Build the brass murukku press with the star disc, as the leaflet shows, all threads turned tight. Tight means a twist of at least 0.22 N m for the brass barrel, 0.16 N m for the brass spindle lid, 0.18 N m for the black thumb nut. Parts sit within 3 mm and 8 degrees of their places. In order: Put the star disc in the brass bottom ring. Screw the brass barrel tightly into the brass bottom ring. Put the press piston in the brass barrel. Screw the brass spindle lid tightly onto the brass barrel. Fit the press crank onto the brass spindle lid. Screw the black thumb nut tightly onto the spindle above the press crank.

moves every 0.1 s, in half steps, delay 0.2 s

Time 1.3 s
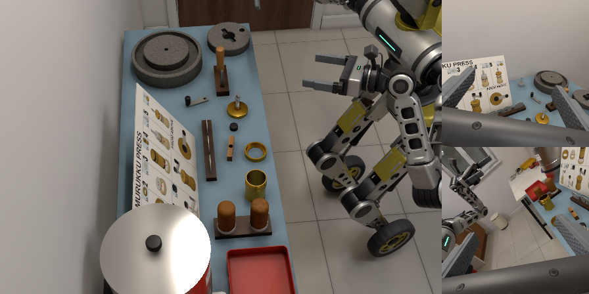C552 R540752586504516401409541503110e589792657 L553729487408513536538518591110e629778429

hold
R500504500 L500504500
R500516500e500516500 L500516500e500516500
R500534500e500534500 L500534500e500534500
R500548500e502546499 L500548500e502546499
R500552500e504548499 L500552500e504550500
R500548500e502546499 L500548500e504548500
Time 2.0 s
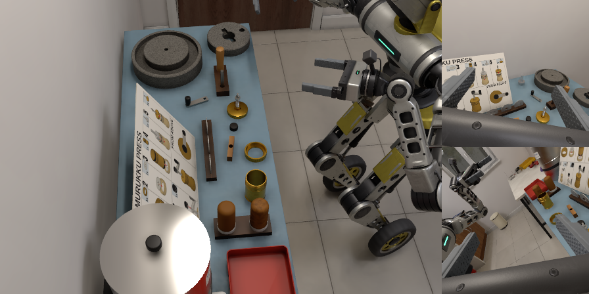C552 R540757586504516401409541503110e589796657 L553734487408513536538518591110e629781429

R500544500e502544499 L500544500e502544499
R500542500e500542500 L500542500e500542500
R500542500e500542500 L500542500e500542500
R500540500e498540501 L500540500e498540501
R500534500e496538501 L500534500e494536500
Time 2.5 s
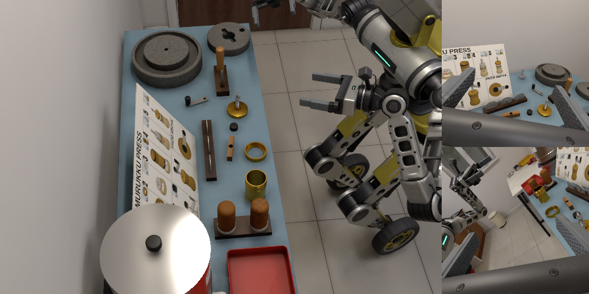C552 R540770586504516401409541503110e590808657 L553747488408513536538518591110e630794429

R500522500e492528503 L500520500e491526499
hold
R500500500
hold
hold
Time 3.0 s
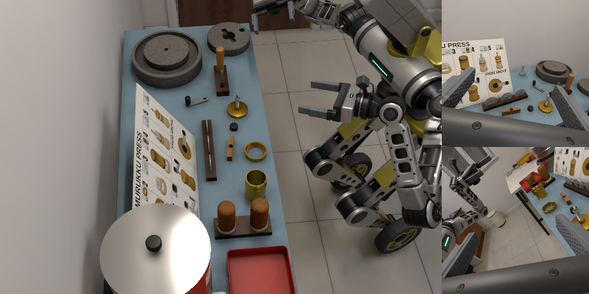C552 R540776586504516401409541503110e589816657 L553752487408513536538518591110e629801429

L500502500
hold
R497502499
R494502496499500496500
R491504493498500494500e492504495
R486508490497500492500e488510490
R481510488498500490500e485510488
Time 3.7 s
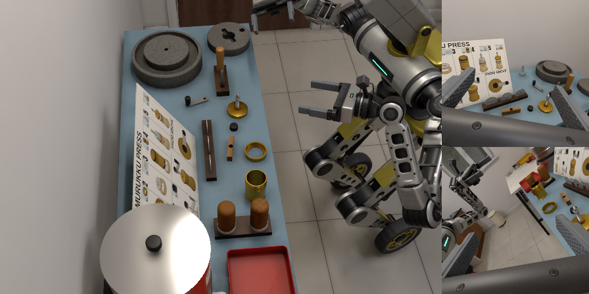C552 R540776586504515401409541503110e589816657 L553753488408513536538518591110e629801429

R477512485498502488500e483510487
R475516479497502486500e482510485
R473518474498500484500e477510483
R469518469499500481500e472510481
R469522462499498481500e468510478
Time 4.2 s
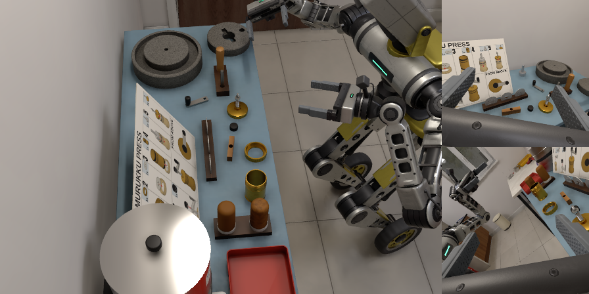C552 R535779582505513401414550502110e585818654 L553753487408513536538518591110e629801429

R467524457499498481500e467510474
R466526449503498480500e464508473
R469528443504498477500e462506471
R470528436507498478500e459504470
R476524428508496480500e455502463
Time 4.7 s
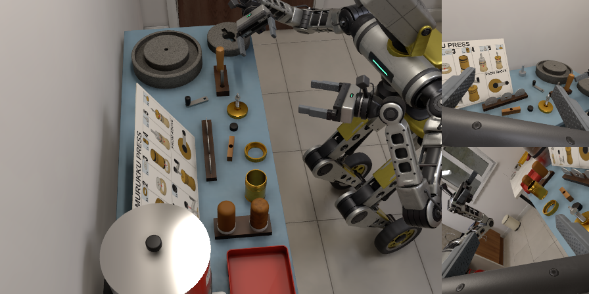C552 R526785571509512401424565501110e576820648 L553753488408513536538518591110e629801429

R480518418508496482500e451498458
R486514411512496485500e448494457
R491514407514496486500e447488455
R497512405515496488500e447480454
R502512406516496492500e447474455
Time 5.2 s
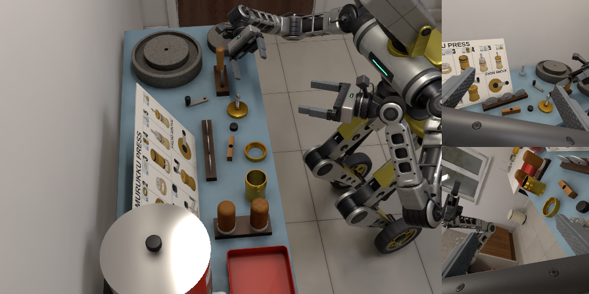C552 R521791551515517403437577504110e563820637 L553753487408513536538518591110e629801429

R504514407519496495500e447468455
R505514411523498498500e449462455
R507514414524500502500e454458455
R505516421523502504500e457454458
R504518430524502506500e460448461
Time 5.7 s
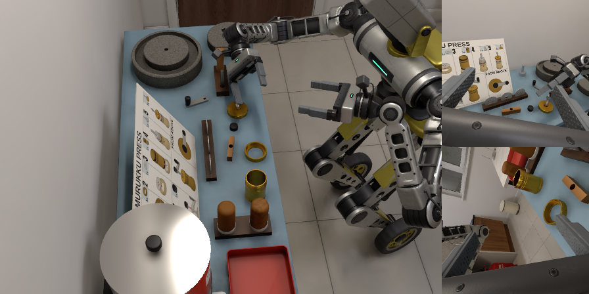C552 R521794526521532408442580515110e549813625 L553753487408513536538518591110e629801429

R502518437525504510500e465446462
R499518445526506512500e470446464 L500500500
R493520453524508513500e474442469
R489518464523510515500e478440474
R485516471519510517500e483446476
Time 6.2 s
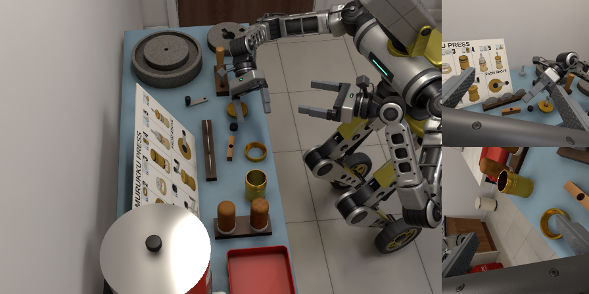C552 R522799508516554417437570534110e539799614 L553753487408513536538518591110e629801429

R481514477519510517500e486444480
R479512482517510517500e489446481
R476508487515510518500e492452479
R474506493513510517500e495456487
R475504496512510515500e496458489
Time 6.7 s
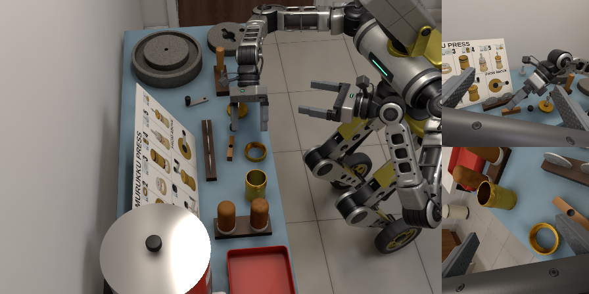C552 R518803500500569428432553551110e534784607 L553753487408513536538518591110e629801429

R477504500511508513500e498470490
R481498501508506510500e500474494
R484500502505506509500e500478494
R487500500505504507500e500480496
R494500500
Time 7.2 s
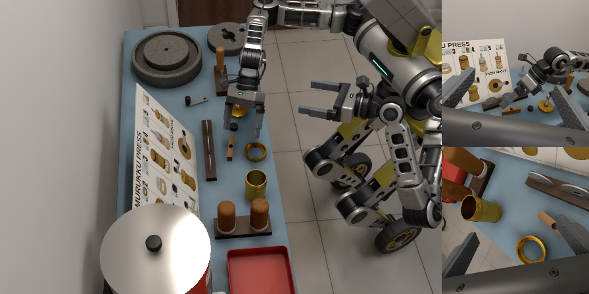C552 R511804499485575436431538561110e534775604 L553753488408513536538518591110e629801429

R498500501501502502500
hold
R500500500
hold
hold
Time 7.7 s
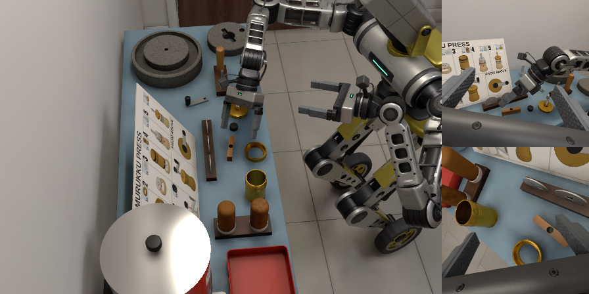C552 R510804499481576438431535563110e534772604 L553753487408513536538518591110e629801429

L499500503
L496502508501502497500
L493508515502502493500e494488496
L489514521501504491500e492478496
L485518529502504489500e490472495
L481524535503504484500e484466497
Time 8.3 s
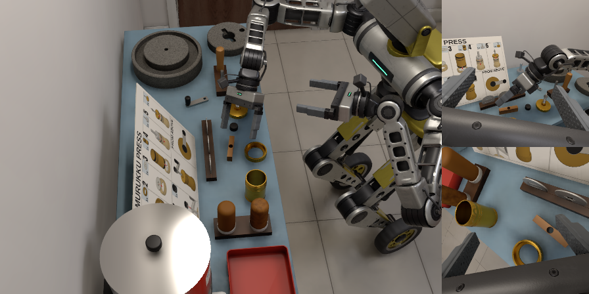C552 R510804499481576438431535564110e534772604 L552754490408515537539516591110e628800429

L480530537501504480500e485458495
L478538538501502478500e485452495
L476544534502498476500e484448497
L476548528501496474500e485446499
L477552519499494473500e487442500
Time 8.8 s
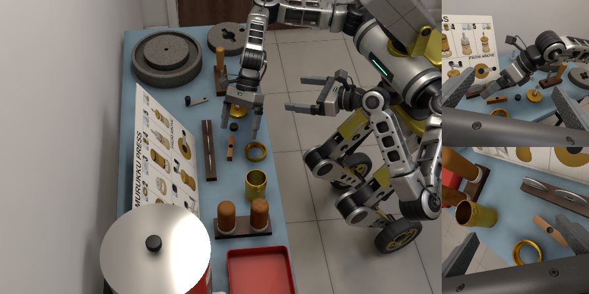C552 R510804499481576438431535564110e534772604 L546762499413529540544507590110e624790428

L477554508497490474500e491440499
L480554497497486475500e496444501
L480552486498482477500e502446499
L484548478497482480500e503452501
L484542474498482484500e505456502
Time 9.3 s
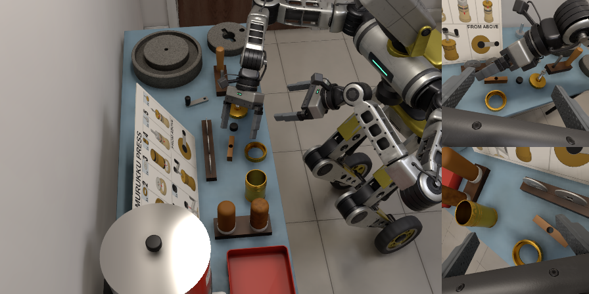C552 R510804499481576438431535564110e534772604 L540776502419550532536499593110e621776428

L488534473497482486500e505460502
L490526474498484488500e505466502
L494518479497488492500e503476503
L496512484499492496500e503488501
Le504494499
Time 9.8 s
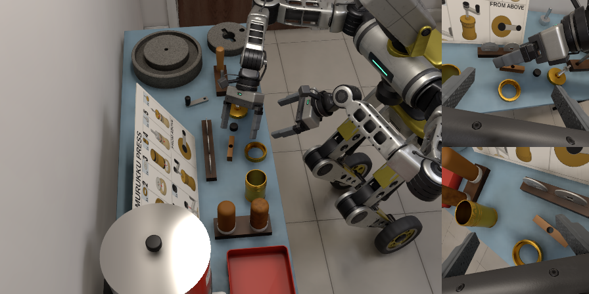C552 R510804499481576438431535564110e534772604 L537785495423561518520497598110e622764429

L499502498
hold
hold
L500500500
R494500502504502499460 L499502496502496495470
R486502503507508495460 L495506491508490488500
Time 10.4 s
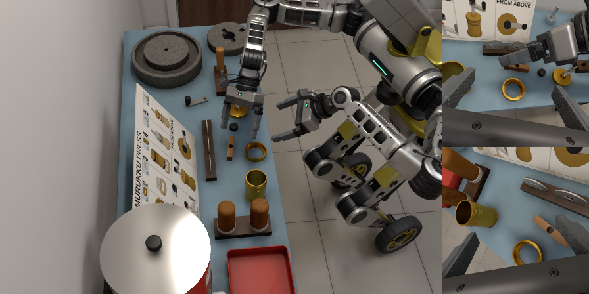C552 R510804499481576438431535564110e534772604 L536786494423562516518497598110e623763429

R472506504516520492460 L488512479520480478500
R454512508529534485488 L483522466532464465500
R440514509537546484500 L479528454538448454500
R430516513539554485500 L475530450540438447500
R431514515541554489500 L474530448538434446500
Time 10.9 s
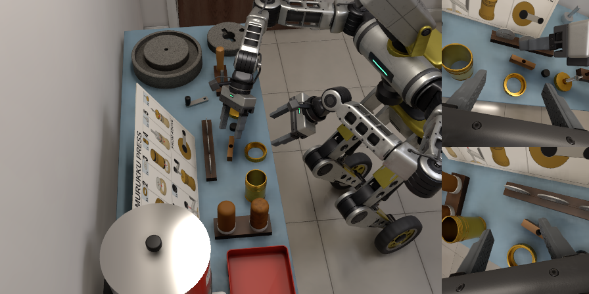C552 R502806500478586454447529580066e534769597 L533790488434574513495478597080e621763430

R442512515536550493500 L476530447530430448500
R454512513531542497500 L478530446523426451500
R467516510519526499500 L476528445518420451500e442482551
R484520504509512501500 L475528443511416449500
R492516503 L477524449504420454500
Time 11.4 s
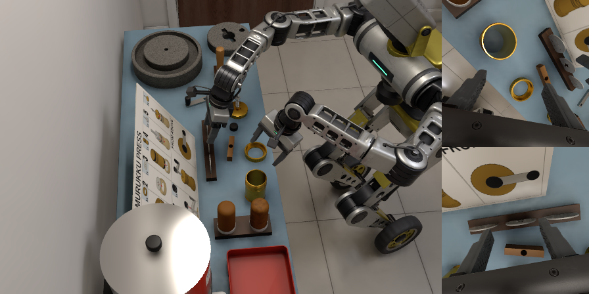C552 R487810504474596495488502599066e539764569 L527798474469595507427472562080e609762438

R497506499 L482524458499432462500
L489526470498458477500
L494524483497482492500
L497516492497494499500
hold
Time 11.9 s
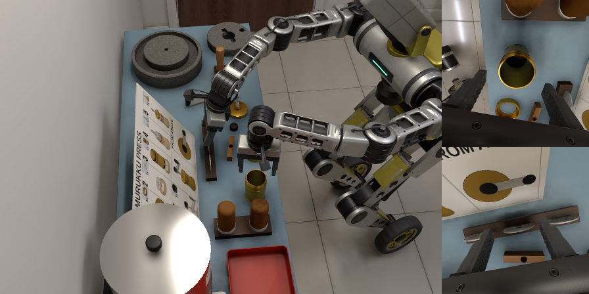C552 R485812504473596498491500600066e541766565 L523805464500600501401500511080e594760454

hold
hold
R500512500 L497508499
R501526502 L497518497
R501544502 L497534497
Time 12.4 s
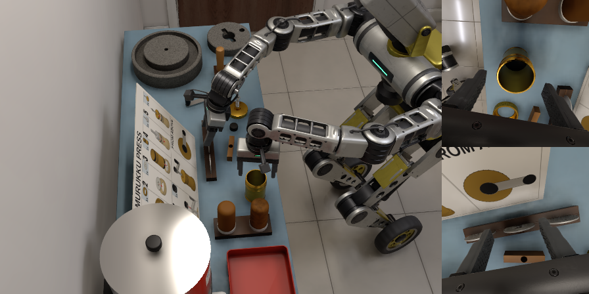C552 R486812504473596497491500600066e541766565 L522806463500600500400500510080e593761454

R501552502 L499540498
R500548500 L500536500
R500534500 L500524500
R502518499 L500512500
hold
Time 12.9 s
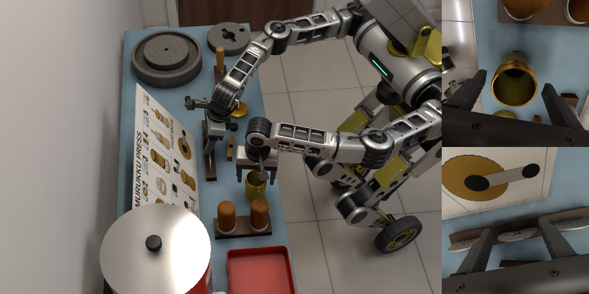C552 R486824504473596497491500600066e540771566 L522814463500600500400500510080e593765453

L500500500
R500498500500500500487 L500500500500500500460
L500500500500500500460
L500500500500500500460
L500500500500500500490
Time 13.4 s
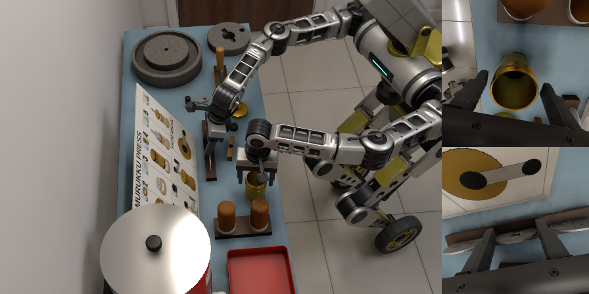C552 R486825504473596497491500600057e539772567 L522816463500600500400500510061e593766453

L500500500500500500490
L500500500500500500490
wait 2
R500486500 L500488500
R502472499499500503500 L504476499
R515464499496496512500 L519458499500504500500
R529466498491492522500 L536448500501508502500
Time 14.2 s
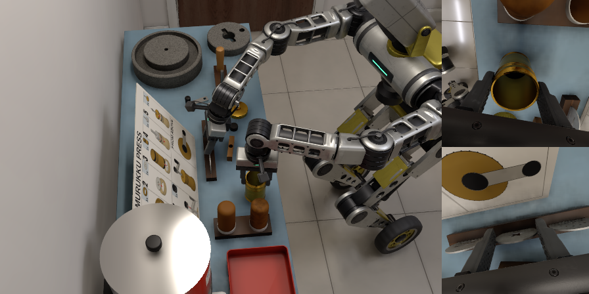C552 R486823504473596497491500600057e539771567 L522815462500600500400500510060e593766453

R541474496488488532500 L555452499501510502500
R551484494487486539500 L571466497502512499500
R559492491486484543500 L581474494501514497500
R569494492486482550500 L581476496499514498500
R578494491485480557500 L578476497500514500500
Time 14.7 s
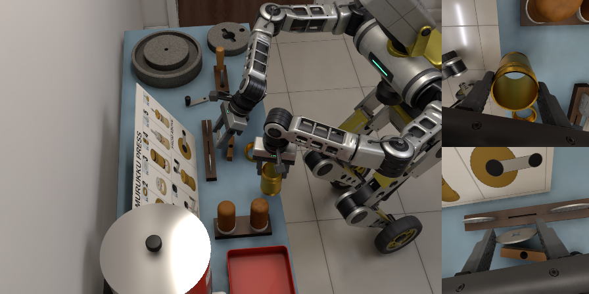C552 R495816503449585485481505598057e536765581 L535805462500600501402500518060e602761444

R579494490484480561500 L559482498502510499500
R579498490486484561500 L535488498502506499500
R571504491488486555500e505516456 L515494499
R557510492489488547500e507518450
R535516496491494529500e508514459
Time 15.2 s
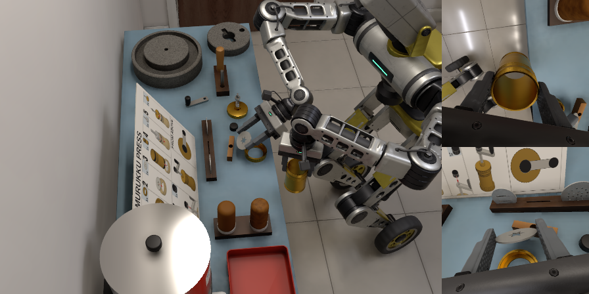C552 R515815501418545465463503593057e535764584 L550800461500600501404500527060e615759434

R518520498496498512500e505512473 L501498502
R506514500e502506489
hold
hold
hold
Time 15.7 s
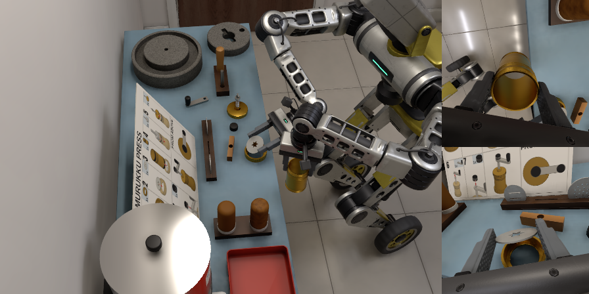C552 R522819500413528460458500591057e537767575 L551800461500600501404500527060e616759433

R501508502e504498492
R501516504e503498490
R501520504e504498488
R501520502e505498485 L500498500
R500520500e505500485
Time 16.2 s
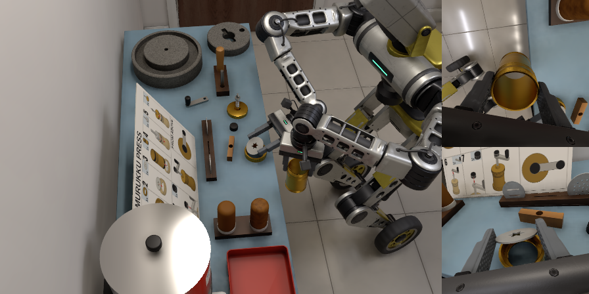C552 R522821501413528460458500591057e537767574 L551800461500600501404500527060e616759433

R500516500e504500488
hold
R501504502500500500529
hold
hold
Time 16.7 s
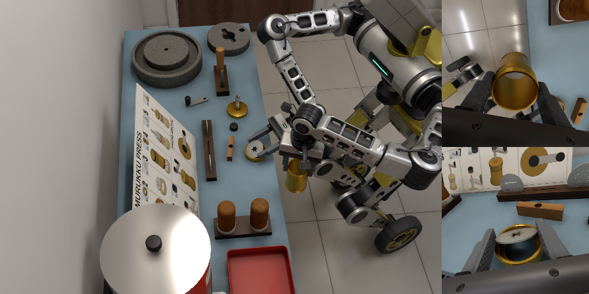C552 R522825501413528460458500591057e538767571 L550800461500600501404500527060e616759433

hold
hold
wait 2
R502508499504500494500 L493498511500494500500
R504516500506500487500 L486498524500486500500
R503520501506500483500 L470500547500472500500
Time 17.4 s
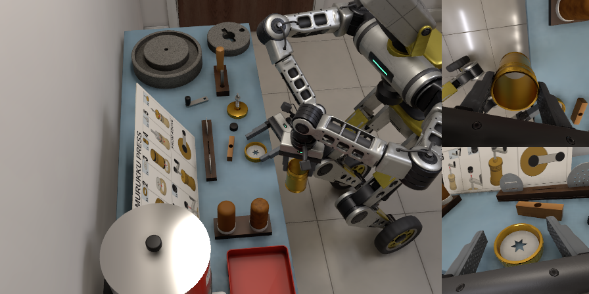C552 R522826501413529460458500591086e538767571 L550800461500600501404500526060e616759433

R503518503506500483500 L458502565500460500500
R503512501505500490500 L446504586500448500500
R502504499503500497460 L440504597498440501500
R500500500500500500460 L435502603498436501500
R500498500500500500460 L437502600500438500500
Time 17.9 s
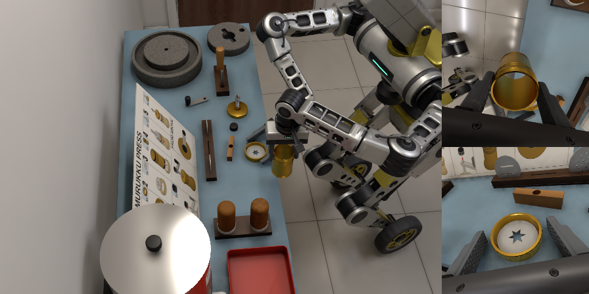C552 R523830501417541462458500591086e537767573 L540801478500600501400500492060e605758442

R500500500500500500490 L445504588501444502500
R500500500500500500490 L455508574501452502500
R500500500500500500490 L472512545501470502500
L486516520500488500500
L497512503
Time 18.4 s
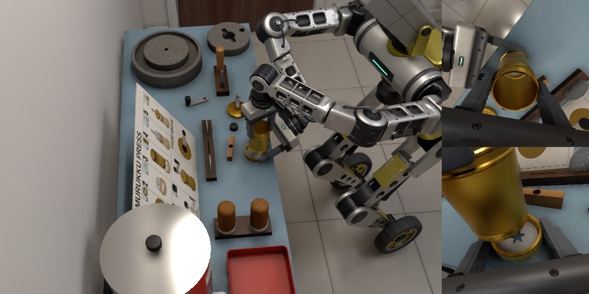C552 R523830501417541462458500591069e537767573 L525803501500600500416500445060e589757464

hold
hold
hold
L501510497
L500524494
L500528494
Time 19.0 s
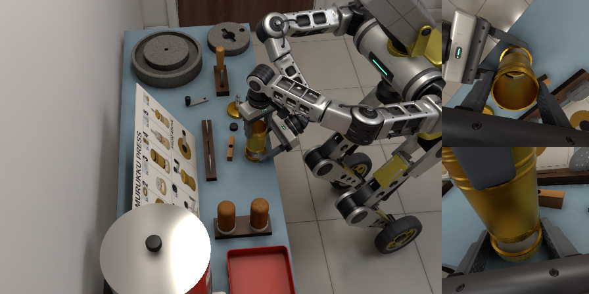C552 R523830501417541462459500591069e537767573 L525806502500600500418500443060e587758467

L501520497
L501516502
L501514502
hold
L500500500
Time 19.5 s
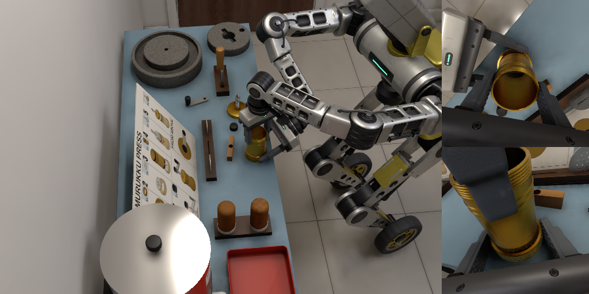C552 R523830501417541462458500591069e537767573 L525812501500600500418500443060e587761465

hold
hold
L499498498500546500500
L499498498500592500500
L499498498500612500500
L501498497500614500500
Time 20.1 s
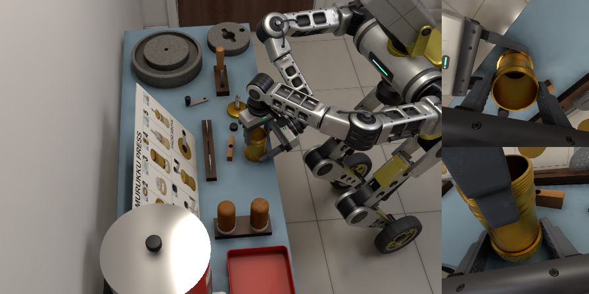C552 R523830501417541462458500591069e537767573 L524813501500600500411500454060e587762465

L501498497500614500500
L499498498500614500500
L499498498499614498500
L499498498499614498500
L501498497500614500500
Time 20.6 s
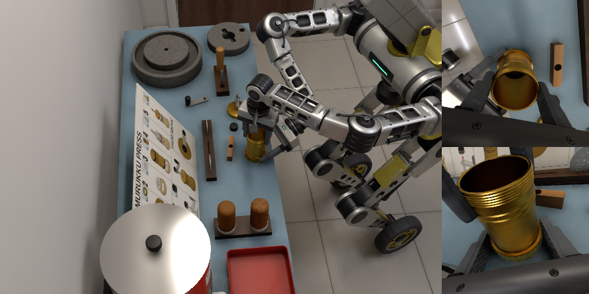C552 R523830501417541462458499591069e537767573 L524813501500600501415499552060e587764465

L501498497500614500500
L501498497498614501500
R499500503 L499498498497616499500
L499498496497616499500
L499498496498614501500
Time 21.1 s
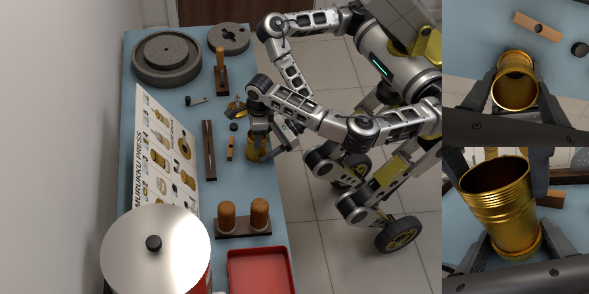C552 R523830501417541462458499591069e537767573 L524813501500600501503499600060e586765465

L500498496498614501500
L500498496498614501500
L499498496498614501500
L499498496498614501500
L499498496499614503500
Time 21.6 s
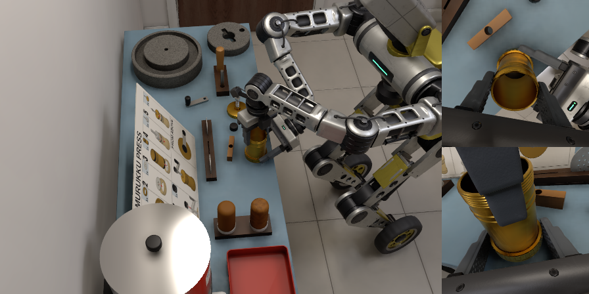C552 R523830501417541462458499591069e537767573 L524813502501600500588499547060e586766466

L499498498499614503500
L499498496499614503500
L499498498499614503500
L499498496499614503500
L499498498499614503500
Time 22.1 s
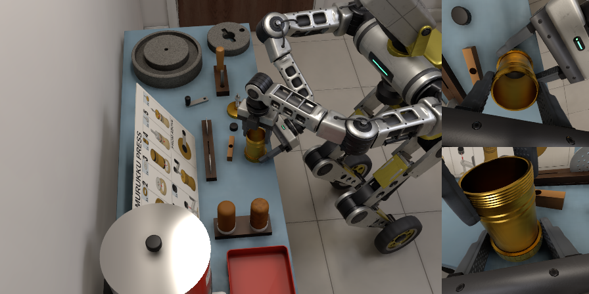C552 R523830501417541462458499591069e537767573 L524813502501600500585500447060e586767466

L499498498501614502500
L499500498501606502510
L499498498501566502500
L500498500500516500500
L501498502500456500500
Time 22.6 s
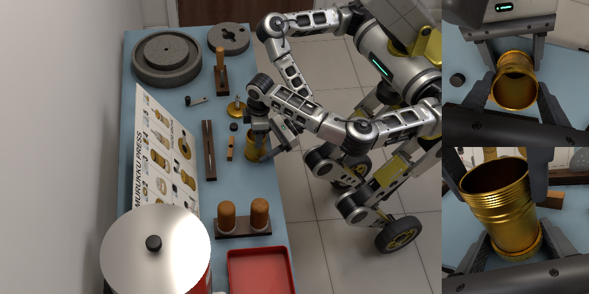C552 R523830501417541462459499591069e537767573 L524813501500600500499500400064e586768465

L501500502498410501500
L498500501498390501500
L498500501500386500500
L498500501500386500500
L499500498500386500500
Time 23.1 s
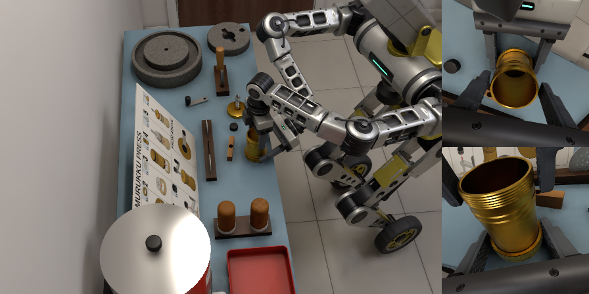C552 R523830501417541462459500591069e537767573 L524813501500600499541499409070e586767465

L499500498500386500500
L499500498500386500500
L499500498500386500500
L499500498500386500500
L499500498501386502500
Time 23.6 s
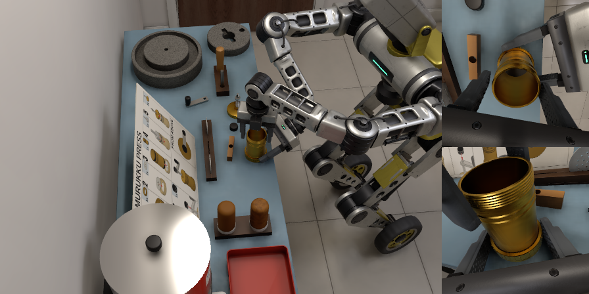C552 R523830501417541462459500591069e537767573 L524813501500600499599499490070e586767466

L500500500500386500500
L500500500500386500500
L500500500500386500500
L501500497500386500500
L501500497500384500500
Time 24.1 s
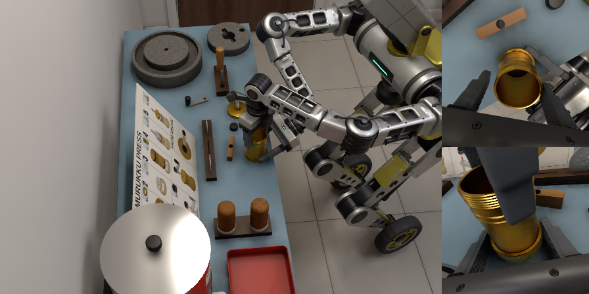C552 R523830501417541462459500591069e537767573 L524813501501600500559500581070e586766466

L502500499500384500500e505488496
L502500499500386500500
L502498499500386500500
L503500501500386500500
L503500501499386498500
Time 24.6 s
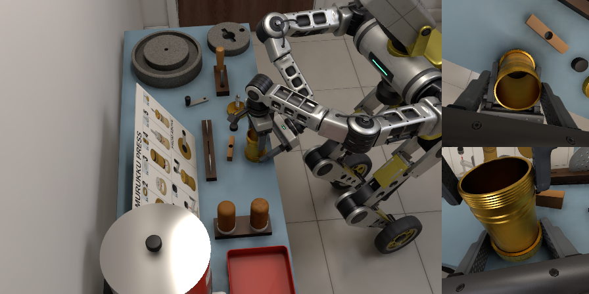C552 R523830501417541462459500591069e537767573 L524813501500600501459500591070e587764465

L500500500499386498500
L501500502500386500500
L501500502500386500500
L501500502500386500500
L501500502500394500500
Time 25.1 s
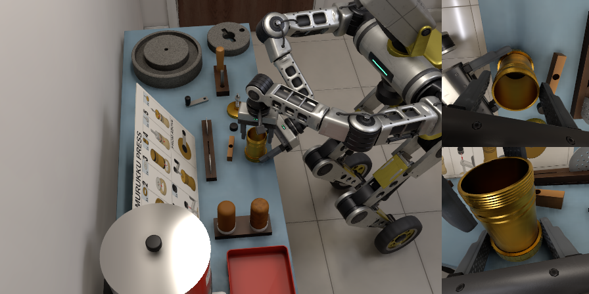C552 R523830501417541462459500591069e537767573 L524813501500600501401500511070e587763465

L501500502500432500500
hold
L500500500500496500500
hold
hold
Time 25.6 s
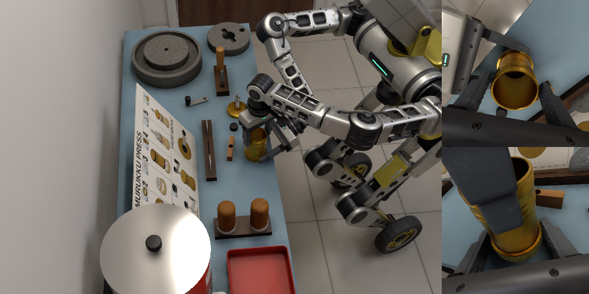C552 R523830501417541462459500591069e537767573 L525813501500600500418500443070e587761465

L500498500500502500460
L500500500500512500460
L499500498500550500460
L499500498500590500490
L499500498500610500490
L499500498500614500490
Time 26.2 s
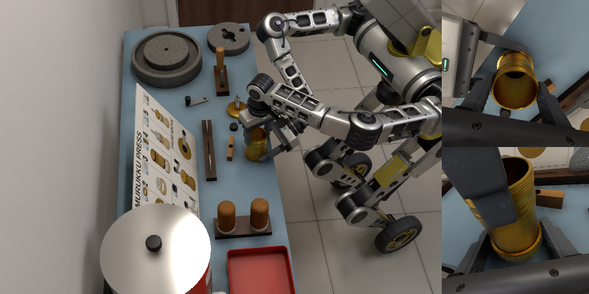C552 R523830501417541462459500591069e537767573 L525813501500600500410500456059e587762465

L499500498500614500500
L499500498500614500500
L499500498500614500500
L501500497500614500500
L501500497500614500500
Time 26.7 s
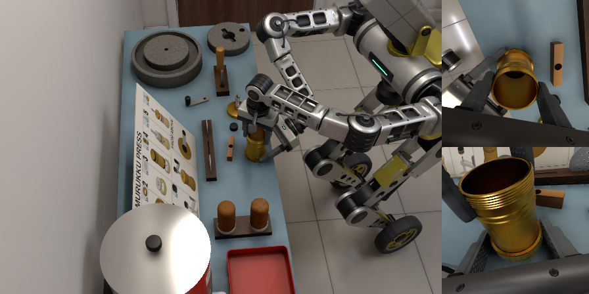C552 R523830501417541462458499591069e537767573 L524813501500600501416500554060e587764465

L501500497500614500500
L499500498500614500500
L499500496498614501500
L499500496498614501500
L499500496498614501500
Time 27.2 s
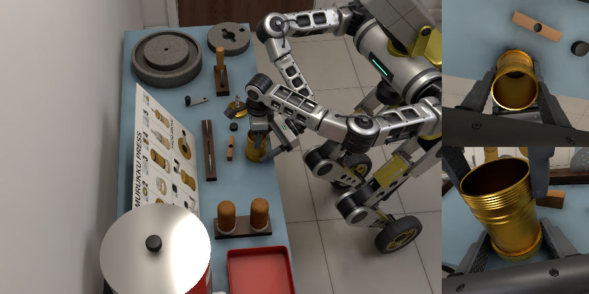C552 R523830501417541462458499591069e537767573 L524813501500600501504499600060e586765466

L499500496500614500500
L499500496500612500500
L499500496498612501500
L499500496499614503500
L499500496499614503500
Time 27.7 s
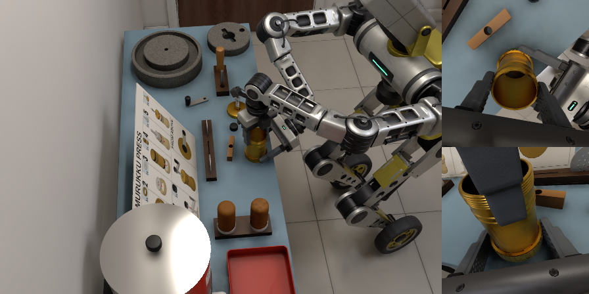C552 R523830501417541462458499591069e537767573 L524813502501600500588499547060e586766466

L499500496499614503500
L499500496499614503500
L499500496501614502500
L499500496501614502500
L499500498499614503500
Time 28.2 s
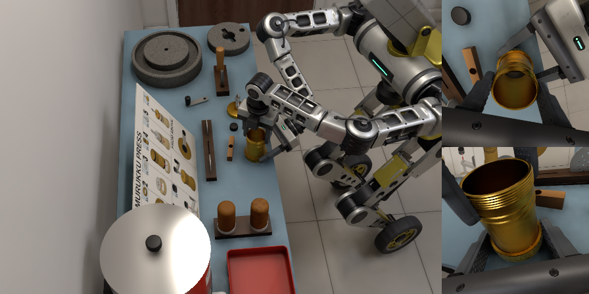C552 R523830501417541462458500591069e537767573 L524813502500600500585500447060e586767466

L499500498499614503500
L499500498500606500510
L499500498500566500500
L500500500500516500500
L501500502500460500500
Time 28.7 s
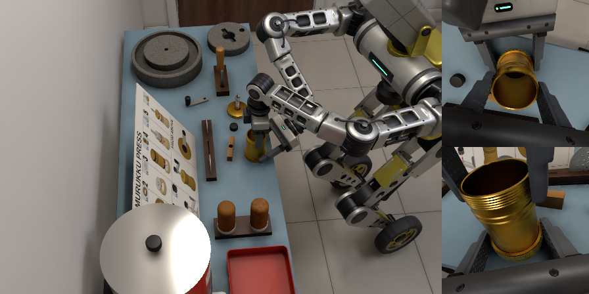C552 R523830501417541462458500591069e537767573 L525814501500600500499500400060e586768465

L498500501500418500500
L498500501498400501500
L498500501500398500500
L498498501500398500500
L499500498500396500500
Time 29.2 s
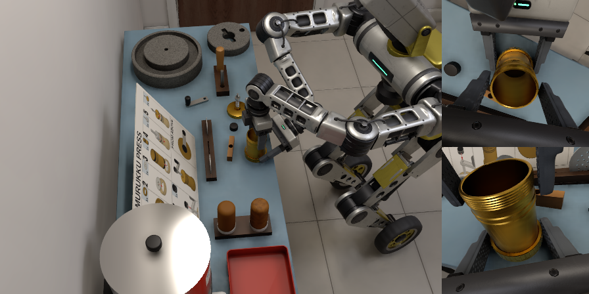C552 R523830501417541462459500591069e537767573 L524814501500600500537500407070e586768465

L500500500500396500500
L499500498500396500500
L497500499500398500500
L497500499500398500500
L500500500500398500500
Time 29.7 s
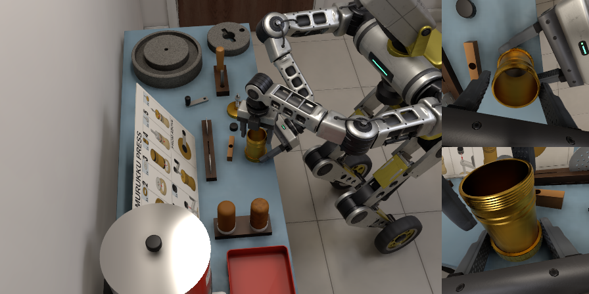C552 R523830501417541462459500591069e537767573 L524814501500600500597500475070e586767466

L500500500498398501500
L501500497500396500500
L499500498500404500482
L500500500500440500500
L497500499498486501500
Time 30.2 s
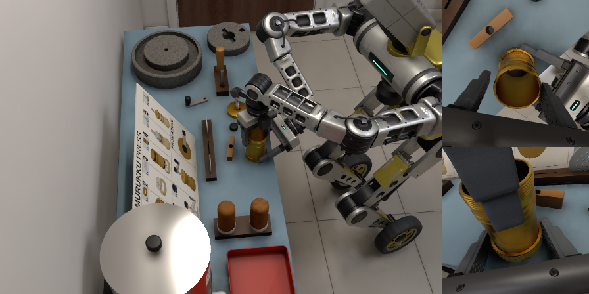C552 R523830501417541462459500591069e537767573 L524814501501600500577500563070e586766466

L497500499499538503500
L497500499501576502500
L497500499500594500500
L498500501500598500500
L498500501500600500500
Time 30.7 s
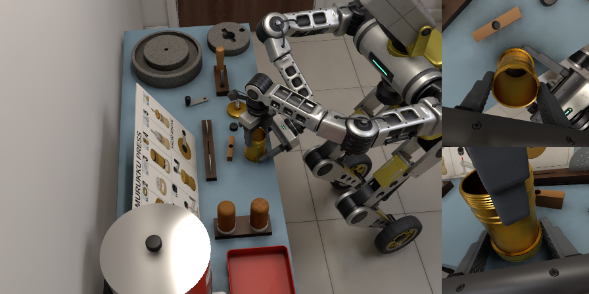C552 R523830501417541462459500591069e537767573 L524814501501600500578500563060e586766466

L500500500501600502500
L501500502501598502500
L501500502500598500500
L501500502500596500500
L501500502500596500500
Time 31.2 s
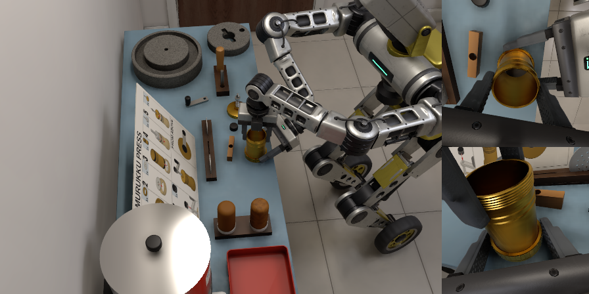C552 R523830501417541462459500591069e537767573 L524814501500600500598500479060e586767465

L503500501499592498500
L503500501497586499500
L502500499498574501500
L502500499499560498500
L502500499499536498500
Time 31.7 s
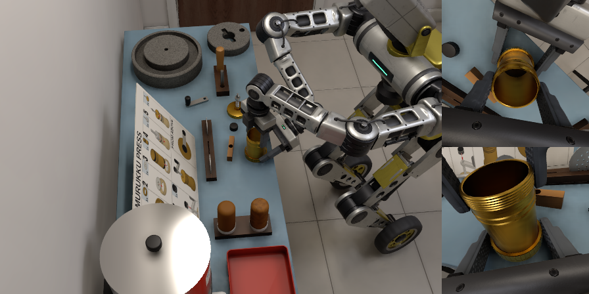C552 R523830501417541462458500591069e537767573 L524814502499600500549500413060e586768465

hold
L502500499500506500500
hold
L501500497500504500510
hold
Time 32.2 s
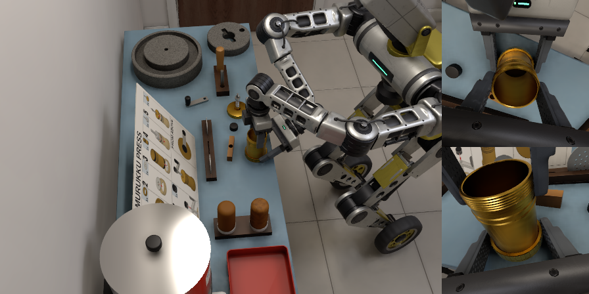C552 R523830501416541464460500592069e538768573 L524814502500600500524500403059e586768465

hold
hold
R498498501500500500517 L500500500500502500500
hold
hold
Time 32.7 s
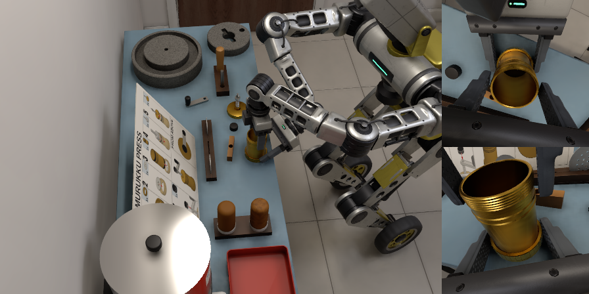C552 R523830501417541462458500591069e537767573 L524814501500600500523500403069e586768465

hold
L500496500
L500484500
R503500501 L502470499500496500500
R515494505 L512454493498480505500
R528486513e503488497 L522446484497458510500
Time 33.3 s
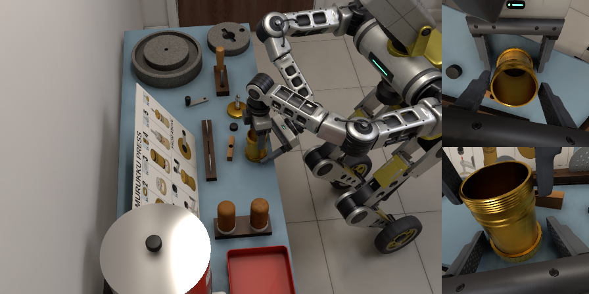C552 R523830501417541462459500591086e537767573 L524812501500600500522500403069e586767465

R552468526e503476501 L536450472498430518500
R565450542e505466507 L546460464500408523500
R549426559504498492500 L553464459505398526500
R520406572508498486500 L554466461508396529500e558474436
R500394577509498484500 L554466461513398529500e561474441
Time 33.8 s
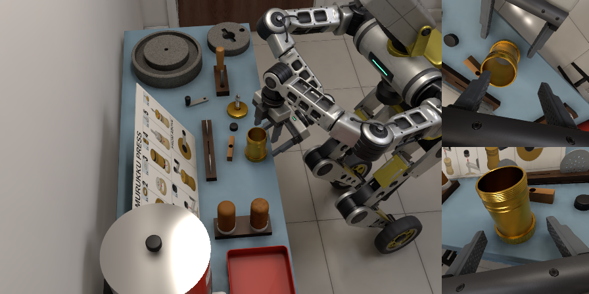C552 R533823507417541462458500591086e538763574 L532800496488599495564504424069e593761455

R495392579508496482500 L554466461518398532500
R494392577508496482500 L553466459523400532500
R494392577509498484500e544458642 L553466459525402533500
R495394579509498484500e553472634 L553466459530402536500
R494400583508496482500e557494626 L554464461535404538500
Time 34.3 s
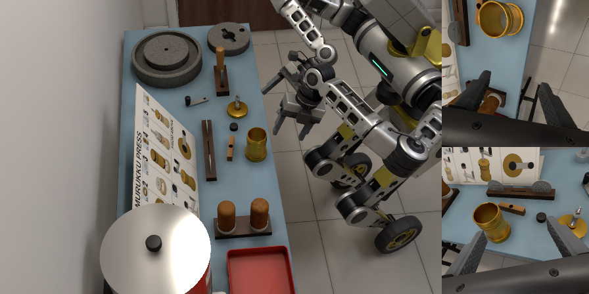C552 R535796527425555463455500590086e541745607 L546791485468594488594533507069e610755439

R493422590506496483500e552520613 L554464461540408539500
R493450590507496485500e546536596 L553464459542410540500
R493478573507498489500 L553464459547412540500
R496494548504500494500 L554464461549416542500
R498500522 L550468462549424540500
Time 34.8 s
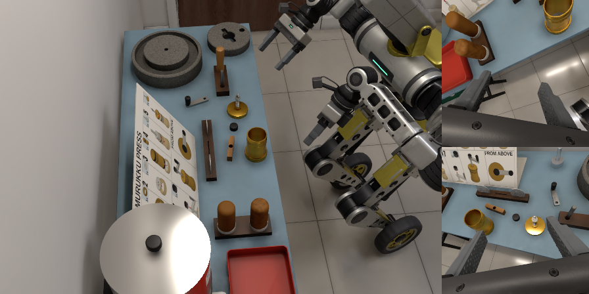C552 R533774549436568465452500588086e555746639 L560782475449584481538542582069e629755428

L542472470543436535500
R498500501502500499500 L530480478533454526500
L518488485521472518500
L508494493512486508500
hold
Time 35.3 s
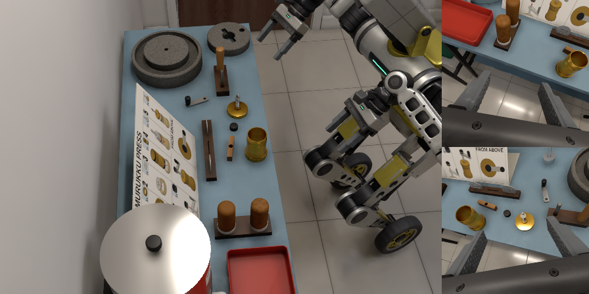C552 R532773556438571466452500588086e557750644 L572774466435572476471506595069e646758423

L500500500
hold
B500500501
B500500510
B500500525
R501500497 B500500533
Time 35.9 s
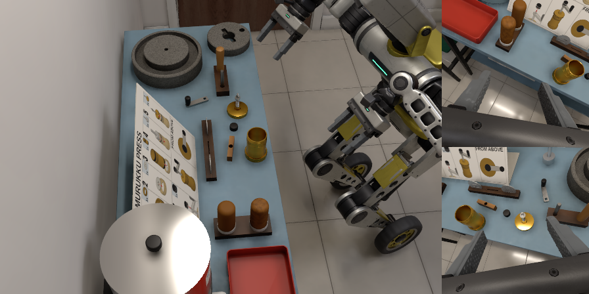C552 R532773556438571466452500588086e557749644 L574773465434571476465499594069e648759423

L502500499 B500500528
B501500515
R499500503 B506500514
L498500501 B513500526
B521501544
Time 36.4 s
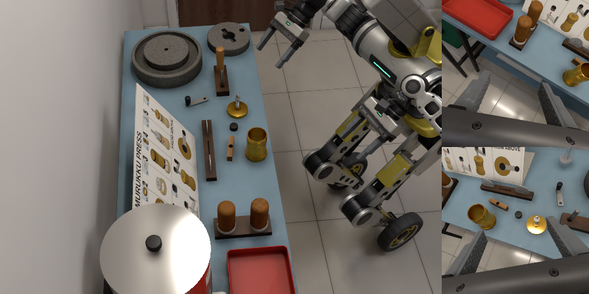C552 R532773546441571461445500583086e549749636 L581773460436571470457499590069e659759424

R499502496 L499502496 B528502557
L501500497 B532502566
B533502569
R502500499 L502500499 B531502566
R502498499 B528501558
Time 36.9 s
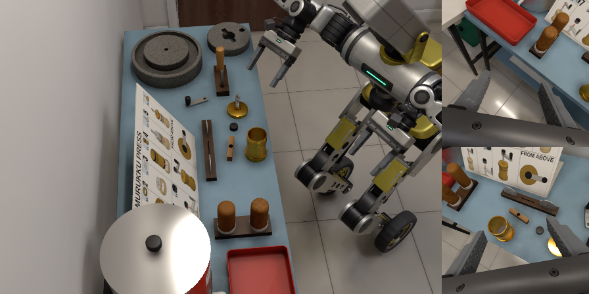C552 R525773521448571452432500573086e527749613 L588773444442571460443500582069e670759422

B522501546
L499500503 B514501530
B505500512
R500500504 L499498503
hold
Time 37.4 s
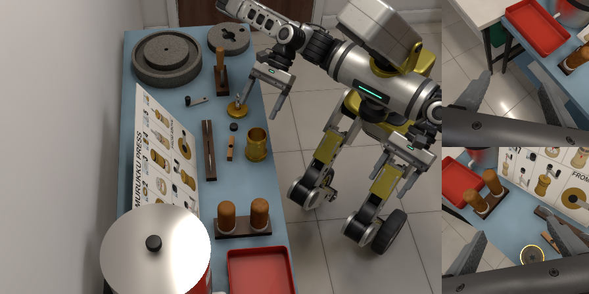C552 R522773491459571443419500558086e506749582 L598773428451571450428499569069e684759422

hold
hold
hold
R488504509500506494460
R473510519500512487460
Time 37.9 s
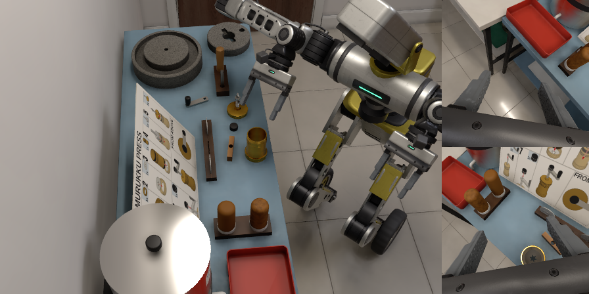C552 R522773492459571443419500558086e506749583 L598773428451571449428500569069e684759422

R449520534497522475467
R428528548498532467500
R409536559498542460500
R398540565499548458500
R396540570501552457500
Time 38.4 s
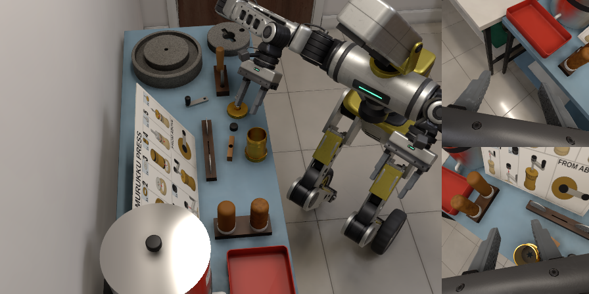C552 R512777498463577448430513570045e506758590 L598773428451571449428500569069e684759422

R396538570504554458500
R396538570504556460500
R396540570506558464500
R396540570509558467500
R395538568510558469500
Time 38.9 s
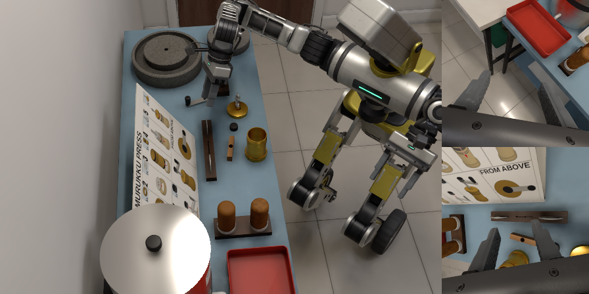C552 R484787516475590464478531593045e509769600 L598773428451571449428499569069e684759422

R395536568511560472500e490482478
R395536568514562474500
R397532568515562477500
R400536564516560479500
R412530556516552486500
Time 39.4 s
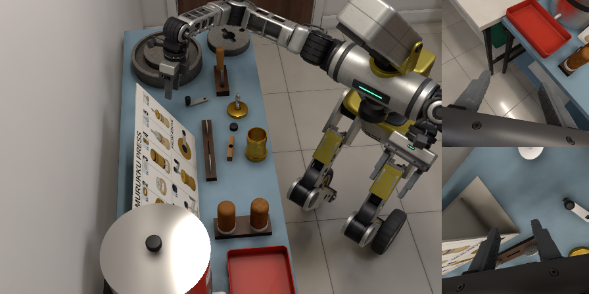C552 R457798535489598483538520590045e507768596 L598773428451571449428500569069e684759422

R426526547515544488500
R444524533512532493500
R466524517508518497500
R485518506504508500500
R494508500
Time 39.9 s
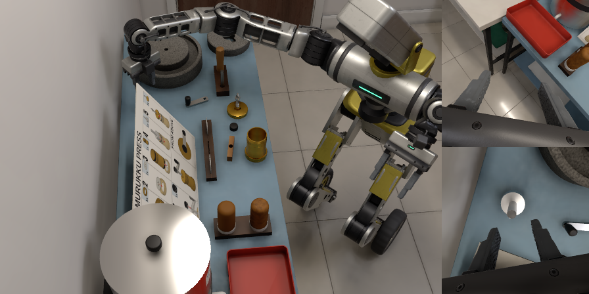C552 R436806550500600498575501566045e501764579 L598773428451571449428500569069e684759422

R497502499
hold
hold
R501514497
R501528497
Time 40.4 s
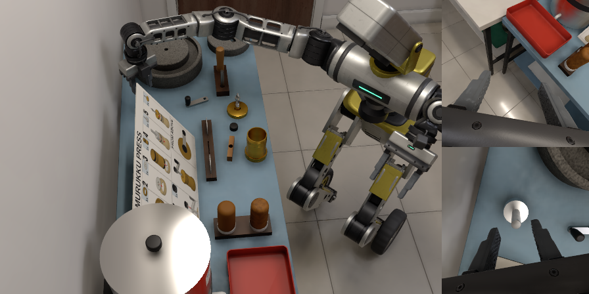C552 R434809550500600500577500563045e500764576 L598773428451571449428500569069e684759422

R502536499
R502532499
R500520500
hold
hold
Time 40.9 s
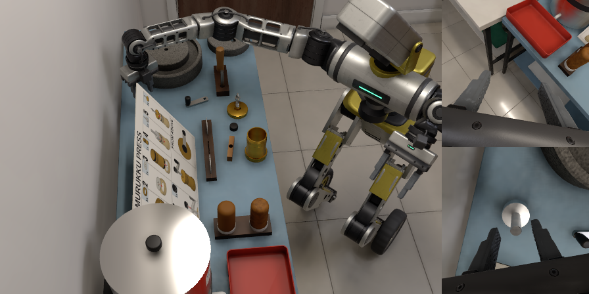C552 R434815550500600500577500563045e500767578 L598773428451571449428500569069e684759422

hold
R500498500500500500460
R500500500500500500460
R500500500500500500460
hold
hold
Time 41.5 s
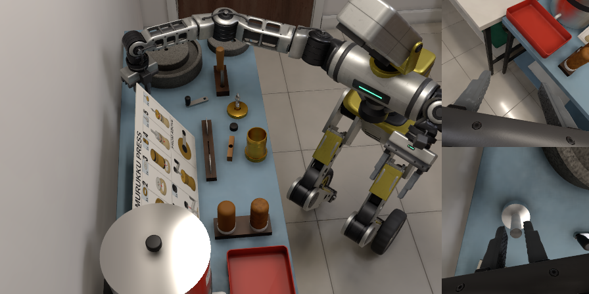C552 R434816550500600500577500563015e500767578 L598773428451571449428500569069e684759422

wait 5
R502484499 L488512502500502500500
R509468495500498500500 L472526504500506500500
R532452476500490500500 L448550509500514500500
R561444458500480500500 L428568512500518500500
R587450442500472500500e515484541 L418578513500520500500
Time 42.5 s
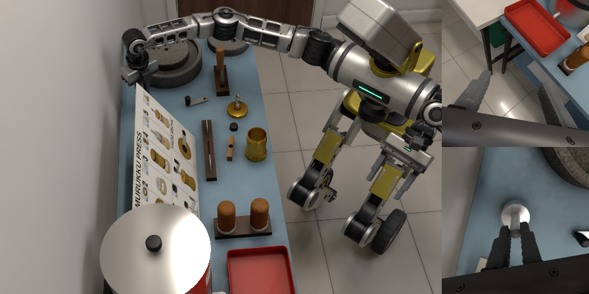C552 R435813550500600500577500564015e501766579 L595775429450571450429500570069e682759422

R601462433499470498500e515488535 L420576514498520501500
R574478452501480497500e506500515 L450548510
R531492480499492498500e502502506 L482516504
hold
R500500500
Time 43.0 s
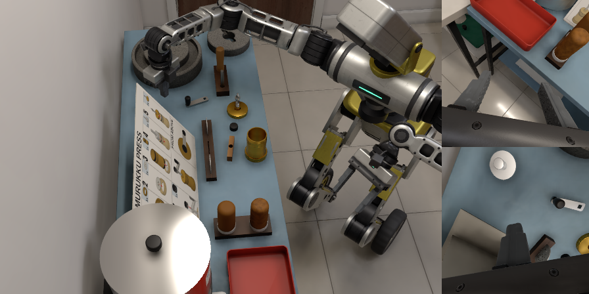C552 R454802536499600500562501578000e503763587 L577793431443571458441500580069e669766417

hold
R498500501500502500540 L500500500
R488502509500508500540
R473506519500518500530
R451512535500534500500
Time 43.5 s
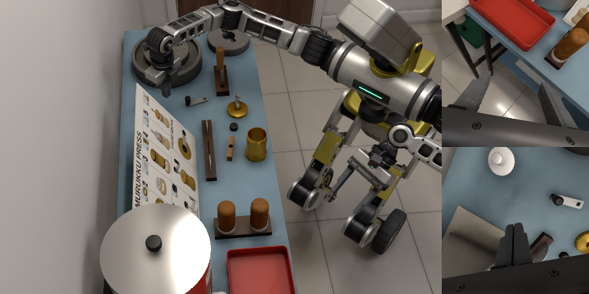C552 R455802536499600500562501578015e504763587 L577793432443571458441500580069e669766417

R434516548500546500500
R426516553500552500500
R430518547500550500500
R453522530500532500500
R480524514500514500500
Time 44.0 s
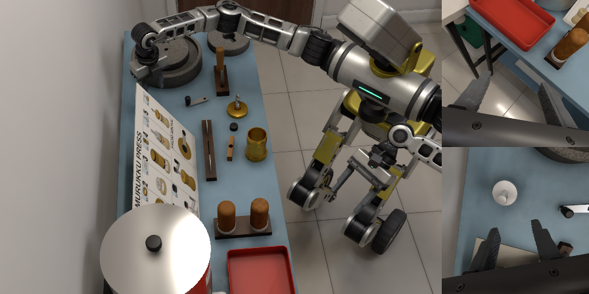C552 R441805546500600500584500555045e502763583 L577793432443571458441500580069e669766417

R493514505
hold
hold
R502502499
R502514499
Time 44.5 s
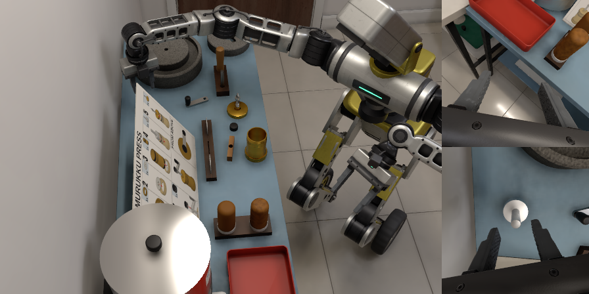C552 R435809550500600500591500541045e501764578 L577793432443571458441500580069e669766417

R499528498
R499536498
R502534499
R502520499
R500506500
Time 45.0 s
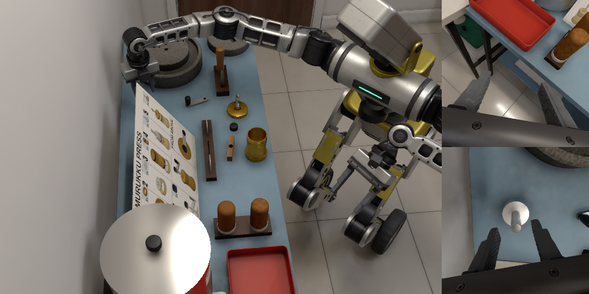C552 R435814550500600500591500541045e501766579 L577793432443571458441500580069e669766417

hold
hold
R500500500500500500460
R500500500500500500460
R500500500500500500460
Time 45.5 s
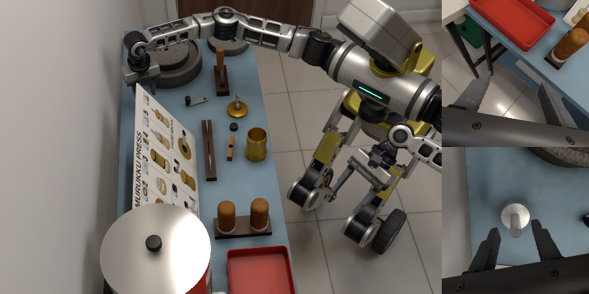C552 R435816550500600500591500541045e501767580 L577793432443571458441500580069e669766417

hold
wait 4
R502484499
R507468495500498500500
R530452478500490500500
R559444459500482500500
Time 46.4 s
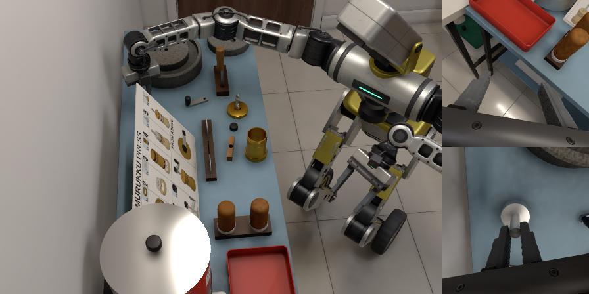C552 R435815550500600500591500541015e501767580 L577793432443571458441500580069e669766417

R587448442500474500500e514488538
R602456430500468500500e514492533
R609462426502466499500e509492518
R609462426499466498500e503488503
R611464425499466498500
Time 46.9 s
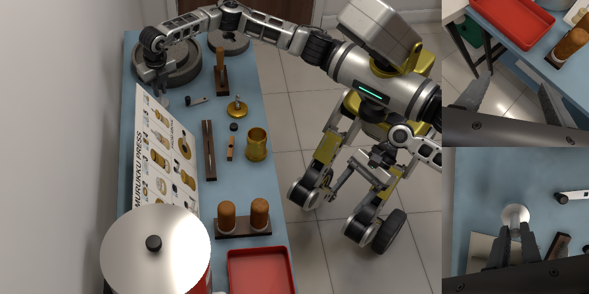C552 R452803538499600500582501557015e503764587 L577793432443571458441500580069e669766417

R611464425499466498500
R610462423499466498500
R611462425501468497500
R611464425502466499500e497460452
R610466423500466500500e501454444
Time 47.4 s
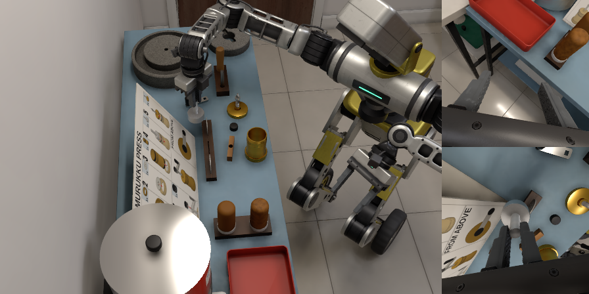C552 R481793519499600500561501579015e503760584 L577793432443571458441500580069e669766417

R612468423499466498500
R612474423499466498500
R614480422499466498500
R615486424499466498500
R607492426499468498500e520462416
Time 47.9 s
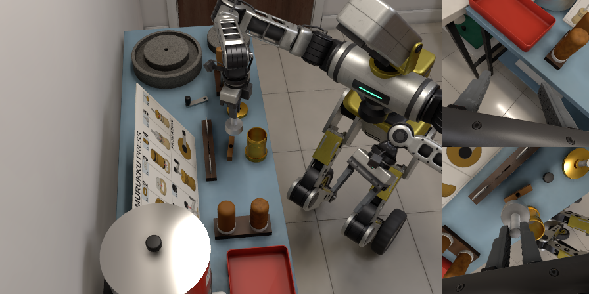C552 R510785499499600500534500594015e504749568 L577793432443571458441500580069e669766417

R594496436499472498500
R568498454499480498500
R542500470500488500500
R520500484500494500500
hold
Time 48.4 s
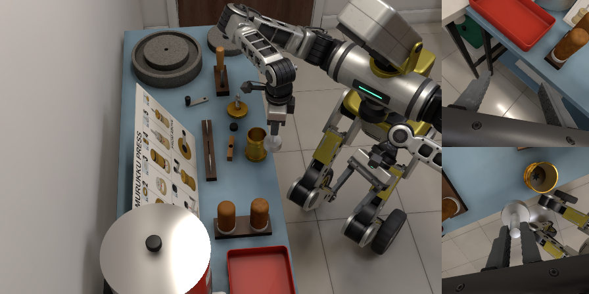C552 R536783482500600500508500600015e508740548 L577793432443571458441500580069e669766417

hold
hold
B500500497
B500500490
B500500478
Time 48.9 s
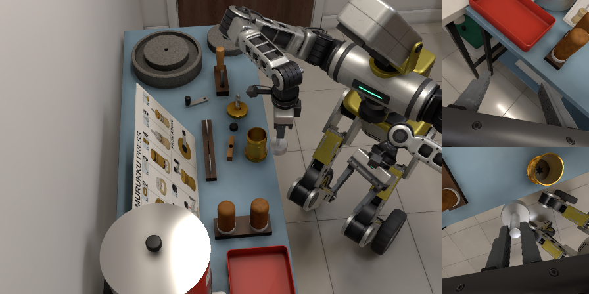C552 R538783480500600500506500600015e509740545 L577793432443571458441500580069e669766417

L498500501 B500500466
R499500503 B500500455
B500500446
B500500438
L499500503 B500500431
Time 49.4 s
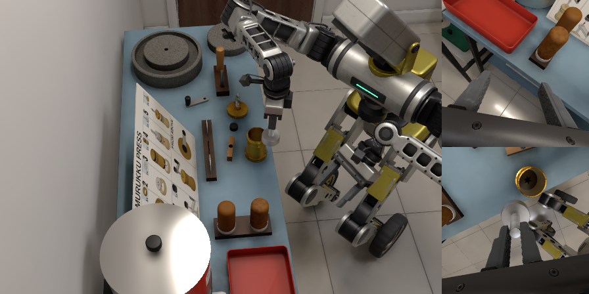C552 R532783491500600500517500599015e511740556 L565793438439571465450500587069e657766413

B500500426
R499498503 B500500422
R501498502500502500500 B500500420
R500498500 B500500420
B500500423
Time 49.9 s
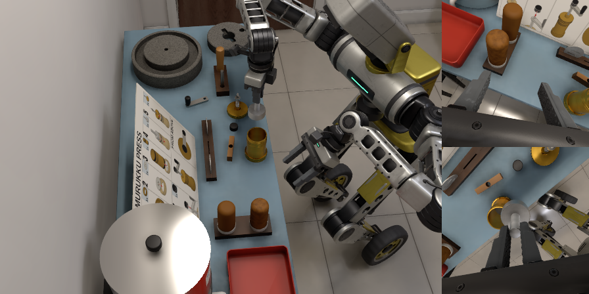C552 R524783517500600500543500590015e520740584 L541793457432571482475500597069e624766409

B500500427
B500500432
B500500439
B500500447
B500500457
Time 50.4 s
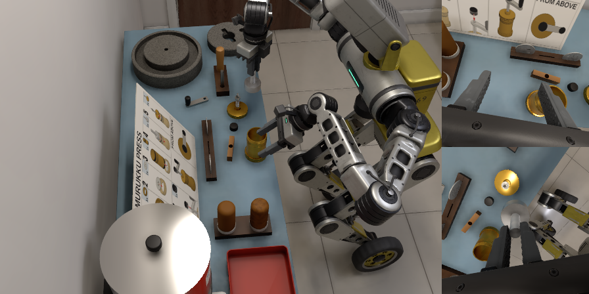C552 R522783544500600500566500575015e537740611 L523793482429571501502500600069e589766413

L501500497 B500500468
R499498498500498500500 B500500480
B500500491
R501500497 L499500498
R501500497
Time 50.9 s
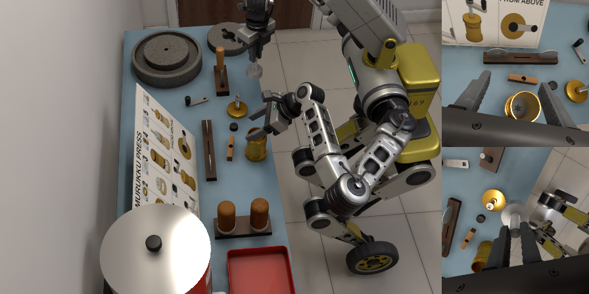C552 R524783556500600500574500567015e549740622 L517793494430571510515500599069e572766419

hold
hold
hold
R501498485 L499498485500496500500
R500498466 L495496468500492500500
R500498436 L490494438499484498500
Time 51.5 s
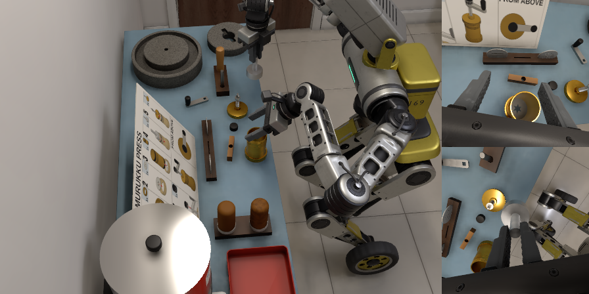C552 R524783556500600500574500567015e549740622 L517793494430571510515500599069e572766419

R499498411 L486492411499476498500
R501498387 L485488388500470500500
R501498374 L482486377500466500500
R501498370 L482486383500468500500
R500498372 L484488399500472500500e546500481
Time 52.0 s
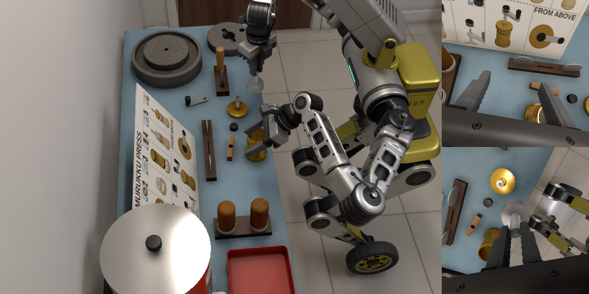C552 R524782537500600500574500567015e544737606 L515791476430571498498500600069e582768413

R501498382 L490492427499480503500e534500488
R501500399 L493494453499486503500
R499510434 L497498480
R497518469 L498498494
R497514491
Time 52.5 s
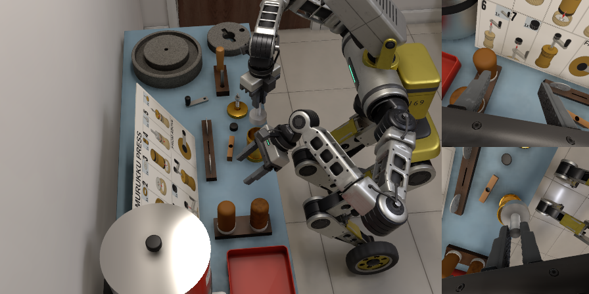C552 R525782505500600501574499567015e544737574 L511788452431571483476500597069e593769408

R499504498
hold
hold
hold
hold
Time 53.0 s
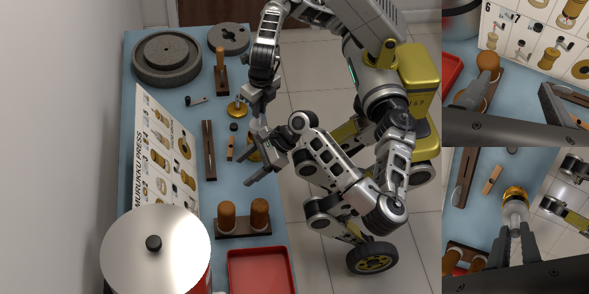C552 R525785501500600500574500567015e544739570 L511788452431571482475500597069e593769408

R499512503497500499500
R498526505495500498500
R498532505
R499528503
R500522500
R500516500
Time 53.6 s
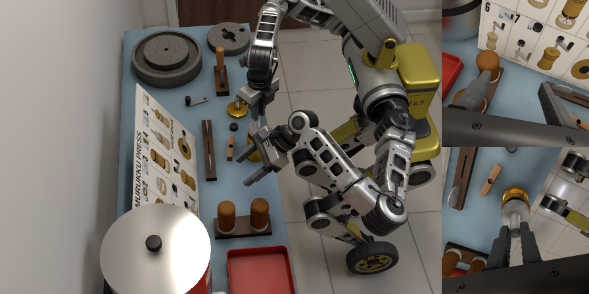C552 R524790502501600498574501567015e542741573 L511788452431571482475500597069e593769408

hold
hold
hold
R500516500
R500534500
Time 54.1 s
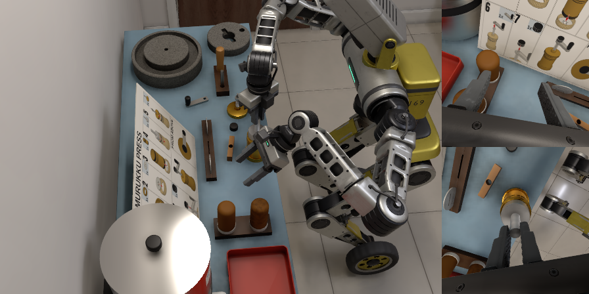C552 R524793502501600498574501567015e541742573 L511788452431571482475500597069e593769408

R500556500
R500568500
R500570500
R501562502
R502542499
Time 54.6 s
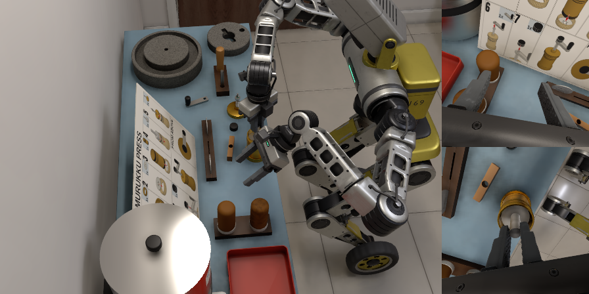C552 R524804502501600498574501567015e539746573 L511788452431571482475500597069e593769408

R500524500
R500510500
R501504502500500500510
R500498500500500500507
hold
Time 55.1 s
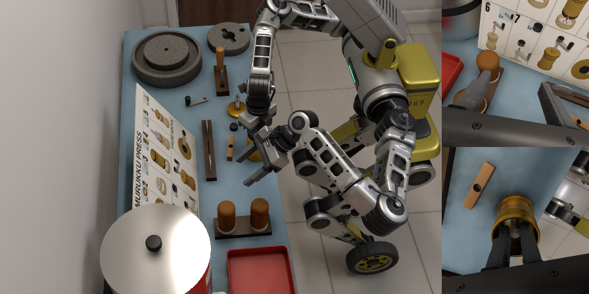C552 R524814502501600498574501567015e537751573 L511788452431571482475500597069e593769408

hold
R500498500
R500486500
R503468501499498503500
R507448502498490505500
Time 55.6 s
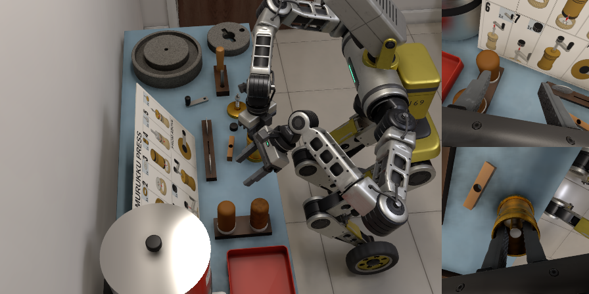C552 R524814502501600498574501567022e537751573 L511788452431571482475500597069e593769408

R510438505496478512500 L501500502500500500521
R512460508494450530500 L501502515503498497500
R516490509492422548540 L499506532505496492500
R518510508498410558540 L499512562508494486500
R521516509506410564540 L498516588513492483500
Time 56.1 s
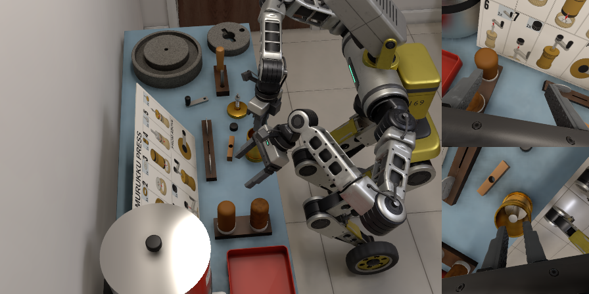C552 R526803503486599492553514584022e539744578 L511788454433572483474499597090e592769408

R521520509516414567528e521464511 L498520611515488477500
R518524508521422569500e524464491 L499522624516486473500e396474577
R515534507517442568500 L501522630516486473500e400476588
R512546504505464566500 L500524628516486473500e411484594
R504556500492484560500 L501524630516486473500
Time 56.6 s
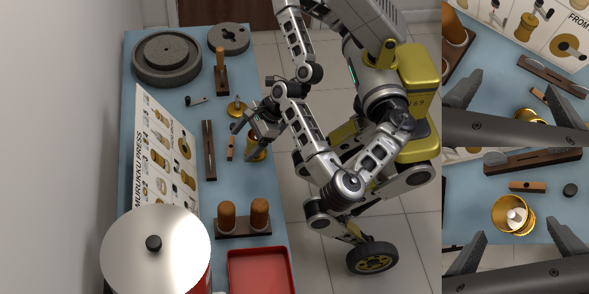C552 R531808505444578474469509595086e544735583 L511793480450585486464494593090e569764421

R499560496483494551500 L501522630515484471500
R497544497482498537500 L501522630513484472500e445484610
R499526496487500522500e489550457 L501522630513484472500e456480612
R499512498493500511500e489532483 L501518630511484472500
L500520628511484472500
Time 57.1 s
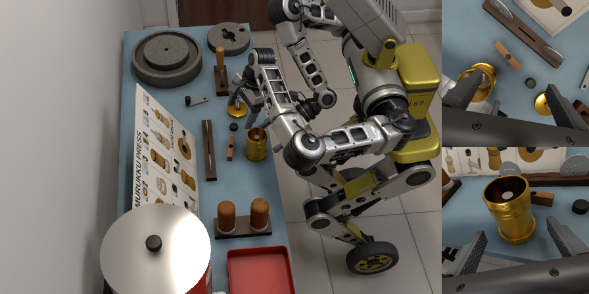C552 R532821506419544462457499590086e544742564 L511799515475597492449494586090e549761449

L500520617510486475500
L500518598509488479500
L500522564506492487500
L498524530
L499516509502500499500
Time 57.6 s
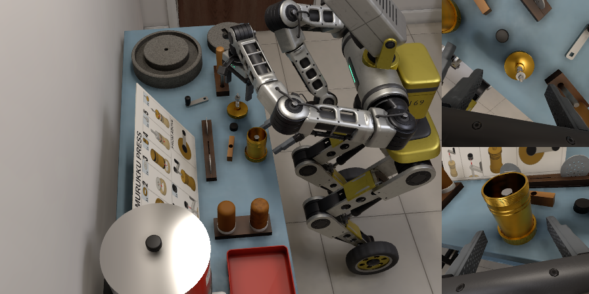C552 R532822505417541461457500590086e543746561 L511804545499600499437500578090e542762479

hold
hold
L499500498500500500500
hold
R492508496e489518506 L497510499
R482518492e481536511 L497524499
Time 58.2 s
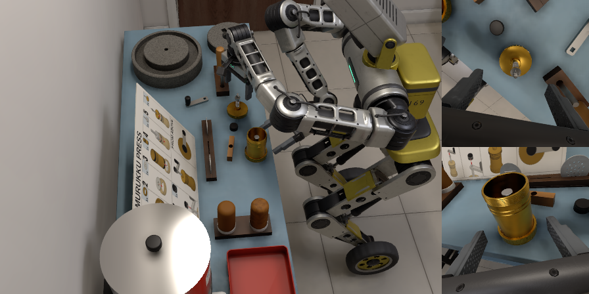C552 R532822505417541461457500590086e543746561 L511807547500600500436500577090e542764483

R469528486e482538509 L497542499
R463532482e489530500 L499554498
R468528482e494520496 L499560498
R476518487 L500558500
R487508494 L500554500
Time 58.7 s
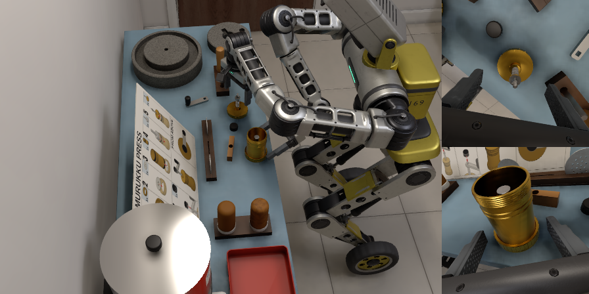C552 R526827503417541461457500590086e540753563 L510815546500600500436500577090e542768482

R496502500500500500460 L500550500
R500500500500500500460 L500542500
R500500500500500500460 L500530500
R500500500500500500490 L500514500
R500500500500500500490 L500506500
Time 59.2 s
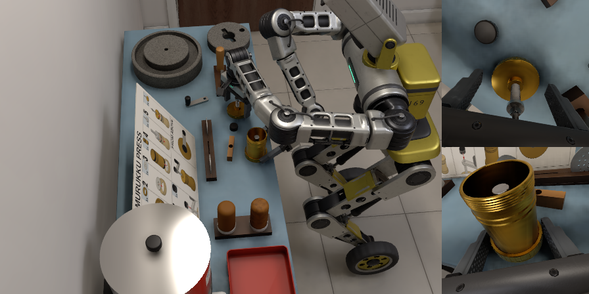C552 R523830501417541461457500590069e539755563 L510829546500600500436500577090e541775481

R500500500500500500490
L500500500
L500498500500500500460
L500498500500500500460
L500500500500500500460
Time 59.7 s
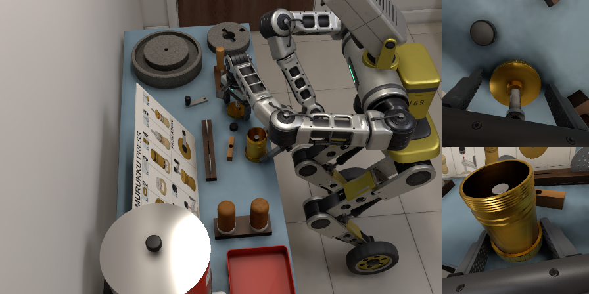C552 R523830501417541461457500590069e539755563 L510831546500600500436500577090e541776481

L500500500500500500490
L500500500500500500490
L500500500500500500490
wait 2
L500486500
L500470500
L502442495
L505420483500498500500
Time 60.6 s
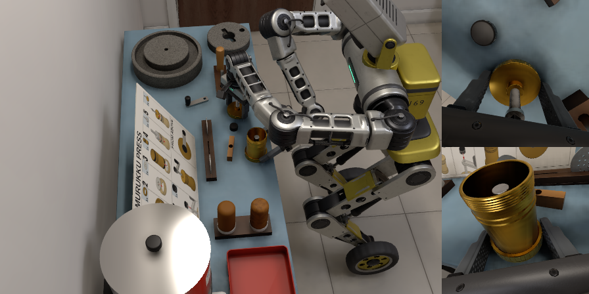C552 R523830501417541461457500590069e539755563 L510830546500600500436500577069e541776481

L516416450500494500500
L525428416500488500500
L530438397499486498500
L532442395499484498500
L533442394499484498500e534468400
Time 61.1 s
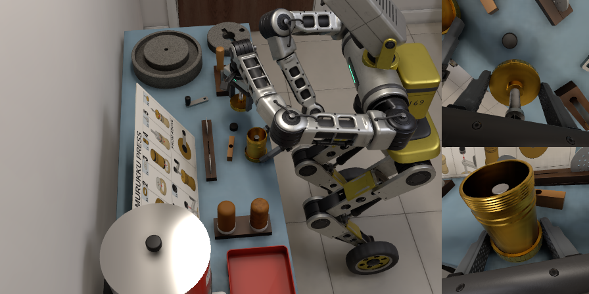C552 R523830501417541461457500590069e539755563 L513813536499600500433499574069e542767471

L533444394499486498500e543458403
L531450404500488500500e545466415
L525460416500488500500e545472430
L516482445499492498500e534480453
L509504471499496498500e519488476
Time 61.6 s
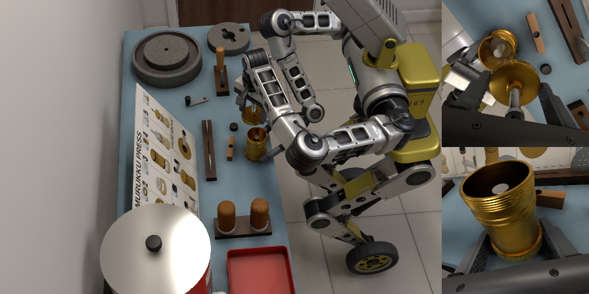C552 R523830501417541461457500590069e539755563 L522798509499600500424499565069e551759445

L503510490e507496491
hold
hold
hold
L499510498
L499524498
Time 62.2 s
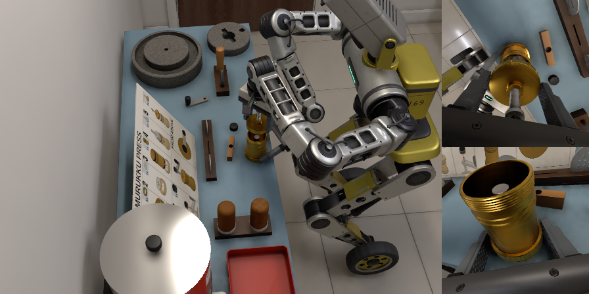C552 R523830501417541461457500590069e539755563 L524797501500600500422500562069e556756438

L499538498
L499544498
L500536500
L500522500
L500514500
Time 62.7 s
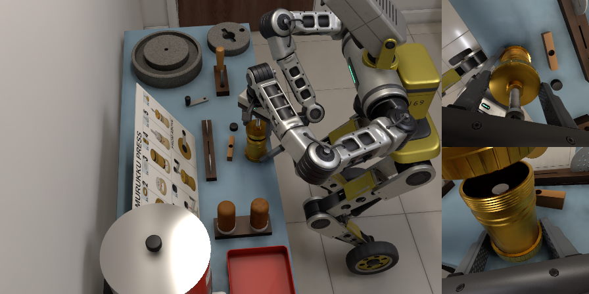C552 R523830501417541461457500590069e539755563 L524804501500600500422500562069e556759437

L500512500
hold
L500500500
L500500500
hold
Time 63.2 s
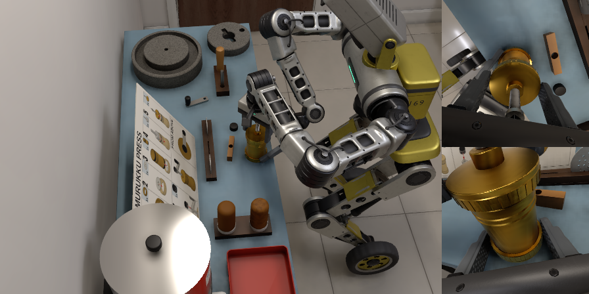C552 R523830501417541461457500590069e539755563 L524809501500600500422500562069e556761437

L500500500500508500500
L500500500500546500500
L500500500500586500500
L500500500500608500500
L500500500500612500500
L500500500500614500500
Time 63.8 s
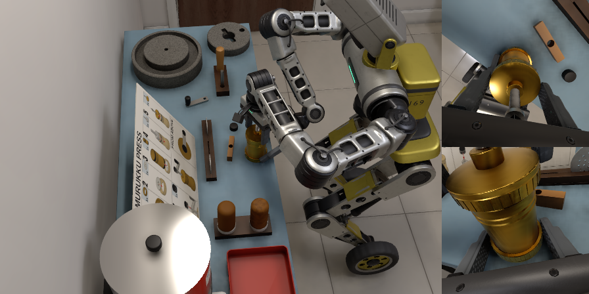C552 R523830501417541461457500590069e539755563 L524809501500600500454500589069e555763437

L502500499500614500500e498506501
L502500499500612500500
L501500497500612500500
L501500497500612500500
L501500497500612500500
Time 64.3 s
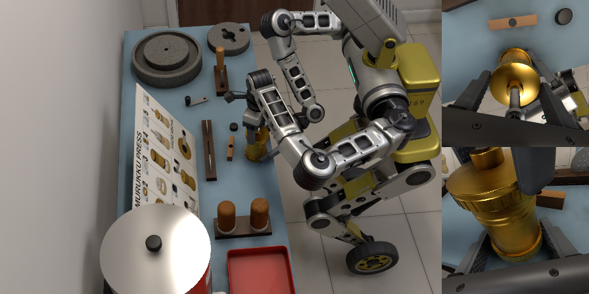C552 R523830501417541461457499590069e539755562 L524809502500600500552500585069e554765437

L501500497498614501500
L500500496498614501500
L500500496500612500500e501504497
L500500494500612500500
L498500494498612501500
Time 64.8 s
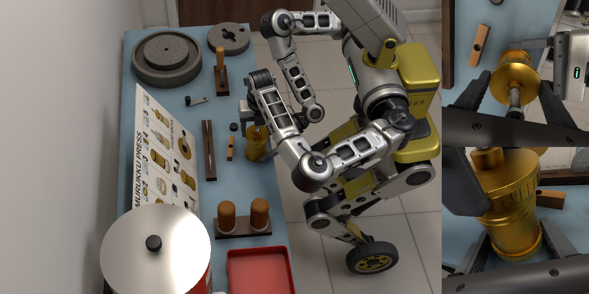C552 R523830501417541461457499590069e539755562 L524809502500600500600500498069e554769438

L499500496498612501500
L499500496498612501500e503490497
L499500496501614502500e506484493
L498500494501612502500
L497500497500612500500
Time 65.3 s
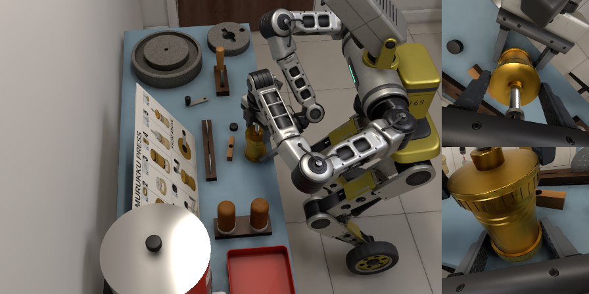C552 R523830501417541461457500590069e539755563 L525809502500600500550500413069e554769438

L497500497500612500500
L497500497501612502500
L497500497501612502500e500504500
L496502500501606502510
L496500500500566500509
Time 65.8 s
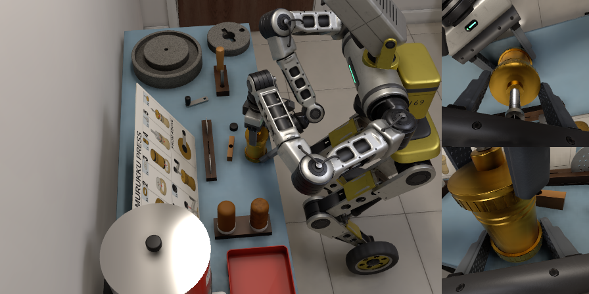C552 R523830501417541461457500590069e539755563 L525809501500600500452501413069e554770437

L500498500500514500500
L500498500498454501500
L500500500498410501500
L501500502500390500500
L501500502500386500500e503488497
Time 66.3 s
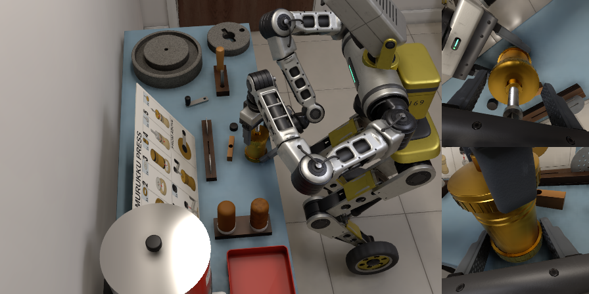C552 R523830501417541461457500590069e539755563 L524809501500600500438500422078e554771437

L500500500500386500500
L500500500500386500500
L501500502500386500500
L501500502500386500500
L498500501500386500500e504484499
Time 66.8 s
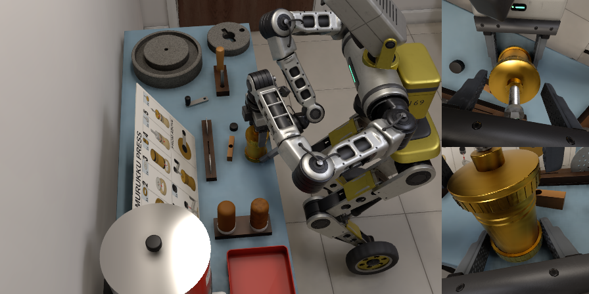C552 R523830501417541461457500590069e539755562 L524809501500600500536500407078e554768437

L498500501500386500500
L498500501500386500500
L500500500500386500500
L500500500500386500500
L500500500500386500500
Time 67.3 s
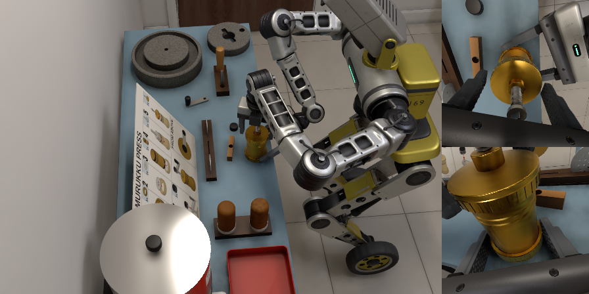C552 R523830501417541461457500590069e539755563 L524809502500600500599500484078e555765437

L500500500500386500500
L499500498500386500500e506482498
L499500498498386501500
L498498501498386501500
L498500501500386500500
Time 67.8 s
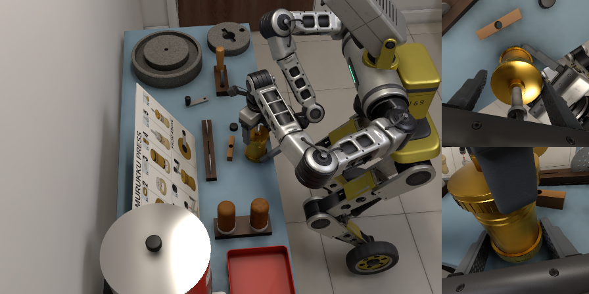C552 R523830501417541461457500590069e539755563 L524809501500600500563500577078e555762437

L500500500500386500500
L502500499500386500500
L500500500500386500500
L499500498500386500500
L499500498500386500500e506480500
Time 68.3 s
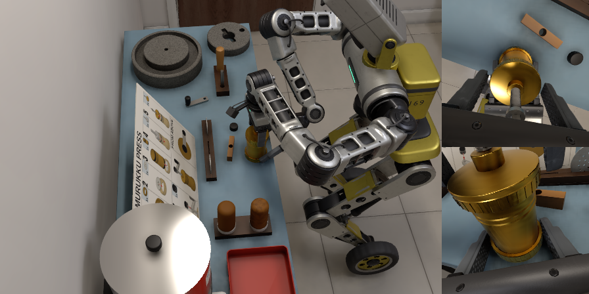C552 R523830501417541461457500590069e539755563 L524809501500600500465500594078e556759437

L502500499500386500500
L502500499500394500500
L500500500500432500500
L500500500500474500500
hold
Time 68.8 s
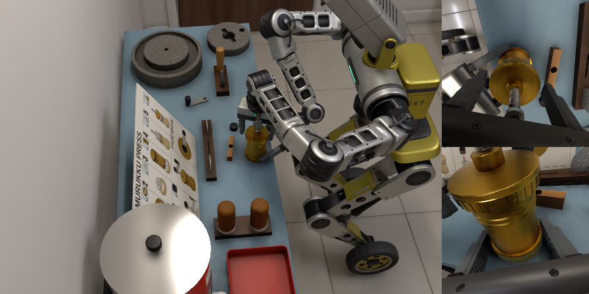C552 R523830501417541461457500590069e539755562 L524809501500600500403500523078e558755437

hold
L500500500500502500460
L500500500500512500460
L500500500500550500460
L498500501500590500490
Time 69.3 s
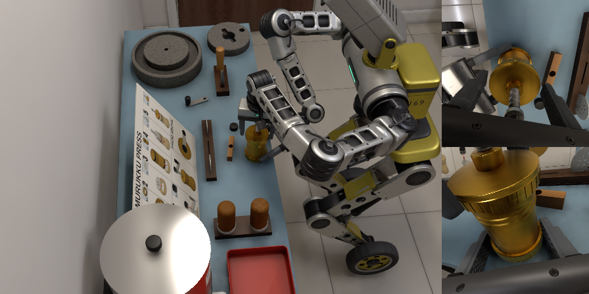C552 R523830501417541461457500590069e539755562 L524809501500600500402500519069e558755437

L498500501500610500490
L498500501500614500490
L500500500500614500500
L500500500500614500500e496510501
L500500500500614500500
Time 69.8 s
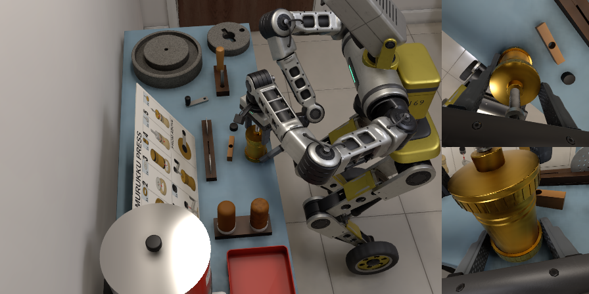C552 R523830501417541461457500590069e539755562 L524809501500600500450500586069e556758437

L502500499500614500500
L502500499500614500500
L501500497500614500500
L501500497500614500500e499508498
L501500497500614500500
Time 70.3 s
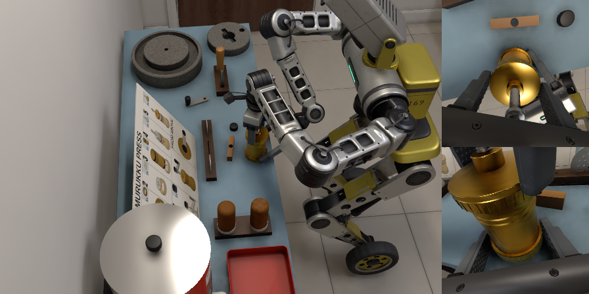C552 R523830501417541461457499590069e539755562 L524809502500600500549500587069e555762437

L501500497500614500500
L501500497500614500500
L500500496498614501500
L500500496498614501500
L500500496498614501500e501502497
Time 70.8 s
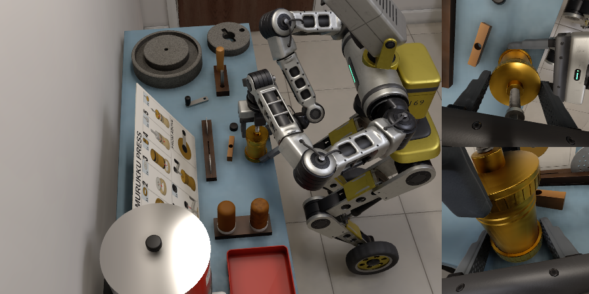C552 R523830501417541461457499590069e539755562 L524809502500600501600500501069e555765437

L499500496500614500500
L499500496500614500500
L499500496498614501500
L499500496499614503500
L497500497501614502500
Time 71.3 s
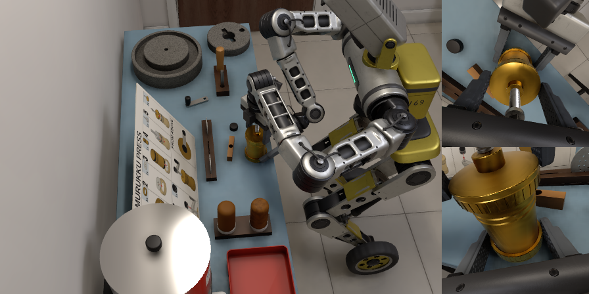C552 R523830501417541461457500590069e539755563 L525809502501600501551500414069e554767437

L497500497500614500500
L497500497500614500500
L497500497501614502500e500502500
L497500499501606502510
L497500499498564501509
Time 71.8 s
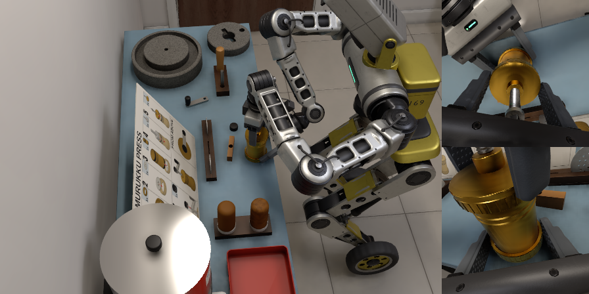C552 R523830501417541461457500590069e539755563 L525809501501600500451501413069e554771437

L498500501498514501500
L500500500500458500500
L501500502500416500500
L500500500500398500500
L501500502500394500500
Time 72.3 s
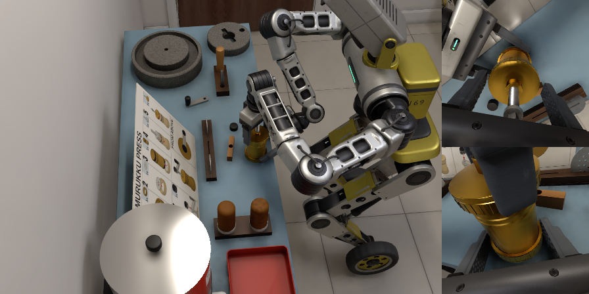C552 R523830501417541461457500590069e539755562 L524809501500600500437500422078e554771437

L500500500500392500500e503490497
L501500502500394500500
L500500500500394500500
L500500500500394500500
L500500500500392500500e504484499
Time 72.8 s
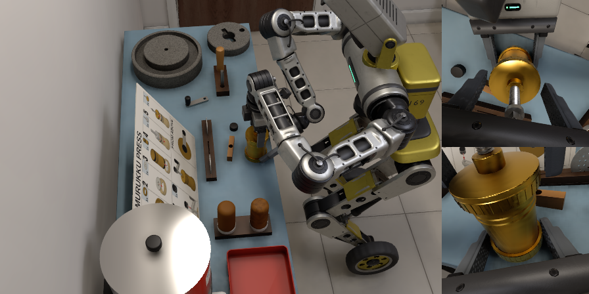C552 R523830501417541461457500590069e539755562 L524809501500600500528500404078e554769437

L501500502500392500500
L498498501500394500500
L498498501500394500500
L498500501500394500500
L501502502500394500500
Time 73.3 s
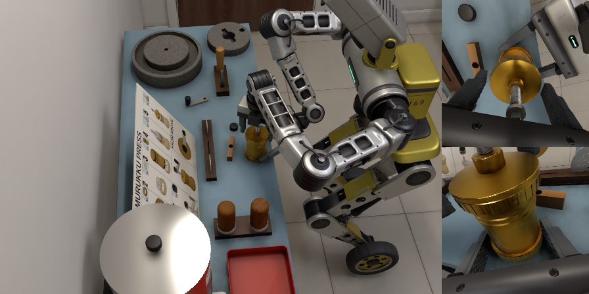C552 R523830501417541461457500590069e539755563 L524809501500600500595500470078e555766437

L500500500500394500500
L500500500500400500500
L499500498500436500500
L500500500500476500500
hold
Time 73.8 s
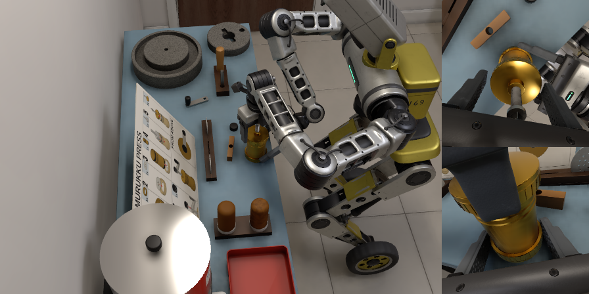C552 R523830501417541461457500590069e539755563 L524809502500600500582500558078e555764437

hold
L500500500500502500486
L500500500500510500500
L499500498498544501500
L499500498498582501500e500500500
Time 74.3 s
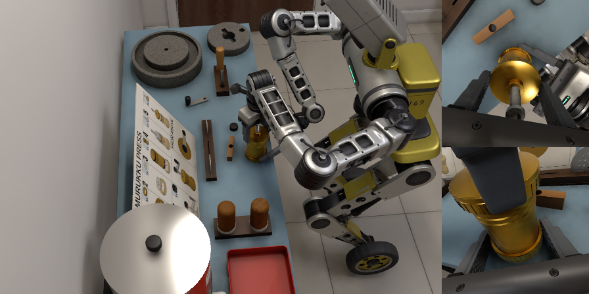C552 R523830501417541461457500590069e539755563 L524809502500600500580500560069e555764437

L499500498500600500494
L499500498500602500500
L499500498500602500500
L499500498500602500500
L499500498500604500500
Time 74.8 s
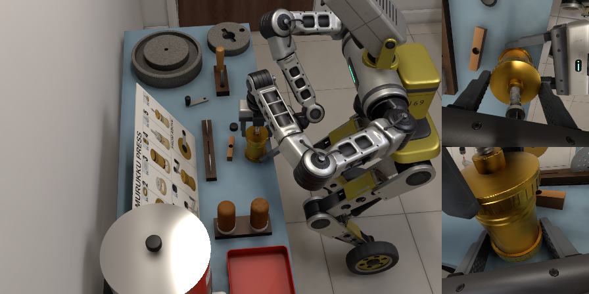C552 R523830501417541461457500590069e539755563 L524809502500600500599500489070e555765437

L499500498501604502500
L499500498501602502500e501504497
L499500498500602500500
L499500498500602500500
L499500498500602500500
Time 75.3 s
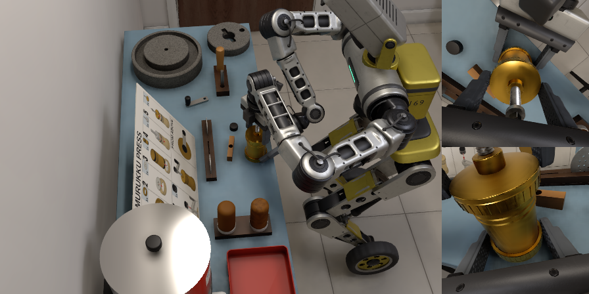C552 R523830501417541461457499590069e539755562 L524809502500600500549500413070e554768437

L499500498501596502500
L499500498501588502500
L499500498500576500500
L499500498500560500500
L499500498500536500500
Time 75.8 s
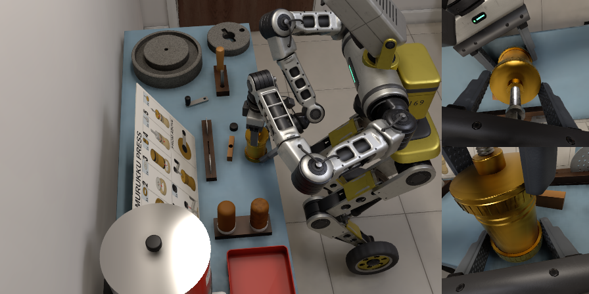C552 R523830501417541462458500591069e539755562 L524809501500600500467500406070e554770437

hold
hold
hold
L499500498500502500510
L499500498500502500508
hold
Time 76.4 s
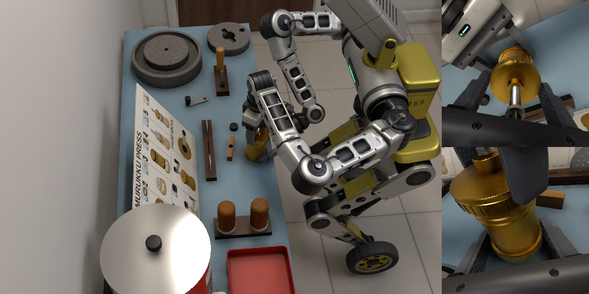C552 R523830501417541462458500591069e539755562 L524809502500600501448500415070e554771437

R500500500
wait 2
L500492500
L500480500e503474501
L493466511500490500500e499454513
L480456533500470500500e487452535
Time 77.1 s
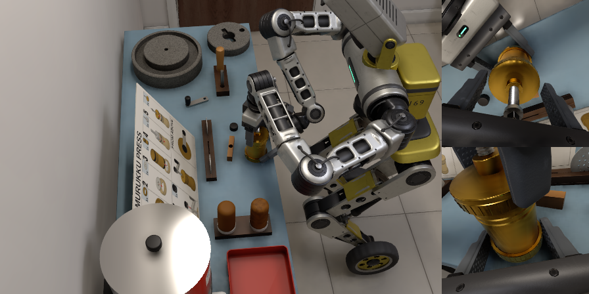C552 R523830501417541461457500590069e539755562 L524809501500600501447500415078e554771437

L463466561500442500500e470464564
L448488583499416498500e460478589
L443520589500400500467e464490592
L450554578500396500500
L462576559501402502500
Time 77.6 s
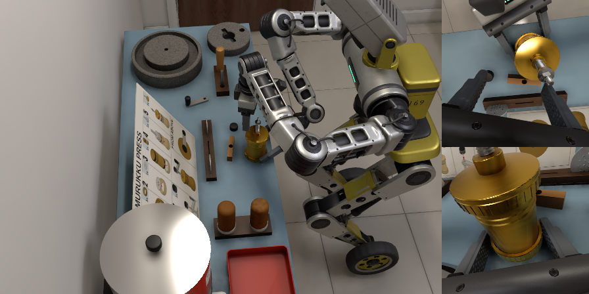C552 R523830501417541461457500590069e539755562 L517801513501600500483500401078e549761450

L473584542501412502500
L484574527501436502500
L492554514500468500500
L497530503
L500512500
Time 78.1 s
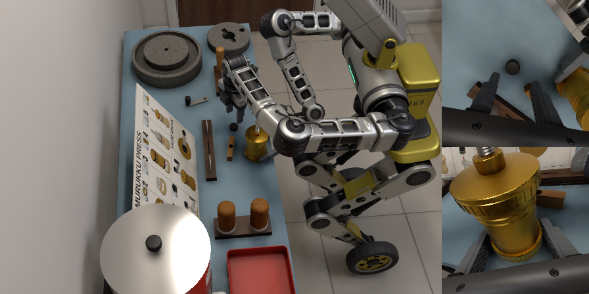C552 R523830501417541461457500590069e539755562 L508818527500600500560500420045e543767464

L500502500501500502500
L500500500
hold
L500504500
L500514500
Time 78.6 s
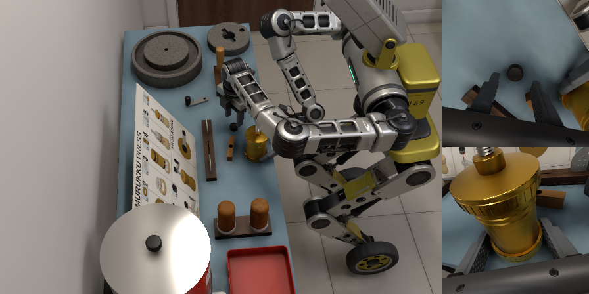C552 R523830501417541461457500590069e539755562 L507822528500600500564500423045e543769465

L502526499
L502538499
L500540500
L500532500
L500518500
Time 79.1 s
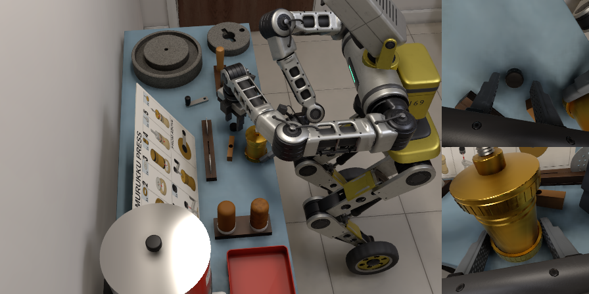C552 R523830501417541461457500590069e539755562 L508829528500600500564500423045e542771465

hold
hold
L500500500500500500460
L500500500500500500460
L500500500500500500460
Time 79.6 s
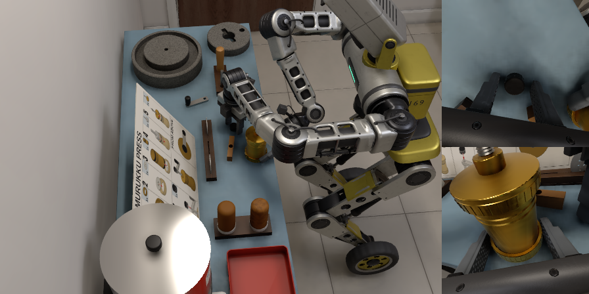C552 R523830501417541461457500590069e539755562 L508832528500600500564500423045e542773465

hold
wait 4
R500500500500500500517 L500486500
L501466497500496500500
L503432490500476500500
R503500501 L508406480500450500500
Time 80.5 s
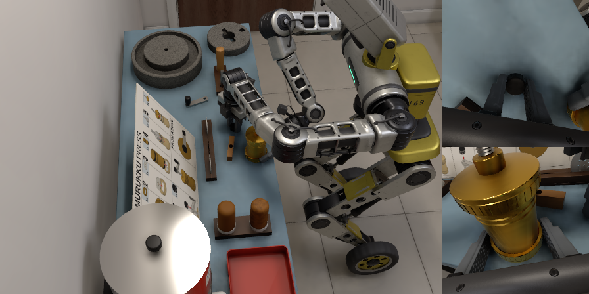C552 R523830501417541461457500590074e539755562 L508831528500600500564500423026e542773465

R513494506 L510384471500424500500
R529484515 L514378463499408498500
R552470532499502498500 L517374460499398498500
R564456551498508494500e507470512 L516374458500396500500
R542446585496528482500e498462552 L519382453500394500500e535424474
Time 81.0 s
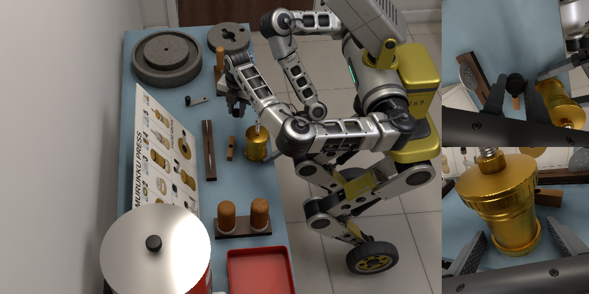C552 R526828503417541461457500590086e539754563 L510806522500600500593500464026e545760460

R505444611495550468460e487464598 L520396446500392500500e547416472
R459454613494568460460e485476623 L523424436500390500500e551434458
R421468597493576462466e492490616 L529456423500388500500e550462443
R392486572495576468500e494508581 L535496408499388498500e551488424
R379498553497572475500e492518541 L537524399499390498500e557504413
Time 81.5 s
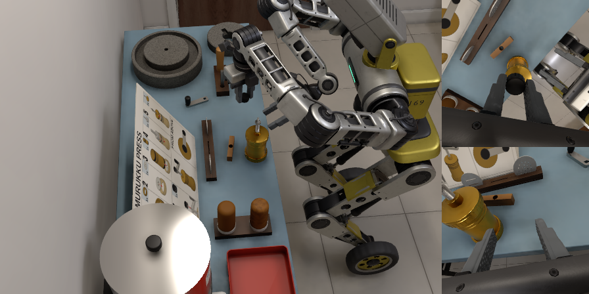C552 R531815525419557486489509599046e538746581 L515777508499600500582500557026e556741451

R373502543499570481500e489524506 L540546394499392498500e564516406
R374502540501570485500 L542558393500396500500
R385502536503564490500 L538558401500406500500
R397502532507558495500 L535554410499414498500
R409500529508552497500 L530548421499424498500
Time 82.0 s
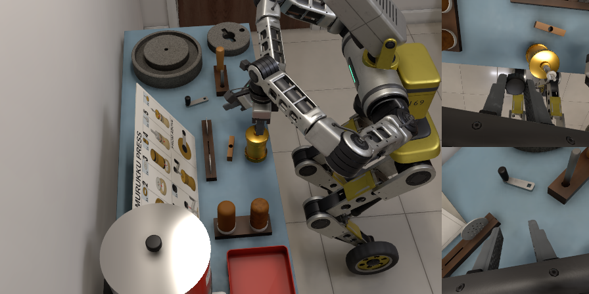C552 R500814540441573533555507583038e535751590 L525784482500600500496500600026e572742428

R424498524508544499500 L525540433500438500500
R435498520507536502500 L522532443498446501500
R443502514507530502500 L519528448497452499500
R459512511507522502500 L516526458499460498500e535518479
R478518504505512502500 L512520468500470500500e527512486
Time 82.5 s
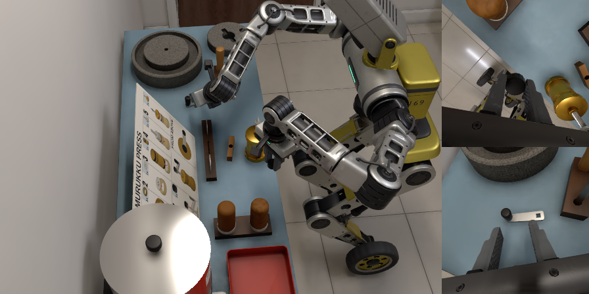C552 R477814547465573559586501551038e534760575 L533796462500600500436500577026e587752414

R490512502 L506508483500484500500
L502502495
hold
hold
R498510505
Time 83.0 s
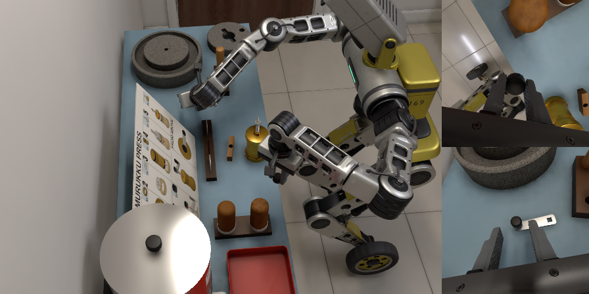C552 R472817549471571564591500541038e535767566 L536800455500600500420500560026e593755411

R494522513500498500500
R491536522
R489542528
R489538523
R493528515
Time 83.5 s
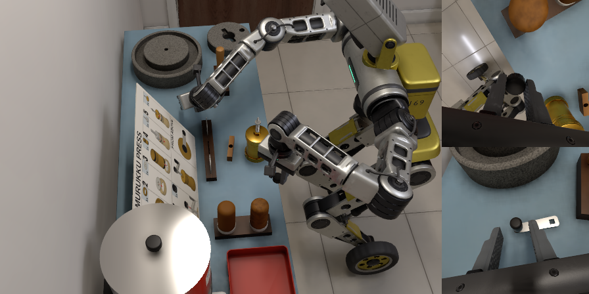C552 R470821551471571564591500542038e534769568 L536800455500600500420500561026e592755411

R495514510
hold
hold
R499500498500500500462
hold
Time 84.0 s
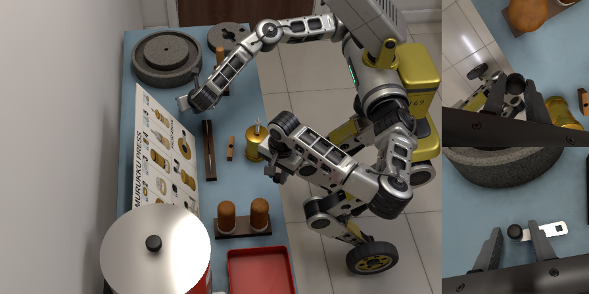C552 R469827555471571564591500542038e533772571 L536800455500600500420500561026e592755411

hold
hold
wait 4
R502486499
R505470496500498500500
R522450484497486497500
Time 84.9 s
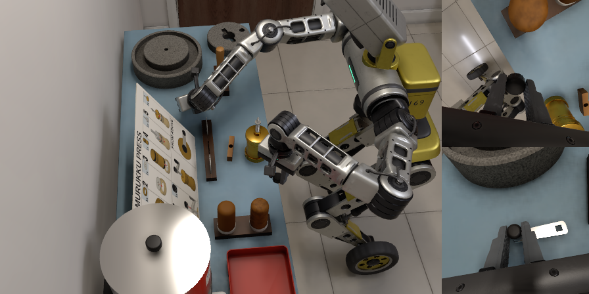C552 R469827555471571564591500542018e533772570 L536800455500600500420500561026e592755411

R543436465493474494500
R564432449490462491500
R580438434490452489500
R589442429491448488500
R590442426492446490500
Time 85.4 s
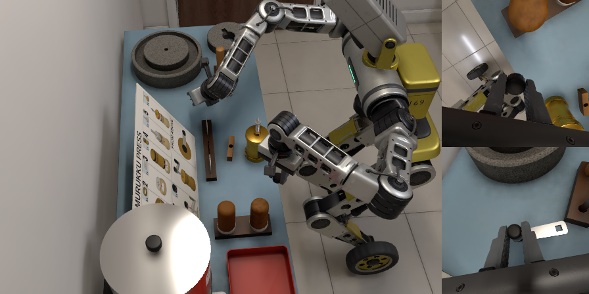C552 R479813546461576553579499561018e534759579 L536800455500600500420500561026e592755411

R592440426493444494500
R592440426494444496500
R592440426495444498500
R589438424496444501500e524456495
R589438424498444505500
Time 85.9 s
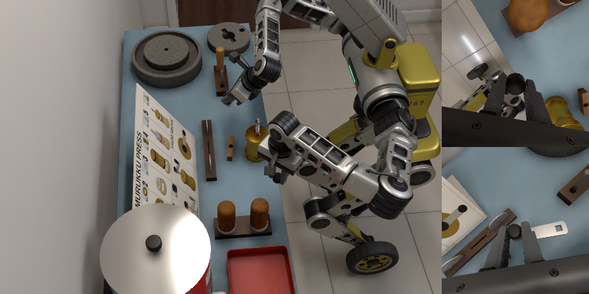C552 R503797527446581524540500592018e538746586 L536800455500600500420500561026e592755411

R591440422498444507500
R586446415499444509500
R576454406499446513500
R556472398499450515500
R537492403501458515500
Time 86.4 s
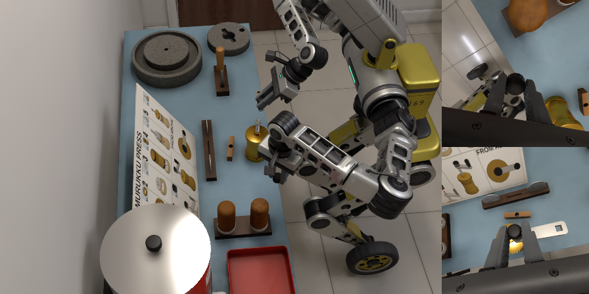C552 R527782506437577492489502599018e544736582 L536800455500600500420500561026e592755411

R518508434499472509500
R508518469500486504500
R501514491
R499506498
hold
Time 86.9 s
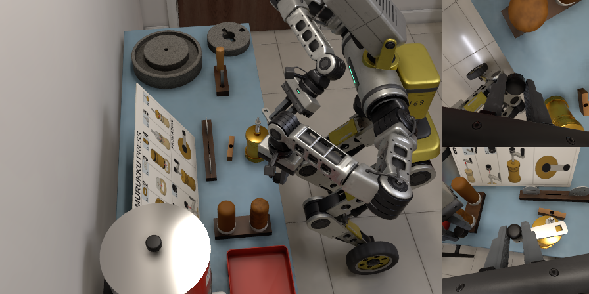C552 R534782489435571474463500593018e546735571 L536800455500600500420500561026e592755411

hold
hold
R489502498
R478506493498502501500
R473506491
R476504492500502500500
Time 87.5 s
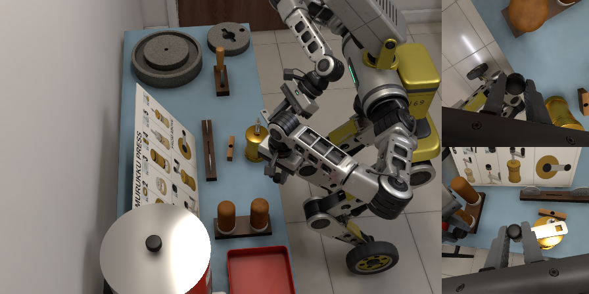C552 R532782488434571474463500593018e546736571 L536800455500600500420500561026e592755411

R483502495
R495502498
R500506500
R502512499
R500514500
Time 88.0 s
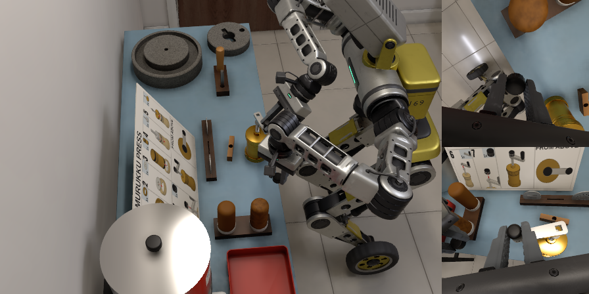C552 R528783487434571475464500593018e545738570 L536800455500600500420500561026e592755411

R502514499
hold
hold
hold
hold
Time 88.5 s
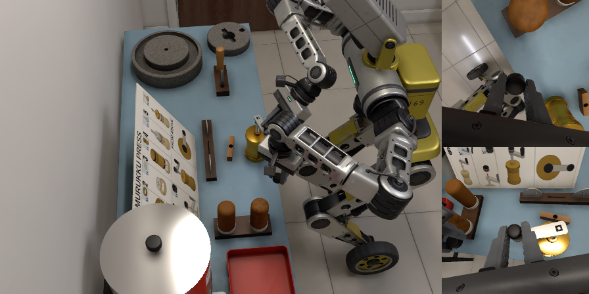C552 R528786487434571475464500593018e544739569 L536800455500600500420500561026e592755411

R500500500500502500500
R500502500
R500504500
R500506500
R500508500
R500508500
R500508500
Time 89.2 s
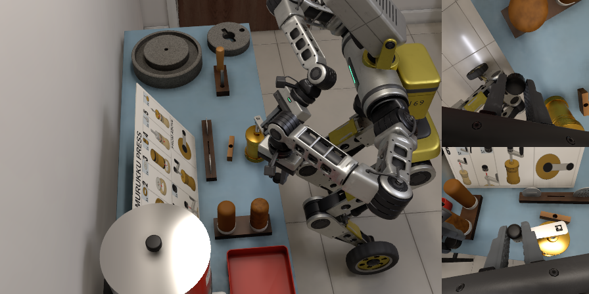C552 R528787487434571475465500594018e544739569 L536800455500600500420500561026e592755411

R500506500
hold
hold
R500500500500500500516
hold
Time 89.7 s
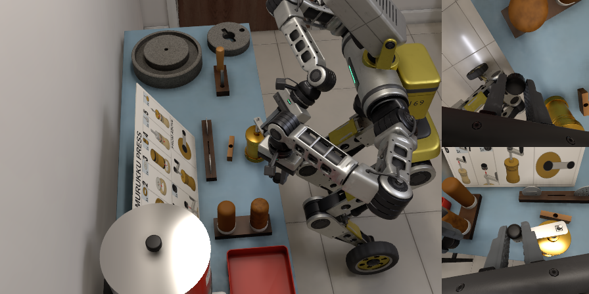C552 R528789487434571475465500594018e544740569 L536800455500600500420500561026e592755411

hold
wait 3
R503498501 L499498503
R510490505 L497490510500494500500
R521480509 L494476524500486500500
R539464520 L489456545500472500500
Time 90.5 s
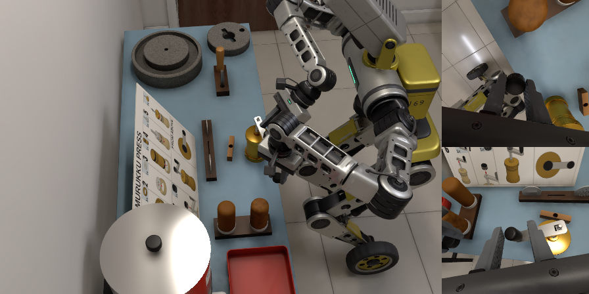C552 R529788487434571475465500594034e544740569 L536800455500600500420500560026e592755411

R552462532500498500500 L484436566500460500500
R532512548501490497500e494492543 L481422586500450500500
R502574557502484495540 L478422597500444500500
R483608559504480494540 L472440610500440500500e449426583
R481612554501482497532 L471460617500440500500
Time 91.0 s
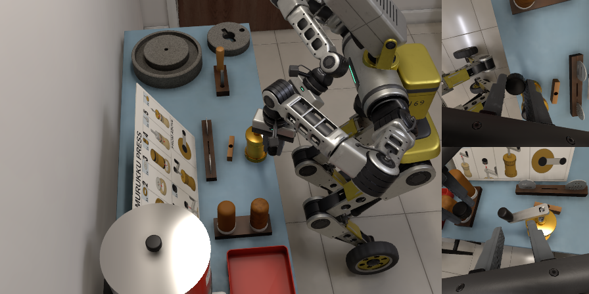C552 R537786495436571473461500592039e545735574 L532785471500600500405500531026e584745419

R483606540492488514500 L473480612500446500500
R486596524483492530500 L477496600501454502500
R491578510478496540500 L486512565503470501500
R494562502477498541500 L491522533503484501500
R497542497481500530500 L496518508
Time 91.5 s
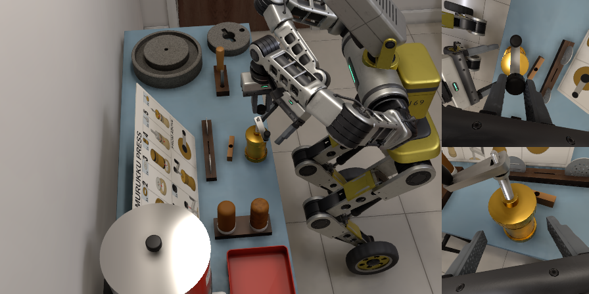C552 R532814506431561460450500587087e536749585 L525778499500600499401500483026e571730442

R499524496488500519500
R499508498493500511500
R499502498
hold
L500500500
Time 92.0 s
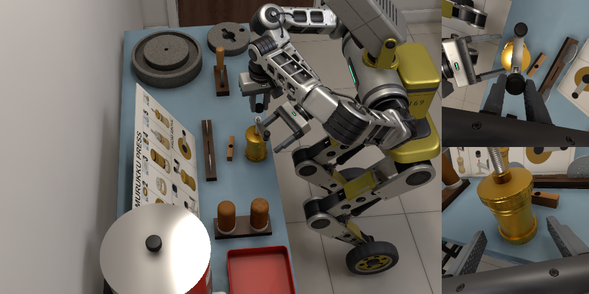C552 R532822506421540454450500586087e534761576 L525780502500600500402500479026e569730444

hold
R492508496e502498495
R481518490
R470526483
R465532481
R468526482
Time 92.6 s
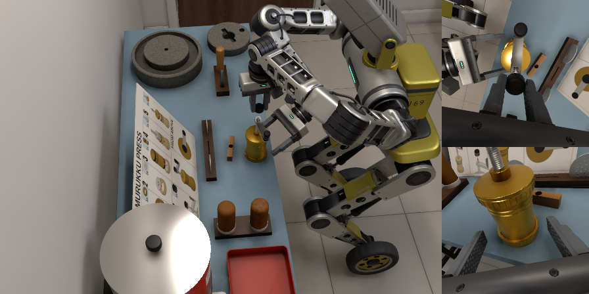C552 R529825504421540454450500586087e534761575 L525780501500600500402500479026e569730444

R476518486
R486508492
hold
hold
R500500500500500500460
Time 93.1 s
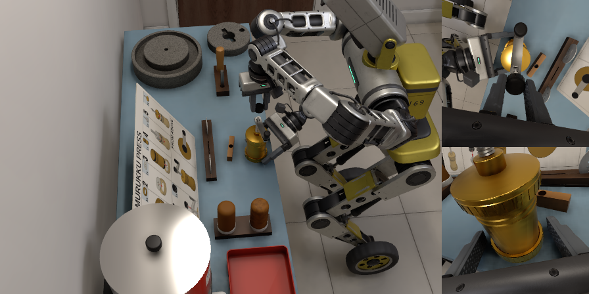C552 R523830501421540454450500586087e533765574 L525780502500600500402500479026e569730444

R500500500500500500460
R500500500500500500460
R500500500500500500490
R500500500500500500490
R500500500500500500490
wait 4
L500512500
L498524501
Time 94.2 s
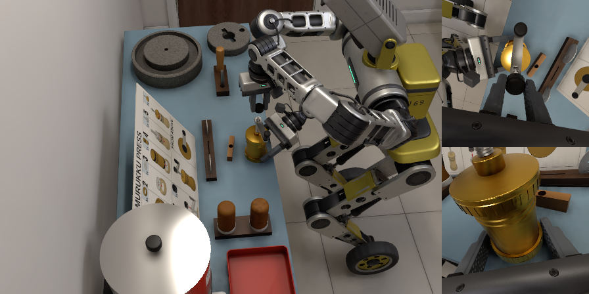C552 R523830501421540454450500586069e533765574 L525780502500600500402500479026e569730444

L498534501
L500538500
L500532500
L500522500
L500514500
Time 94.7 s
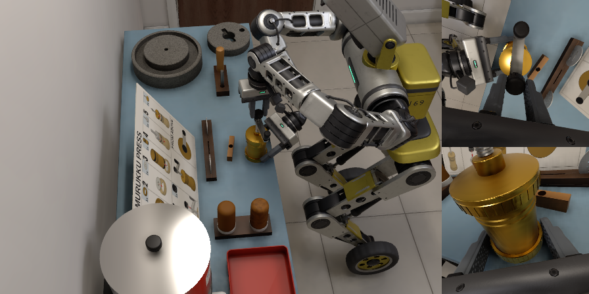C552 R523830501421540454450500586069e533765574 L524788502500600500402500479026e567732444

L500514500
L500508500
hold
hold
L500502500500546500500
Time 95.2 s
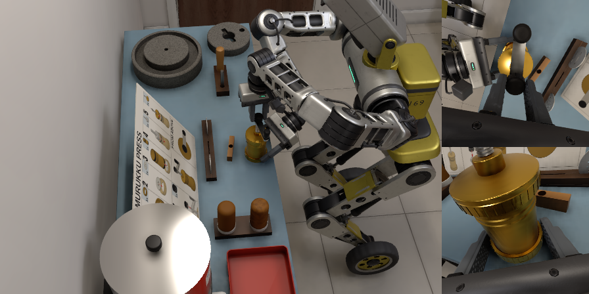C552 R523830501421540454450500586069e533765574 L524791502500600500402500479026e567733443

L500502500500592500500e489518493
L502502499500614500500
L502504499500616500500
L501504497500616500500
L501504497500616500500
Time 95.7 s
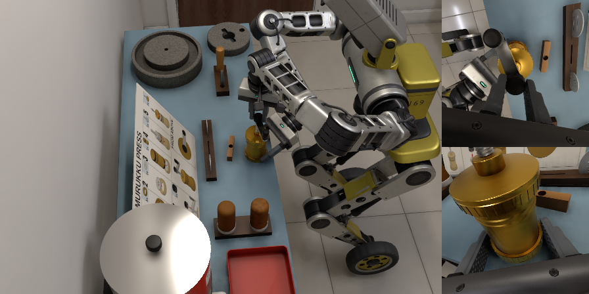C552 R523830501421540454450500586069e533765574 L524791502500600500409500541026e565736442

L501504497500616500500e491522493
L500504496500616500500
L500504496500616500500
L500504496500616500500
L499504496498616501500
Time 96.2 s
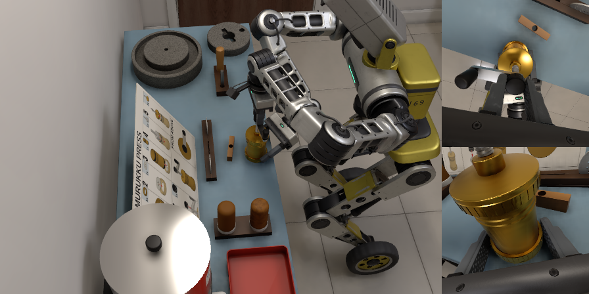C552 R523830501421541454450500586069e533765574 L525791501500600500490500599026e562743440

L499504496498616501500e490518497
L498504494500616500500
L496504495500616500500
L497504497498616501500
L497504497498616501500
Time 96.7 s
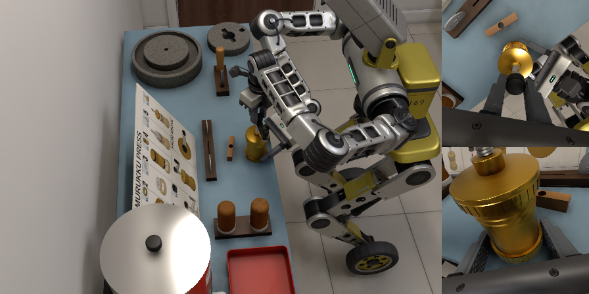C552 R523830501421541454450499586069e533765574 L524791501500600501581500558026e559748439

L497504497498616501500e494516500
L497504497498616501500
L496504500498616501500e498504501
L496504500500616500500e501496502
L496504500500616500500
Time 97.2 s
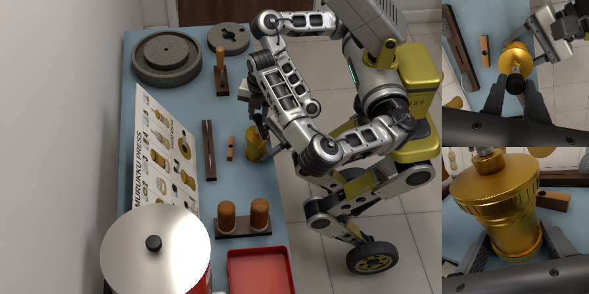C552 R523830501421540454450500586069e533765574 L524791501500600500591500459026e557753439

L498504501501616502500e498502501
L498504501501616502500e502496499
L498504501500616500500
L498504501500616500500e499500503
L499504503500608500510e502496499
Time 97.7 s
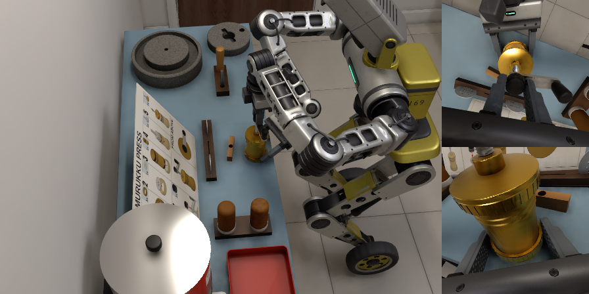C552 R523830501421540454450500587069e533765574 L524791501500600500510500400026e557753439

L499504503500568500500
L498500501500516500500
L499496498500456500500
L499498498500410500500
L499500498500390500500e510478498
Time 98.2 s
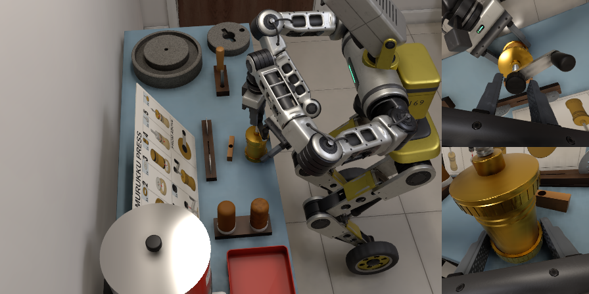C552 R523830501421540454450500586069e533765574 L524791502500600500456500410036e556753440

L499500498498386501500
L499500498498386501500
L499500498500386500500e511480500
L501500497501386502500
L501500497501386502500
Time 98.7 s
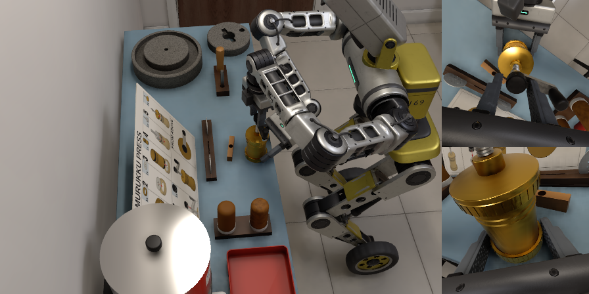C552 R523830501421540454450500586069e533765574 L524791501500600500552499414036e558749440

L502500499500386500500e511478502
L502498499500386500500
L502500499500386500500
L502500499500386500500e512476504
L502500499500386500500
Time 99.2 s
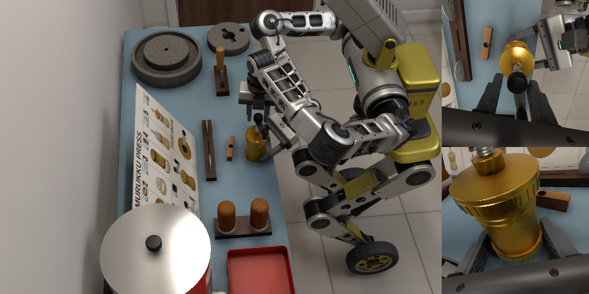C552 R523830501421540454450500586069e533765574 L524791501500600500600500502036e562743440

L502500499500386500500
L502500499500386500500e515474507
L503500501500386500500
L501500502500386500500
L501500502500386500500e516472513
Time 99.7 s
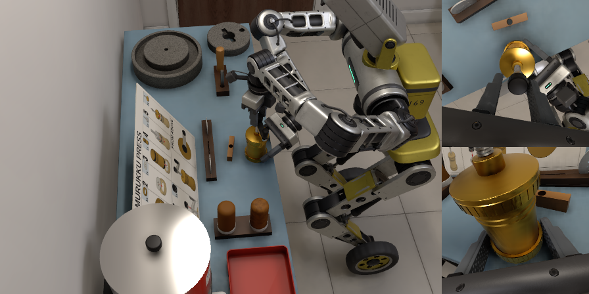C552 R523830501421540454450500586069e533765574 L524791501500600500549500587036e565737441

L501500502500386500500
L501500502500386500500
L501500502500386500500
L501500502498386501500e519466523
L499500503500386500500
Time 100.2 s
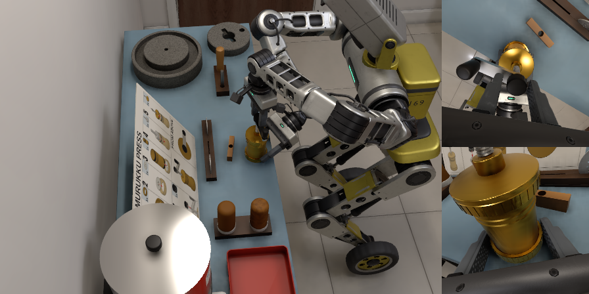C552 R523830501421540454450500586069e533765574 L525791501500600500449500586036e569730445

L499500503500386500500
L498500501500386500500e509486514
L498500501500394500500
L498500501500432500500
L500498500500474500500
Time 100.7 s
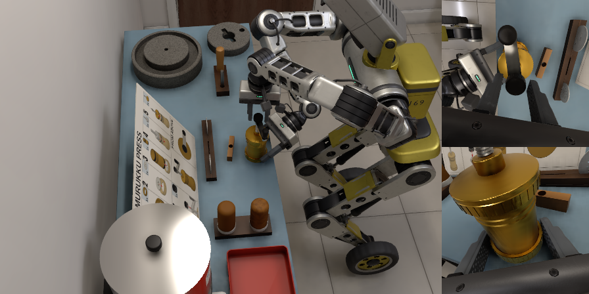C552 R523830501421540454450500586069e533765574 L524791502500600500400500500036e573723450

hold
hold
L500500500500504500464
L500500500500512500500
L500500500500550500500
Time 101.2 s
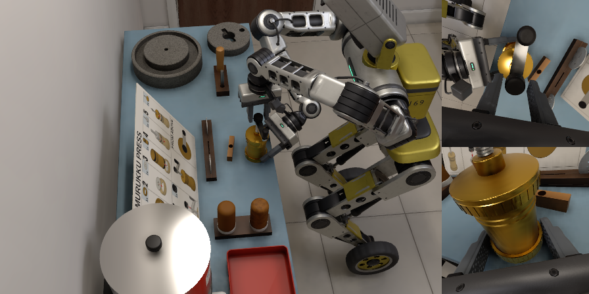C552 R523830501421540454450500586069e533765574 L524791502500600500402500479036e574721451

L502502499500590500500
L502502499500610500500
L502502499500614500500
L501502497500614500500
L501502497500614500500
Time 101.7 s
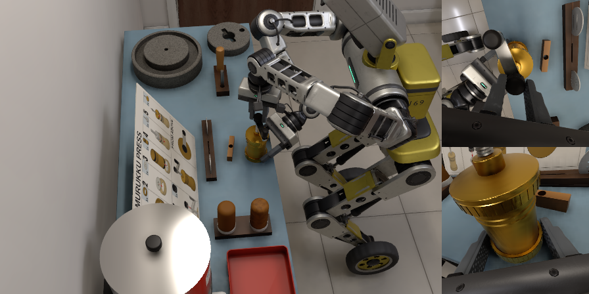C552 R523830501421540454450500586069e533765574 L524791502500600500410500543026e571726447

L501502497500614500500e486524486
L500502496500614500500
L500502496500614500500
L500502496500614500500
L499502496498614501500
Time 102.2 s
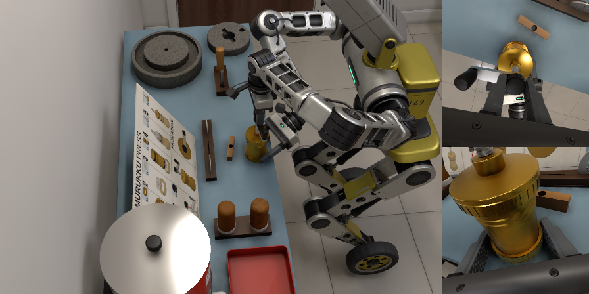C552 R523830501421540454450500586069e533765574 L525791501500600501492499600026e567733443

L499502496498614501500e489522493
L497502497498614501500
L497502497498614501500
L497502497498614501500e488522496
L497502497500614500500
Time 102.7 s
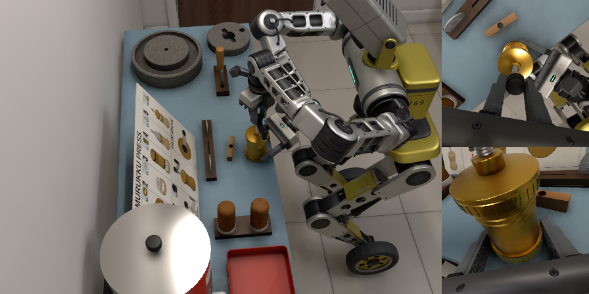C552 R523830501421540454450500586069e533765574 L524791501500600500582500557026e563740440

L497502497498614501500
L495502498498614501500e491518499
L496502500498614501500
L496502501500614500500
L498502501500614500500
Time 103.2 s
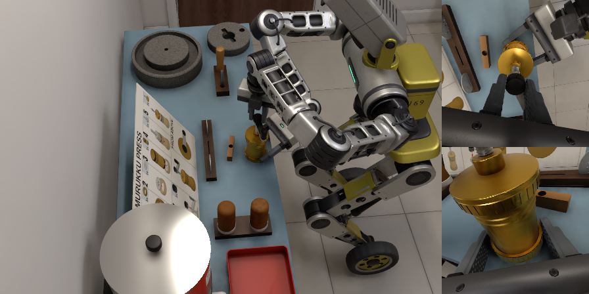C552 R523830501421541454450500586069e533765574 L524791501500600500591500458026e560746439

L498502501500614500500e491518499
L498502501500614500500
L499502503500614500500
L499502503500614500500e492514503
L501502502500606500510
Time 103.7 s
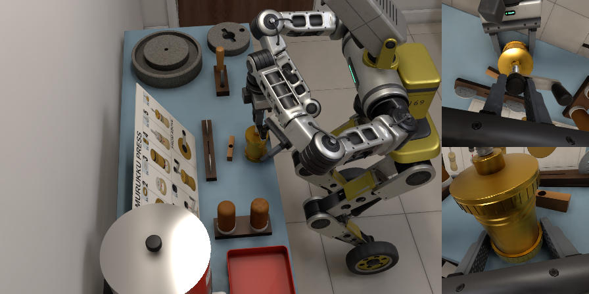C552 R523830501421540454450500587069e533765574 L524791501500600500509500400026e557752439

L501502502500566500500
L500502500500516500500
L500500500498456501500
L497500499498410501500
L498500501500390500500e508480499
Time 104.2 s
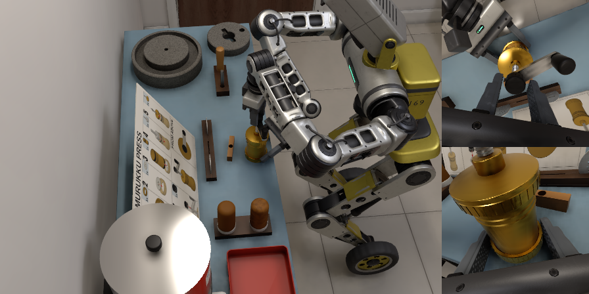C552 R523830501421540454450500586069e533765574 L524791502500600500456500410036e556755439

L499500498500386500500
L499500498500386500500
L499500498500386500500
L501500497500386500500e514478497
L501500497501386502500
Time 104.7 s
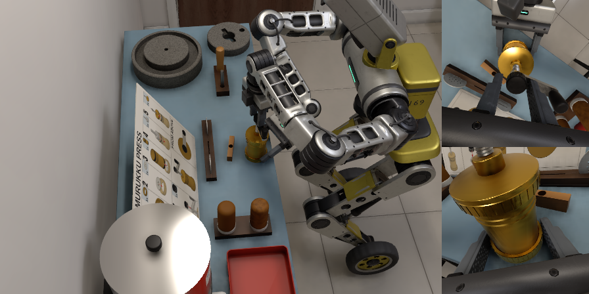C552 R523830501421540454450500586069e533765574 L524792501500600500552500414036e558750439

L501498497501386502500
L501498497500386500500
L502500499500386500500e511476502
L503500501500386500500
L503500501500386500500
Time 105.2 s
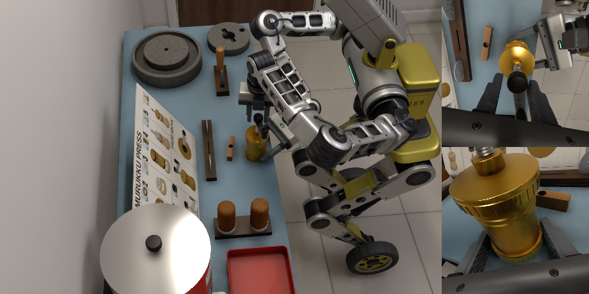C552 R523830501421540454450500586069e533765574 L524791501500600500600500502036e561746439

L502502499500386500500e513476506
L500500500500386500500
L503500501500386500500
L503500501500386500500e514474508
L503500501500386500500
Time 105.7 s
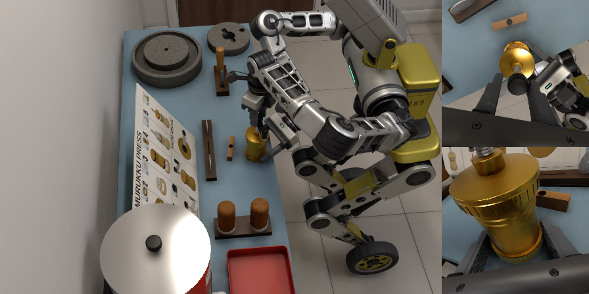C552 R523830501421540454450500586069e533765574 L524791501500600500549500587036e564739441

L501498502500386500500
L499500503500386500500e516470515
L499500503500386500500
L501500502500386500500
L500500500500386500500
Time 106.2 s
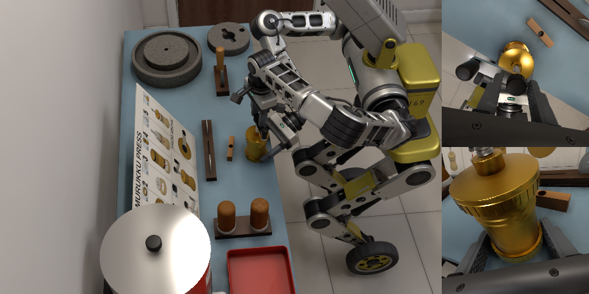C552 R523830501421540454450500586069e533765574 L525792501500600500449500586036e567732443

L498500501500386500500
L498500501500386500500e519468527
L499500503500394500500
L498498501500432500500
L500500500500474500500
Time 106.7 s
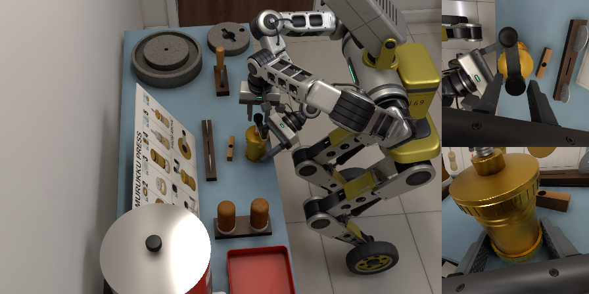C552 R523830501421540454450500586069e533765574 L524792502500600500400500500036e572724448

hold
hold
L500500500500502500464
L500500500500512500500
L499500498500550500500
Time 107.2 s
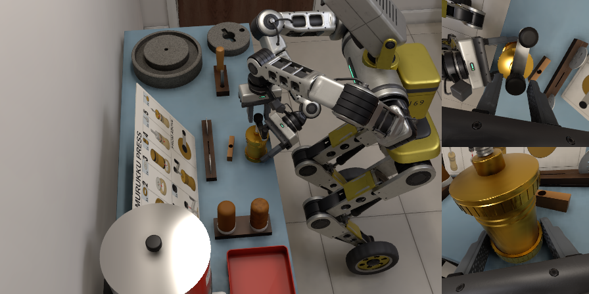C552 R523830501421540454450500586069e533765574 L524791502500600500402500479036e574722451

L501500497500590500500
L501500497500610500500
L501500497500614500500
L501500497500614500500
L501500497498614501500e486524486
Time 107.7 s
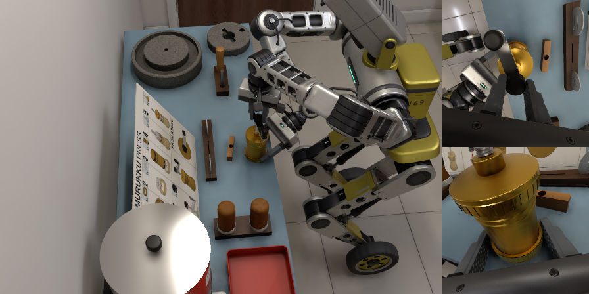C552 R523830501421541454450500586069e533765574 L525791502500600500410500543026e571727447

L501500497498614501500
L500500496500614500500
L499500496499614498500
L499500496500614500500e486522492
L499500496498614501500
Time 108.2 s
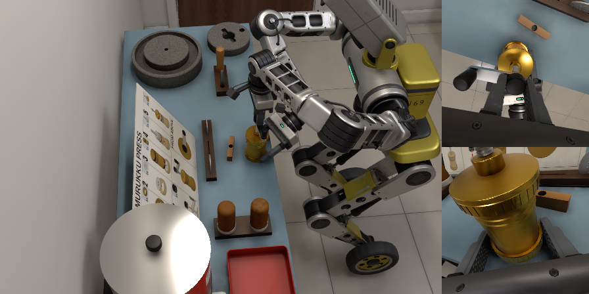C552 R523830501421541454450500586069e533765574 L525791501500600501492499600026e566734442

L499500496498614501500
L497500497498614501500
L497500497498614501500e490522495
L497500497498614501500
L497500499498614501500
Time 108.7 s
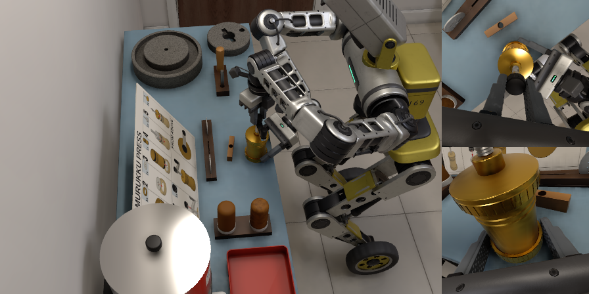C552 R523830501421541454450500586069e533765574 L524792501500600500582500557026e563741440

L496502500500614500500e490518497
L496502500500614500500
L498502501500614500500
L498502501500614500500
L498502501500614500500
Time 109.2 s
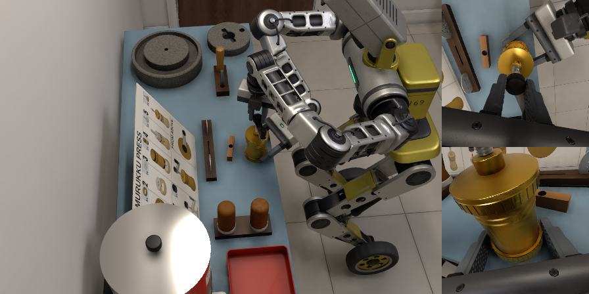C552 R523830501421541454450500586069e533765574 L524792501500600500591500458026e560746439

L498502501500614500500e492516501
L499502503500614500500
L499502503500614500500
L501502502498614501500
L501502502498606501511e494512502
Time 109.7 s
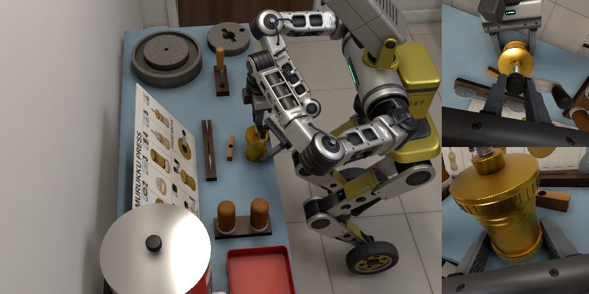C552 R523830501421540454450501586069e533765574 L524792501500600501510501400026e557752439

L501502502498568501500
L500500500500516500500
L500500500500458500500
L500500500500414500500
L500500500500394500500e507480502
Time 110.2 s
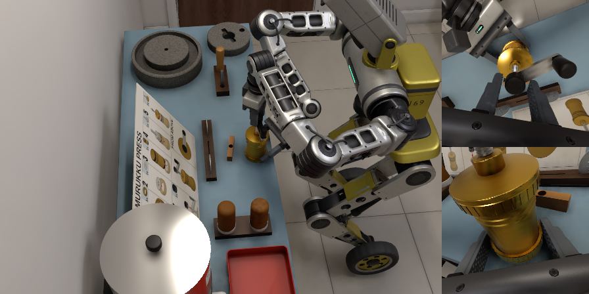C552 R523830501421540454450500586069e533765574 L524792502500600500456500410037e556755439

L499498498500390500500
L499500498500390500500
L499500498500392500500
L499500498502392499500e510480498
L499500498502390499500
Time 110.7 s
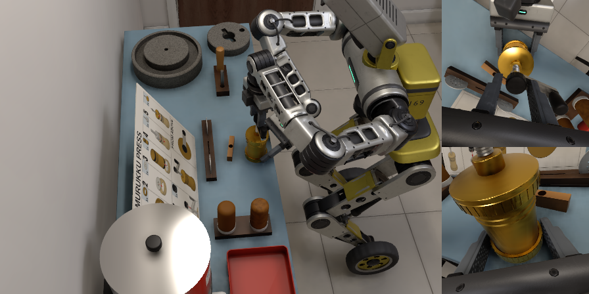C552 R523830501421540454450500586069e533765574 L524792501500600500548500412037e558751439

L501500497500390500500
L502500499500390500500e511478502
L502500499500392500500
L502500499500392500500
L502500499500390500500
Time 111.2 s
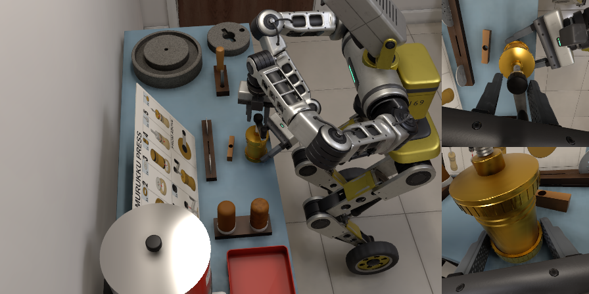C552 R523830501421540454450500586069e533765574 L524792501500600500600500493037e560746439

L502500499500390500500e512474504
L502500499500392500500
L501500502500392500500
L501500502500390500500
L501500502500390500500e514472510
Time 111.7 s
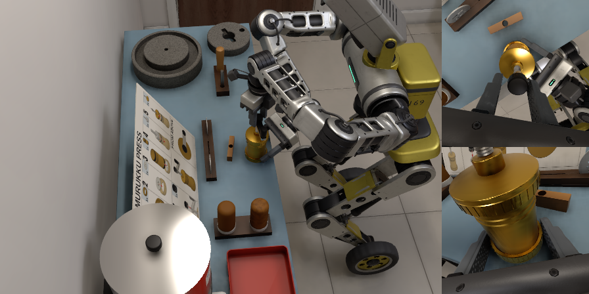C552 R523830501421540454450500586069e533765574 L524792501500600500560500580037e563740440

L503500501500392500500
L501498502500398500500
L500498500500434500500
L500500500
hold
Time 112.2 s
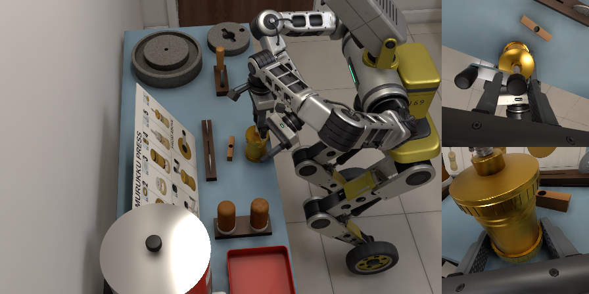C552 R523830501421540454450500586069e533765574 L525792501500600500470500595037e566734442

hold
L500500500500502500464
L500500500500510500500
L500500500500546500500
R500500500 L499500498500584500500
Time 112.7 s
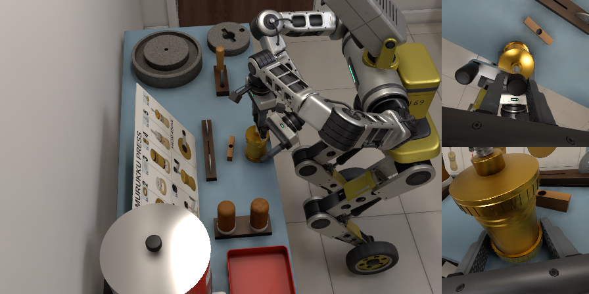C552 R523830501421540454450500586070e533765574 L525792501500600500467500594026e567733443

L499500496500604500500e489520493
L499500496500608500500
L499500496498606501500
L497500497498606501500
L497500497498606501500
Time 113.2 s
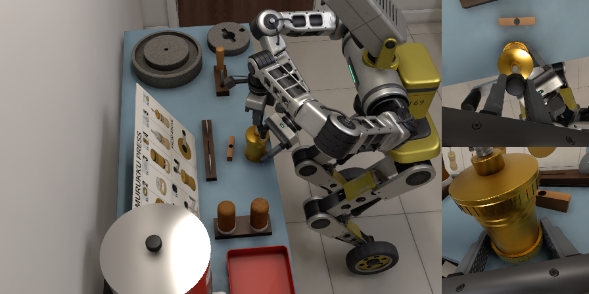C552 R523830501421541454450500586069e533765574 L525792501500600501545500589026e564738441

L497500497498606501500e490518497
L497500497498606501500
L497500499498608501500
L496500500500608500500
L496502500500606500500e491516499
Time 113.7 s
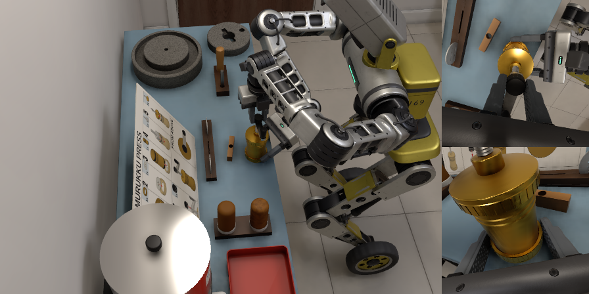C552 R523830501421541454450500586069e533765574 L524792501500600500599500514026e561744439

L498502501501606502500
L498502501501608502500
L496502501500608500500
L496502501500606500500e492514503
L499502503500598500500
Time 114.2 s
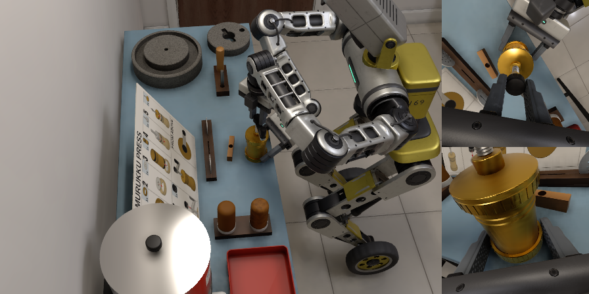C552 R523830501421540454450500587069e533765574 L524792501500600500566500425026e559749439

L499502503501588502500
L499502503500576500500
L499502503500564500500
L501500502500540500500
L501500502
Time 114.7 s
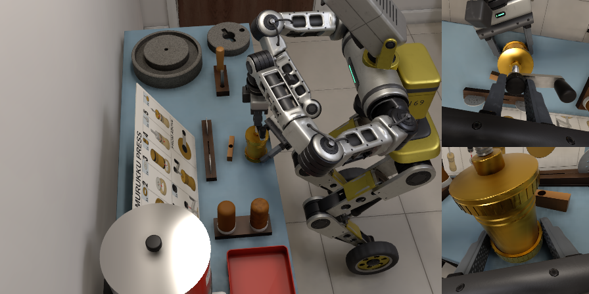C552 R523830501421540455451501587069e533765574 L524792501501600500495500400027e557753439

hold
hold
R500500500502498499517 L500500500500502500510
hold
hold
R500500500500498500500
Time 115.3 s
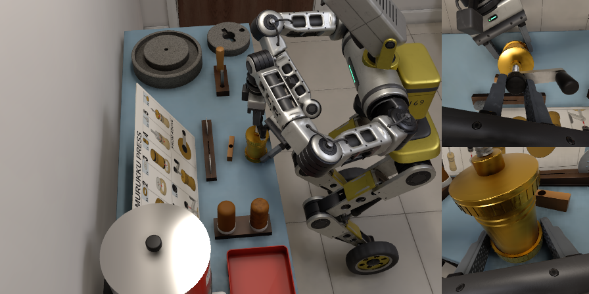C552 R523830501421541455451500587069e533765574 L524792502500600500483500401031e556754439

hold
hold
R508496504 L500494500
R519490510 L500482500
R534478524e503482501 L504466492e513472500
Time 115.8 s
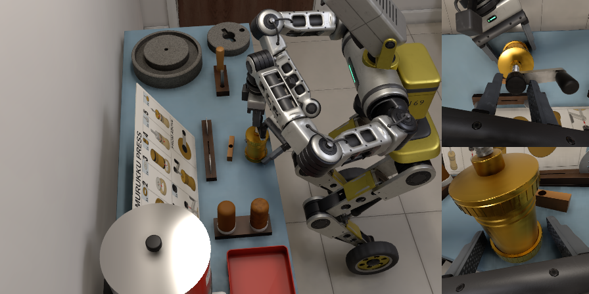C552 R523830501421541454450500586086e533765574 L524792502500600500483500402036e556754439

R556464541e505472507 L511450477e527456488
R546446560504500494500 L523444451e546456468
R508432580511502483500 L533454422e563470445
R476422592516502475500 L541464404e575482432
R464420594516502473500 L545468396e580492432
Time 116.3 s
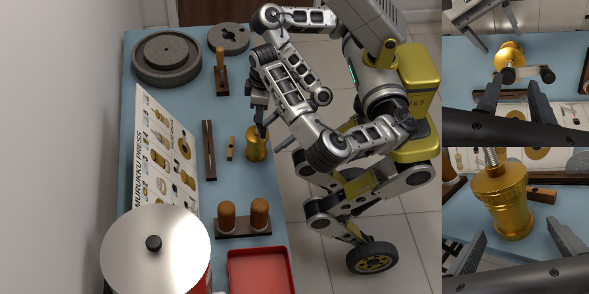C552 R532822509422543454449500586086e534759578 L526782496500600500483500402036e562747437

R462428593514502474500 L543470403e572502441
R461446591514502474500 L537474416e564504455
R466468576511500479500 L528480436e550500469
R477486553506500487500 L516488458e534500481
R486498531504500492500 L508494476e516502490
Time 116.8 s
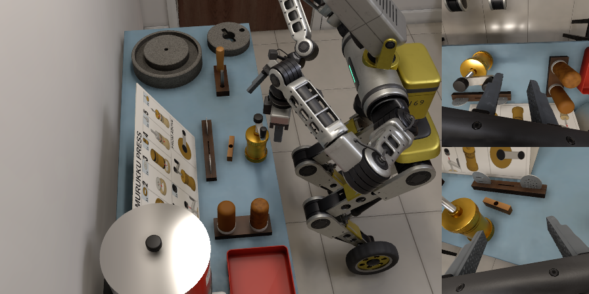C552 R524804534434565463451500587086e548739619 L537774471500600501482501402036e581745421

hold
hold
L500500500
hold
hold
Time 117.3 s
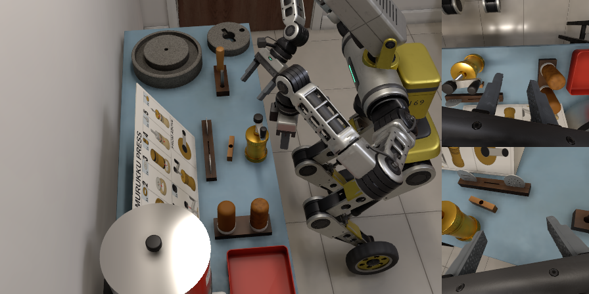C552 R521802541439571464450501587086e554740629 L540772465500600500482500402036e586745418

hold
hold
hold
hold
hold
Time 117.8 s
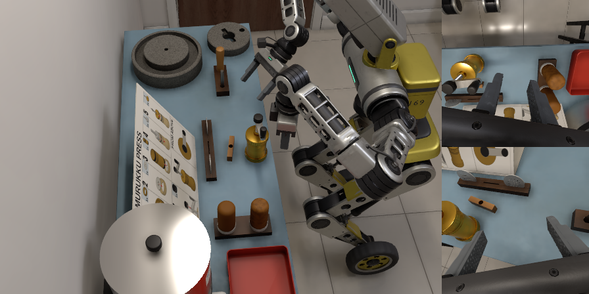C552 R521802541439571465451501587086e554740629 L540772465500600500483500402036e586745418

hold
hold
hold
hold
hold
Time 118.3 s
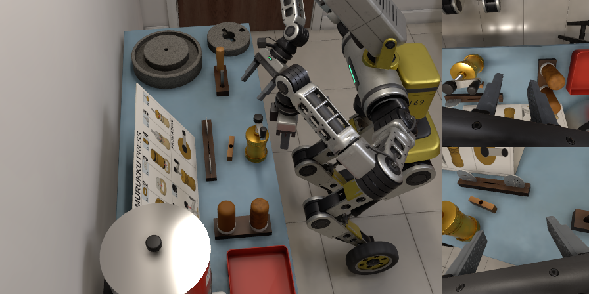C552 R521802541439571465451501587086e554740629 L540772465500600500483500402036e586745418

done
